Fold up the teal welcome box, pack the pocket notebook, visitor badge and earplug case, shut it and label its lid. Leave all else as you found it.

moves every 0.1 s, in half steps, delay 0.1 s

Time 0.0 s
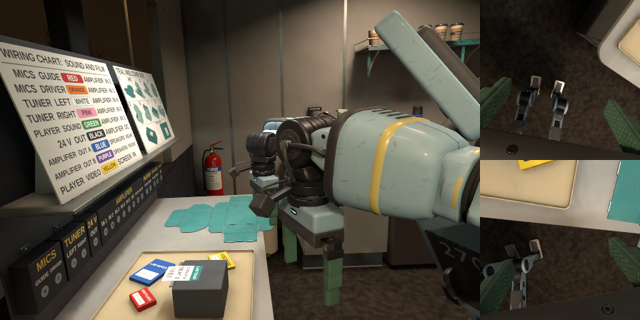C512 R514591459499600501469499595110e571534511 L524575354500600500469500595110e572531295

hold
R500494500 L500494500e496510499
R500480500e504474499 L500478500e487522499
R500462500499500501500e507452496 L501460501e486520503
R500448500e510442496 L501450501499500501500e489510509
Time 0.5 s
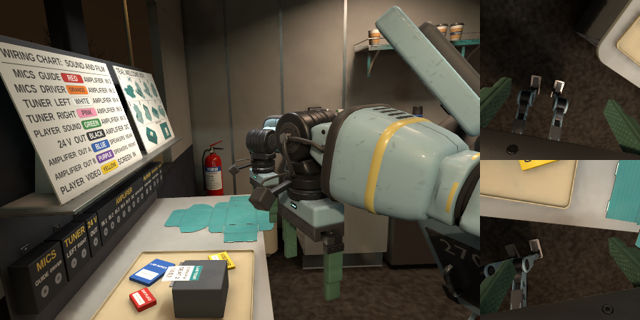C512 R514588459499600500469499595110e571532511 L524572354500600500469500595110e571533295

R500448500e507444496 L501450499e492502511
R500452500e504446496 L500454500e496494513
R500456500e504444496 L500458500e497490514
R500462500e503444494 L500464500e499494516
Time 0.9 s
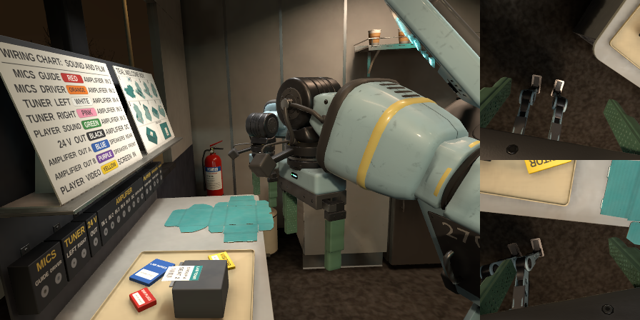C512 R514577459499600500469500595110e572519510 L524561354499600500469500595110e570533297

R500474500e501446493 L500474500e502500516
R500492500501500499500e497462494 L499494501501500499500e500508511
R499504501 L499506499e500512503
L499506499
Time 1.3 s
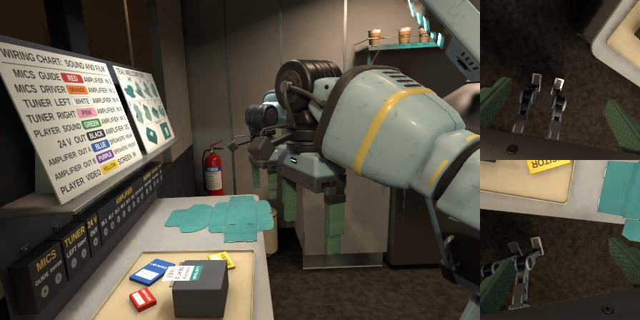C512 R514573459500600501469499595110e572508509 L524557354500600501469499595110e570534300

R500498500
hold
hold
B500499500
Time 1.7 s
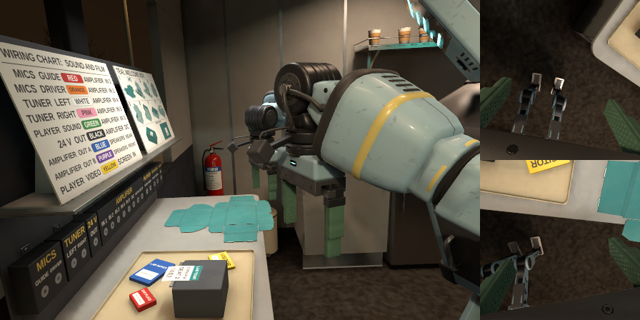C512 R514573459499600500469499595110e572509509 L524557354500600501469500595110e569534300

B501497499
B501495498
B501493498
B502490497
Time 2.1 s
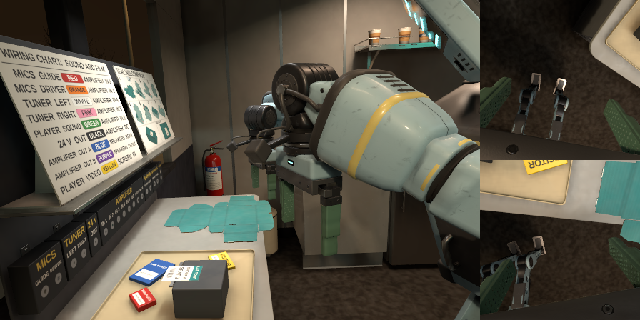C512 R514573460499600501469499595110e572509510 L523557355500600501469499595110e569534301

B503488496
B503486496
B503484495
B503481494
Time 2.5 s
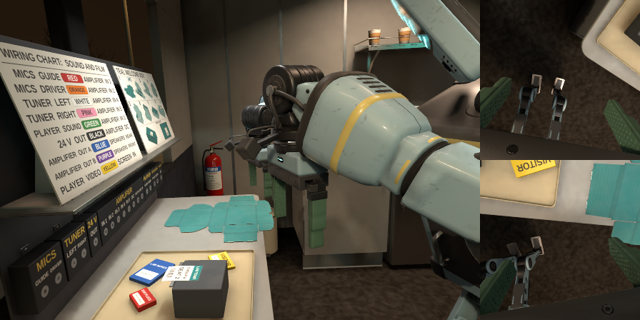C512 R512573467499600501470499595110e571509515 L520557361500600501470499595110e565534307

B504479493
B505477493
B505476493
B505474492
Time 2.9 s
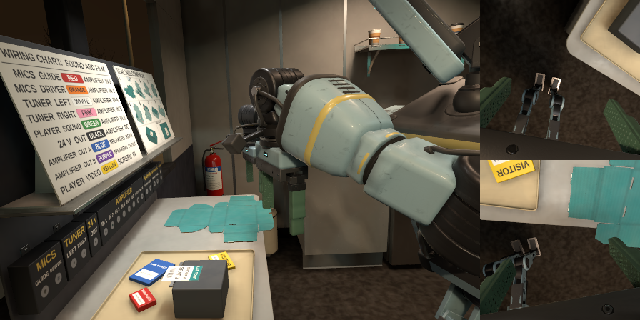C512 R509573478499600501472499596110e569509524 L515557372500600501472500596110e559534316

B505472491
B506470491
B506469491
B506467490
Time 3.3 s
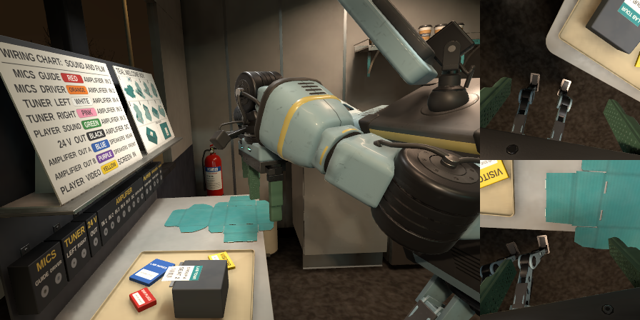C512 R505573492499600500475499597110e567509537 L509557387500600500475500597110e552534329

B506466489
B507465489
B507464489
B507462489
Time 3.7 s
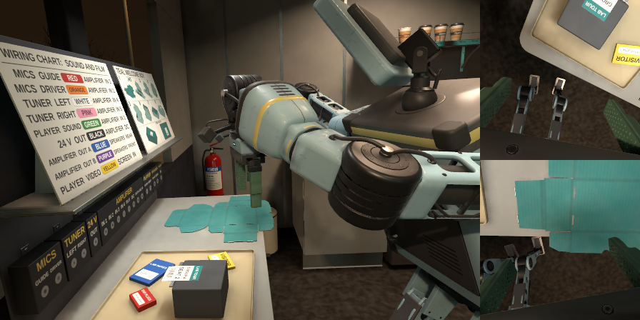C512 R501573512499600501478499598110e564509557 L501557407500600501478500598110e541534349

B507462488
B508461488
B508460488
B508460488
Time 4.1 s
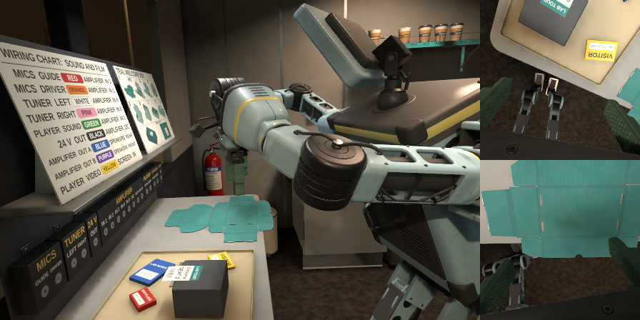C512 R498573530499600501481499598110e562509570 L494557424500600501481499598110e533534363

B507460487
B507459487
B508459488
B508459488
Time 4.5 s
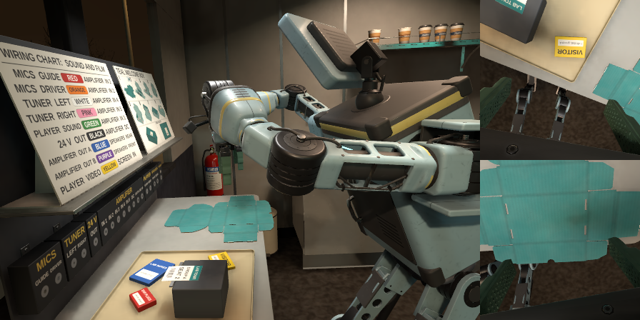C512 R495573551499600501485499599110e561509588 L487557446500600501485500599110e524534383

B508460487
B507460487
B507460488
B507461488
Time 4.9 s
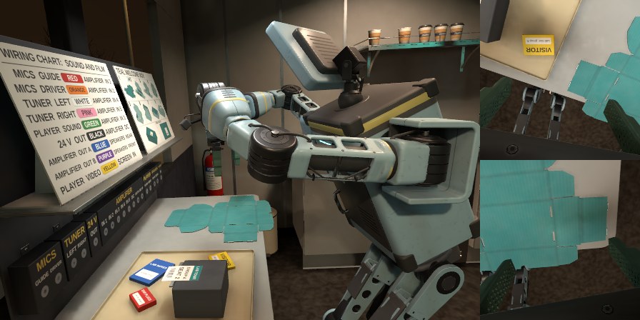C512 R493573572499600501489499599110e560509607 L481557468500600500489500599110e516534404

B508462488
B508463489
B507464489
B506465489
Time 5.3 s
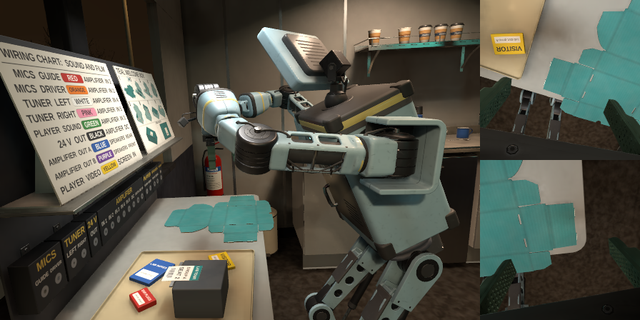C512 R491573592499600501492499600110e560509625 L476557488500600500492500600110e508534423

B506465489
B506467490
B506469491
B506470491
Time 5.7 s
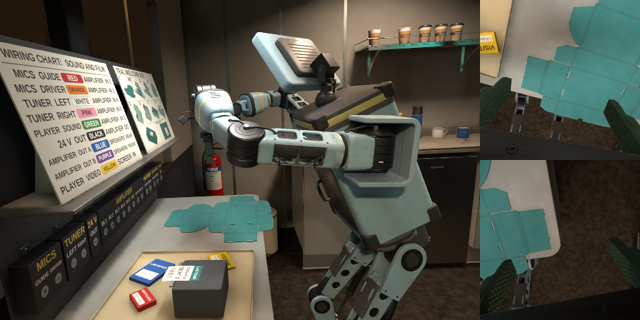C512 R491573611499600500495499600110e560509641 L472557507500600500496500600110e502534441

B506472491
B505474492
B505475492
B505477493
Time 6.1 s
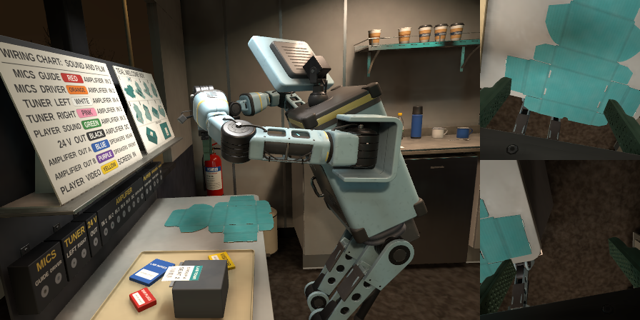C512 R491573625499600501498499600110e561509654 L469557522500600500498500600110e498534455

B504479494
B503481494
B503483495
B503486496
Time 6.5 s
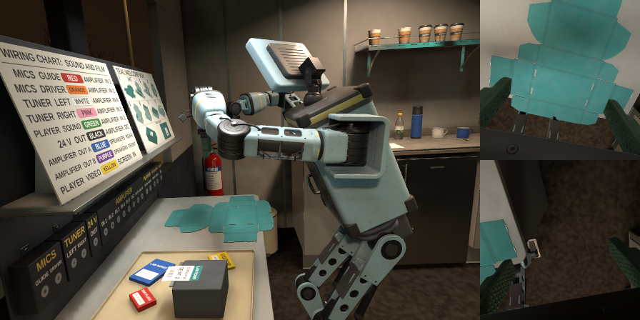C512 R491573636499600501500499600110e562509664 L468557533500600500500500600110e495534467

B503488496
B502490496
B501492498
B501495499
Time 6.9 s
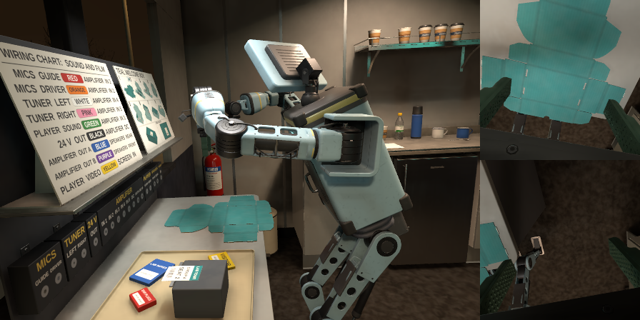C512 R491573642500600501501499600110e562509670 L467557539500600500501500600110e493534473

B501497499
hold
hold
hold
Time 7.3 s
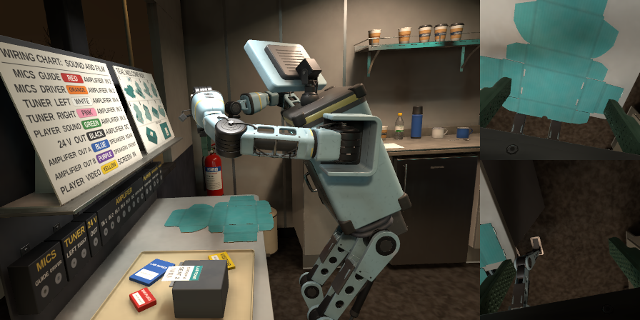C512 R491573643500600501501499600110e563509671 L466557540500600500501500600110e492534475

hold
hold
R501500501
R503500506500502500500
R506502508499504501500
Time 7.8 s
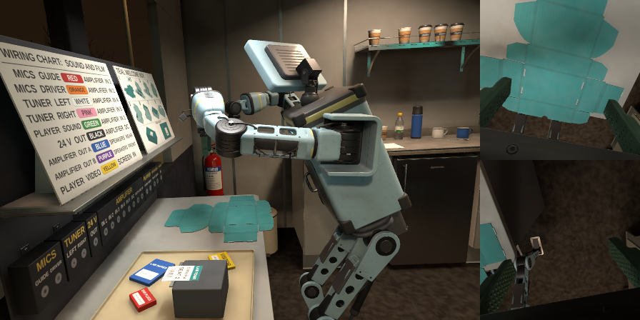C512 R492573643500600501501499600110e563509672 L466557540500600500501500600110e492534475

R507502510499506501500e513506504
R510504510497508500500e516504504
R512504511497508500500e516510507
R512506514496508501500e520512508
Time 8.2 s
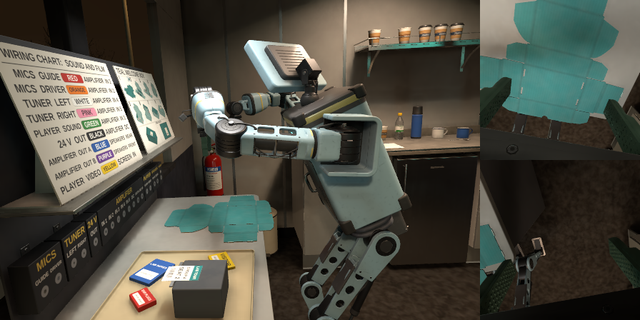C512 R493573645499600499506501600110e565510673 L467557540500600500501500600110e492534475

R513508515496510501500e520514508
R516508512494510500500e521518510
R516510510494510500500e523522511
R514514508493512502500e521524510
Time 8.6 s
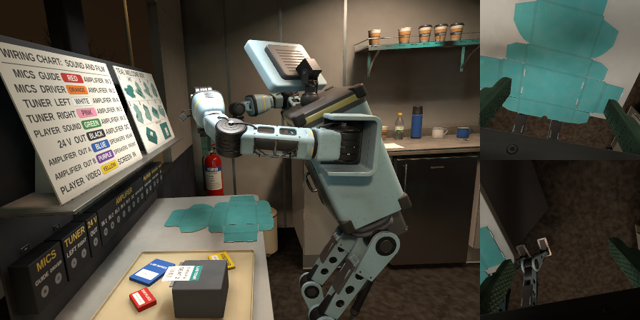C512 R496575648498600496512504599110e570514675 L467557540500600501501499600110e492534475

R514516505493512502500e521528510
R514518503492510500500e520532511
R513520498492508500500e517536511
R510520493490508502500e516536510
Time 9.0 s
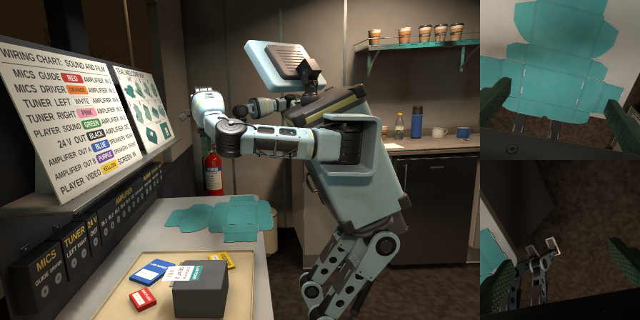C512 R499579649496599490521511597110e576522677 L467557540500600501501499600110e492534475

R508522489489508500500e509540508
R505522483490506499500e503542508
R502524477490504499500e499542507
R499524472489504500500e497542506
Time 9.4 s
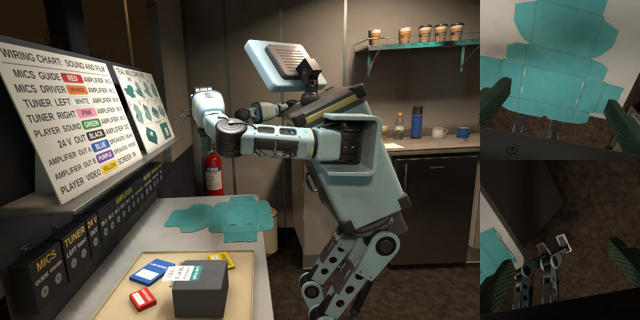C512 R501583647496598483526517595110e577528679 L467557540500600501501499600110e492534475

R498522468489502500500e493540504
R497518463490498499500e485540505
R494518458491496497500e479538502
R491516455493496499500e476532502
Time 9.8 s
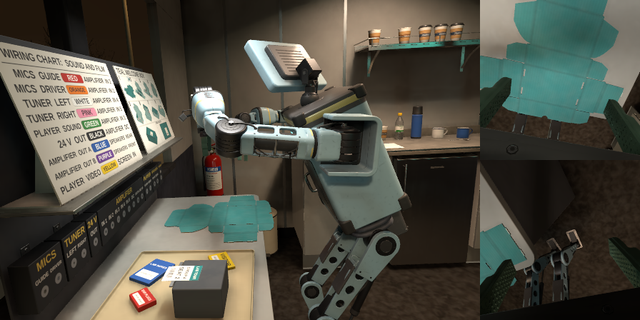C512 R500588639496597475526526593110e574539680 L467557540500600500501500600110e492534475

R491514455493496499500e472532498
R489508454494494500500e467530499
R489506454497492500500e465522496
R489504454499492499500e462512496
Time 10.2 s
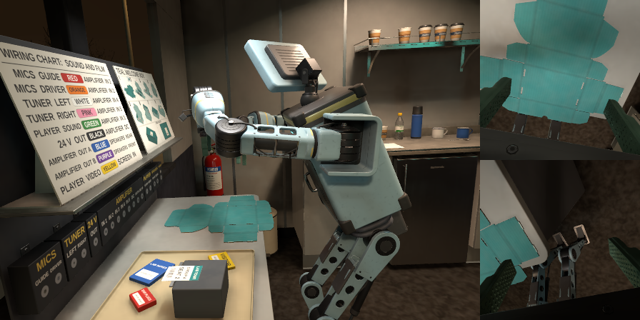C512 R498591630498596470524529593110e569544680 L466557540500600500501500600110e492534475

R489502454500492500500e463508495
R491500455501490501500e462506494
R492496459503490500500e460498492
R494498463504490499500e459494491
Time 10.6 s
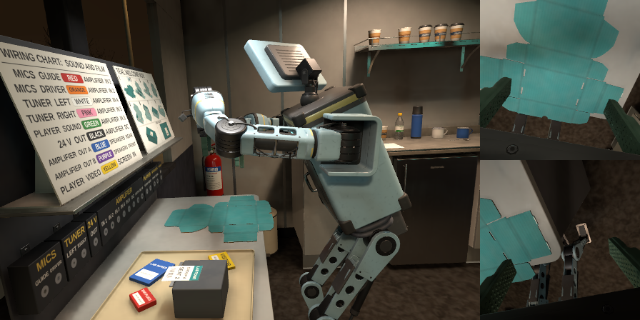C512 R496591620499596471517529594110e561546678 L466557540500600500501500600110e492534475

R494496466506492500500e466492492
R495494470507492501500e467488491
R494494475507492501500e466486489
R495496479507492501500e469486489
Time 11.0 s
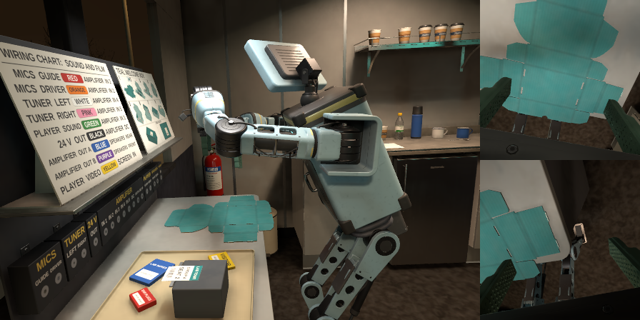C512 R494590612501597476510524597110e551544676 L467557540500600500501500600110e492534475

R495494482509494503500e477482492
R498492484509494503500e480480492
R498494487509494503500e479482490
R498498490508496500500e481482493
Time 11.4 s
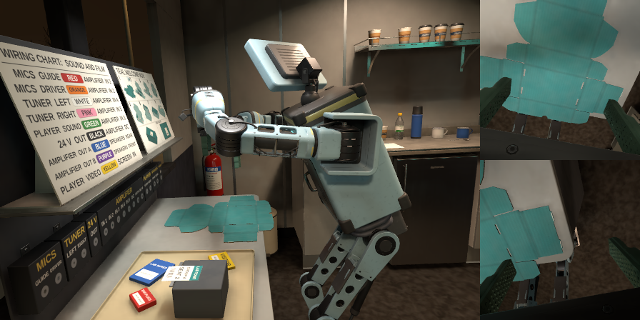C512 R494588609501598481506519598110e547541674 L467556540500600501501499600110e493533475

R497494494507498501500e483486492
R499494496507498501500
R500498497506498500500e490490496
R497494497504498501500e493486496
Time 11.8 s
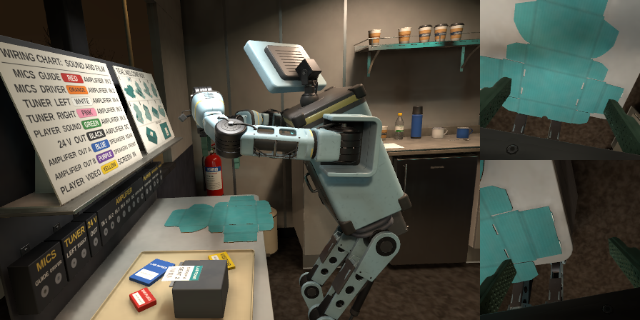C512 R493588607500599487503513599110e543538673 L466557540500600500501500600110e492535475

Re496488496
hold
R500500500
hold
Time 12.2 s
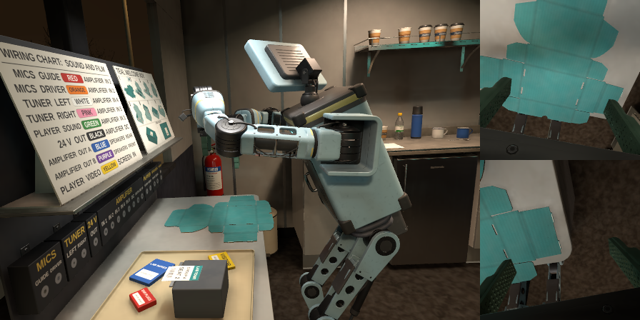C512 R493587607500599489502511599110e542535672 L467557540500600501501499600110e492534475

hold
R501504493501500501495 L508510489500500500496e500500477
R504510484501500501482 L517524474501500501486e499500452
R505516472500498500500 L527542454503500500500e501500424
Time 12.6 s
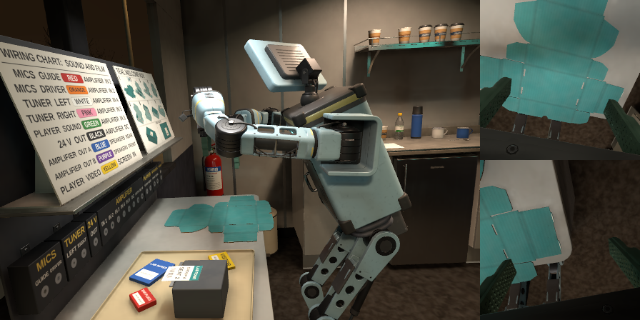C512 R493587606500599489502511599105e542536672 L467558540500600500501500600106e492534473

R505520463500498500487 L536554440504500499491e508494402
R506526459 L543564433504500499500e515496395
R508526457500500500487 L544564431506500500490e521510398
R509526459 L544566431
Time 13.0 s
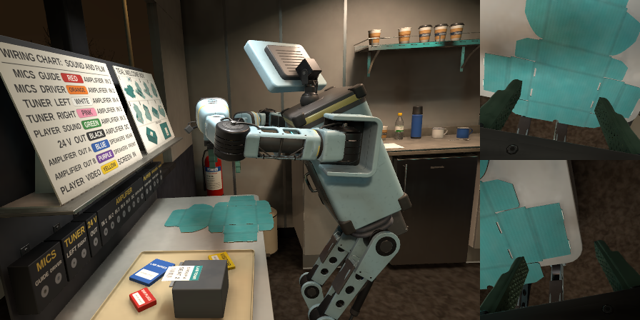C512 R494592599499599490501510599079e537536669 L474569528500600503501497600087e494533454

R508526460500500500487 L544566431504500499490
R506526462 L544566431504502499500
R505526463500500500497 L544564431504500499490
R505530472 L544566431504500499500
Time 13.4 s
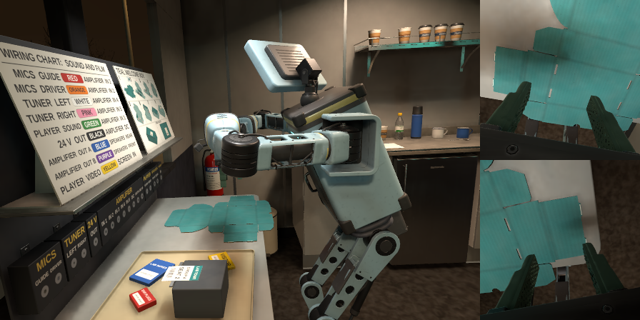C512 R496598589499599490501510599050e528538664 L485585511500600507502493600060e502544431

R504536484 L544566434504500499494
R503540494e493512496 L539568443503500500500
R501542499e494512497 L529570456503500500500e544528448
R500544500 L518576473
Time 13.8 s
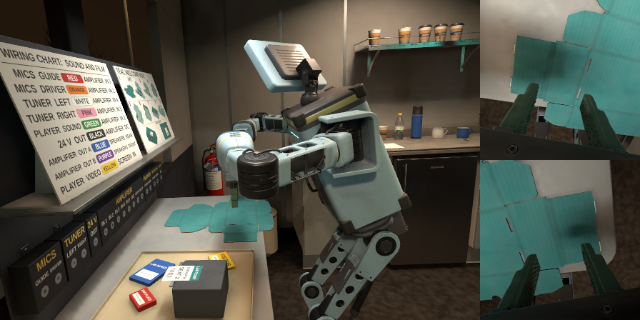C512 R496605586499599490501510599050e526541663 L493597499500600510502490600050e510550419

R500542500 L505574489
R499532501 L500560497
R499520501 L500538500
R501510501 L500520500
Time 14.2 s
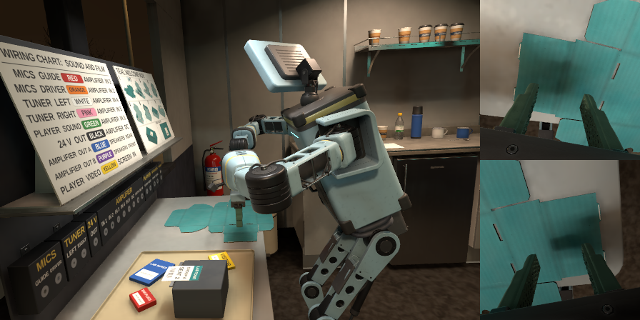C512 R496614586499599490502510599050e525544662 L496613495500599510502490599050e514557415

hold
hold
hold
R496518499 L501520499
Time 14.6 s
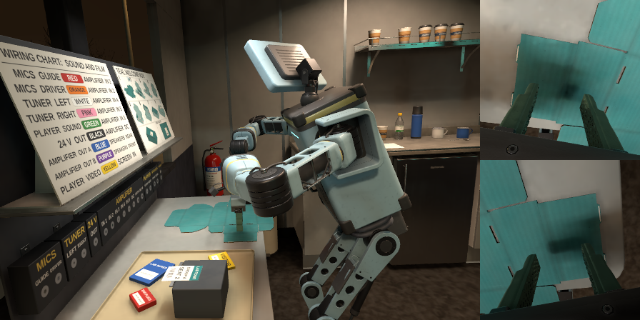C512 R496615586499599490501510599050e525545662 L496615495500599511502489599050e515558415

R494532497 L500538497
R497532497 L500540497
R500522500 L500526500
R500512500 L501514499
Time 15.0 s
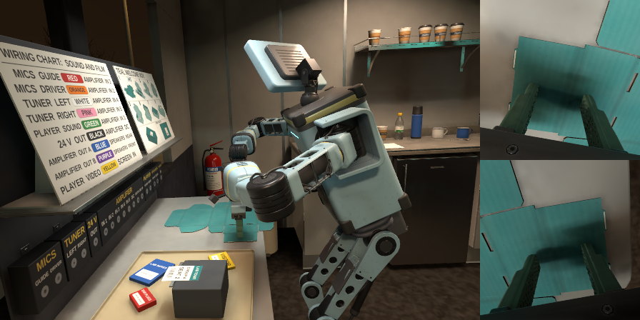C512 R496621586499599490501510599050e524548661 L496622495500599510502490599051e516561415

R499508501 L500508500
R491508497 L493508496
R481508493 L483508492
R464508488e480496483 L466508486
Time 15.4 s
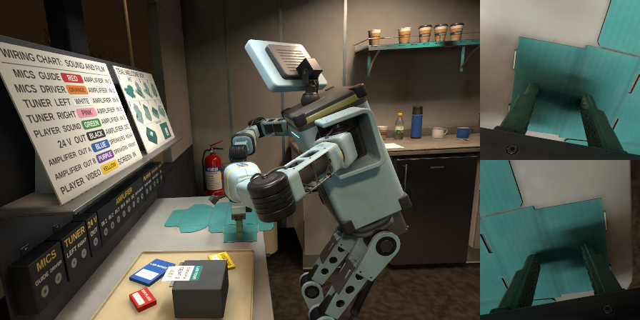C512 R495621585499600490502510600050e524548661 L495622495500600510502490599050e516561415

R452508481 L452508481
R446508478 L446508478
R446508478 L446508478e499490499
R446508478 L446508478
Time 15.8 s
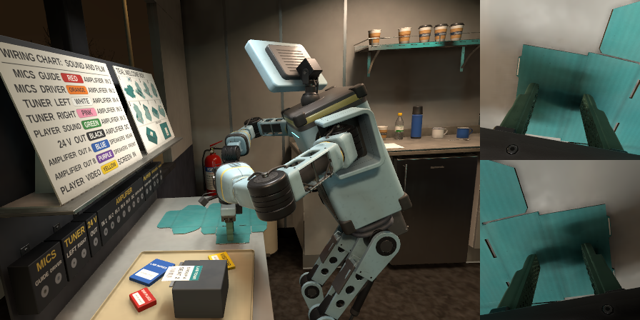C512 R486620582500600491502509600050e518547656 L486622491500600510501490600050e516561415

R447510480 L447508480
R459508482 L460508484
R471508486 L472508489
R483510492 L483508495
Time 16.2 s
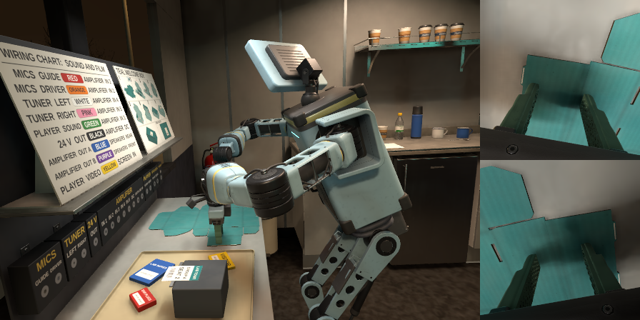C512 R477620578500600491502509600050e513547650 L477622487500600510501490600050e515559415

R491508497
hold
hold
R506500506 L509500506
R516492515 L520492508
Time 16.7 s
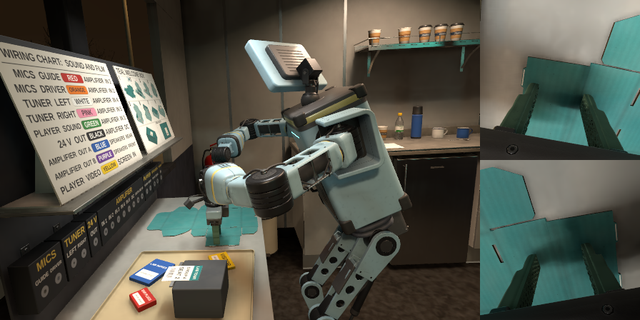C512 R476620578500600490502510600050e513548649 L476622487500600510501490600050e515559415

R523488531500498500500 L525486497
R519484544 L522484480
R512494545 L515496467
R505508538e524498524 L504510465
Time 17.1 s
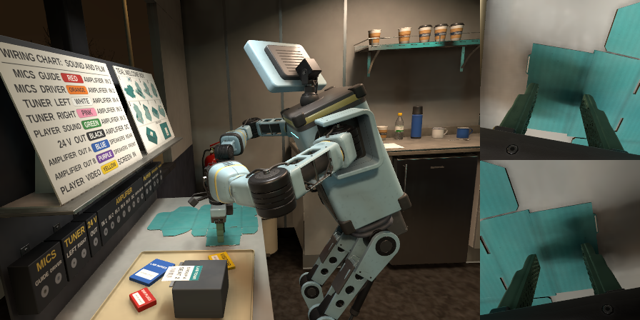C512 R480618584499600490501510600050e517547655 L480620486500599510502490599050e517558413

R500520523e512500511 L500518477
R497520509 L500520492
R499514501 L501514499500498500500
hold
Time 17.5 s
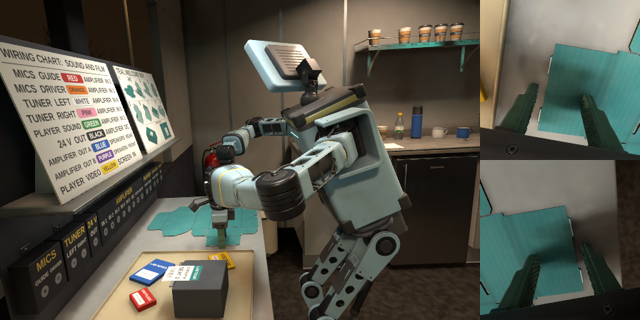C512 R480621589500600490501510600050e521547658 L481622481500599511502489599050e520558410

L500506500
hold
L500506503
R501504493 L500504508
R500504486 L500502514
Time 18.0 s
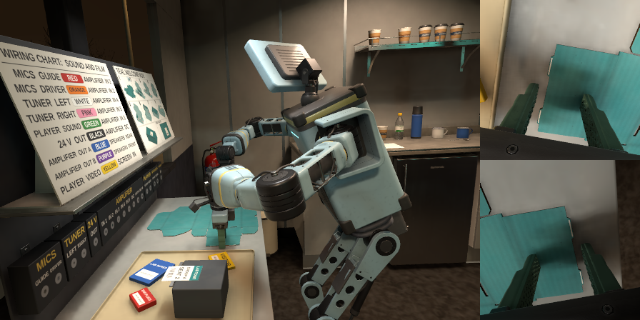C512 R480621589499600491501509600050e520547658 L481622481500599510501490599051e520559410

R500502480497498500500 L502502521
R501500479 L502500521
R500500486 L500500514
R500498489 L500498511
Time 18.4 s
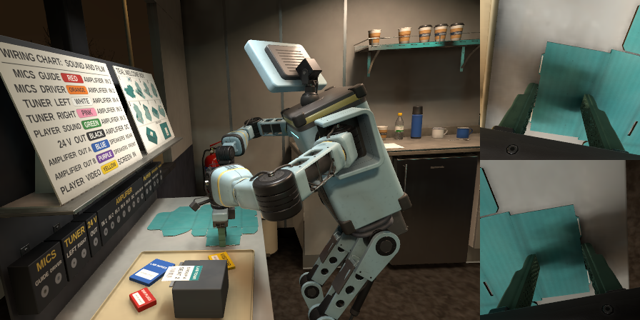C512 R480621587499600491500509600052e519547656 L481622483500600509501491600052e519559411

R500496489 L499496510
R501494490 L499492510
R501490490 L500488511
R500484489 L502484513
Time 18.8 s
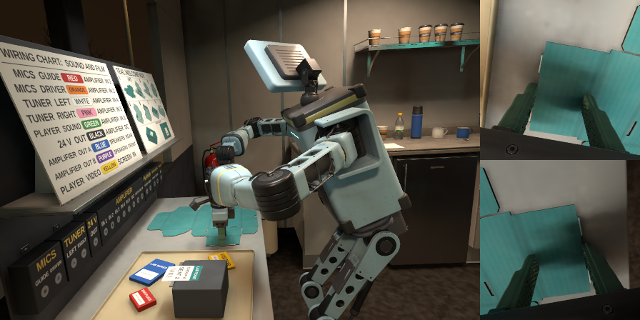C512 R480621587499600492501508600052e519547656 L481622483500600509500491600053e518559412

R500478486 L502478513
R501474484 L502474516
R501474482 L502474518e492486506
R501476479 L500476523
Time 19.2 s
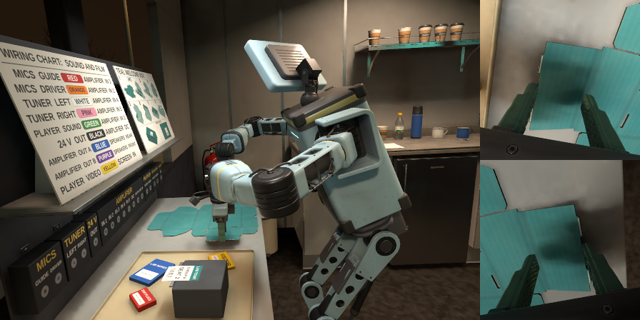C512 R480616586499600492501508600052e518545656 L481617484500600509501491600053e517556412

R501478476 L499478524
R501482473 L500482525
R501490479 L500490520
R501500487 L500500511
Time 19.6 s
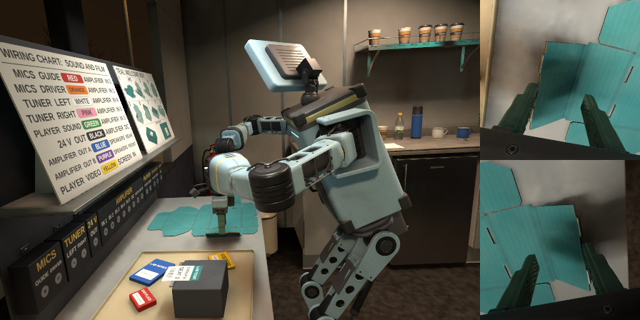C512 R480611583499600492501508600052e517543655 L481612487500600509500491600053e516555413

R501512499 L500512500
R502520510 L500520489
R500524520 L498524479
R498518523 L497518477
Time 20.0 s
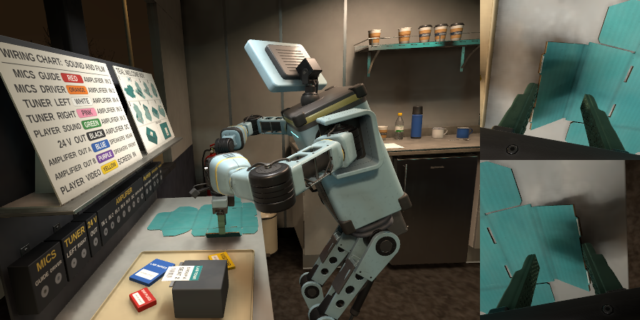C512 R480612584499600492500508600051e518544655 L481614486500600509501491600052e517555413

R486494506 L486494495
R470476482e478484479 L469476518
R450480460e458484457 L451478539
R435494449 L439492552
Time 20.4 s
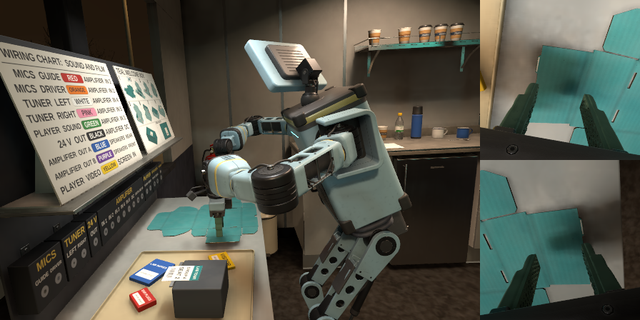C512 R477612585499599490500510600050e518543655 L478613485500599511501489599050e516555413

R431502445 L435500556e447498566
R437508447 L439508555e454498564
R451516458 L450516543
R466524472 L464524529
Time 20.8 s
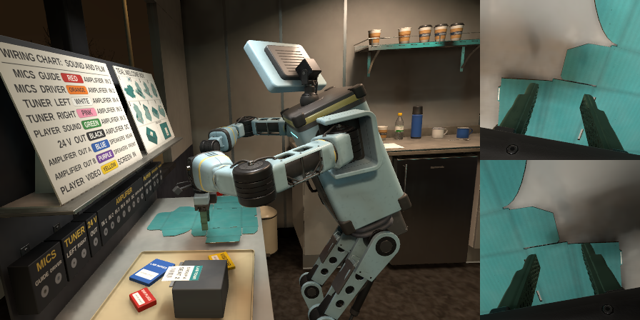C512 R462612573500599490500510599050e505544639 L463613498500599511501489599050e504556429

R483518486 L483518514
R494506494 L494506506
hold
hold
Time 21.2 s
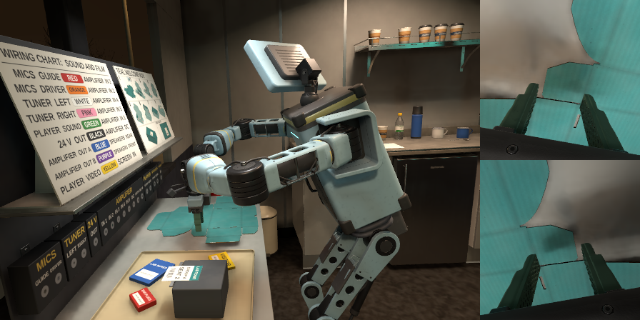C512 R458615570500599490500510599050e504546637 L460616501500599510501490599050e503557431

R501516499 L500516500
R501530499 L500532500
R501534499 L500534500
R500526497 L500524503
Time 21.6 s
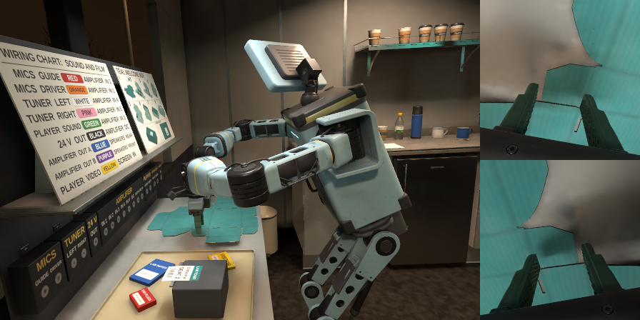C512 R459618570500599490500510599050e504548636 L460619501500599511501489599050e503559432

R501514493 L500514508
R501504487500502500500 L499504513
R501504484 L499500516
R501502484 L499500513
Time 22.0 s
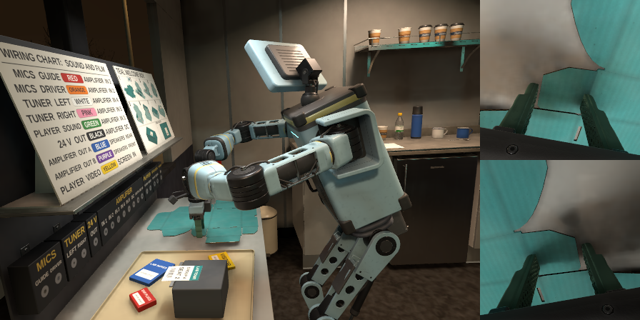C512 R459621569499600491501509600051e503549635 L460622502500599510501490599050e503560433

R501502487 L500498508
R501500487
R501494487 L500492506
R501486487 L500484508
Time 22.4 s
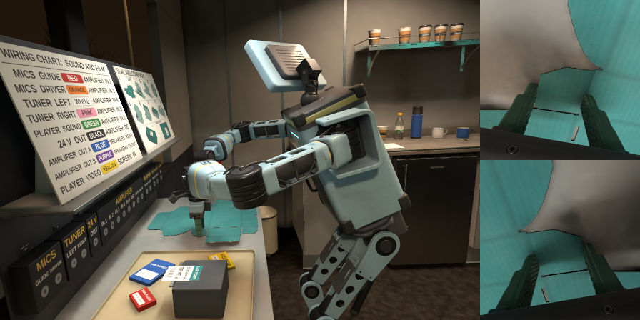C512 R459621568500600492501508600052e503549634 L460622503500600509501491600052e502560434

R500478486 L500476511
R501472484 L502472516503502500500
R501472479e496482493 L502472518
R501476479 L502478518
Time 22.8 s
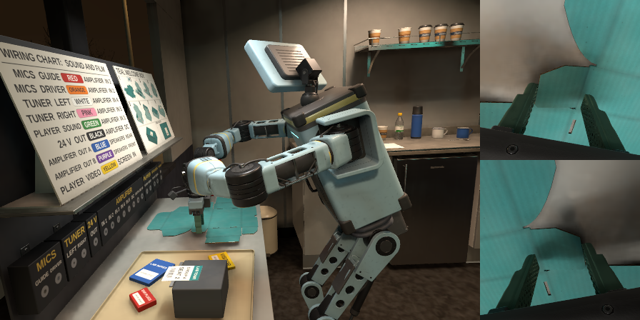C512 R459617567500600492501508600052e503547634 L459618503500600509501491600053e502559434

R501494493494498500500 L501496504506500500500
R502516510492498500500 L501516490508500500500
R500528517489500500500 L500528483511500500500
R500528514486500500500 L500528486513500501500
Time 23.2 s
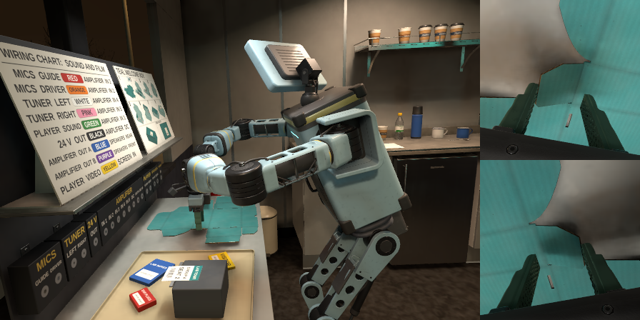C512 R459617567500599488501512599050e504548636 L460618503500599512501488599051e503560432

R500516500 L501518499508500500500
R501504487 L502504513504500499500e497498503
R500486483494500500500 L499486518506500500500
R500476483492500500500 L499476518508500500500
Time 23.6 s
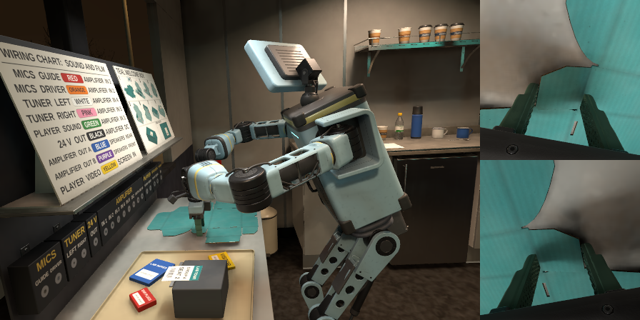C512 R459619567500599484501516599052e505550637 L460620503500599517501483599052e504560431

R500468475489500500500 L502468524511500500500
R499468469487500499500 L501470531513502501500
R501476456489498500500e493492487 L501476542511502500500
R499484452492500500500 L501484548508500500500
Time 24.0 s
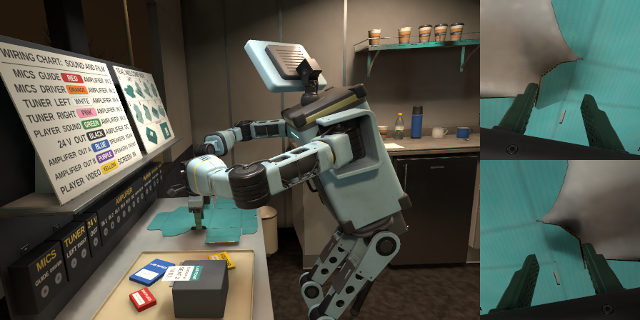C512 R459613564500597478501522597051e505548638 L460614506500597523501477597051e504559431

R499492449490500502500 L501492551508500500500
R499500449486500500500 L501500551514500500500
R499514452475500500500 L501512548525500500500
R501524456466500501500 L501526542534500499500
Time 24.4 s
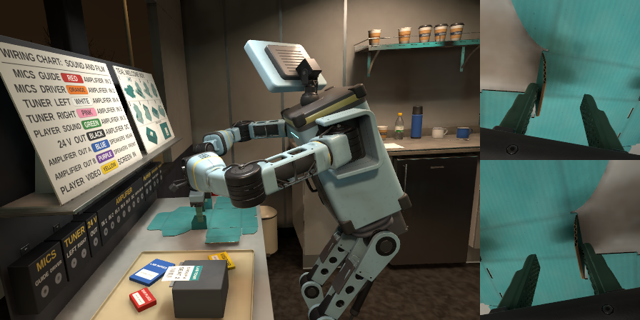C512 R459611554499596471501529596050e502549633 L460612517500596530501470596051e501560436

R501528473470500499500 L499530527531500499500
R498522487479500499500 L500522514521500501500
R499514496489502500500 L499512504511500500500
R500504500 L500504500503500500500
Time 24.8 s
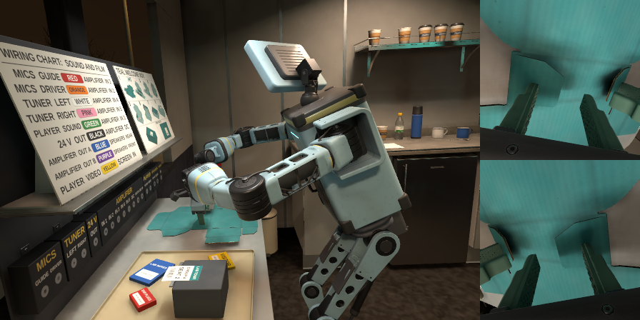C512 R459616547500588452500548588050e505557635 L460617523500588548501452587051e504568434

R500492508510500501500 L500490492489500500500
R500476517523498500500e487456488 L501474482477500500500e483460509
R501454534537500499500 L502452466463500501500e478438512
R508440549545500499500 L506440450455498501500e478430512
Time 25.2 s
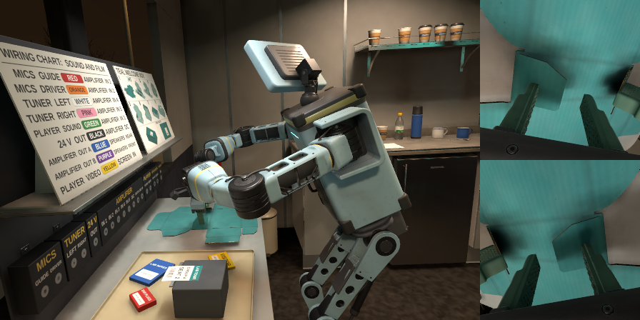C512 R459614549499590457500543590050e504554635 L460615522500590543501457590051e503565434

R534450557540500499500 L530450443460498501500e491444492
R562468560530500498500 L560468441470500499500e509464467
R586486555521500498500 L585488443480500498500e525482449
R600498546513500498500 L597498452487500499500
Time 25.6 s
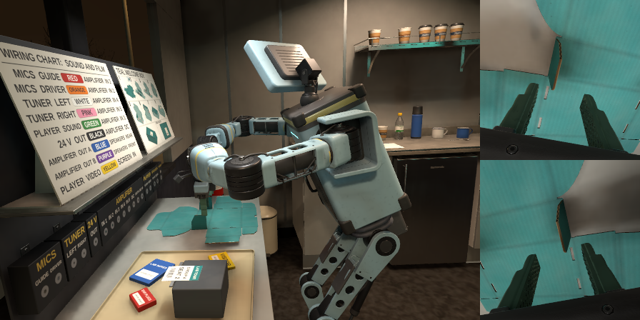C512 R465604560499599484501516599050e504541636 L466605510500599516501484599050e502553432

R607512533 L604514464
R609522522 L607524475
R603530514e525510532 L602532484
R592536511 L592538488
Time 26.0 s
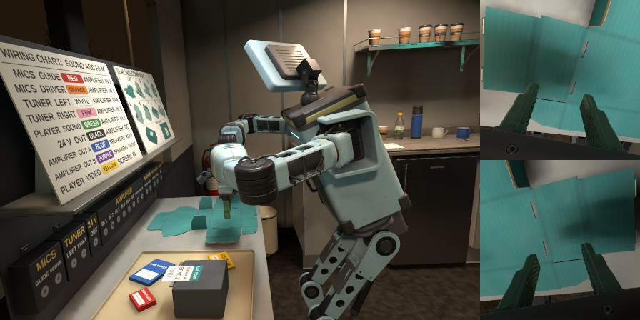C512 R487606568499599489501511599050e511540647 L488607502499599511501489599050e509554422

R564538506 L562540493
R535538504 L534538497
R513524501501498499500 L511524500
hold
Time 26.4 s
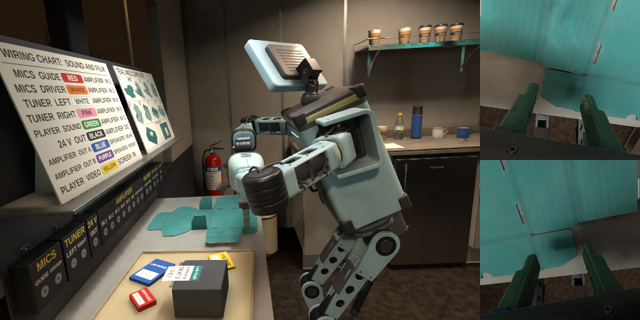C512 R501614570499599489501511599050e513544650 L502615500500599511501489599050e513559418

hold
hold
R499516499 L501516499
R497530497 L500532497e501508501
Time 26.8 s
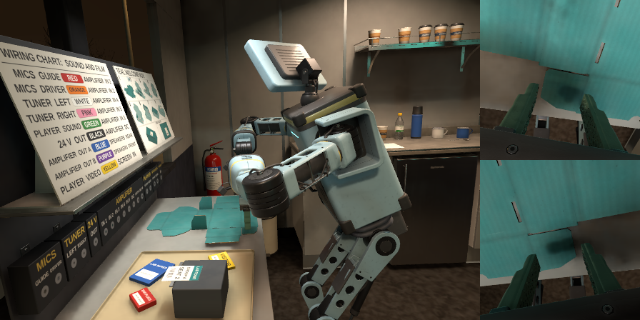C512 R502615570500600490500510600050e513545650 L502616500500599511501489599050e513560418

R499532496 L499534499
R501526496 L499524501
R500514492 L500512508
R500504489 L500504514
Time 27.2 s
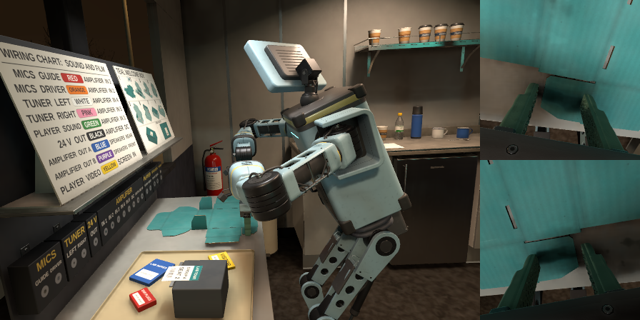C512 R501621569500600490500510600050e512548649 L502622500500599511501489599050e513562418

R500502486 L500502514
R498500487 L500500514
hold
R500498492 L500498508
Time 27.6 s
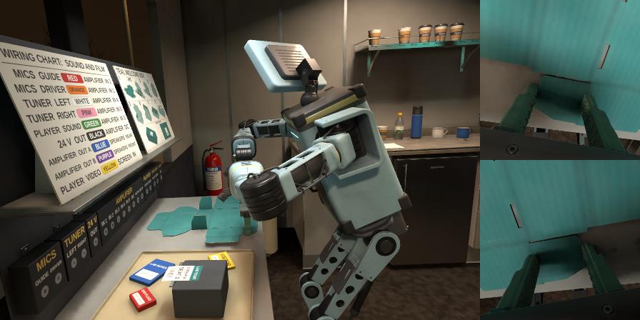C512 R502621567500600491501509600052e511549647 L503622502500600509501491600052e511562420

R500492492 L500492508
R500486492e499486499 L502486510
R500478489 L502478513
R500472486 L500472514
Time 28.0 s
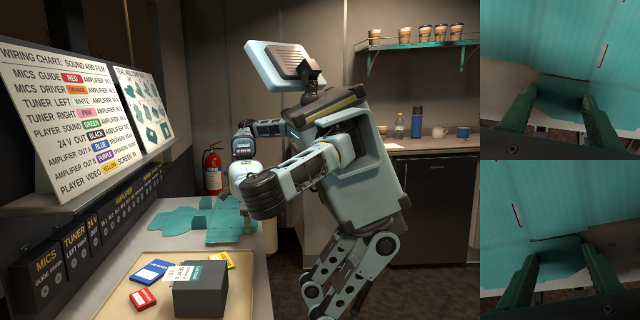C512 R501620567500600492501508600052e510548646 L503621502500600509501491600053e511562420

R500472483 L500472517
R500478483 L500478517
R500496494494500500500 L500496506
R500514511492500500500 L500514489507500501500
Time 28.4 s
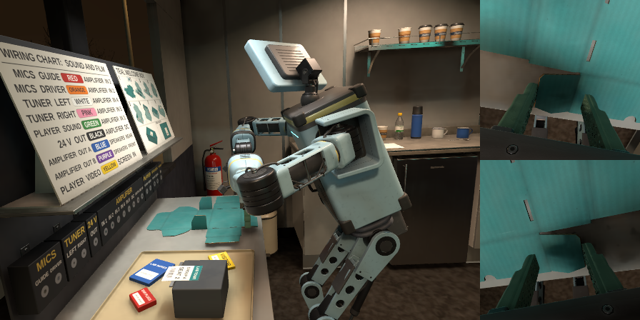C512 R501615565500600492501508600052e509544645 L503616503500600509501491600052e510559422

R500526517487500499500 L500526483513500501500
R502528513486500500500 L500528486514500500500
R500518500 L500518500
R500504489496500501500 L499504513504500501500
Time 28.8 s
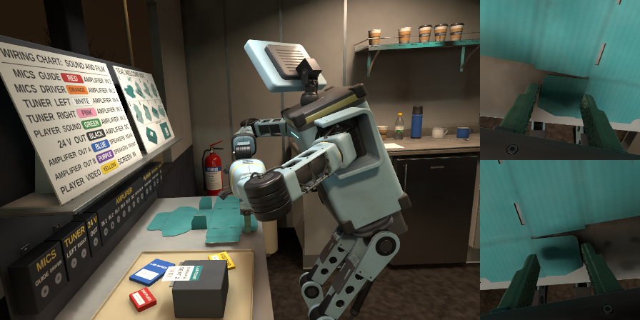C512 R502619568500599485501515599050e514548651 L503620501500599516501484599050e515562416

R498486484494500500500 L499488516506500500500
R500474483492500500500 L500474517508500500500
R500468475489500500500 L502468524511500500500
R499470469486498500500 L501468531514502500500
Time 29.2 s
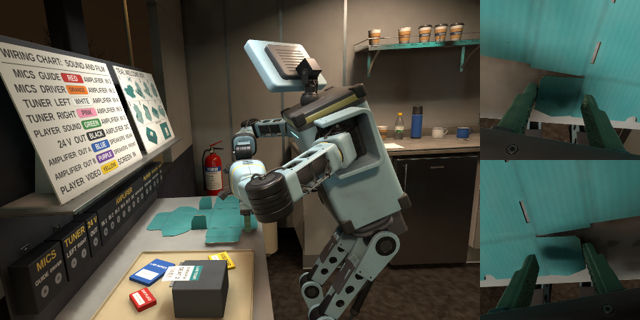C512 R501616566499598481501519598053e514547651 L502617503500598519500481598053e514561416

R499476458489498500507 L501474542
R499482452492500500500e477492472 L501484548508500500500e475498529
R499490449490500499500 L501490551511500500500
R501500450486500500500 L501500551514500500500
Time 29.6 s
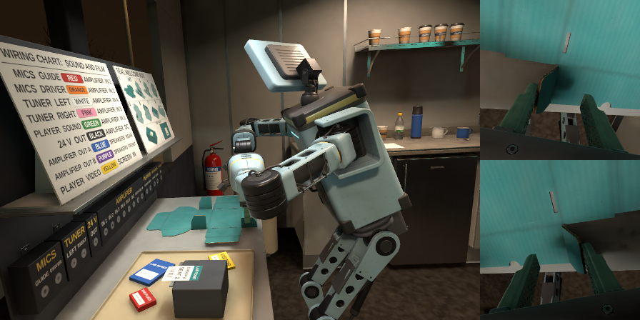C512 R501611558500597475500525597050e512546648 L503613510500597525501475597051e511561420

R501514453476500502500 L499514547524500501500
R499524458467500499500 L499524541533500501500
R499526472470500499500 L499528527531500499500
R498522487477502500500 L500524514523500500500
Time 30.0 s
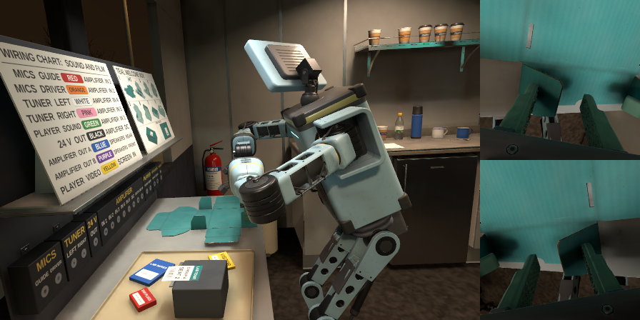C512 R501615547500590457500543590050e512554648 L503615521500590543501457590050e513568420

hold
hold
R502490507508500500500 L501492493492500500500
R500478517521500501500 L501478484480500500500
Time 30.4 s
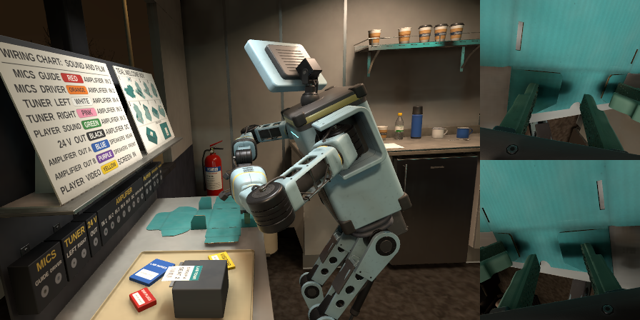C512 R501616547499587450501550587050e514556649 L503617522500587550501450587050e515569419

R499458530534498499500e473440476 L501456470466500501500
R496446538542498499511 L501444459458502501500
R483452526542500499500 L501450459460518504500e462436528
R466468503537500499530 L501464467470540505504
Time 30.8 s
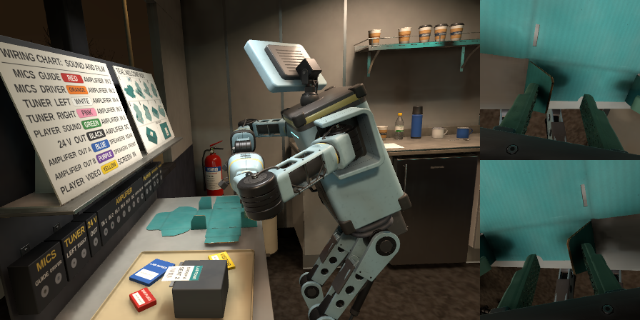C512 R501608552499596471500529596051e509545645 L503609516500596529502471596050e509561423

R447484477528500499500 L500482477480562506500
R436498457523500500525 L500494486487576507503
R431506450520500500500 L503500491490582507500
R437512453518500501509 L501500493493582507500
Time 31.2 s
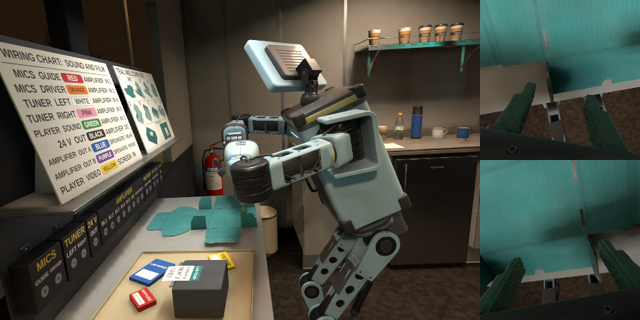C512 R491604549500600493501507600095e500539629 L503605511503599513543487589057e505554427

R454532467513500501500e480506434 L501500493493582507500e493484510
R476554482507500501500e489520459 L501500493492582506505
R491564494e495530482 L501498493492582506500
R497562500 L501502493493580507500
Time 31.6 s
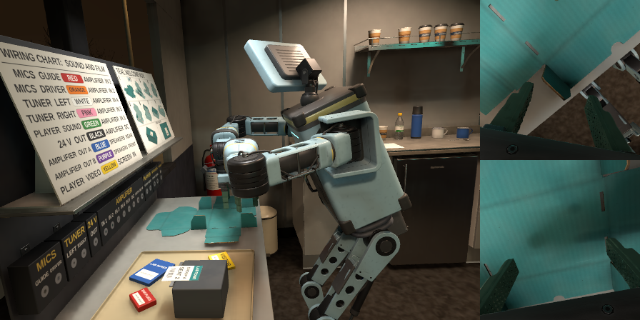C512 R481612541500600503501497600104e495543613 L503605509503600505591495541062e503550430

R500548500 L500510494494564506500
R500536500 L500520497496544504500
R499524501 L500526497497524503500
R500522503 L500524500
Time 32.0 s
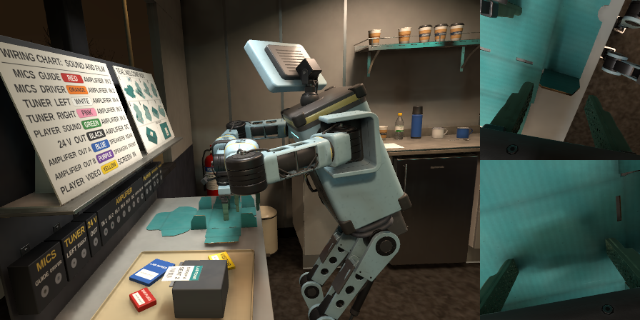C512 R481621541500600503501497600103e495547613 L503607508500600500600500503062e502551431

L497516500
hold
hold
hold
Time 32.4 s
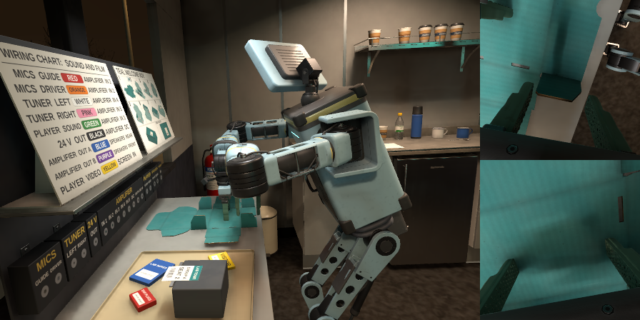C512 R481621541499600501501499600103e496547614 L504610508500600500600500499062e502552431

hold
hold
L496500499
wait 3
L493508499500500500494
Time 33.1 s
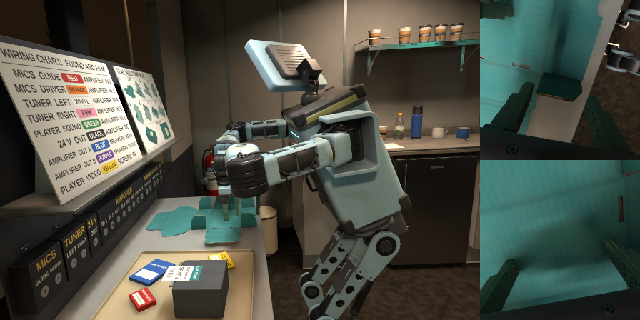C512 R481621541499600501501499600103e496547614 L503610508500600500600500499062e502552431

L487514499
L475502500
L465482502
L453474502
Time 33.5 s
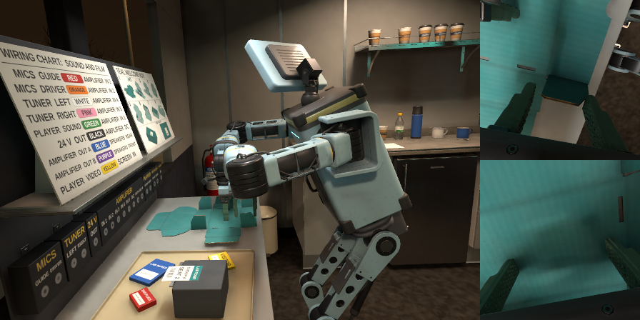C512 R481621541499600501501499600103e496547614 L500610508500600500600500499057e502553431

L446480501
L439490503
L436502503e493492510
L438514501e495496511
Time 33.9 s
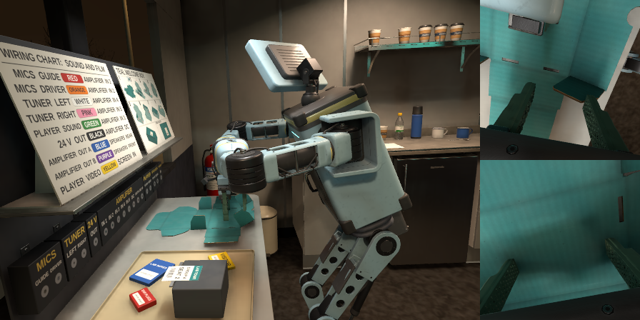C512 R481621541499600501501499600103e496547614 L490605509501600500600499499057e501550432

L442524500
L448536500
L456540499
L474536498
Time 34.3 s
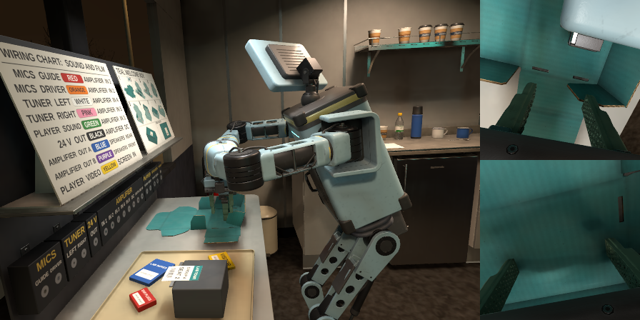C512 R481621541499600501501499600103e496547614 L478609509501600500600499499055e500550436

hold
hold
L504514499
L504504499
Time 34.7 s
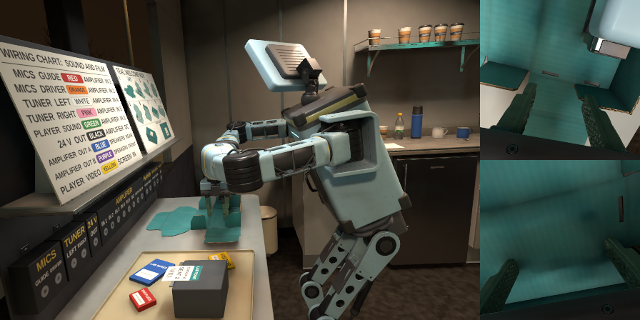C512 R481621541499600501501499600103e496547614 L476610509500600500600500500054e500551436

L501494499500502500506
L494482497
L486476497499500499523
L476480499500500497500
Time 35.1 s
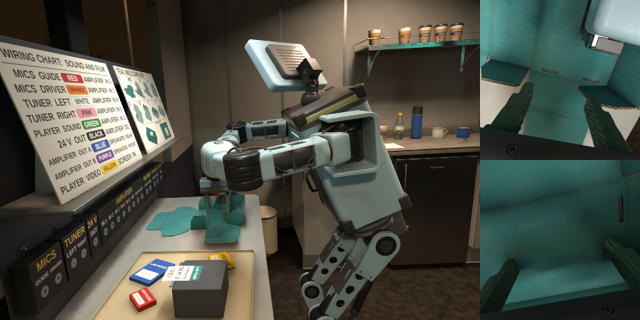C512 R481621541499600501501499600103e496547614 L475606509501600500600499499074e500549436

L469488501500500494528
L466492501501500493500
L466494501501500493514
L470508499500500494500
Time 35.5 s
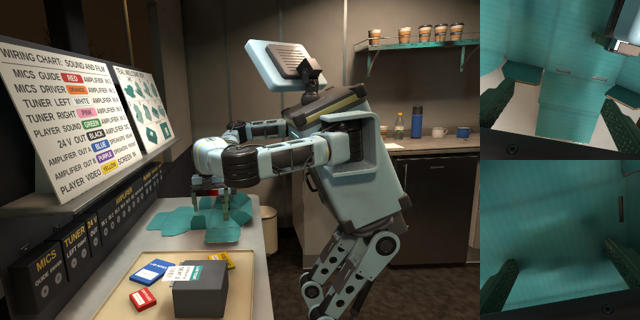C512 R481621541499600501501499600103e496547614 L469604509505600500600495499109e499548438

L476522496
L483530495499500499500
L487528496
L493516499
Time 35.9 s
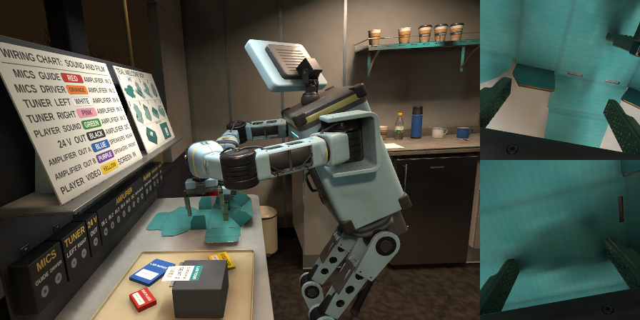C512 R481621541499600501501499600103e496547614 L465608508507600500600493499110e498550441

L497506500
hold
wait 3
L499504499
hold
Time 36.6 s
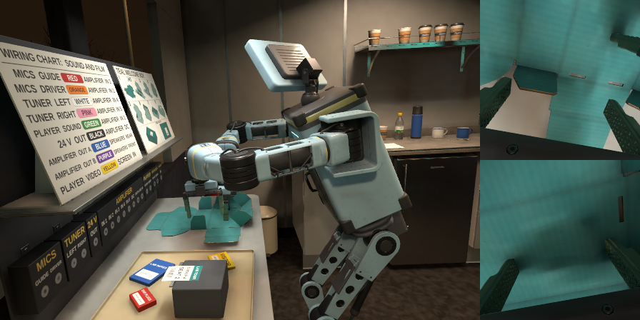C512 R481621541499600501501499600103e496547614 L465609508507600500600493499110e498551441

hold
hold
L504510501e500498497
L511516500
L520502500500500497500
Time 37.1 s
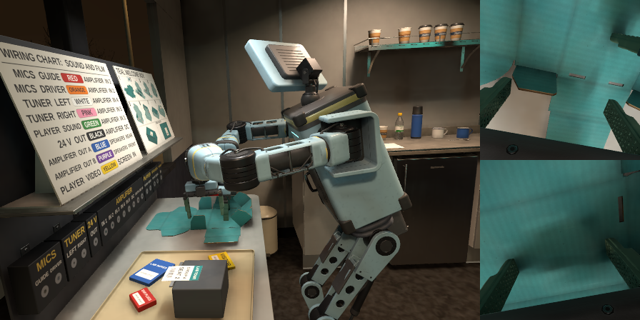C512 R481621541499600501501499600103e496547614 L465610509507600500600493499110e498551441

L531486499500500494500
L542480499498500490500
L551480499498500487500
L557488499500502489500
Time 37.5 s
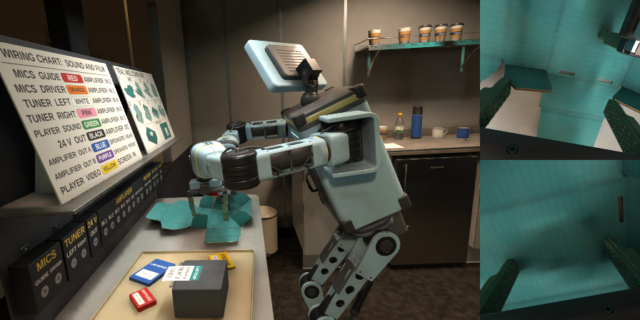C512 R481621541499600501501499600103e496547614 L470607508507600500600493500110e498550439

L557498499
L554508499500500500500
L548516499500500506497e508502483
L531518499500500506500
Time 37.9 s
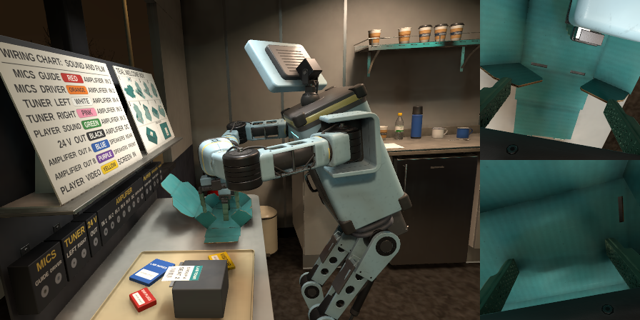C512 R481621541499600501501499600103e496547614 L482605508507600500600493499110e500549434

L513518498500500500485
L500516500
L493516499498500493483
L490518499498500493500
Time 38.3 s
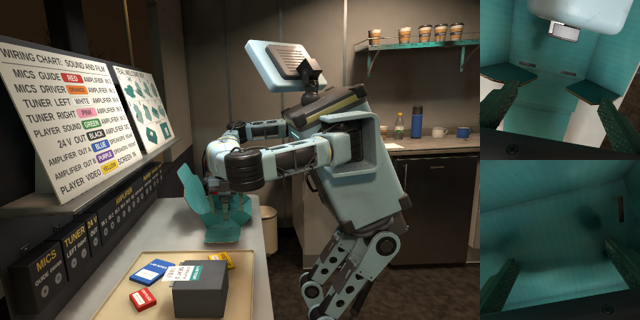C512 R481621541499600501501499600103e496547614 L485606508504600500600496499094e501549434

L490518499500500494483
L492520500
L493520502499500499486
L493522502
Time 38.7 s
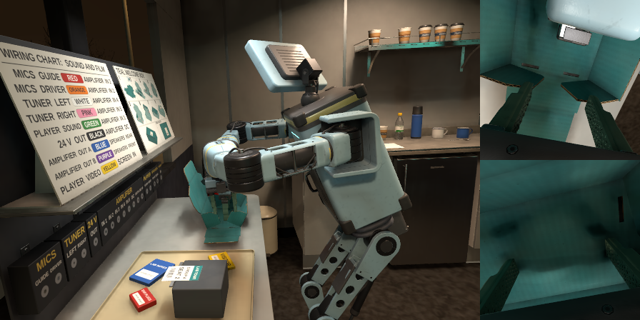C512 R481621541499600501501499600103e496547614 L483607509507600500600493499057e500550435

L496520501500500500487
L496524501
L496522501499500501487
L496526501499500504500
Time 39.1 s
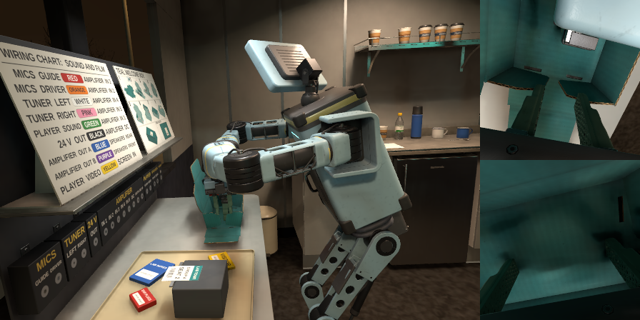C512 R481621541499600501501499600103e496547614 L482608509507600500600493499036e500551435

R501518504 L499524501500500506500
R500506503
R500490503 L499522499499500501500
R501462501
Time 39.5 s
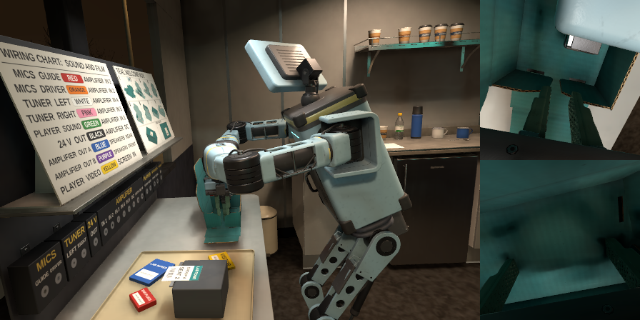C512 R481621541499600501501499600104e495547614 L481609510503600500600497499022e500551435

R500434503501498499491e502458507 L501520499
R496432518497500500500e508456530
R496442538493500499473
R495454562487500499500 L501522499
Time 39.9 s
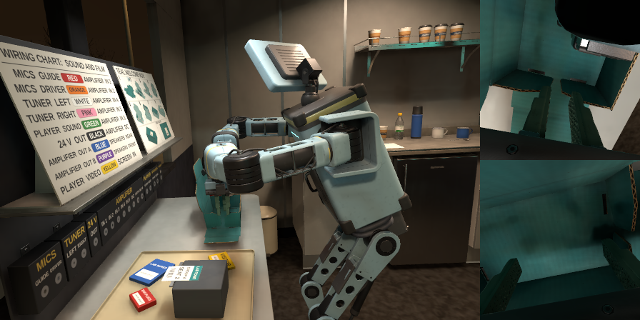C512 R481610542499600501501499600095e496540616 L481609510502600500600498499022e500551435

R494462578483500500483
R496476585479500499500
R497484586476500499490e563506611
R497492586476500499500
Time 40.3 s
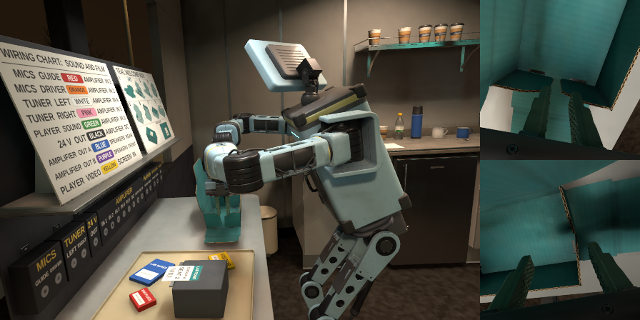C512 R480601558499599489500511599064e504539637 L481609510502600500600498499022e500551435

R499496582476500499496
R498500562480502500500
R499500541486502500500
R498500520
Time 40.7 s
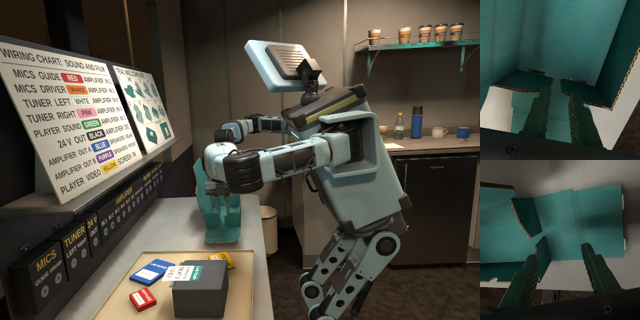C512 R480600575499596472501528596050e520542657 L481609510502600500600498499022e500551435

hold
hold
hold
hold
R497502500
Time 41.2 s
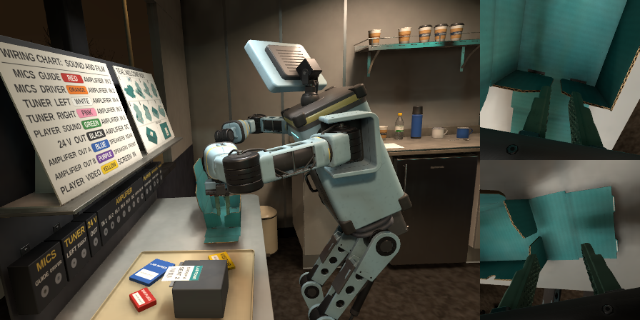C512 R480600578499595470501530595050e522543660 L481609510502600500600498499022e500551435

R496504499
hold
R497502500
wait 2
R485512516492500500500
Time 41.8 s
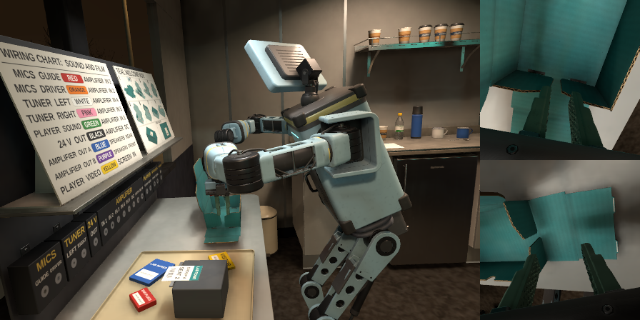C512 R480600578499595470501530595050e522543659 L481609510502600500600498499022e500551435

R471524536484500499500
R460534553477500500500
R454540556476500502500
R463546545476502502500e526526517
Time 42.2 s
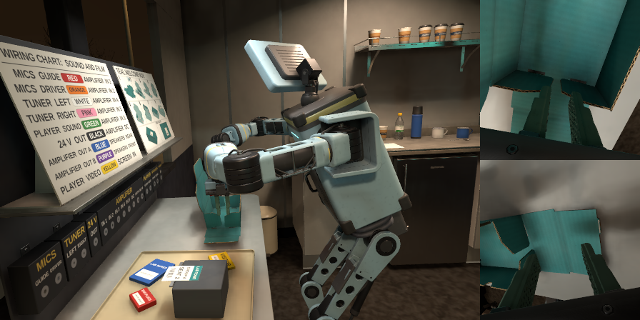C512 R474605586500591458501542591050e527547663 L481609510502600500600498499022e500551435

R475550529477502500500e519524510
R487546510483500500500
R496536499487500502500
R498522487
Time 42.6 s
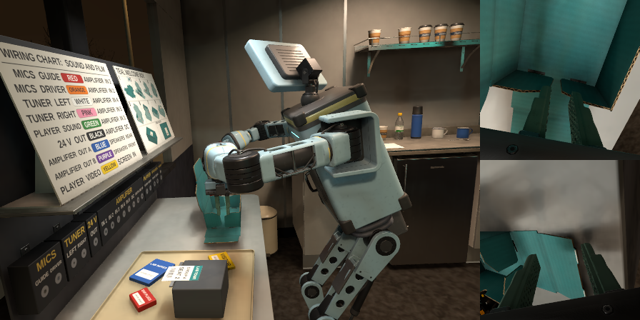C512 R470616591499583444500556583050e531554665 L481609510502600500600498499022e500551435

R498506479
R498490476
R498480479
R497470480
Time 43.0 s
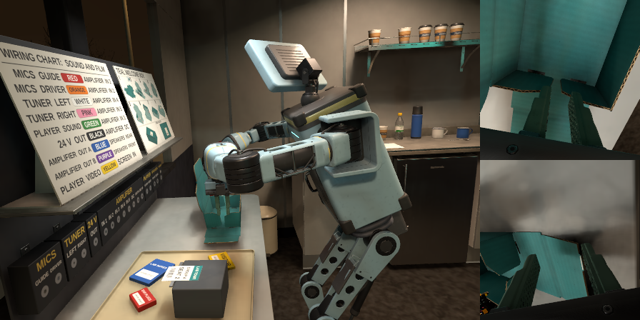C512 R470614587499582443500557582050e530554664 L481609510502600500600498499022e500551435

R497466480501500499500
R498466479504500499500
R500470475504502501500
R498476470505510515500
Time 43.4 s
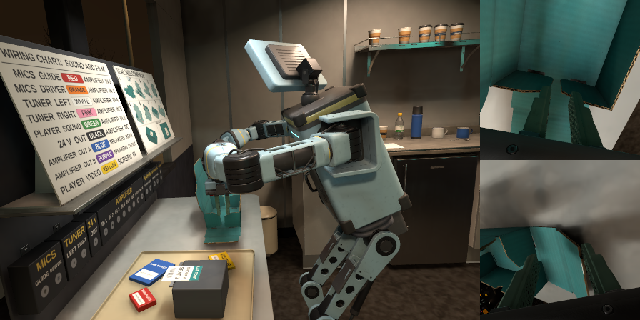C512 R470607582498584445501555584050e528551663 L481609510502600500600498499022e500551435

R498480465503520531500
R498482459502522535500
R498478456502520530500e497486500
R499476452502512521500
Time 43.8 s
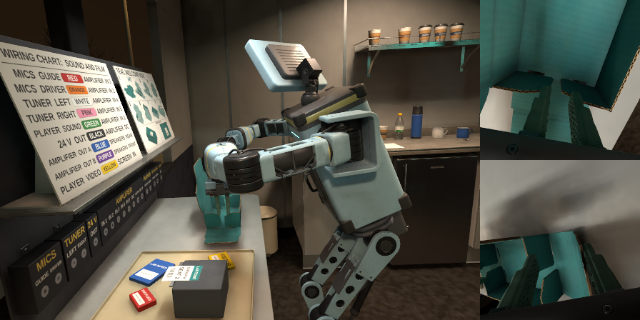C512 R469603576474583450501552585050e530549665 L481609510502600500600498499022e500551435

R498476453502506513500
R496476455500504508500
R496480455499504507500
R498482453497506509500
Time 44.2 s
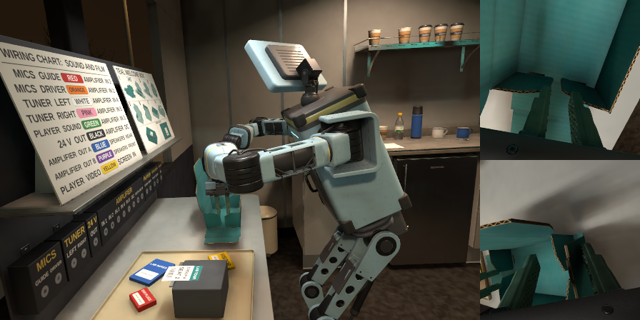C512 R469598566463580452500551586050e525547662 L481609510502600500600498499022e500551435

R498486451497506509497
R498492451495508511500
R498498451489510517497e480520478
R498506453482516522500
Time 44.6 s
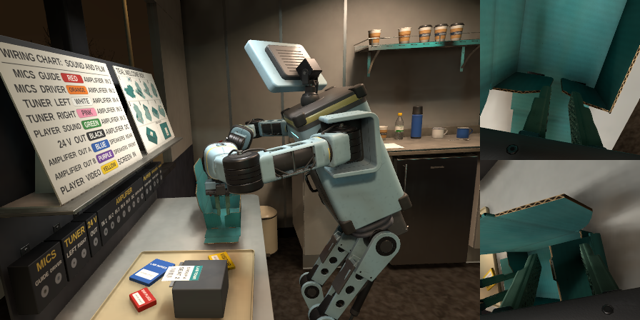C512 R469595556453574452501554584044e519548656 L481609510502600500600498499022e500551435

R496512460481518523492
R498518482490514519500
R500520500500508511475
hold
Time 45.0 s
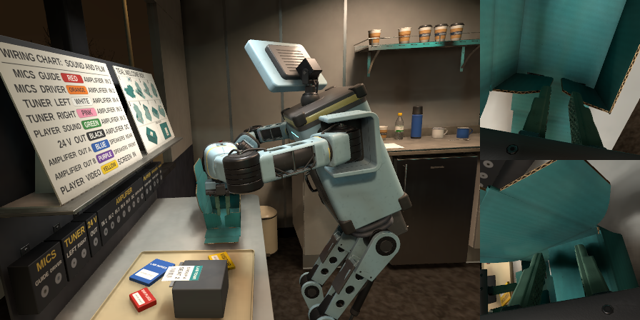C512 R468597551437561452501562578029e517558653 L481609510502600500600498499022e500551435

R500508500501500501500
hold
R499506499504498499500
R499508499521500498500
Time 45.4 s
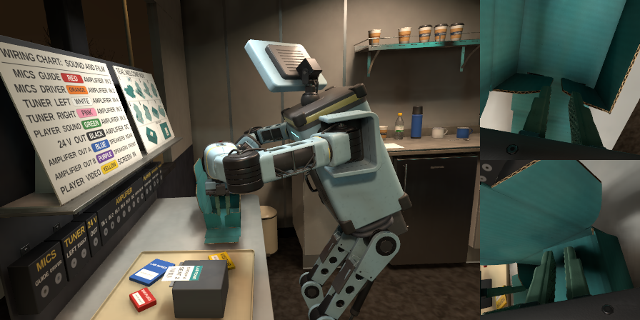C512 R468598551436561453500561579012e518560653 L481609510502600500600498499022e500551435

R497510500541500501500e454470456
R497512500551500502500e445462439
R497510503551502502509e448464433
R496510507548502502500
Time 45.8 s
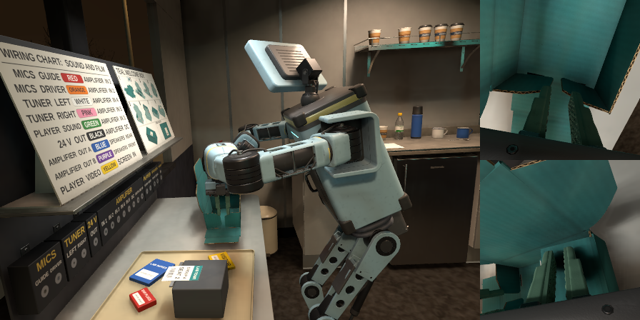C512 R469599551435571473500536593012e510554645 L481609510502600500600498499022e500551435

R496508510544500503522
R496508513537502505500
R497508514528502505528
R497512517520500505500
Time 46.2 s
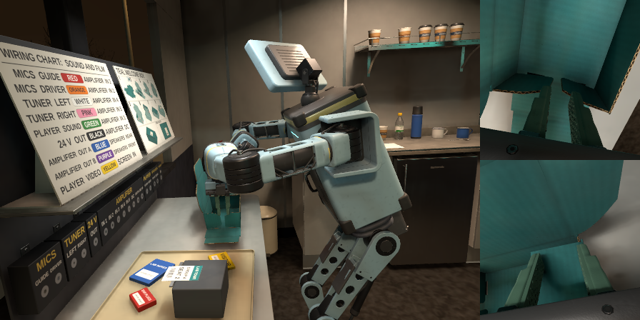C512 R469600554432573497501505600054e502549632 L481609510502600500600498499022e500551435

R497512517511500503500
R497510511506500500500
hold
hold
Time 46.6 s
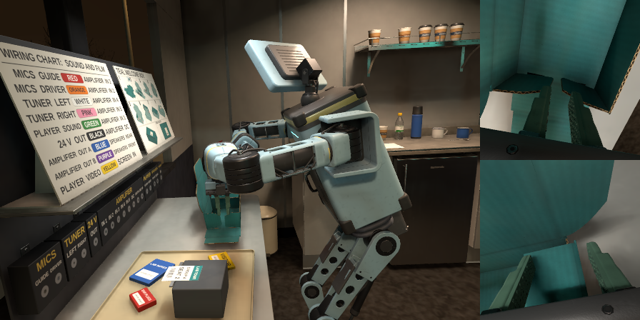C512 R468602556431572501501500600062e502549632 L481609510502600500600498499022e500551435

hold
R497516497e497502494
R499530496500500500497e497510492
R499536496
R499536499500500500494
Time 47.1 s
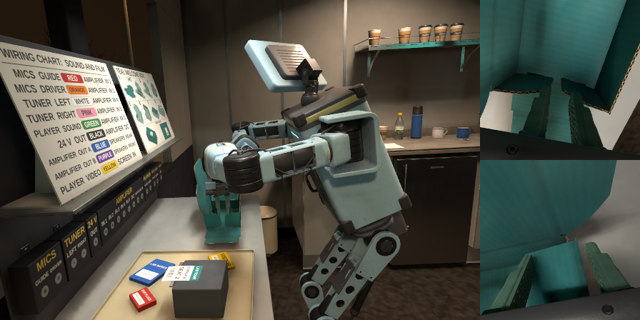C512 R468605555430572501501500600059e501550631 L481609510502600500600498499022e500551435

R499538501
R500536506501500499491
R497530509 L501520496499500499500
R499528513501500499490
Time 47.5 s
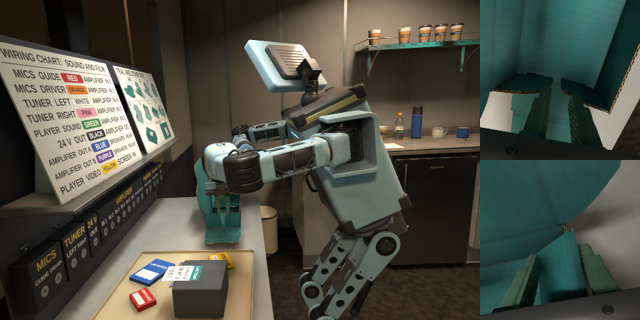C512 R468612556430572501501500600044e502556631 L481609510503600501600497499022e500551435

R497518514506500500500e501500504
R499508516508500500483e500492503
R499502516508500500500e500492503
R499502518508500500500
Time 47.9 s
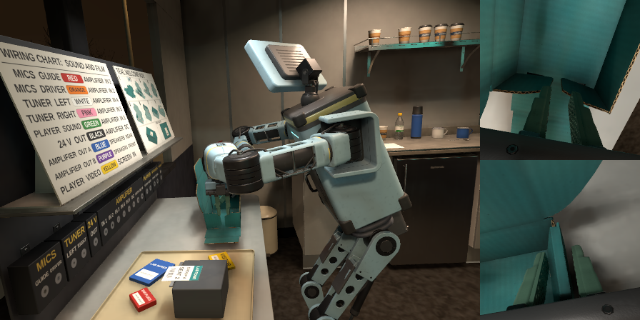C512 R468615558430572503501497600021e502556631 L481609510503600501600497499022e500551435

R497502517
R495500514506502500480
hold
R494504506503502500500
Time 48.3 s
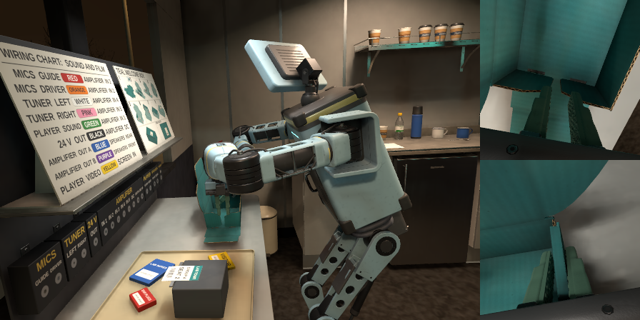C512 R469615560430572504500494600010e503555632 L481609510502600501600498499021e500551435

hold
hold
hold
R496510507506502500508
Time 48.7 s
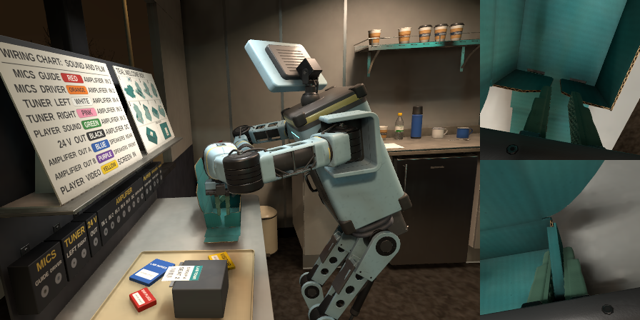C512 R469615560430572503500495600009e503555632 L481609510503600501600497499021e500551435

R496518507506502500510
R497522506506502500504
R496526504
R496526504
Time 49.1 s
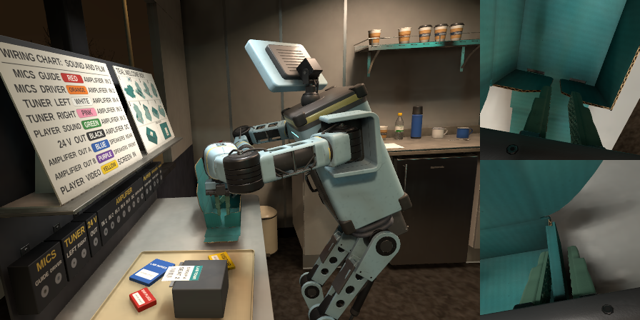C512 R469616560430572505500494600018e503556632 L481609510503600501600497499021e500551435

hold
R494522503
hold
hold
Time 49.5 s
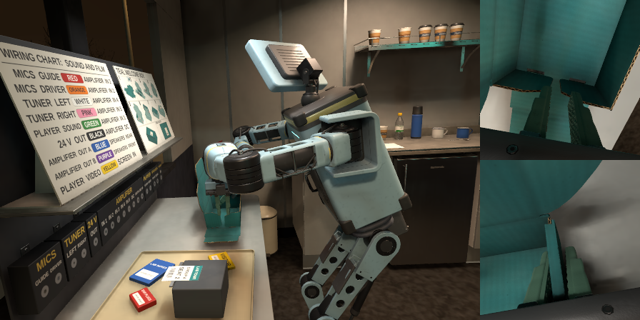C512 R469617560432573505500494600014e503556632 L481609510503600501600497499021e500551435

hold
hold
hold
L500518497
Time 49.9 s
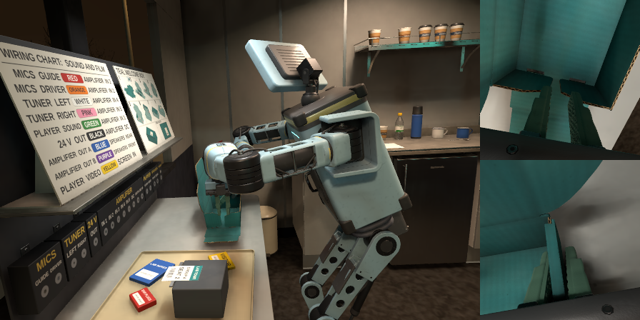C512 R469617560432573505500494600014e503556632 L481609510503600501600497499021e500551435

L500510497
R493516504 L500500497500500500493
R493514504 L499486496500494500500
R493512504 L498474493501484499500
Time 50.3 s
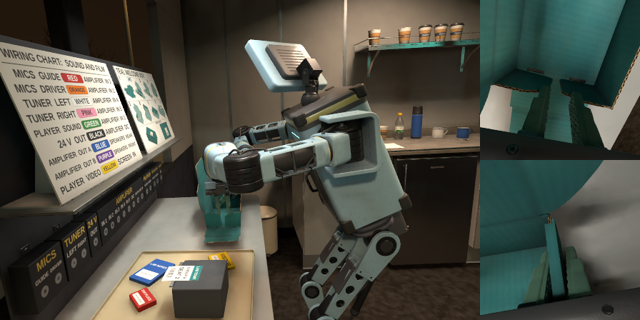C512 R469617560432574505500493600014e503556632 L481609510503600501600497499022e500551435

R493510504 L497474483506458494508
L497484472510432490516e522496457
L497492466514416488500e530500449
R494512503 L495494465514412488508e536506446
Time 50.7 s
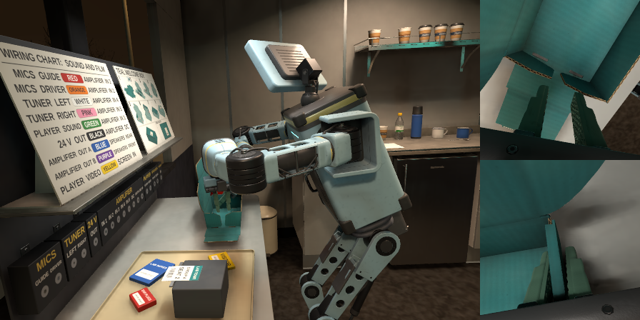C512 R469617560432573505500493600014e503556632 L481604506506600506595492529030e503550430

L495496465514410486500e539508446
R494512503 L495496465514410486508e541506446
L494494463514410486500e546504447
L494494463512412487504e546500450
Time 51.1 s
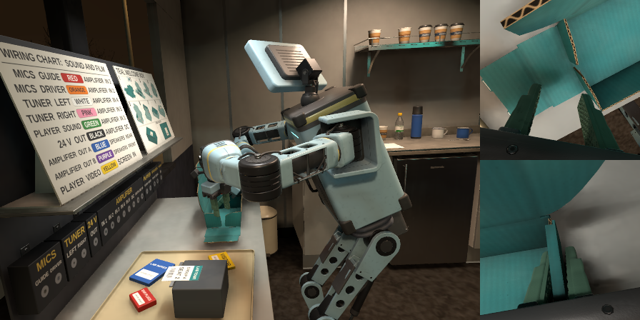C512 R469617560432573505500493600014e503556632 L481603498507598521556479580046e511551418

L494498472511428488500
L495500479508448491500
L496498490504472496500
hold
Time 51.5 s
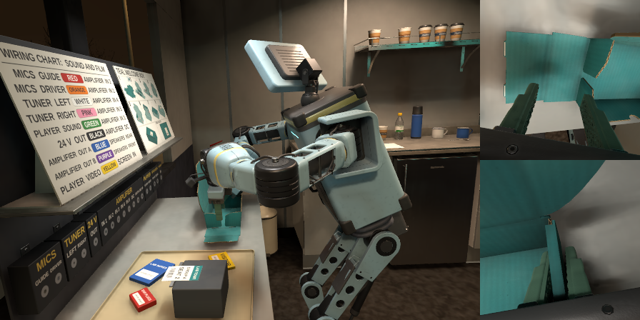C512 R469617560432573505500493600014e503556632 L480601492501595531505469595050e519551409

hold
hold
hold
hold
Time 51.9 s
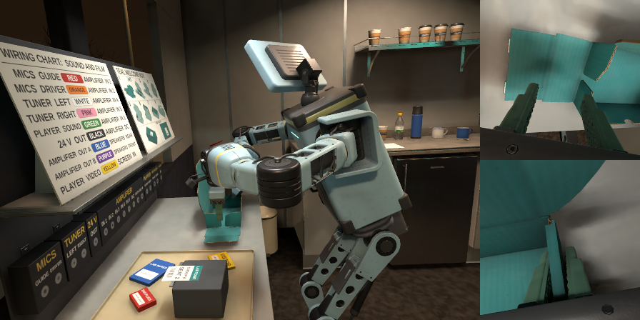C512 R469617560432573505500493600014e503556632 L480601492500595531501469595050e520551409

hold
L486514483507500498500
L473526468514502500500
L462536453523502500500
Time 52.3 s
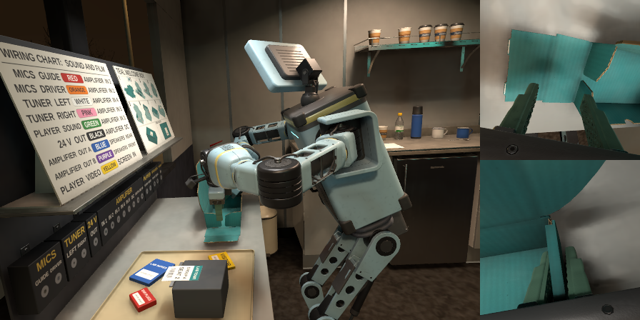C512 R469617560432573505500493600014e503556632 L479602490500594533501467594050e521552408

L457542447525502500500
L464548457525500500500
L476550476523500500500
L489544495517500500500
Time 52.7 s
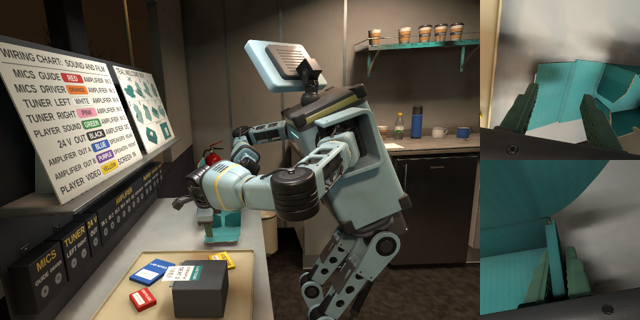C512 R469617560432573505500493600014e503556632 L471611480501587549502451587050e528557403

L496536504511500500500
L499522513506500500500
L499506521
L499488524
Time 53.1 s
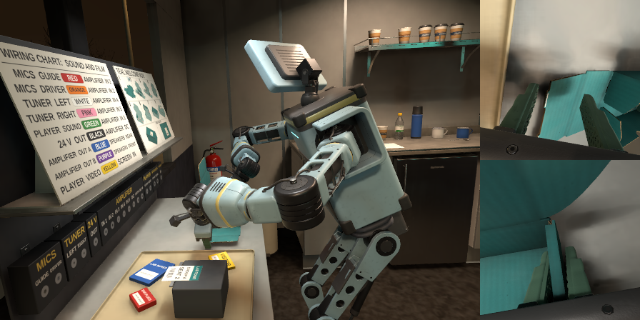C512 R469617560432573505500493600014e503556632 L469618481501582557502443582050e529561403

L499476518
L499468518e493484502
L499466521497500500500e487482504
L499468524e485484507
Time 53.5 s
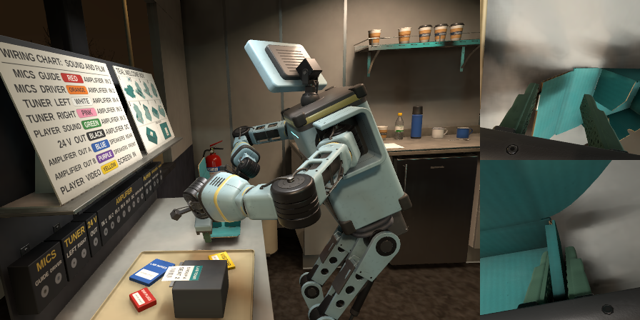C512 R469617560432573505500493600014e503556632 L469612485501582557502443582051e527559405

L500472525496498501500
L498476531496488518500
L496480535496478533500
L498482540499478535500
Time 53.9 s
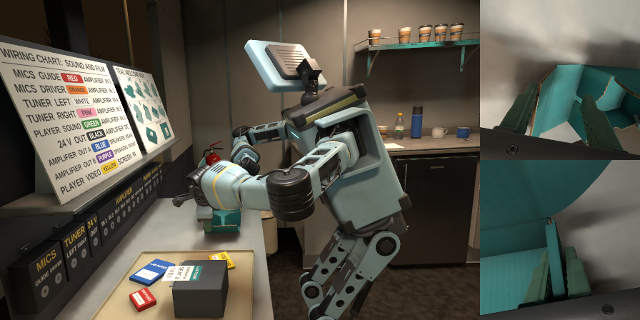C512 R469617560432573505500493600014e503556632 L469607490494584554502446584051e526557405

L498480542499480530500
L499476547499488521500
L498474545499494513500
L497476544500494508500
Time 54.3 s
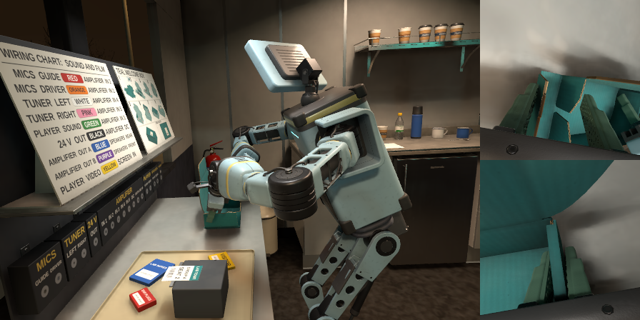C512 R469617560432573505500493600014e503556632 L470602498469581550502448585051e525556405

L498478545502494507500
L499482547503496508500
L498486548504494510497
L498492548507492513500e478512526
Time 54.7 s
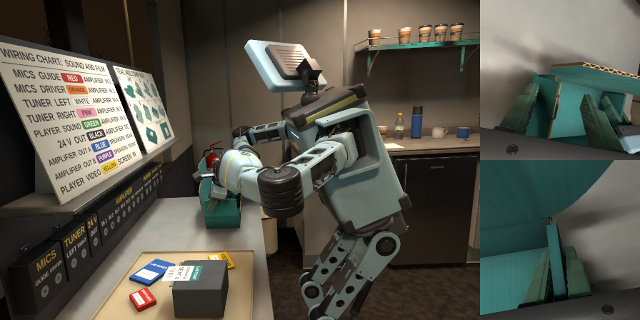C512 R469617560432573505500493600014e503556632 L470597509461578549502448585050e518557411

L498498548512488517493e482522524
L497506547517484522500
L498512540522482524486
L499516518512486520500
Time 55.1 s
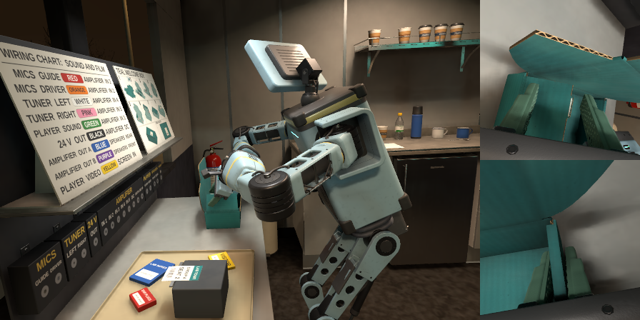C512 R469617561432573505500493600014e503556632 L469596519445566551501440580050e516565416

L500518500500492511469
L498514493
hold
hold
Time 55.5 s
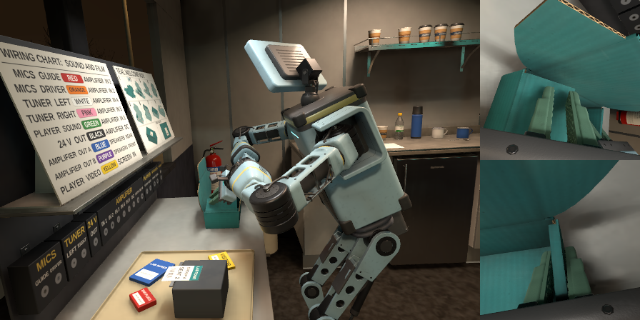C512 R469617561432573505500493600014e503556632 L469599519438561549502438578012e517569417

L499504501494500500500
L499506501477500500500
L500508500459500502500
L499510499451498502500e447472558
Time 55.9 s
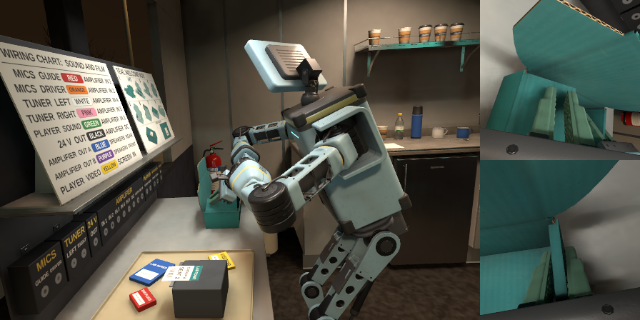C512 R469617561431573505500493600014e503556632 L469599520437563545502443582012e515568419

L499510499449498504509e447470563
L497508494452498504500e454472562
L497506492456498505524
L498506487462498505500
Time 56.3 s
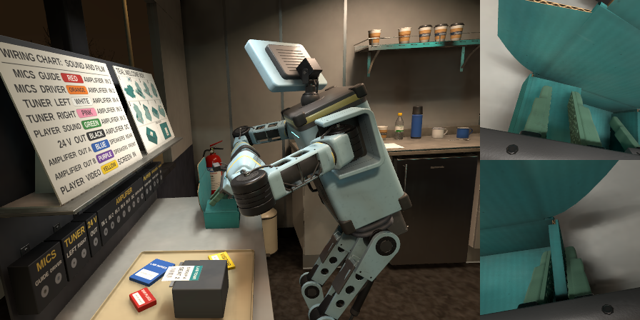C512 R469617561431573505500493600014e503556632 L470600519434573520503476597021e504562431

L497508486470500505528
L497512483482500505500
L497512483490500504500
L500510489
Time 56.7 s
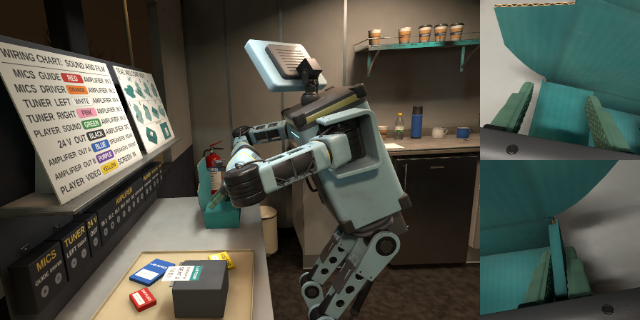C512 R469617561432573505500493600014e503556632 L469602516431572503503498600063e501560437

hold
L499502499499500499500
hold
hold
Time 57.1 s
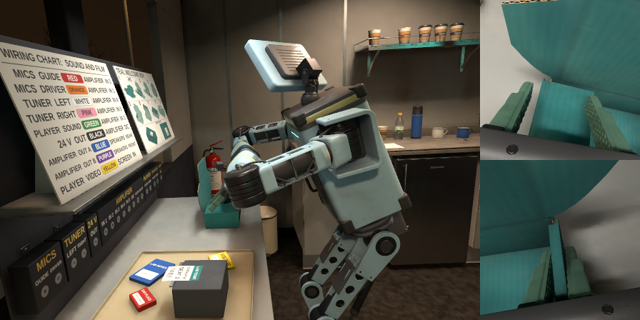C512 R469617561432573505500493600014e503556632 L469603515430572502502500600063e501561437

L497516503
L497530506500500500497
L499538504e500514506
L499536501500500500491
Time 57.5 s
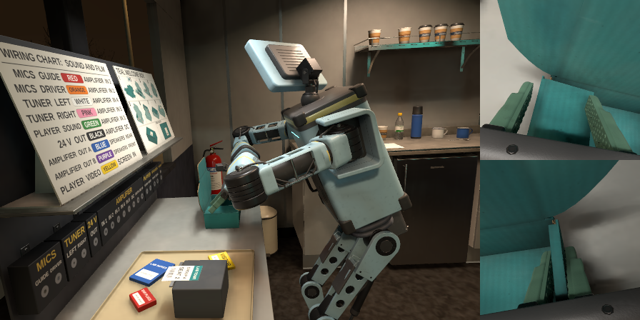C512 R469617561432573505500493600014e503556632 L469607515430572502502500600059e501563438

L499534499
L500532494499500499491
L498532490
L497528489499500499490
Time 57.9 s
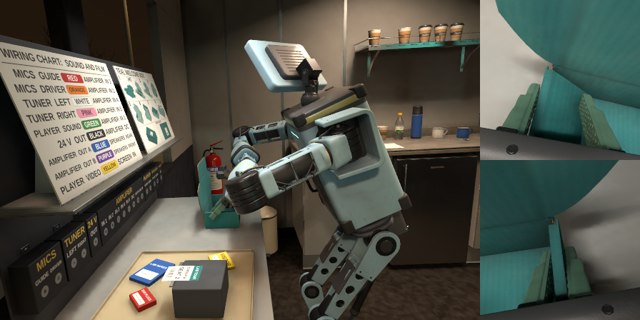C512 R469617561432573505500493600014e503556632 L469613515430572502502500600045e502566438

L497518486496500499500
L498506484493500499483
L498502482492500500500
L497502480490498502500
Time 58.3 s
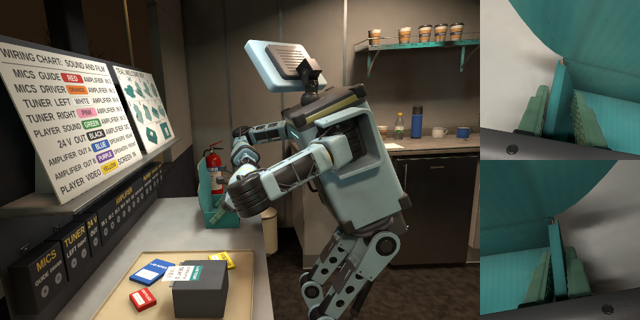C512 R469617561432573505500493600014e503556632 L469616513431572500503502600026e503567436

L495504482
L496504487493496499490
L494506489493498499490
L494508492494498500492
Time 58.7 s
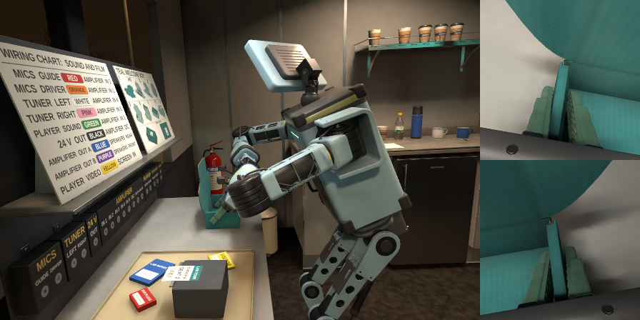C512 R468617560431573506501493600014e503556632 L470616511430571499503505600015e503567435

L496508493496496499492
L496508496496498499495
L496508496496498499495e494494506
L496506496494498497495e496494507
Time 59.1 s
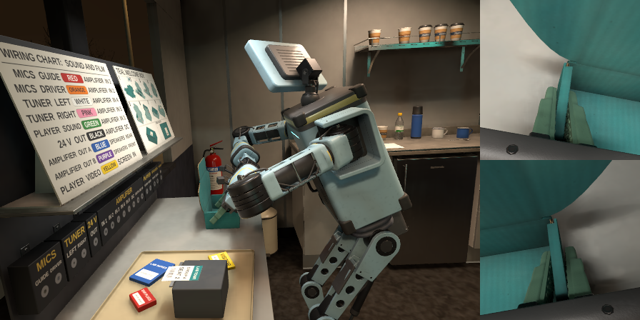C512 R468617560432573506501493600014e503556632 L470616510430571499503505600010e504567435

Le496498507
hold
hold
L497506494493496499500
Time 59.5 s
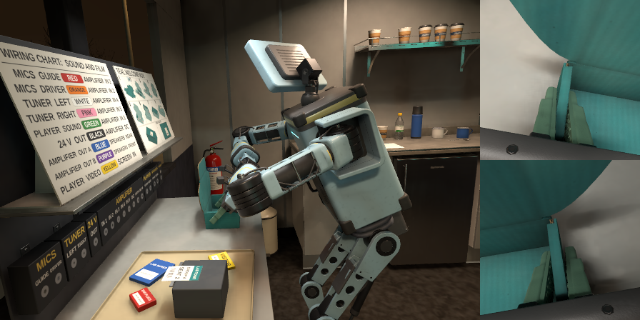C512 R468617560432573506501493600014e503556632 L469616511430571500504504600010e503566435

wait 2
L496514496493496499508
L496522496493496499510
L496528496494496497503
L496520499497498500500
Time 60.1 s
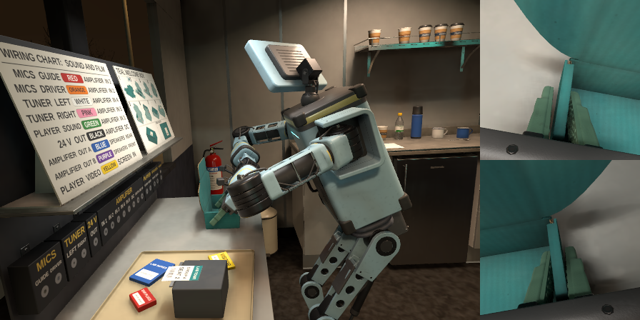C512 R468617560432573506501493600014e503556632 L470618510430572498503506600020e503567435

L496520499
hold
hold
R497508503497500503505 L494512497501500504506
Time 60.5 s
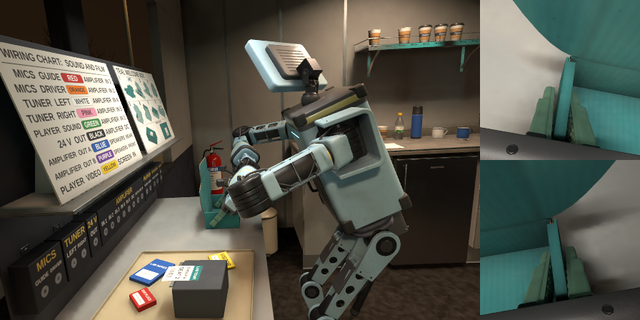C512 R468617560432573506501493600014e503556632 L470619510431573497503506600014e503567436

R499500504494500503513 L494502500504500504513
R499480504493500504500e506488514 L494480500507498504500
R500458503492500503500e505474518 L496456501509498503500
R510434498493498493500e505456521 L508430500506500494500e496458487
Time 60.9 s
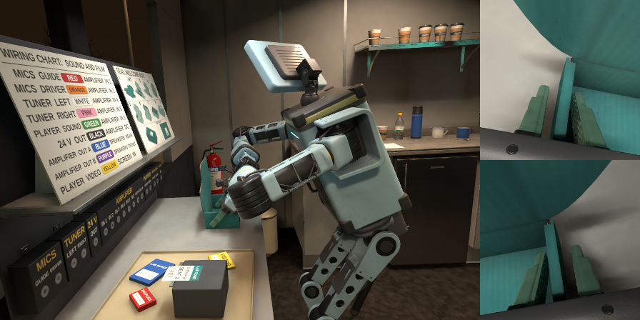C512 R469616561432573504502496600027e503556633 L469617510432573499502503600027e504567434

R523428500497490483500e509448525 L523422494502500480508e494446486
R521436507504468482500e523442545 L532418473502500466500e504438470
R521458515511446480495e536448560 L542428451499500455509
R522468521512432481500e549452570 L543432430501500456500
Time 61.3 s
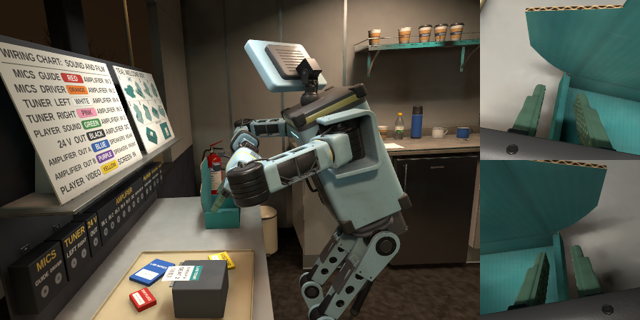C512 R472602562439579496491497600027e506545640 L473602508442582501502500600035e504556430

R522472524512426484495 L540438416499500463509
R519478524511426486500 L532452409498500470500
R516476524508428489497e549464547 L522460408500500477508
R512478525503432491500e547466540 L514472408501500484500
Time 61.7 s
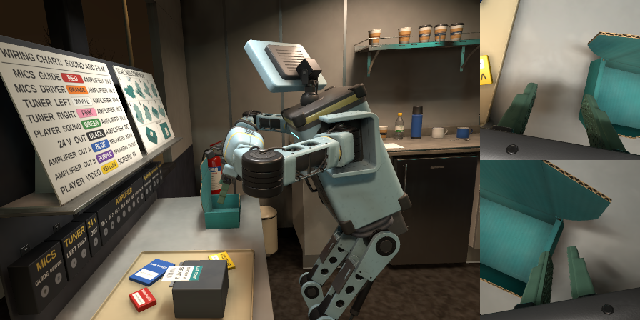C512 R477596567457587477441492580019e517536654 L481588491466594501502500600053e513547415

R509478525497436494500e547482540 L505482408
R506480528493438496497e543500536 L501488409500500497508
R506484528493440496500 L501492409
R505480527494440497500e522532521 L501490409499498499500
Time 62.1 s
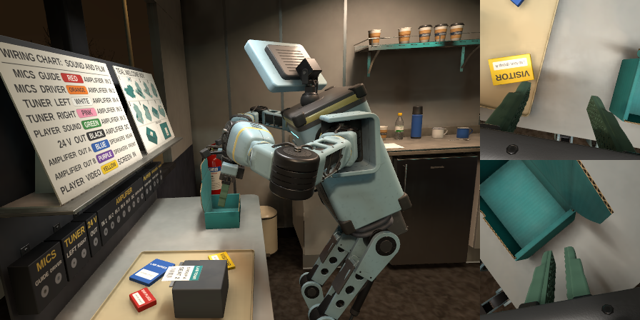C512 R479591572477589461410496543013e527532662 L483584471473596501503499600069e529544401

R489478528484446499500e517544517 L500488402499498499508
R460478530469460501500e514542514 L501488392499500496500
R427480527458476504500e503536503 L501488384500500497509
R404484519456490502500e481536488 L499486383499500499500
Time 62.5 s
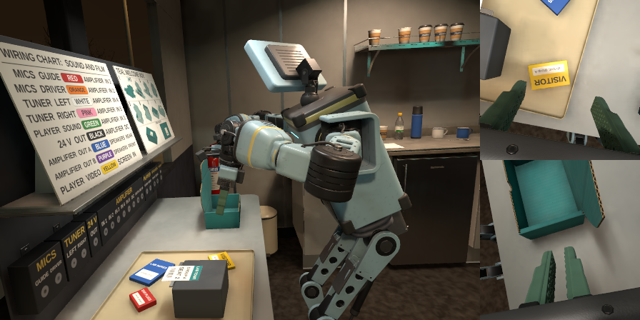C512 R476586579496583444400500507013e531540666 L483581450475597501502500600077e546543392

R405494506468498502500e464528474 L500486394499500499504
R425512494484500502500 L500494419
R450506491 L499492449
L501500479
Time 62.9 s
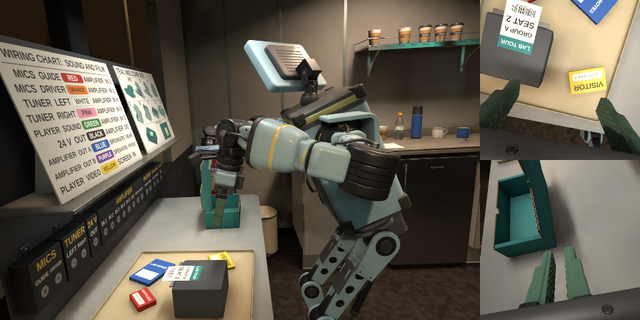C512 R457584580499567426400500502013e525546661 L483578428475597501502500600090e561541388

R496502499
hold
hold
hold
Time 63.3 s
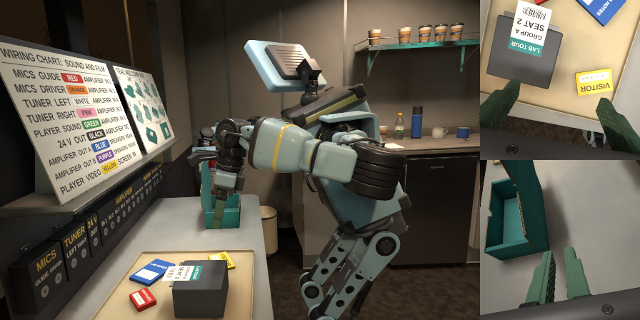C512 R455585580498567426400500502013e523546660 L483578425475597500502500600090e562541388

hold
R503500500 L501500501
hold
hold
hold
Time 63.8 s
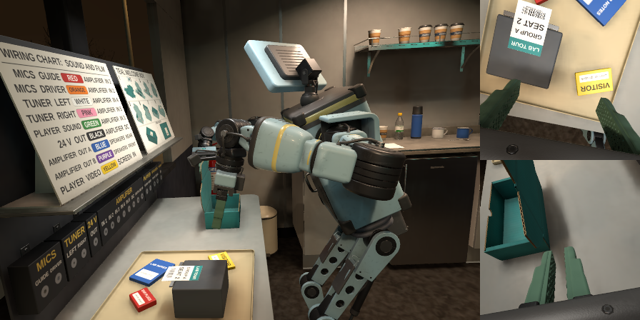C512 R455585580498567426400499502013e523546660 L483578425475597500502500600090e562541388

R500500500 L479512507501488499500
L456528516503476500500
L430544527503464500500
L410554533504454499500
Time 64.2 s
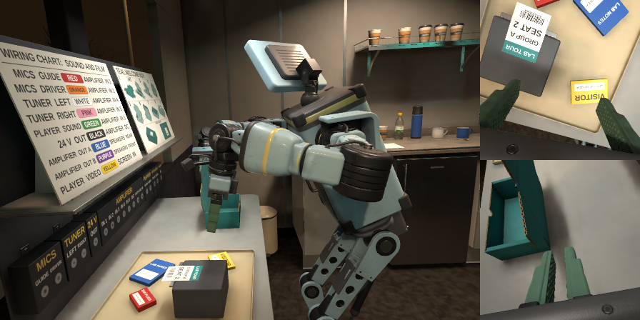C512 R455585580498567426400499502013e523546660 L474584428476597498486498599090e553543390

L403562534504446499500e395520540
L402566533506442500500e399518547
L404566530504442501500e409526551
L409572526504440501500e413532558
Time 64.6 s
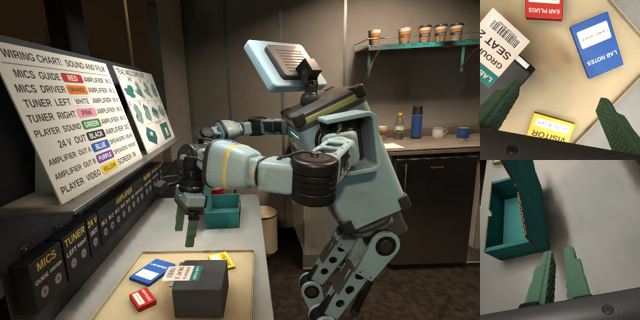C512 R455585580498567426400499502013e523546660 L456596435479598493452496587090e536546397

L411578520506438500500
L417576517507440501500
R500500500 L437564511504452501500
L458542506501466501500
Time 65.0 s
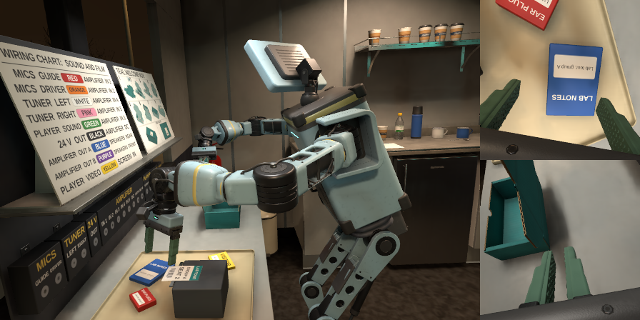C512 R455585580498567426400500502013e523546660 L438612439484598489419493558090e518554411

L479520502501482501500
hold
hold
hold
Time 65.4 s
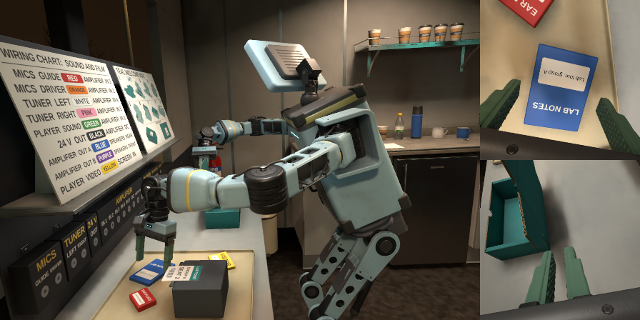C512 R455585580498567426400499502013e523546660 L434616440485598488413492548090e513557417

L499510501499500496500
L497520503500502492500
L497524503500502489500
L496522501500500489500
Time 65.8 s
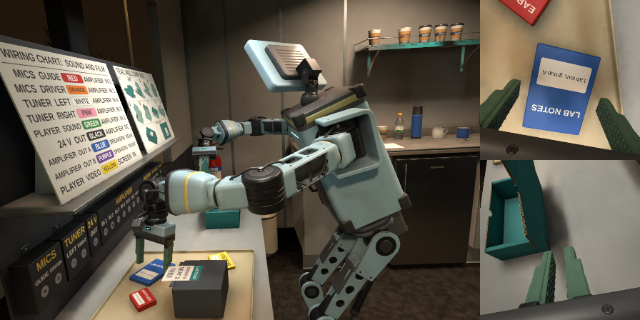C512 R455585580498567426400500502013e523546660 L434619440489599488413496549090e512558418

hold
L500504500
L501500499500500500500
L500500500500500500475
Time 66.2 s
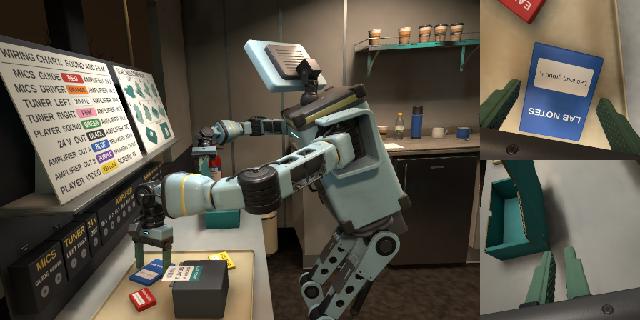C512 R455585580498567426400499502013e523546660 L433621440493599488413500549090e510559422

hold
hold
hold
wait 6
L500488500500500506500
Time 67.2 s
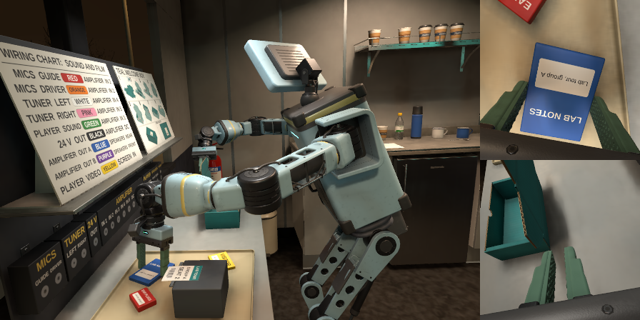C512 R455585580498567426400499502013e523546660 L433621440493599488413500549074e510559422

L506476506500504511500
L526466525500516511500
L548466549499530507500e529482461
L568468568499540501500
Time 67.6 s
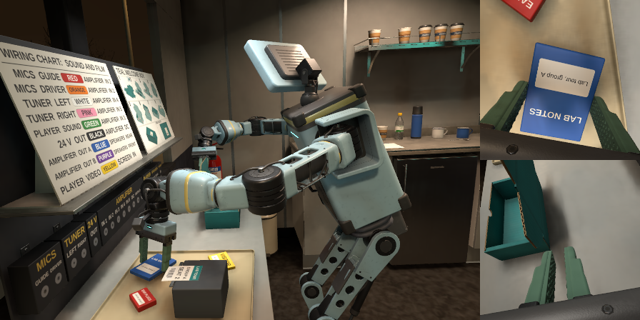C512 R455585580498567426400500502013e523546660 L435616443486598489416494553074e513557417

L581472581499546496500
L586474583497548494500
L589474583497548494500
L591474582500544494500
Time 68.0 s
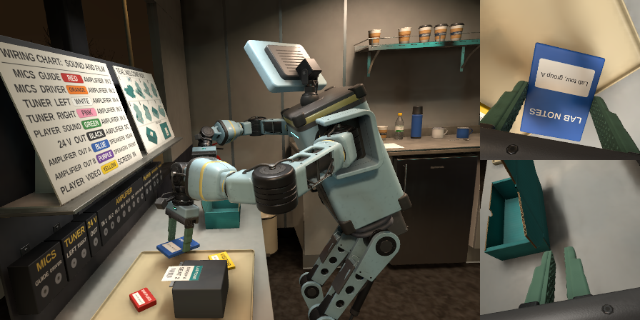C512 R455585580498567426400499502013e523546660 L452610458483598492437495578074e518555411

L589474583500542494500e496488501
L588474585499540496500e486488512
L585474590499538496500e475490523
L574478596499536496500
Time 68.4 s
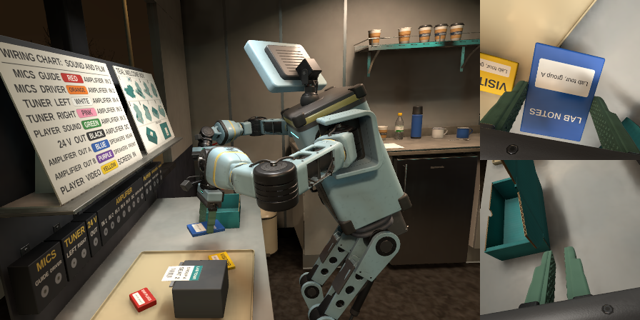C512 R455585580498567426400499502013e523546660 L471604476483599496464497593074e518553411

L557480605499534496500
L533482615499530496500
L511486619497528497500
L494492616499524499500e442496603
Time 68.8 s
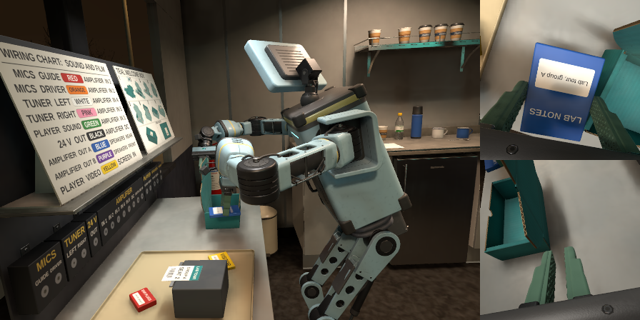C512 R455585580498567426400500502013e523546660 L484599501485599499491500600074e503553429

L484500609500518500500e454496600
L483510598501510499500e465502591
L489518586
L491516567
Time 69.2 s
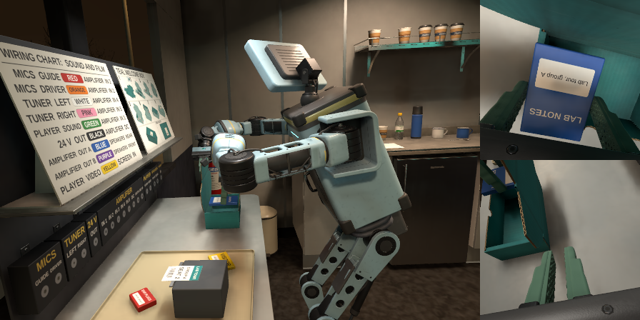C512 R455585580498567426400500502013e523546660 L481600522487599500502500600074e496553446

L495512548
L499508524501500501500
L499504507
hold
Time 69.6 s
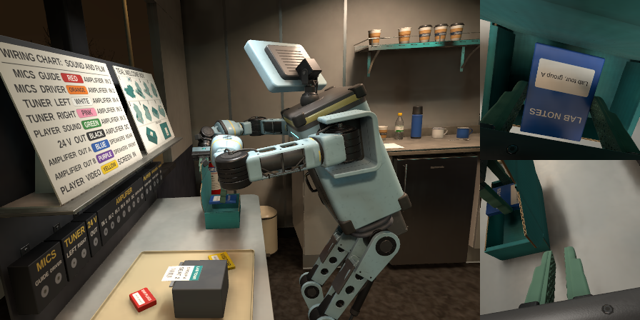C512 R455585580498567426400499502013e523546660 L480603533486599500502500600074e494554456

hold
L500518500
L500536500
L501552499
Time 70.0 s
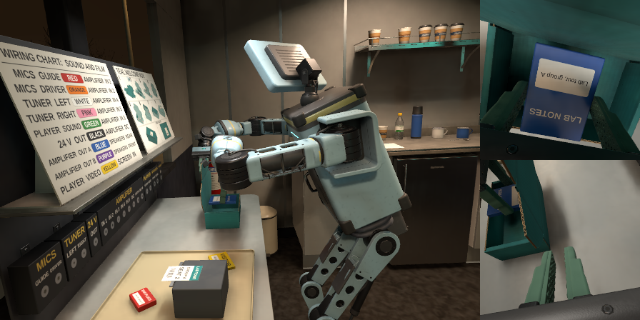C512 R455585580498567426400499502013e523546660 L480604533486599501502500600074e494555456

L499558499
L500556500
L500548500e504518501
L500536500
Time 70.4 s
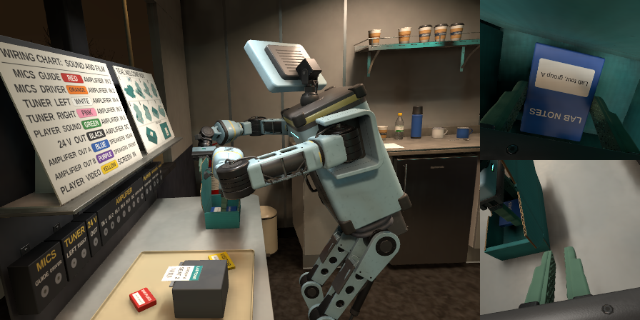C512 R455585580498567426400500502013e523546660 L480616533486599500502500600074e495562456

L500522500
L500510500
L500504500500500500515
hold
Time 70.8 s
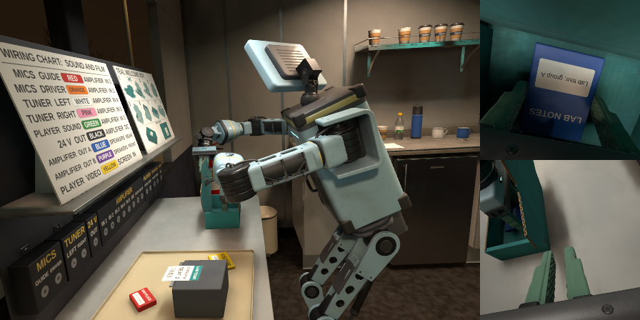C512 R455585580498567426400499502013e523546660 L480621533486599501502499600074e496564456

hold
hold
L501500499
hold
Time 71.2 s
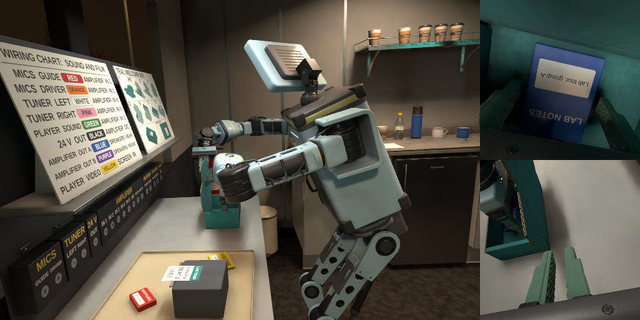C512 R455585580498567426400500502013e523546660 L480622533486599501502500600089e496564456

hold
hold
L500480500
L499458499
L499434496
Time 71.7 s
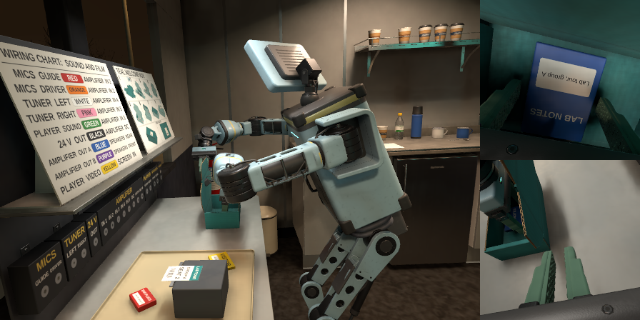C512 R455585580498567426400500502013e523546660 L480620533486599501502500600089e496563456

L503422489
L505424457
L507440423499502499497e513462429
L508462397497514497500e527470403
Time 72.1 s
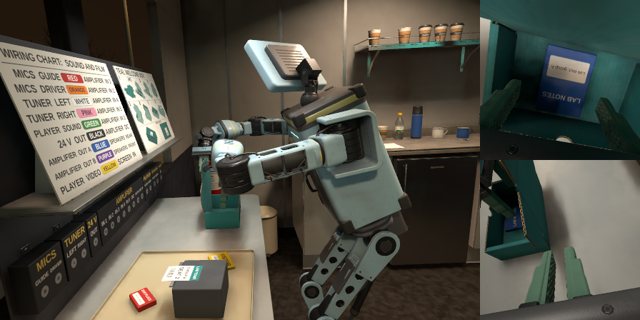C512 R455585580498567426400499502013e523546660 L480605528486599501502500600089e495556451

L508482382497530497494e543482389
L508504377497548494500
L506518375496560493495
L503528375493564493500
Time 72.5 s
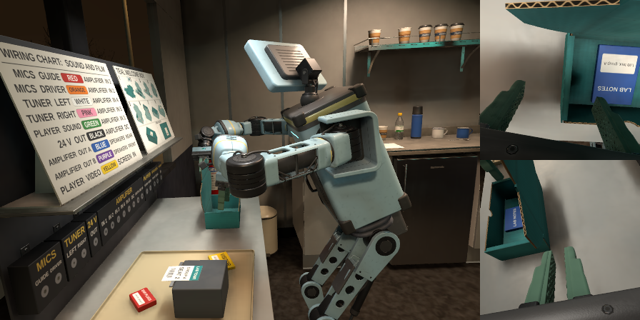C512 R455585580498567426400499502013e523546660 L482600504488599502524501597080e504552428

L503530375493564493500
L503532375494564492500
L502532377494564492500e579488429
L501534376494564494500
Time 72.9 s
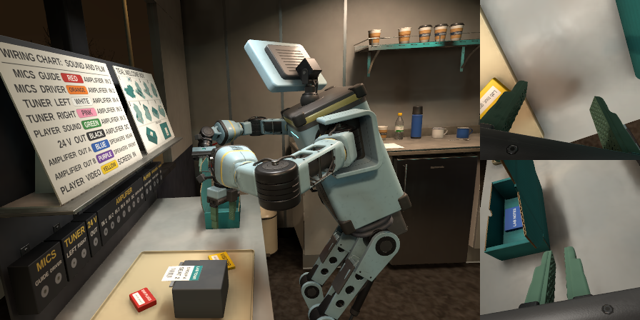C512 R455585580498567426400499502013e523546660 L483606477494600503566502575075e521552408

L501532381494560494500
L500526408496548496500
L497518436497534497500
L498510468499518499500
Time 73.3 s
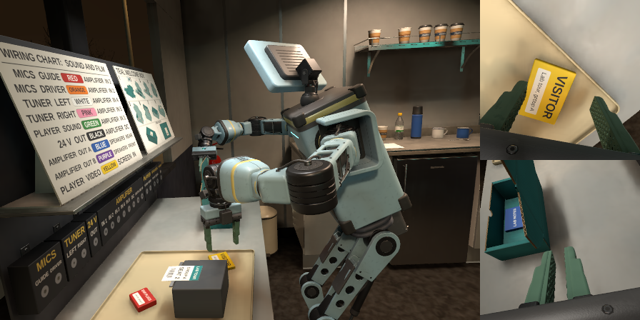C512 R455585580498567426400499502013e523546660 L483613453499600501591500541075e536551397

hold
hold
hold
hold
L494514497
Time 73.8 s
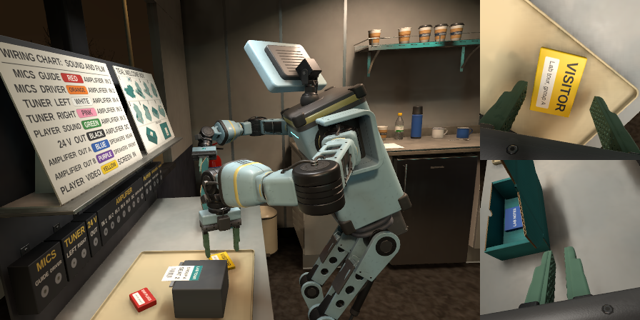C512 R455585580498567426400499502013e523546660 L483614449500600500594500534075e538551396

L490530496
L493534496499500499500
L497528500
L500516500
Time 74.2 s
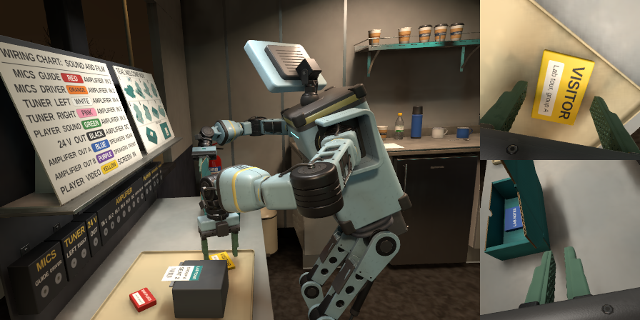C512 R455585580498567426400500502013e523546660 L481620448500600500594500534075e537553397

hold
hold
L500500500500500500473
hold
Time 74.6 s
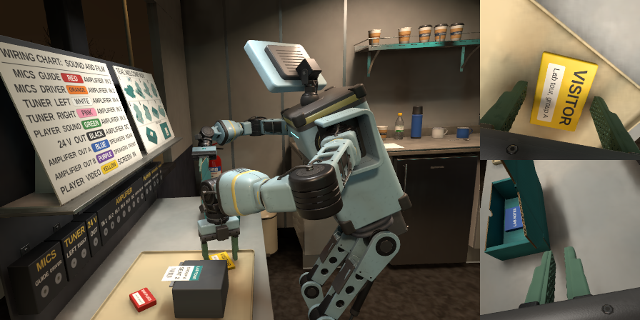C512 R455585580498567426400499502013e523546660 L481621448500600500594500534075e537553397

hold
hold
hold
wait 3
L500488500
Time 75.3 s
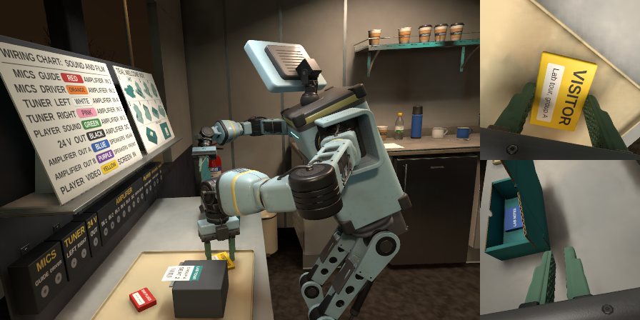C512 R455585580498567426400499502013e523546660 L481621448500600500594500534057e537553397

L499474504
L499462521500490500500
L499458544500478500500
L497460578500462500500e451492528
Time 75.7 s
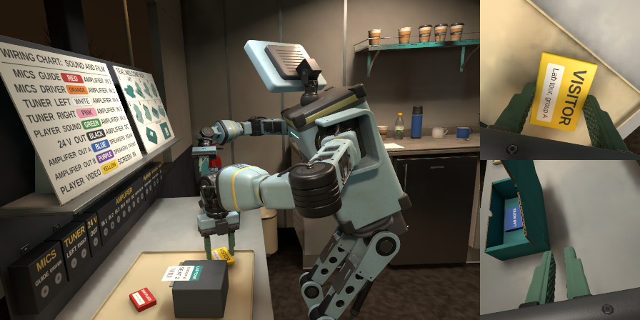C512 R455585580498567426400499502013e523546660 L481616450500600500593500537057e536552397

L499464608500450500500e430494544
L501466620500442500500
L502468622500440500500
L504468623501438501500
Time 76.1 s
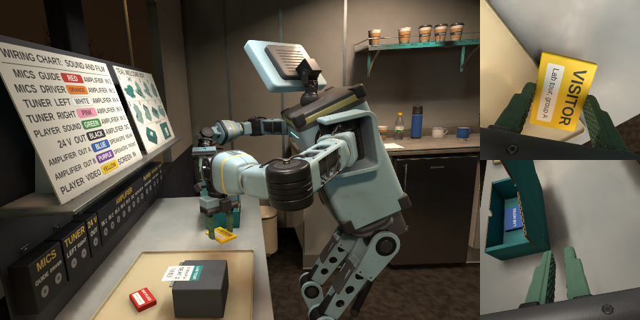C512 R455585580498567426400500502013e523546660 L481608471500600499575500566057e523551406

L504470623501436501500e425496583
L502470622503436500500e430494593
L501474620501436499500e435494599
L499484619500442500500e442498603
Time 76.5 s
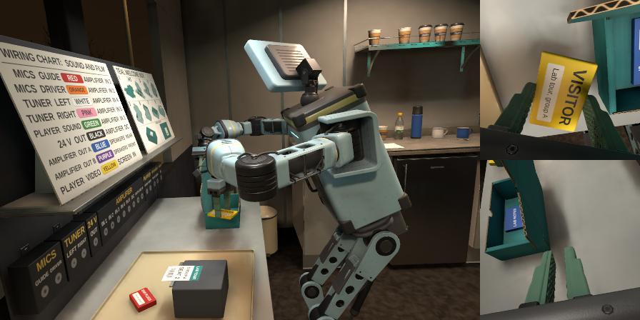C512 R455585580498567426400499502013e523546660 L482602497500600500537500593057e506551424

L495492615501452501500e454500603
L492504603501470501500e465504594
L493516588
L494520567
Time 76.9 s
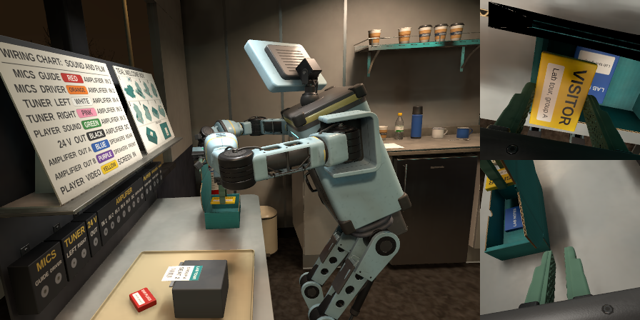C512 R455585580498567426400499502013e523546660 L481600522500600499503501600057e496551447

L495512548501500501500
L496506524
L499502507
hold
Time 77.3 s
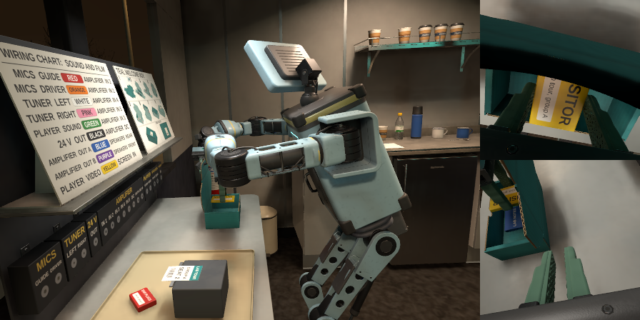C512 R455585580498567426400499502013e523546660 L480603533500600500502500600057e493553457

hold
L500500500
L500502500
L500516500
L501532499
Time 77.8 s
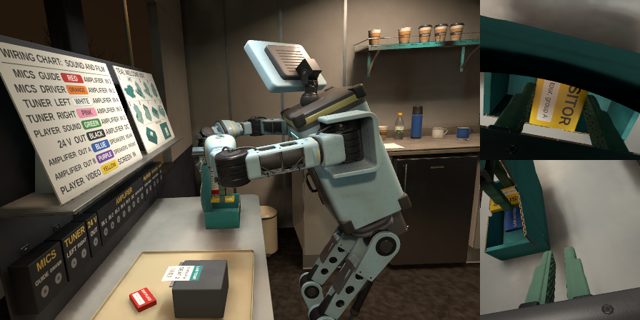C512 R455585580498567426400499502013e523546660 L480603533500600500502500600057e493553457

L501546499
L500552500
L500550500
L500542500
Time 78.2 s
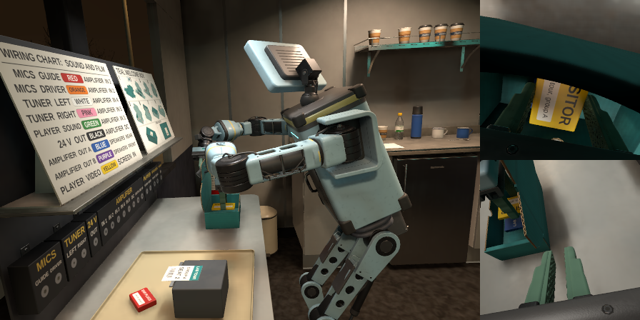C512 R455585580498567426400500502013e523546660 L480613533500600500502500600057e494559457

L500528500
L500518500e501502501
L500510500
L500502500500500500515
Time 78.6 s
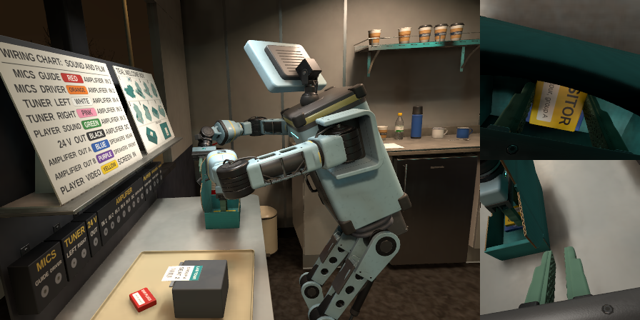C512 R455585580498567426400499502013e523546660 L480619533500600500502500600057e495561457

L500502500
hold
hold
hold
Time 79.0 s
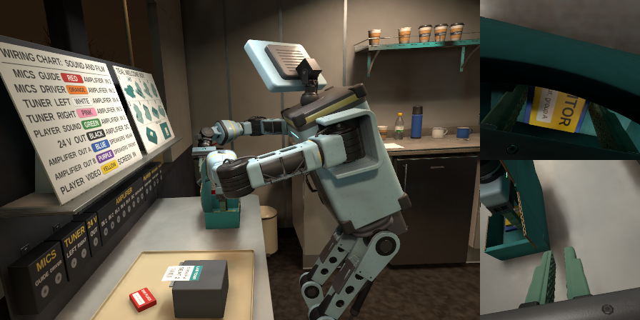C512 R455585580498567426400500502013e523546660 L480619533500600500502500600072e495561457

hold
hold
L500482500
L500460497
L500438492
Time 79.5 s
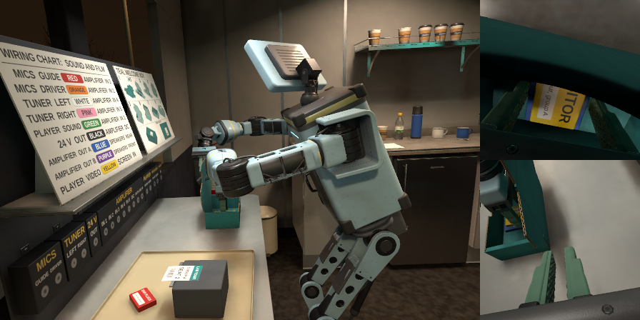C512 R455585580498567426400500502013e523546660 L480616533500600500502500600072e495560457

L502428480
L505430449
L508446414500498500500e517468416
L509468390500496500500e531478396
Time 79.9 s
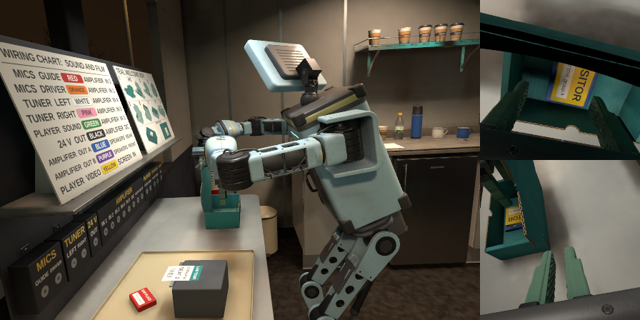C512 R455585580498567426400499502013e523546660 L481602525499600500502500600072e495554451

L509484381501492501503e545490390
L503498378501488501500e556498390
L496508377501486501500e565500396
L485512377500486503500e569500405
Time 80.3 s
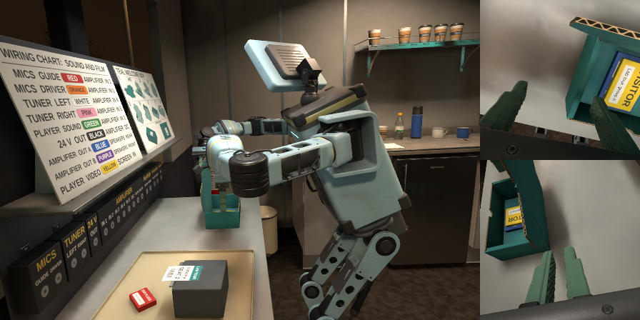C512 R455585580498567426400499502013e523546660 L482599499498600501495499600075e504551428

L472512382500484503504e568498418
L460516386500482503500e561502437
L447518391501482504500e553500451
L434518395500482506500
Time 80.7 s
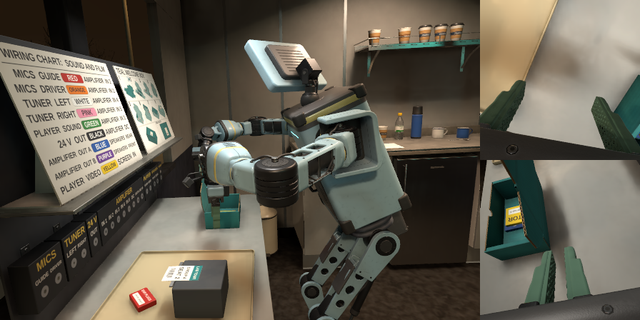C512 R455585580498567426400499502013e523546660 L475602474495600502483498599079e518551410

L428522402500482506500
L419522408501480504500
L415522410501478504503
L415524412502478507500
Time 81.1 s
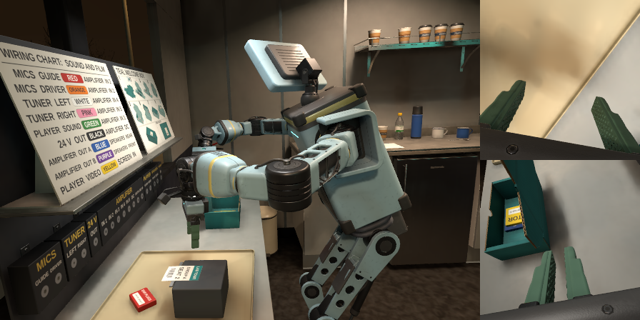C512 R455585580498567426400499502013e523546660 L458607453492600502469496595079e524551405

L418524412502478507500
L423522407502478507500e485502513
L433520399502476507500e486500512
L450516393502476507500e494504506
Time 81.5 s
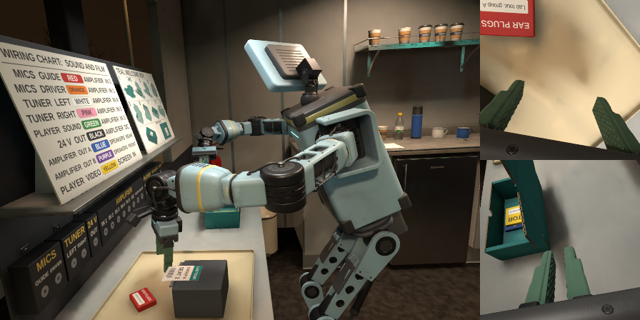C512 R455585580498567426400499502013e523546660 L441612433488599502454493589082e522553407

L468514392502476507500e500504500
L484510413500480506500
L493506441500486506500
L498502473
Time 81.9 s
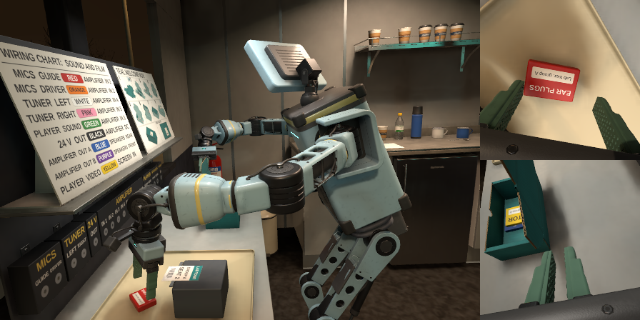C512 R455585580498567426400499502013e523546660 L436615412484599501441490580082e521554408

L500500492
hold
hold
L500514503498500490500
L500526503500500480500
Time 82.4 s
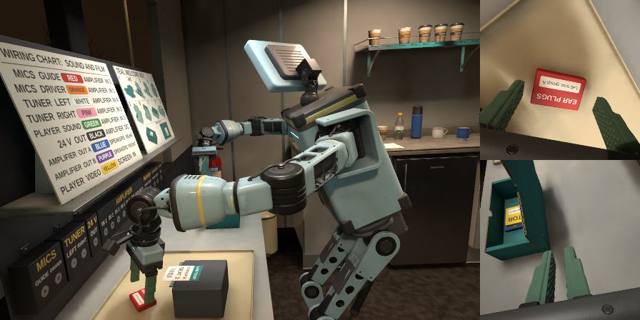C512 R455585580498567426400499502013e523546660 L435615409482598501440489579082e522554407

L499530504500502477500
L500524503500502477500
L500514503
L501504501499500496500
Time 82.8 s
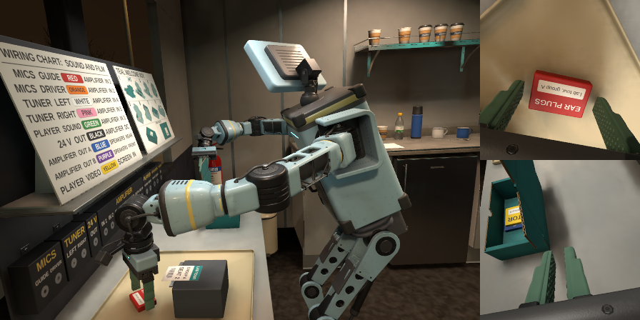C512 R455585580498567426400500502013e523546660 L435621410498600500440498580082e513556417

L501500499
L500500500500500500473
hold
hold
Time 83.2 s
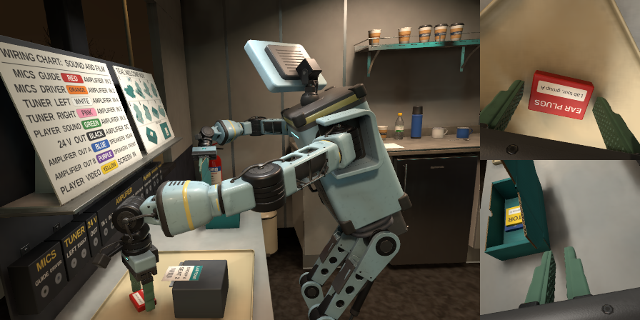C512 R455585580498567426400499502013e523546660 L435621410500600500439500580082e512556418

hold
hold
hold
hold
hold
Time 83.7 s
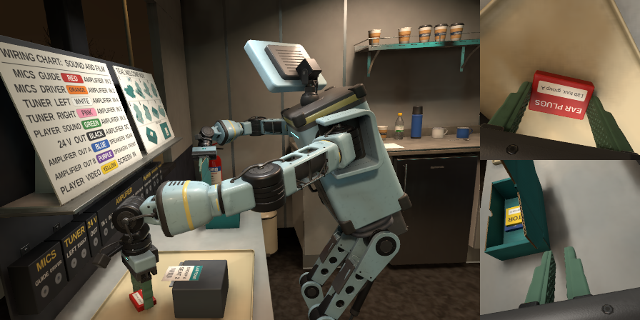C512 R455585580498567426400499502013e523546660 L436621410500600500439500580064e512556418

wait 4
L499490499500500508500
L500476503499502518500
L506460520500504523500
L511452546502506521500
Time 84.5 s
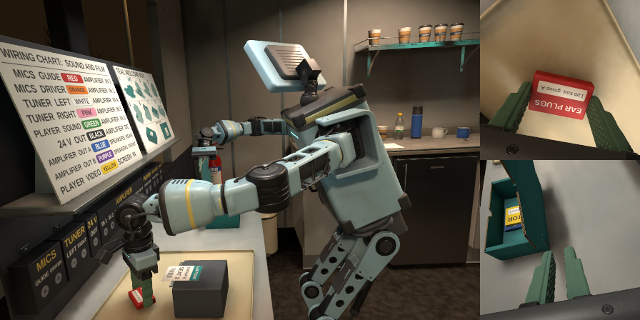C512 R455585580498567426400500502013e523546660 L435619410493600499440496580064e516555413

L521452576500512511500
L533456598500516500500e515480484
L543462608500518494500e507480493
L553468607500518494500
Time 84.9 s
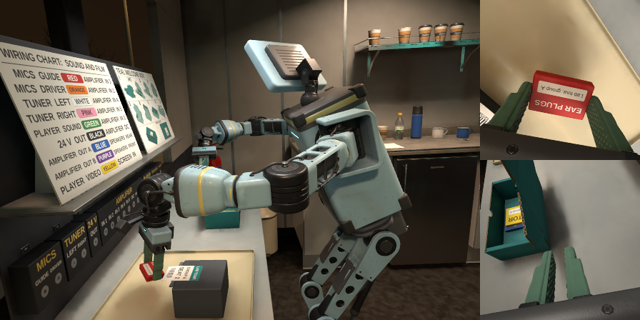C512 R455585580498567426400500502013e523546660 L440609425484599501447491585064e523552406

L563474602500518494500
L570478598498518493500
L575484598498518493500
L578490598498520493500e493494504
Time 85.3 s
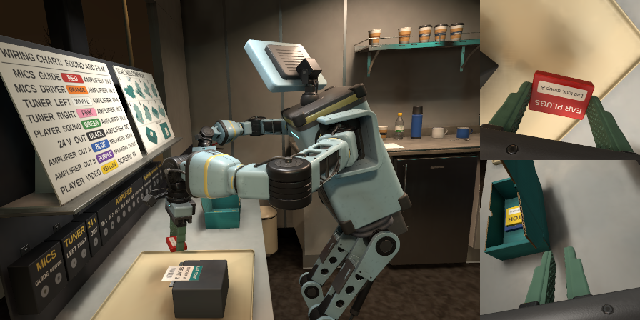C512 R455585580498567426400500502013e523546660 L453603447487599501459494591064e525550405

L577494596498520493500
L575496598498520493500
L571498602498520493500
L563500605498520493500
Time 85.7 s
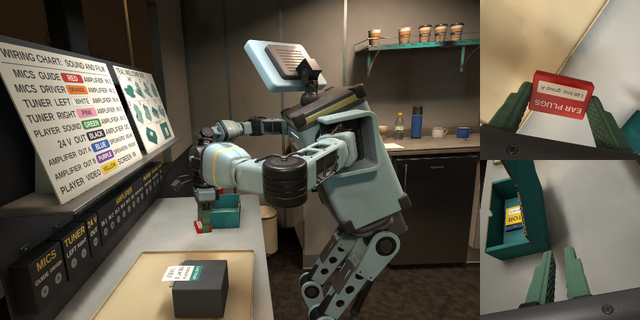C512 R455585580498567426400499502013e523546660 L470601468491600501472496596064e522550407

L550498612498520493500e443502556
L537496617500522494500e433500578
L523494620499522496500e432500587
L509494620497520494500e433500602
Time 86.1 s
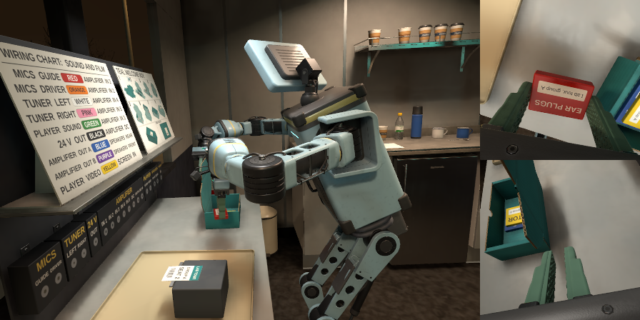C512 R455585580498567426400499502013e523546660 L481600492496600501487498599064e510551419

L496494616499518496500e441498607
L489500609499514496500e454500603
L490508599500510497500
L492516586
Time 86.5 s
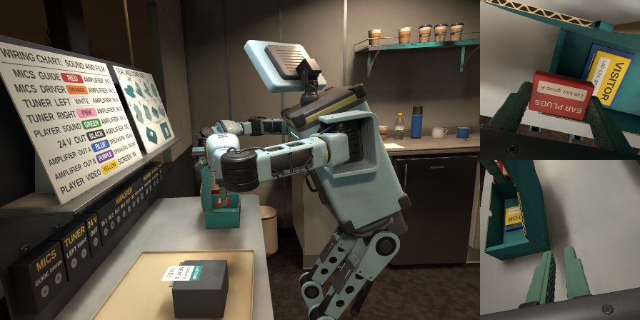C512 R455585580498567426400499502013e523546660 L481599517500600499500501600064e497551442

L493518565
R500500500 L494514547
L496508524
L499502507
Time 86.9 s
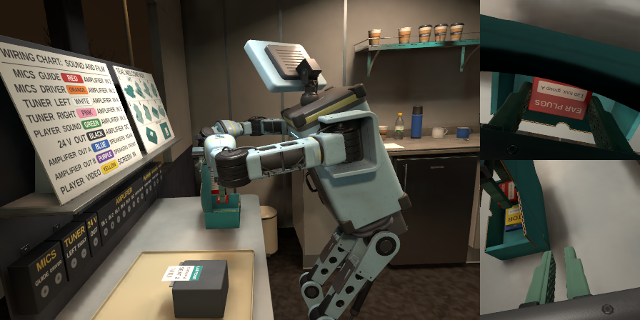C512 R455585580498567426400500502013e523546660 L480603532500600499502501600064e494553456

hold
hold
hold
L499520501500502500500
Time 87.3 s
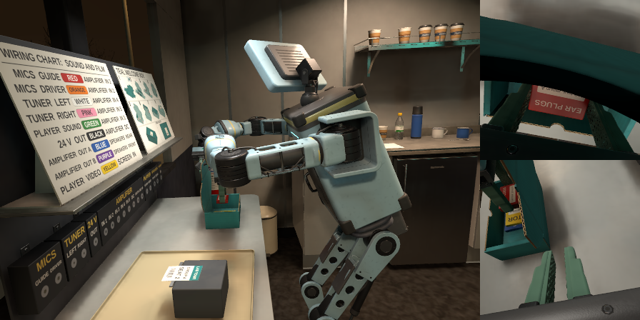C512 R455585580498567426400499502013e523546660 L480603533500600500502500600064e493553457

L494542503
L496556501500502500500
L497554500
L499542499
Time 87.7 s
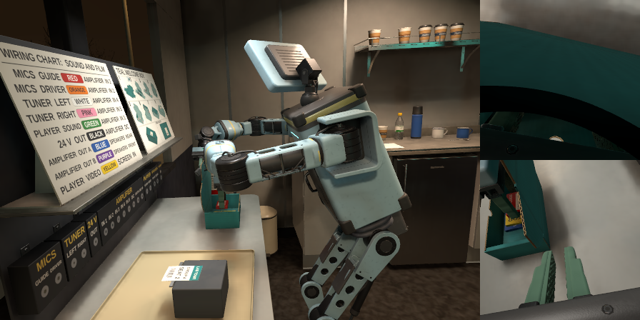C512 R455585580498567426400500502013e523546660 L479612533500600500504500600064e494559458

L500526500e501506499
L500512500
L500504500500500500515
hold
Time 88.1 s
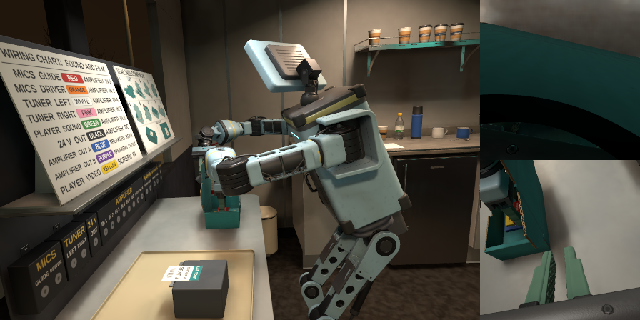C512 R455585580498567426400499502013e523546660 L479616533500600500504500600064e494559457

hold
hold
hold
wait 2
L500486500
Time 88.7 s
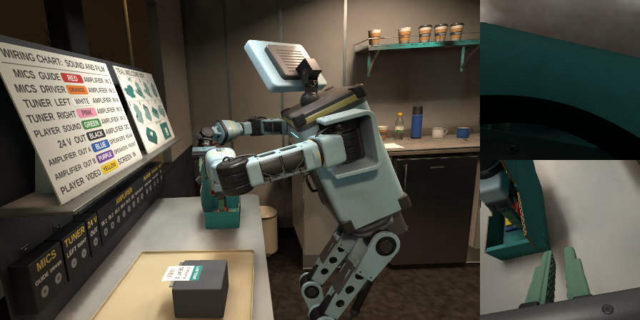C512 R455585580498567426400499502013e523546660 L479617533500600500504500600079e494559458

L500468497
L500446489
L502434474
L503438448
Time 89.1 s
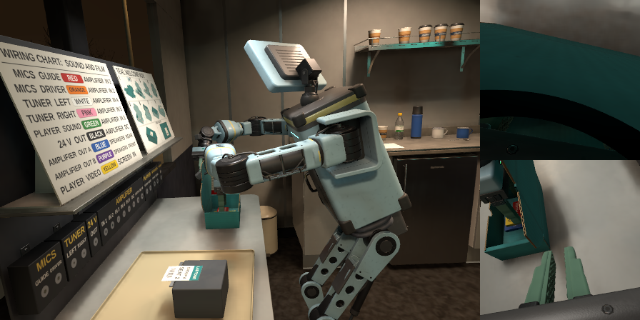C512 R455585580498567426400499502013e523546660 L479610532500600500504500600079e494556456

L504448421501504501486
L504456407509520508500e532476395
L503458405517538517467e550480376
L503458405523554522500e571490366
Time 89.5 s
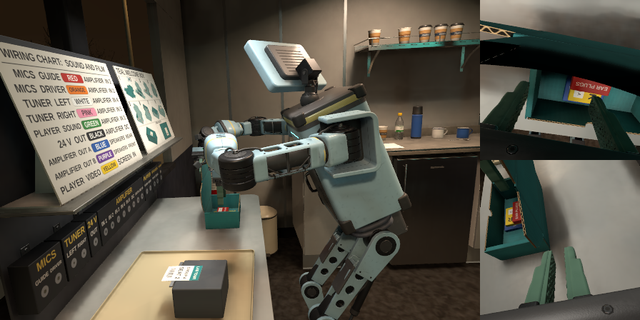C512 R455585580498567426400500502013e523546660 L480598517497600503510497599065e498551440

L500460411529564525483e591500363
L492466425532566528500e597504382
L482474441530568529500
L470486468530568529500
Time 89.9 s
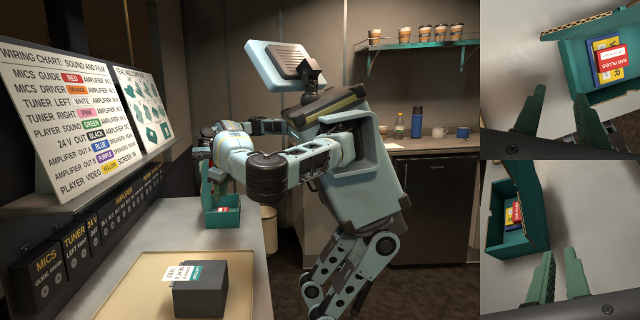C512 R455585580498567426400500502013e523546660 L479590498485595528553484583034e516550412

L460496487529566528500
L456500497529564528500
L456500497529562528500
L460502498526560528500e497544511
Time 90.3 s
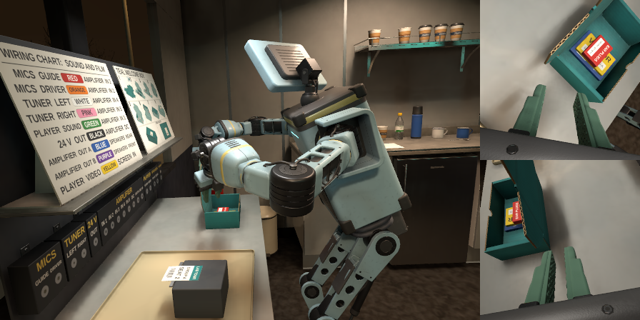C512 R455585580498567426400499502013e523546660 L470588494488580559591486538034e527556404

L463504503526560528500
L475514526522546521500
L485522550513526512500
L496526568
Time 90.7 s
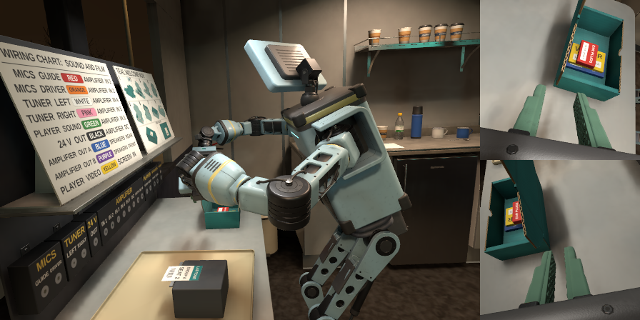C512 R455585580498567426400499502013e523546660 L464589495500568573600498503034e524563408

L500524572
L503518569
L501510562500500500500e472504532
L502506549
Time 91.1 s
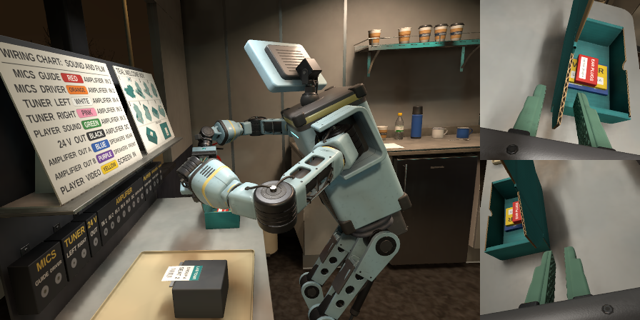C512 R455585580498567426400499502013e523546660 L464594510502567574600500498034e517568416

L501504534
L502502518
L500500506500500500483
hold
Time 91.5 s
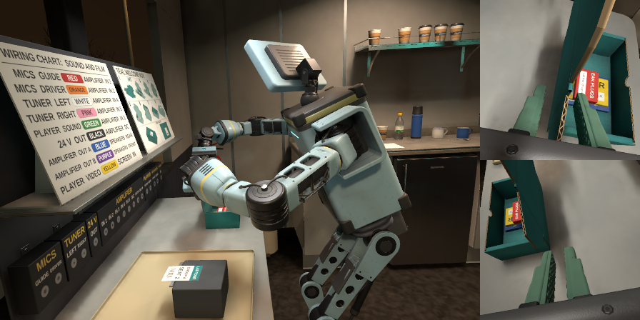C512 R455585580498567426400499502013e523546660 L464595518502567574600500498034e514568420

hold
L500500500
L500500500500500500483
hold
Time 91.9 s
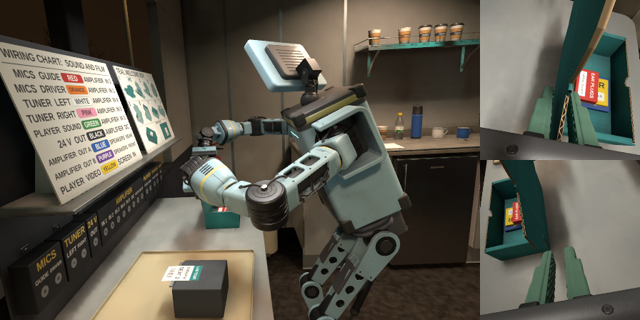C512 R455585580498567426400499502013e523546660 L464595518502567574600500498017e514568420

hold
hold
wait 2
R501512484
R504524467
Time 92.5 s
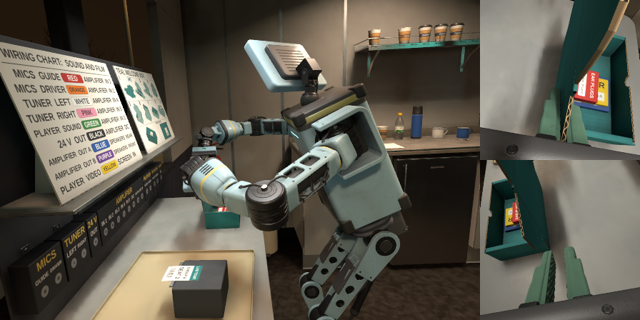C512 R455585580498567426400499502013e523546660 L464595518502567574600500498003e514568420

R506534456501498499500
R508534455
R526524464500498500500
R539510477500498500506e512496511
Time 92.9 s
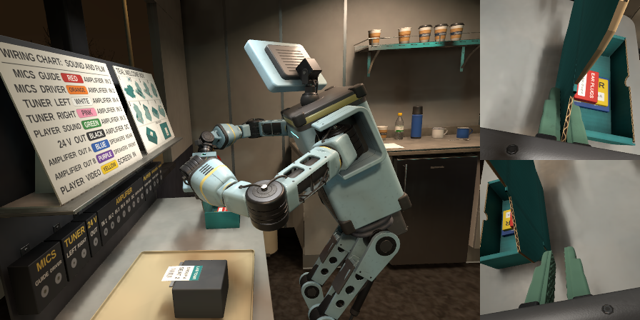C512 R457592570499567426400500501013e520549657 L464595518502567574600500498003e514568420

R539502477500500500500e510490510
R531498466499500499524e500494500
R522498449e487500488
R512500442500500500512e477500478
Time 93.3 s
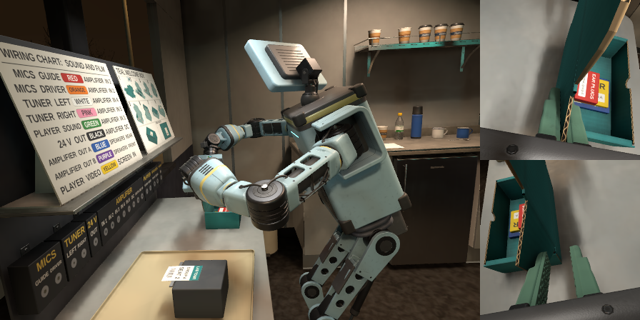C512 R464593566499567426400500501032e521548658 L464595518503567574600500496003e514568420

R500500442e473496474
R496500449500500500485e473498474
R492500468499496499500e478502476
R493500485497492500474
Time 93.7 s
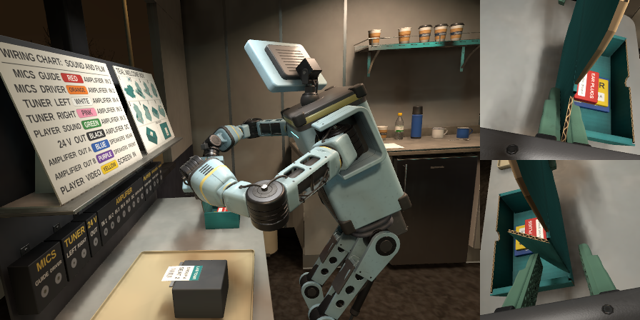C512 R465593555500568426400500500038e516548653 L464595518502567574600500498003e514568420

R496500493499492501500
R497500497500492500500 L503502503500502500500
hold
R499500499
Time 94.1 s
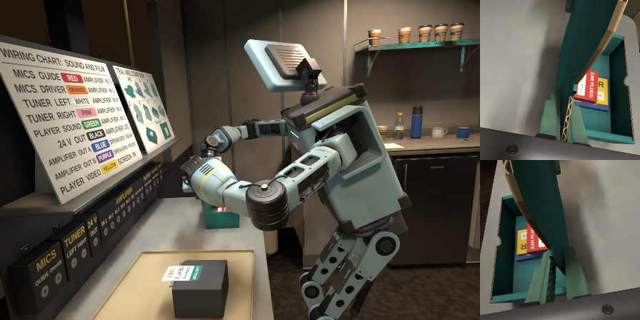C512 R464593553505567426400500494012e514549650 L464595518501567574600500498003e514568420

R500500500
R500500500500500500488
hold
hold
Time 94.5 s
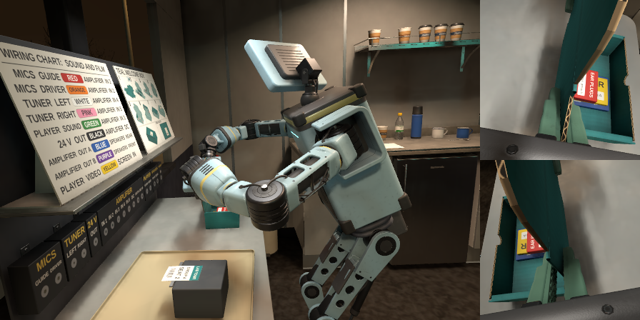C512 R464593553505567426400500493006e513549650 L464595518502567574600500498003e514568420

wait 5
L500500497500498500519
L500500492
L500496477
L499492463
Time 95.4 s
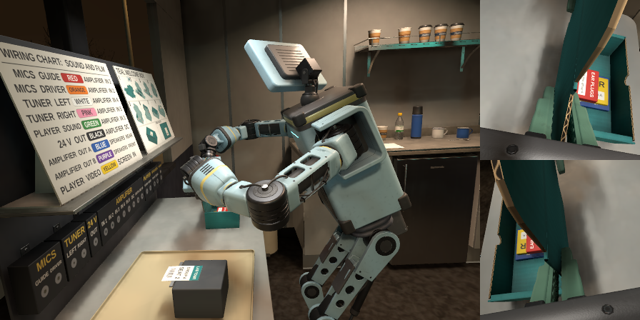C512 R464593552505567426400500493005e513549650 L464595517501567574600500499022e515568419

L499488441
L500482425
L497478419
L493476424500500500494
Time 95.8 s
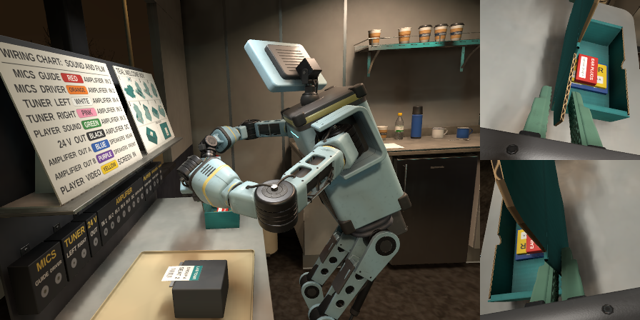C512 R464593552505567426400500493005e513549650 L464592505501567574600500499022e519566413

L481482440
L468488458500500500494e496486499
L461492479
L465498494
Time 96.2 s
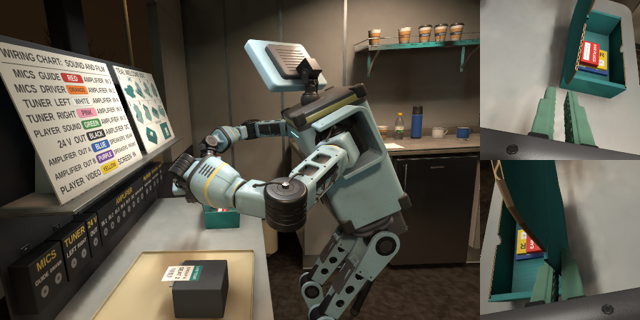C512 R464593552505567426400500493005e513549650 L460588492501567574600500499012e523563409

L480500500
L494500500
hold
hold
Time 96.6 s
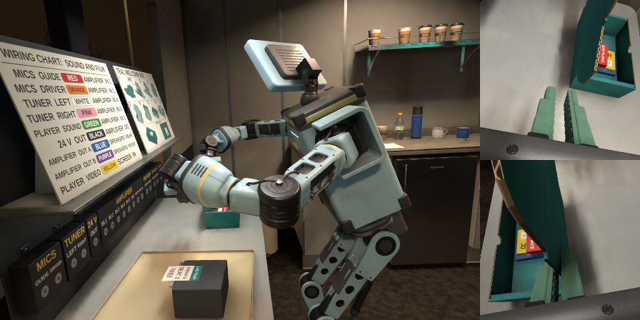C512 R464593552505567426400500493005e513549650 L455588491501567574600500499012e520563412

L500510517
L501520537
L501528551
L505528552500502500500
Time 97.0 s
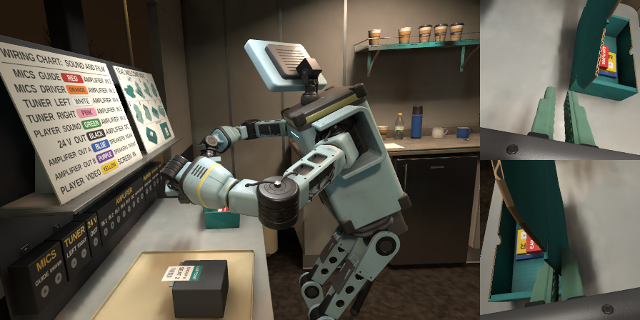C512 R464593552505567426400500493005e513549650 L455590495501567574600500499012e519565413

L522520541
L539508526500500500506
L539502523e510496487
L532500533500500500520
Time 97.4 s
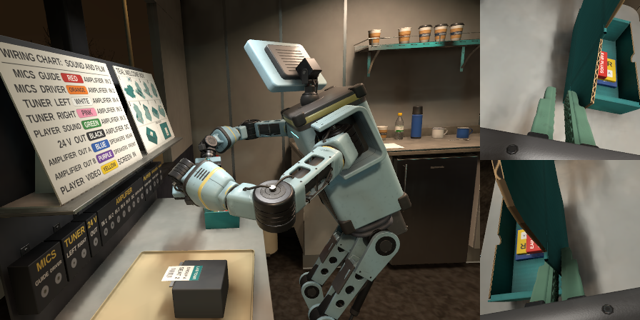C512 R464593552505567426400500493005e513549650 L459594504501567574600500498018e518567415

R500500500500502500500 L521500545
L512500556500502500513
L504500559
L500500555503500500486
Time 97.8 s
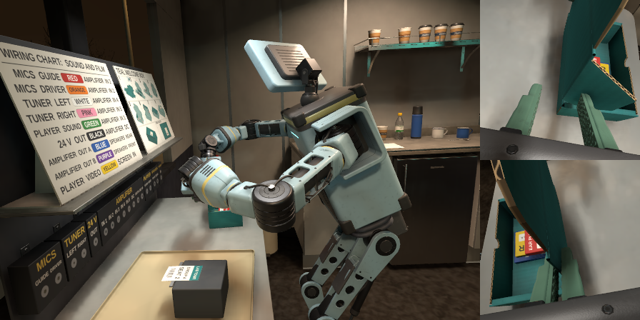C512 R464593553506567426400500492006e514549650 L464594512501567574600500498044e517567417

L495500537503502500500
L495500520500506500474
L496498507500508500500
L497498503500508500500
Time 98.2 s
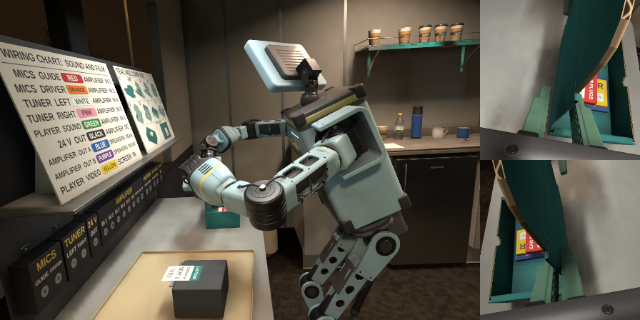C512 R464593553504567426400500494005e514549650 L464594520504567574600500495016e512569422

hold
hold
hold
L500500500501500501488
R500500500
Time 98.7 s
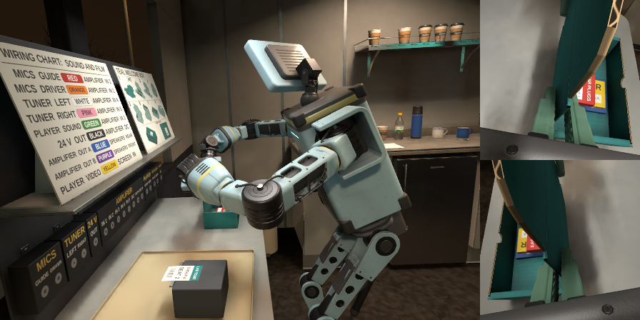C512 R464593552504567426400500494005e514549650 L464594520506567574600500491012e511569423

L500500500500500500500
hold
hold
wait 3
R503500506500504500500
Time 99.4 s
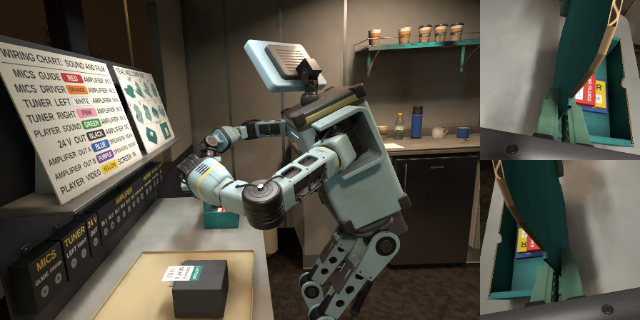C512 R464593552505567426400500494005e513549650 L463594520506567574600500491006e512569423

R506500511500506500510
R508498527500510500504
R511496541500512500516
R509484556
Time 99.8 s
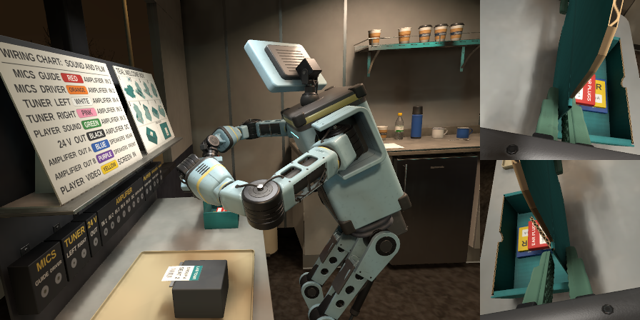C512 R465593555502567426400500498015e516548653 L464594520506567574600500491006e512569423

R505470566503502500525e537480536
R501448565511500500500e527460526
R500430561521500498496
R497416552531500499500
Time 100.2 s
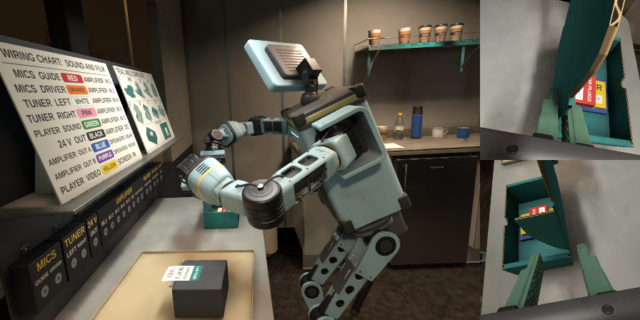C512 R466584570499571430400500502040e524541661 L463594520506567574600500491006e512569423

R492408540540498499492
R486406512545498499500e464416454
R480408486548500499490e449406429
R478420465548500499500e447408410
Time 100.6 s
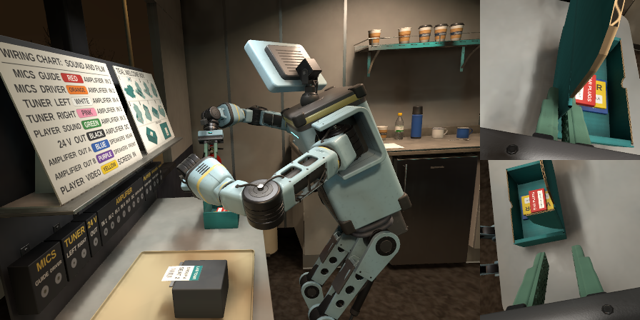C512 R464565576499589453400499501022e518524653 L464594520506567574600500491006e512568423

R479438449542500499493
R482468432535500498500
R482490418525500500500
R483508411523500500500
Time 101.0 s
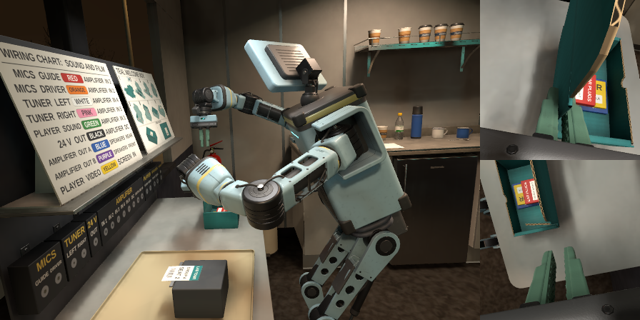C512 R461554566500598478400500502012e510513637 L464594520506567574600500491006e512569423

R483512411521500501500e467478387
R484514413518498501500
R486516420516498501500
R491530444513500501500
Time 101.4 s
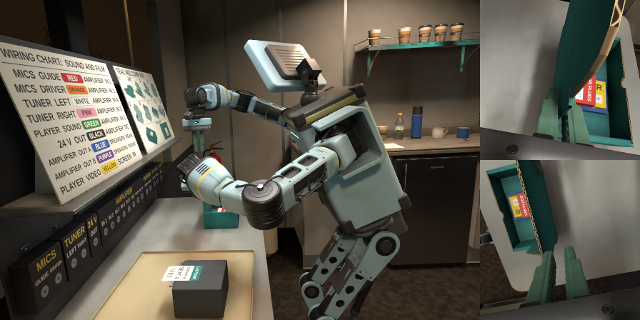C512 R457556547500600494400500501012e502510613 L464594520506567574600500491006e512569423

R497544469
R500542489503500500500
R504530499
R514518500e500500508
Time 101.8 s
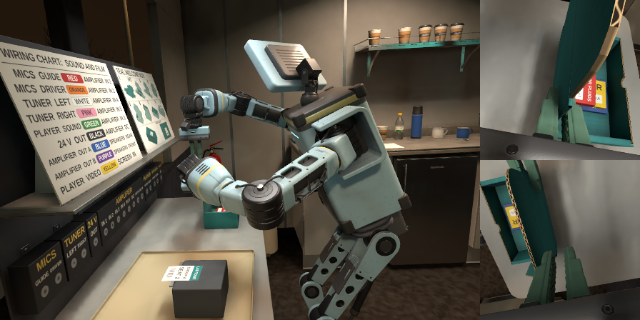C512 R456563539500600501400500501012e499513602 L463594520506567574600500491006e512569423

R525510500e506490517
R537510499
R542518499500500500510
R535532501
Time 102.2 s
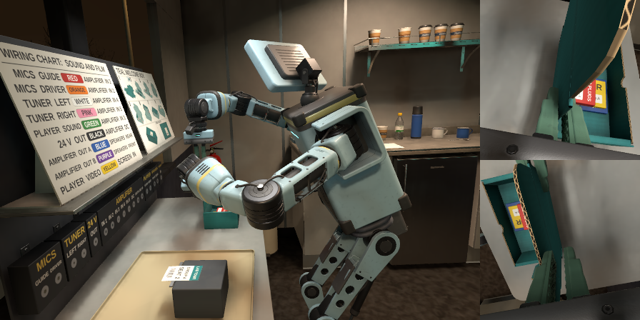C512 R461567538500600501400500501011e500512605 L464594520506567574600501491006e512569423

R524546501500500497529
R513558501 L494498500
R506556503501500496500
R504542501500500483496e488528489
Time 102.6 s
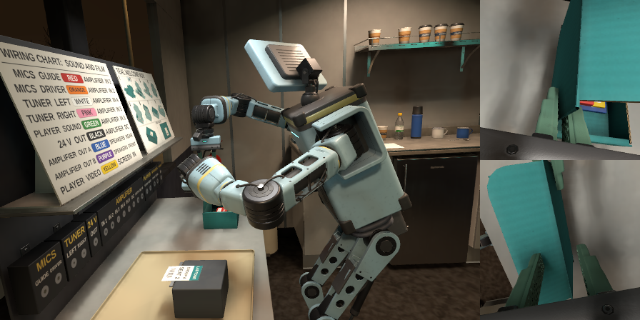C512 R466574538500600500400500502040e499515608 L464594520507567574600501490007e512569423

R503530503501500467493e487534476
R504522501499500460500e485538469
R501514501499500466500
R501510501500500480500
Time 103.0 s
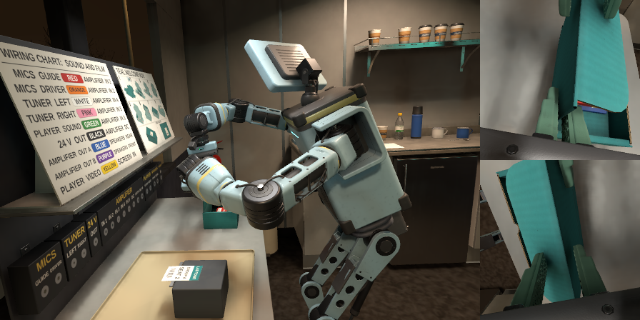C512 R467579538520598500402520502033e497521604 L464594520507567574600501491006e511569423

R500508500500498492500
R500506500
hold
hold
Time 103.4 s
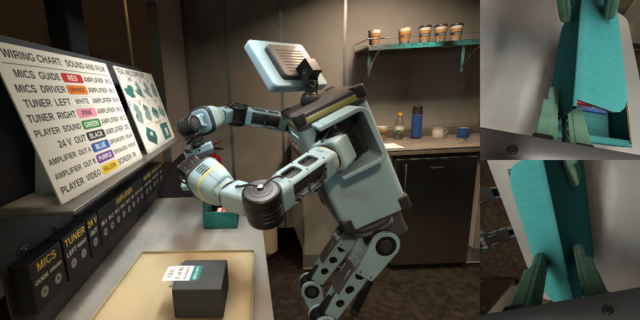C512 R467580538530595500405530501033e496524601 L464594520507567574600501491006e511569423

L501500493500494500510
L504500487500490500521
L507500479499490499500
L507500476499492499515
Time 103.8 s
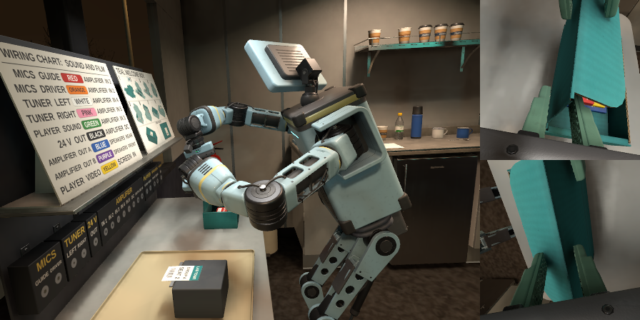C512 R467580538530596500405530501033e496524601 L464594518503567574600501495028e513569422

L504500470500494500500
R501506501501502501500 L504500467e519492474
R514512505500506503500 L502490463e518486476
R528518508500510506500 L501478462501500499504e515484479
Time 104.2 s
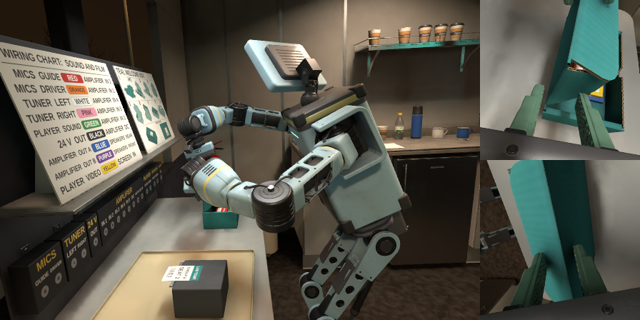C512 R468580538529596500404529502033e496524601 L465594512501567574600501498038e517568416

R537524508502508518500 L499460452
R541528504502504532497 L499444441
R541532501504500542507 L497432436497498500500
R537534502505500547500 L496438438494494500485
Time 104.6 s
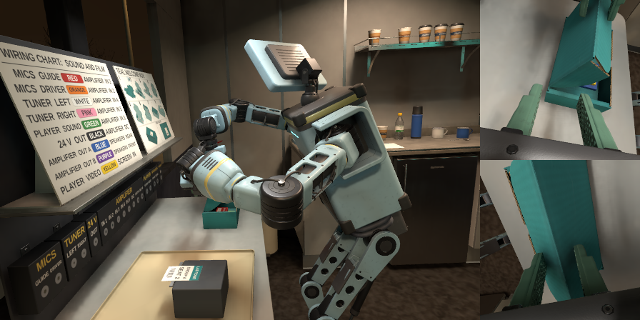C512 R476584539511599499401511507034e498521610 L465584500501567574600500499042e521563411

R531538502505500549500e514460503 L493462438484482499500
R528538502504500548500e512460487 L490490438473466496482
R527536501504500545500 L490508441472452498500
R521532501504500540500 L491516444476442502500
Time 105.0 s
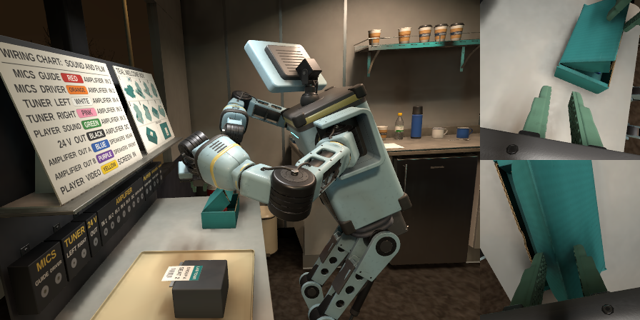C512 R483592539470595502405470506033e501511609 L464578485486578561597501522022e528554403

R516532501503500537500 L492520445483438506500
R513530501505500535500 L492516448490436507500
R510528501503498531500 L491514452500434508500
R507524501503500523500 L492514456509434511500e546490475
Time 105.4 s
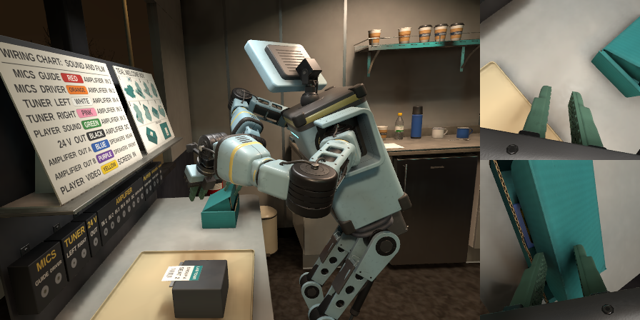C512 R486598539448585504415448505033e501510602 L462581475461581543580507559022e535552398

R504516501502500513500 L494514458514436511500
R501506501500500500500 L495512459517436511500
R503500500498500479500 L495514462521436512500
R504500499496500460510 L492512465526438514500
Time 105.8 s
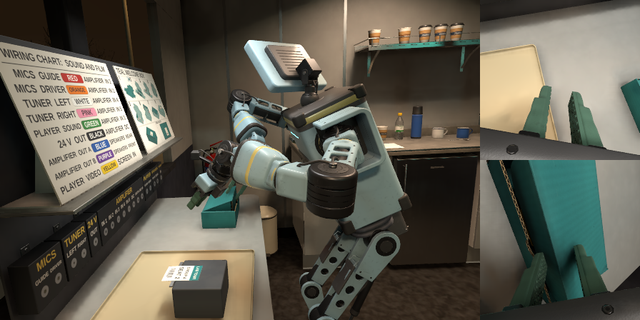C512 R487600539443582504418443505033e500512597 L461584466437573526543504590022e544551394

R508500497496500452503e501504545 L492512465527440512500
R511500497496500452505 L494512463527440512500
R520508497495500456500 L495512465529440514500
R525514497497500463526 L495512468531442514500
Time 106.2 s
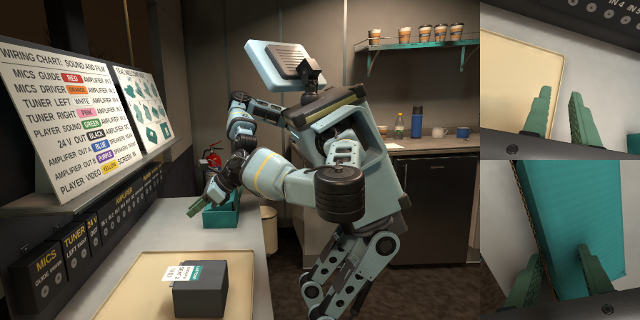C512 R489601538478597502403478506048e499514608 L459587458422562505494484599022e548555393

R520522500497500477500 L494510469533442515500
R508528500500502492508 L494510469531442516500
R506534500 L495510470531442516500
R506532500 L497508472530448515500
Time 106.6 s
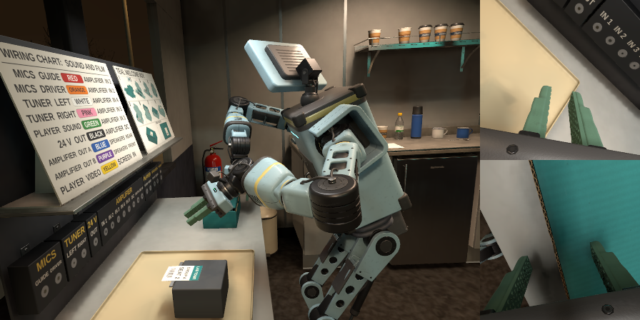C512 R492606538488599501401488507070e498520608 L458589451417554484458459581022e545561395

R504520501 L498506482519468510500
L498504493507488504500e499530510
Le506540511
L500502500e509544511
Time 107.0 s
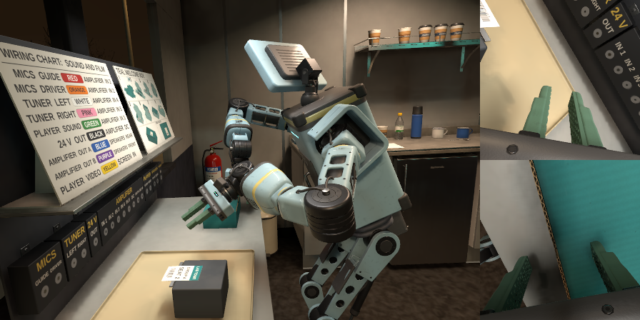C512 R492607538486599501401486507070e497521608 L458590449418552477449450570022e544565396

Re500500497 Le509542514
Le507544515
Le507546518
Le509552522
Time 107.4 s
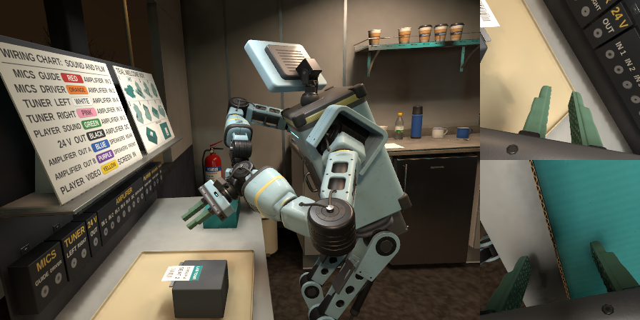C512 R492608538486599501401486507070e498520607 L458590449418552477449450570022e546574399

L500500500e510554527
Le510556532
Le509558537
Le508558541
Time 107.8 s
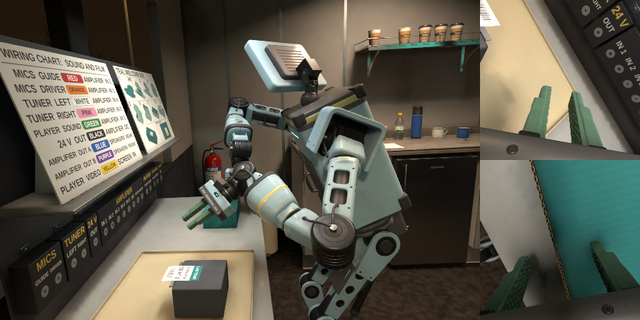C512 R492607538486599501401486507070e498520607 L458590449418552477449450570022e549586404

Le508560547
L499500501e507558551
Le505556555
Le505556561
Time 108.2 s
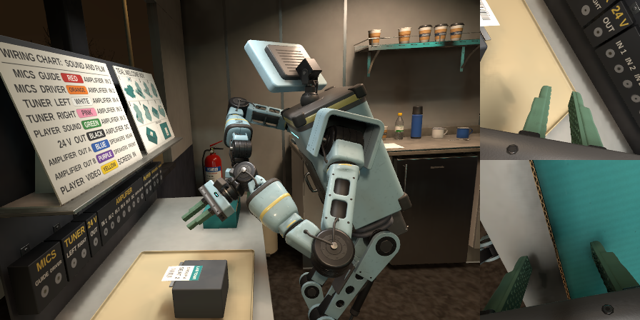C512 R492608538486599501401486507070e498520607 L458590449418552477449450570022e551599414

L500502500e504552565
Le503548569
Le501544574
L500500500499500499500e500554595
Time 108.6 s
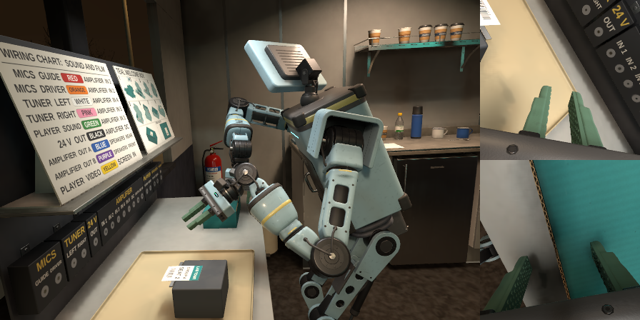C512 R492608538486599501401486507070e498520607 L458590448417551476449450570022e552609425

L500502503501498499500e499544591
L497504492510480507500e497530578
L495510479523458514500
L497510472529446516500
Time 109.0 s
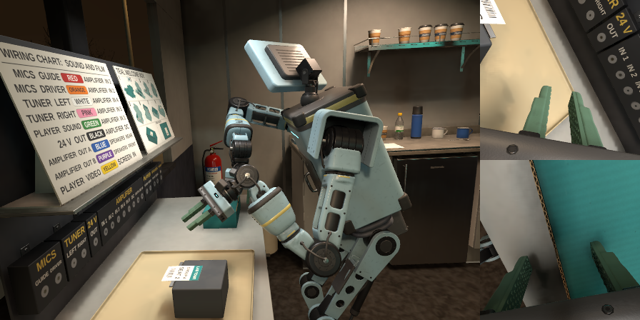C512 R492608538486599501401486507070e498520607 L458590447419551471444445562022e552618444

L495508470530442518500
L495510470527440521500
L494508472524440521500e479502565
L494508472522440521500e474496558
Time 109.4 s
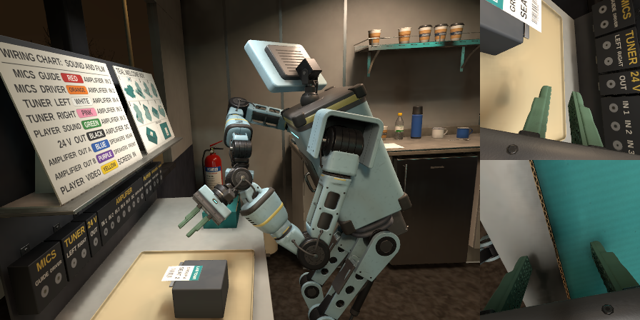C512 R492608538486599501401486507070e498520607 L457593441429549449435427521022e549621460

L495508470520440522500e470490557
L497510472520440522500e467488552
L495508473519440524500
L494510472513440524500
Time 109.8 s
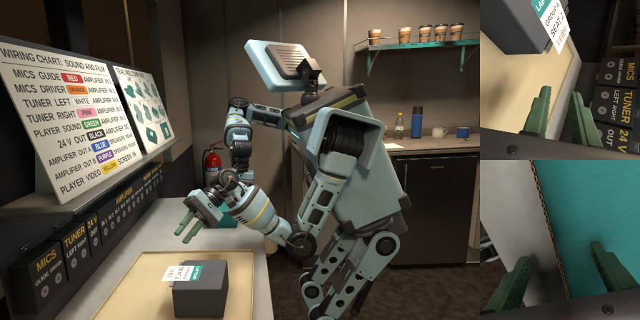C512 R492608538486599501401486507070e498520607 L456595434449549429448417481022e542619472

L495510470508440524500
L495510470505438524500
L495508470503438523500e446468509
L495506476503448520500e452470501
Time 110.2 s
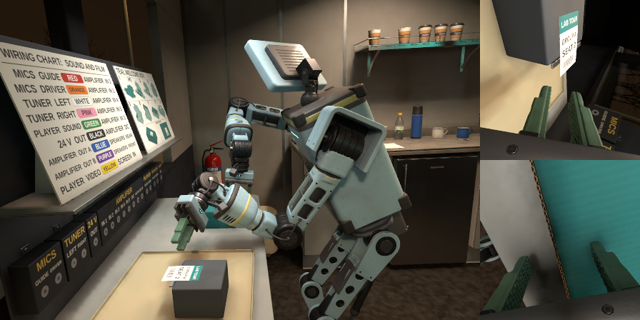C512 R492608538486599501401486507070e498520607 L455597427481547414482412456022e530612480

L498506482502462516500
L500504492502478510500
L500502497
hold
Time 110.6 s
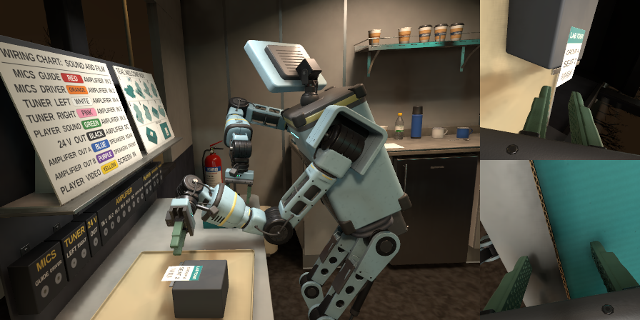C512 R492608538486599501401486507070e498520607 L454598424494547412498412453022e525609480

hold
R503506500e497512506 L499502499
R503498500500498497500e495536514 L500504500
R503484500e496550527 L500504500e508484500
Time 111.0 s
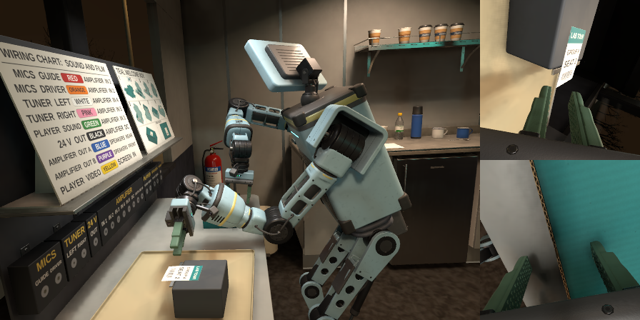C512 R493607538487599501401487506070e497523609 L454598424493547412498412453022e526608480

R499472501500500500503e502546527 L501506501500500497500e513474498
R497466500e509532520 Le516464498
R500468500e513526515 L500502500e517462500
R501474499e514528511 L500504500e516466498
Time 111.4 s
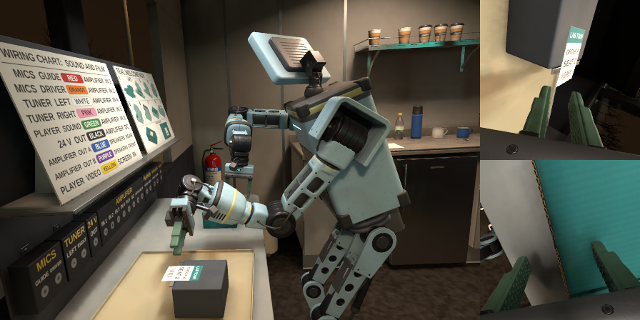C512 R492601538486599501401486506073e498529613 L454598424494547412497412454022e528603480

R501482499e514532508 L500500500e513470498
Re513544507 L500498500e507480498
R503504500500500497500e507544504
Re503526503 L500502500
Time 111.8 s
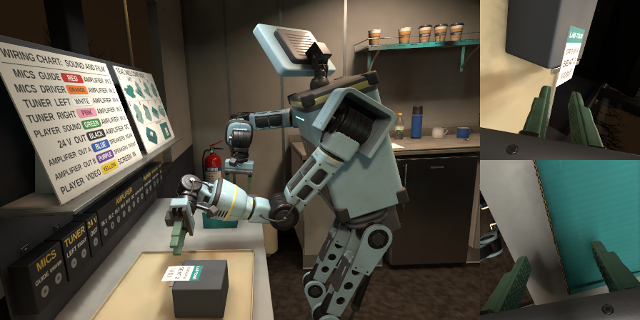C512 R493598538487599501401487507073e501536615 L454598424494547412496412453022e530597479

hold
hold
hold
R480494512490500499485 L497508489493500502500
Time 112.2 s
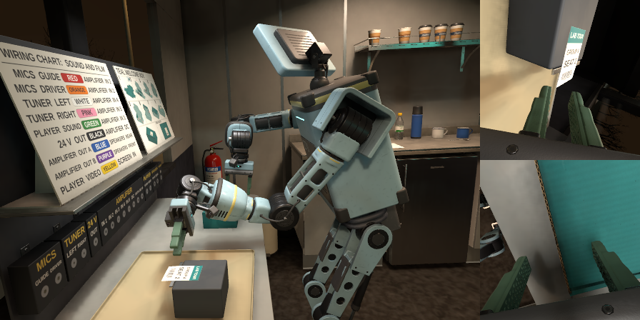C512 R493598538488599501401488507073e501539615 L454598424494547412496412453022e530597479

R458490523480498498463 L494516477483502503500
R440486536472498495500 L494520469482502502500
R430482541465498494460 L492516465484500502500
R426480545462500494472 L495512462487500502500
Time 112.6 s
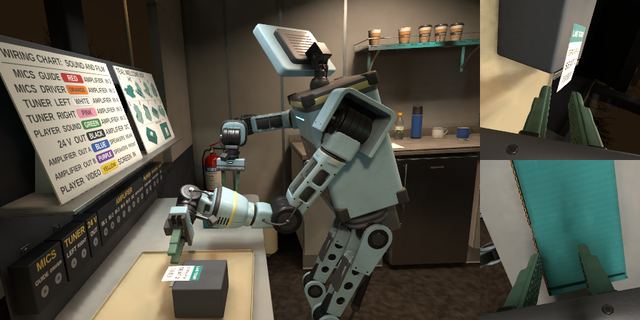C512 R483596544491599485401492507034e505541625 L453601419493537407497407463022e532598476

R427480544463500495473 L497510463493500502500
R437482536469498495500 L498508468496500501500
R451486528476498496500 L498504476496500501500
R472494515487500499500 L500504486
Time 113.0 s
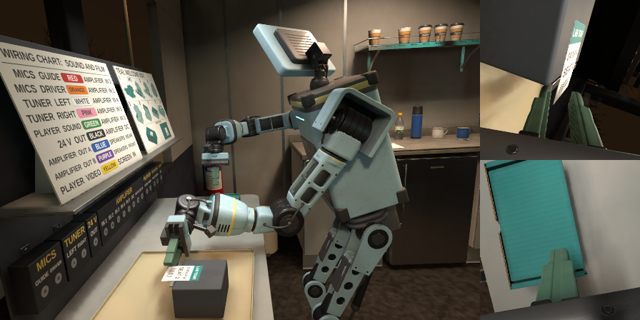C512 R469592553496592461400499507000e512545639 L452603412493532405499405468022e532598471

R490498507 L500500494500500500489
L500498500
L500494503500500500484
L500494503
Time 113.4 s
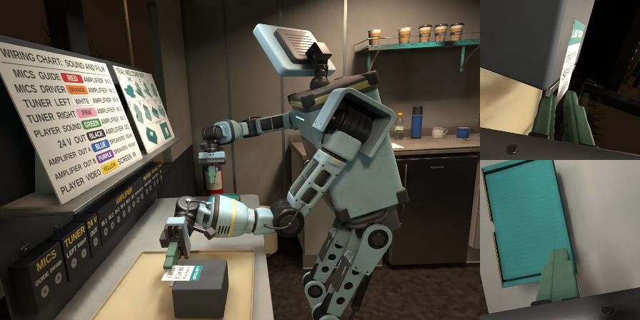C512 R467591554497591458400499507000e513546641 L452603410493531405499405469005e532598470

L500494500
L500498500
hold
hold
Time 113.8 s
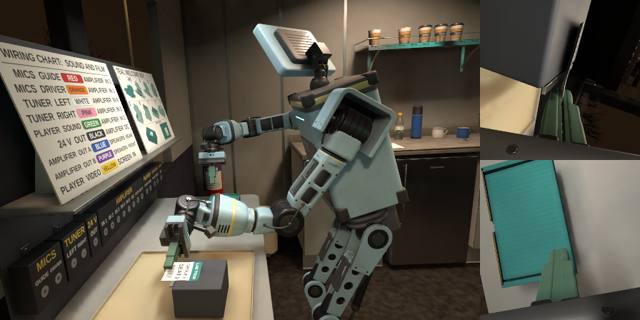C512 R467591554496591458400499507000e513546641 L452602411493531405498405469000e532598470

L500496500
L500490500
L500488500
L500488500
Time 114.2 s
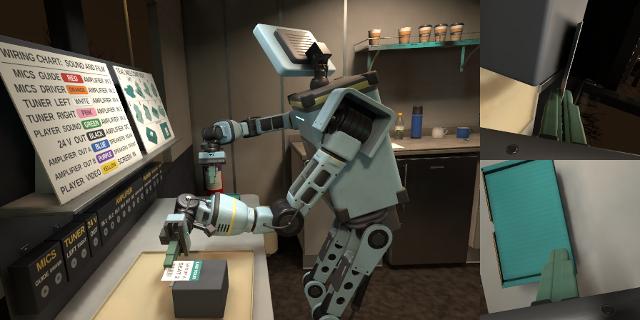C512 R467591554496591458400499507000e513546641 L452601411493531405498405469000e531598470

L500486500
L500480500
L497472503500502500500
L490466507500508500500
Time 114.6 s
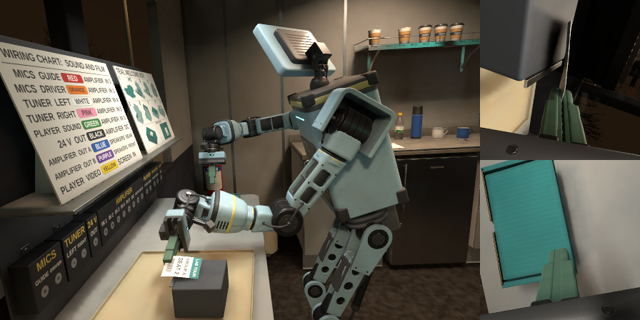C512 R467591554496591458400499507000e513546641 L452596411492531405498405469000e531598471

L468470525501526499500
L443482548504546499500
L424494574506562497500
L417500592506572497500e524518501
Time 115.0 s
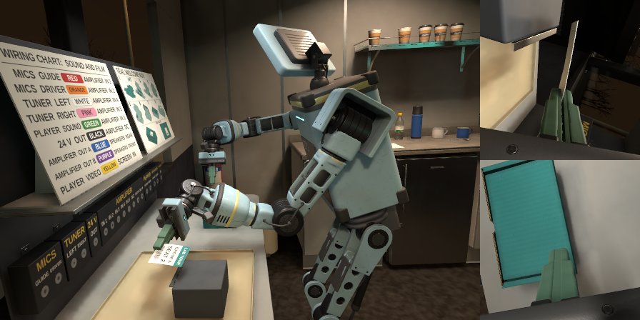C512 R467591554496591458400499507000e513546641 L443592418470533411490406468000e532598472

L421504610507578496500e525518497
L431506623507578496500e524516492
L444502635506578494500e521514490
L457504645504578493500e519512483
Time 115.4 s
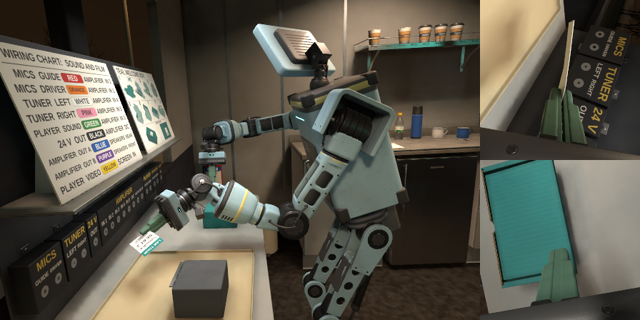C512 R467591554496591458400499507000e513546641 L428592443429539441470408476000e537602472

L477506650504578493500e518510476
L494506653503576494500e515506467
L511506650501574493500e511504463
L525506649501574493500e505500460
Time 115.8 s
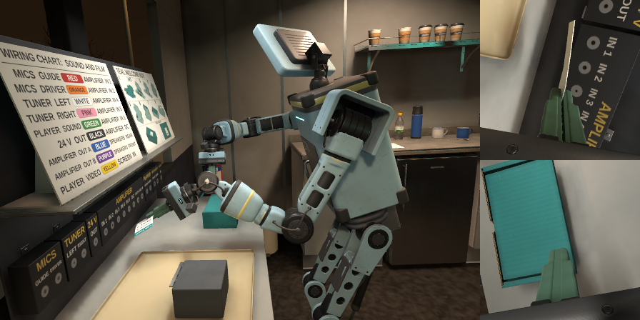C512 R467591554496591458400499507000e513546641 L424593479410544494456410498000e540604466

L544506648500574492500e502498458
L559506643500574492500e498494459
L573506632497572492500e496492460
L586506624496572493500
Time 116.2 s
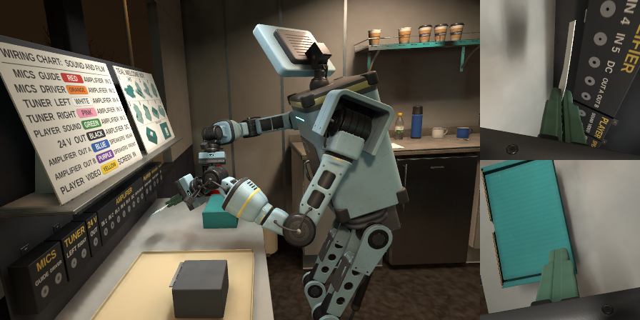C512 R467591554496591458400499507000e513546641 L434594506419548535456412520000e541604460

L598506614497574494500
L607504603497576494500
L613502587497578494500
L619500570499580496500
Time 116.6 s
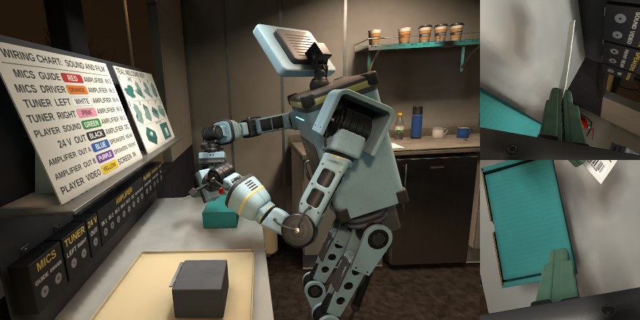C512 R467591554496591458400499507000e513546641 L456595530450552569471414543000e539602453

L621502547499580499500
L618500530499576499500
L594500515500560497500
L561500506501540499500
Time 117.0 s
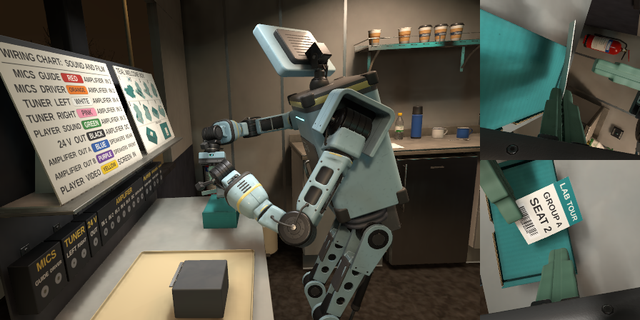C512 R467591554496591458400499507000e513546641 L482594540498553585500415553000e536598448

L530502501500522500500
hold
hold
R507512481 L510518498
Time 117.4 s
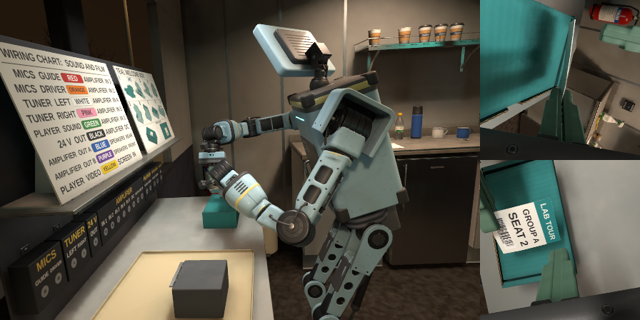C512 R467591554496591458400499507000e513546641 L486595540506553585505415552000e536597447

R515524464e490506482 L516534498
R519530457 L513536498
R515524462 L504524499500500500514
R509516476 L500514500
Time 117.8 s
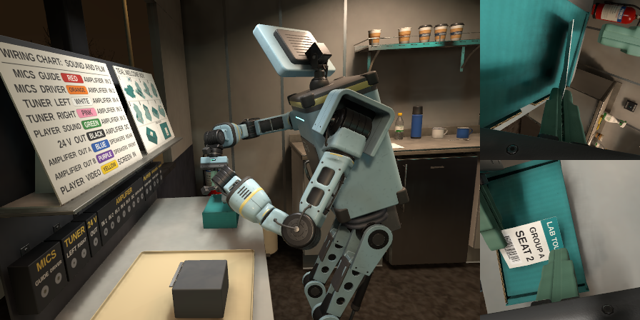C512 R470596547496591458400499507000e511547638 L489600540506553585505415552000e539599446

hold
hold
R501502499
R498514490
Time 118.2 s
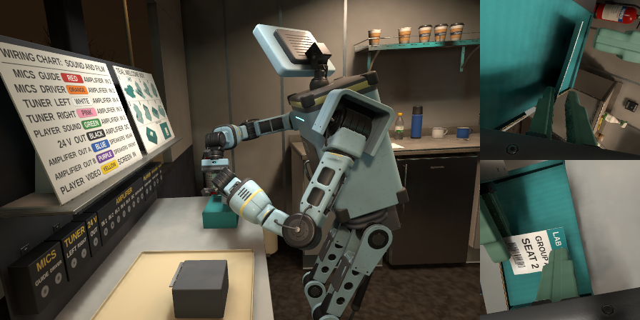C512 R470597545496591458400499507000e510548636 L488602540506553585505415552014e540600446

R498526482
R498528482
R500526486
R498524493 L500500500
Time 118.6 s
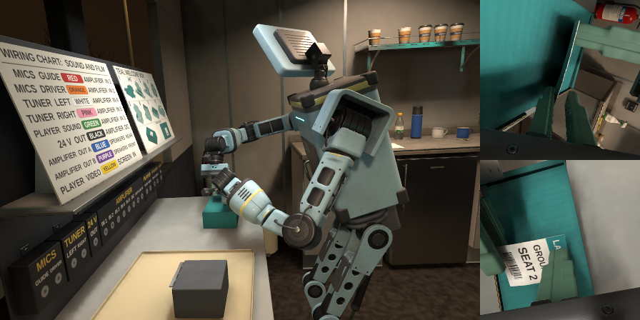C512 R470602542496591458400499507000e510551633 L488602540506553585505415553014e540600446

R501520499
R500512500
L501500499
L498498487
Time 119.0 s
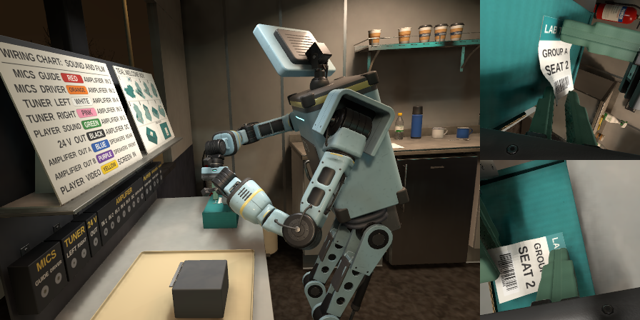C512 R470605541496591458400499507000e510552632 L489602540506553585505415553014e540600446

L495496476
L495494468
L498492465
L496488458
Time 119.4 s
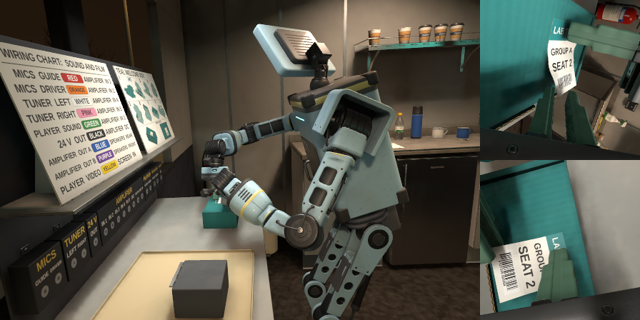C512 R470605541496591458400499507000e510552632 L488601535506553585505415553014e540599443

R501508501 L496486452500500500522
R508498500 L493484446
R520490500 L495484442500500500540
R532490498 L495480439
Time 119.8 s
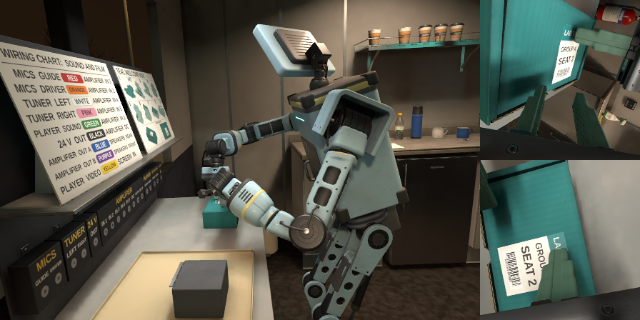C512 R471604541497591458400499507000e510552632 L487598524506553585504415553040e542597437

R537496497 L496480438500502500533
R528510497499500499500 L496484438
R511520500 L495486442
R503516500e501500501 L497490466
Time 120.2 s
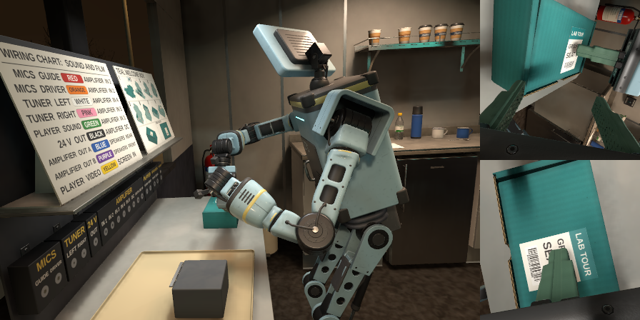C512 R477605541496591458400499507000e511553634 L486594510506553585505415553080e544593428

R503508500 L498496490
R508500500
R517490500
R530490498
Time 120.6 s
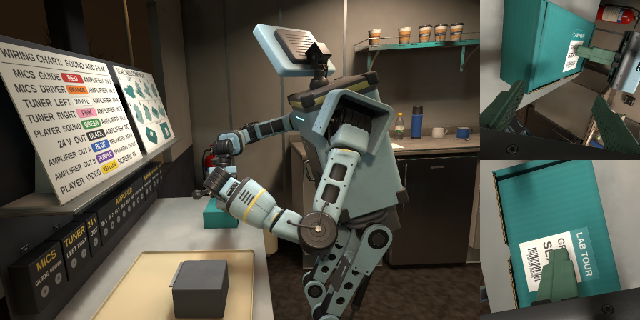C512 R478605541496590458400499507000e511552635 L486593507506553585505415553080e545592426

R535496498
R527512498
R511518500
R504514499
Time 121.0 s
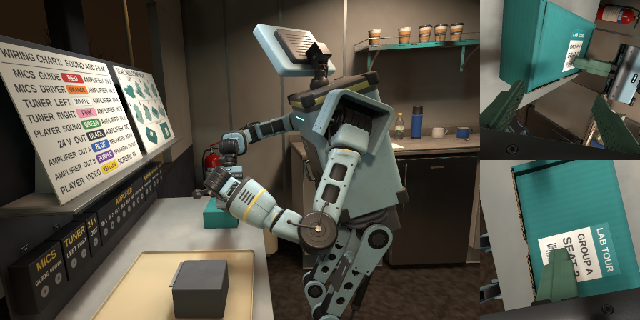C512 R484605540496590458400499507000e512553636 L486593508506553585505415553080e545592426

R503510500
R503510500501500499500
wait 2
R503500500
R501488501501500499510
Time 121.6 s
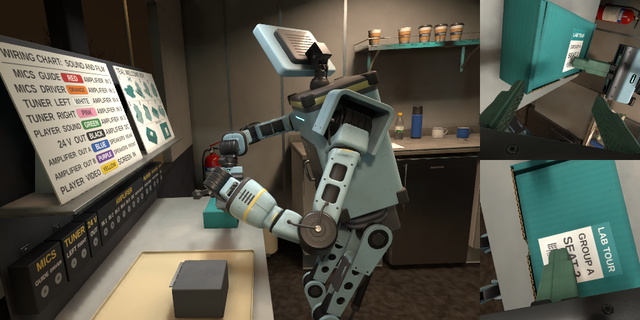C512 R484605540496590457400499507000e513553637 L486593508506553585505415553080e545592426

R499472507500500500509
R493460516500500500529
R489458528
R488458538500500500533
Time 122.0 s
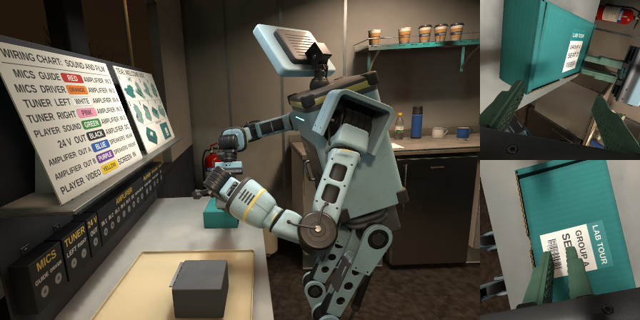C512 R484599543496591458400499507023e513551638 L486593508506553585505415553080e545592426

R487460543
R485460541500500500527
R487462543
R487460540500500500517
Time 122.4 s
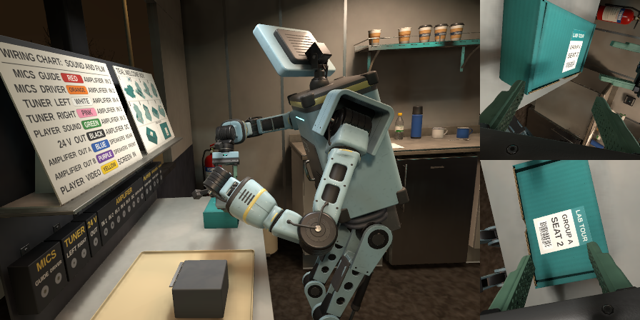C512 R481590552496591458400499508069e515546644 L486593508506553585505415553080e545592426

R489468534e512476520
R492478523
R496490513
R499498504
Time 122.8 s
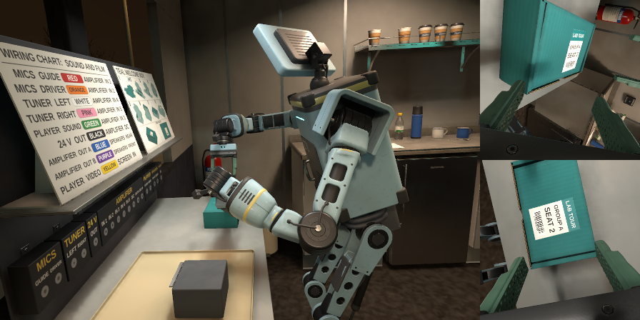C512 R479584558496591458400499507080e518541649 L486593508506553585505415553080e545592426

hold
hold
hold
hold
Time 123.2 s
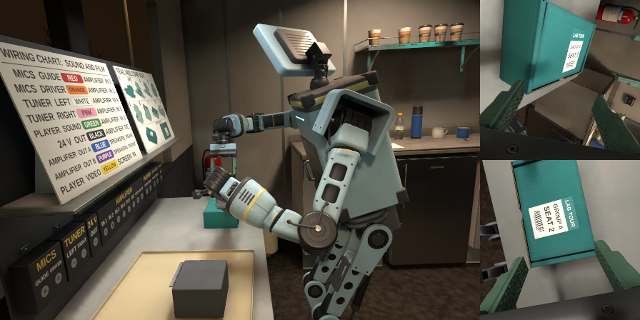C512 R479584559496591458400499507080e518541649 L486593508506553585505415553080e545592426

hold
hold
hold
hold
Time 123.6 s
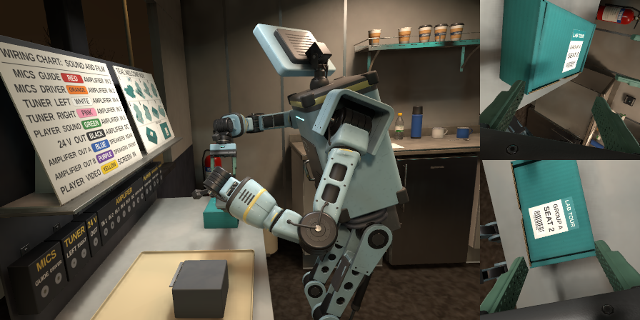C512 R479584558496591458400499507080e518541649 L486593508506553585505415553080e545592426

done
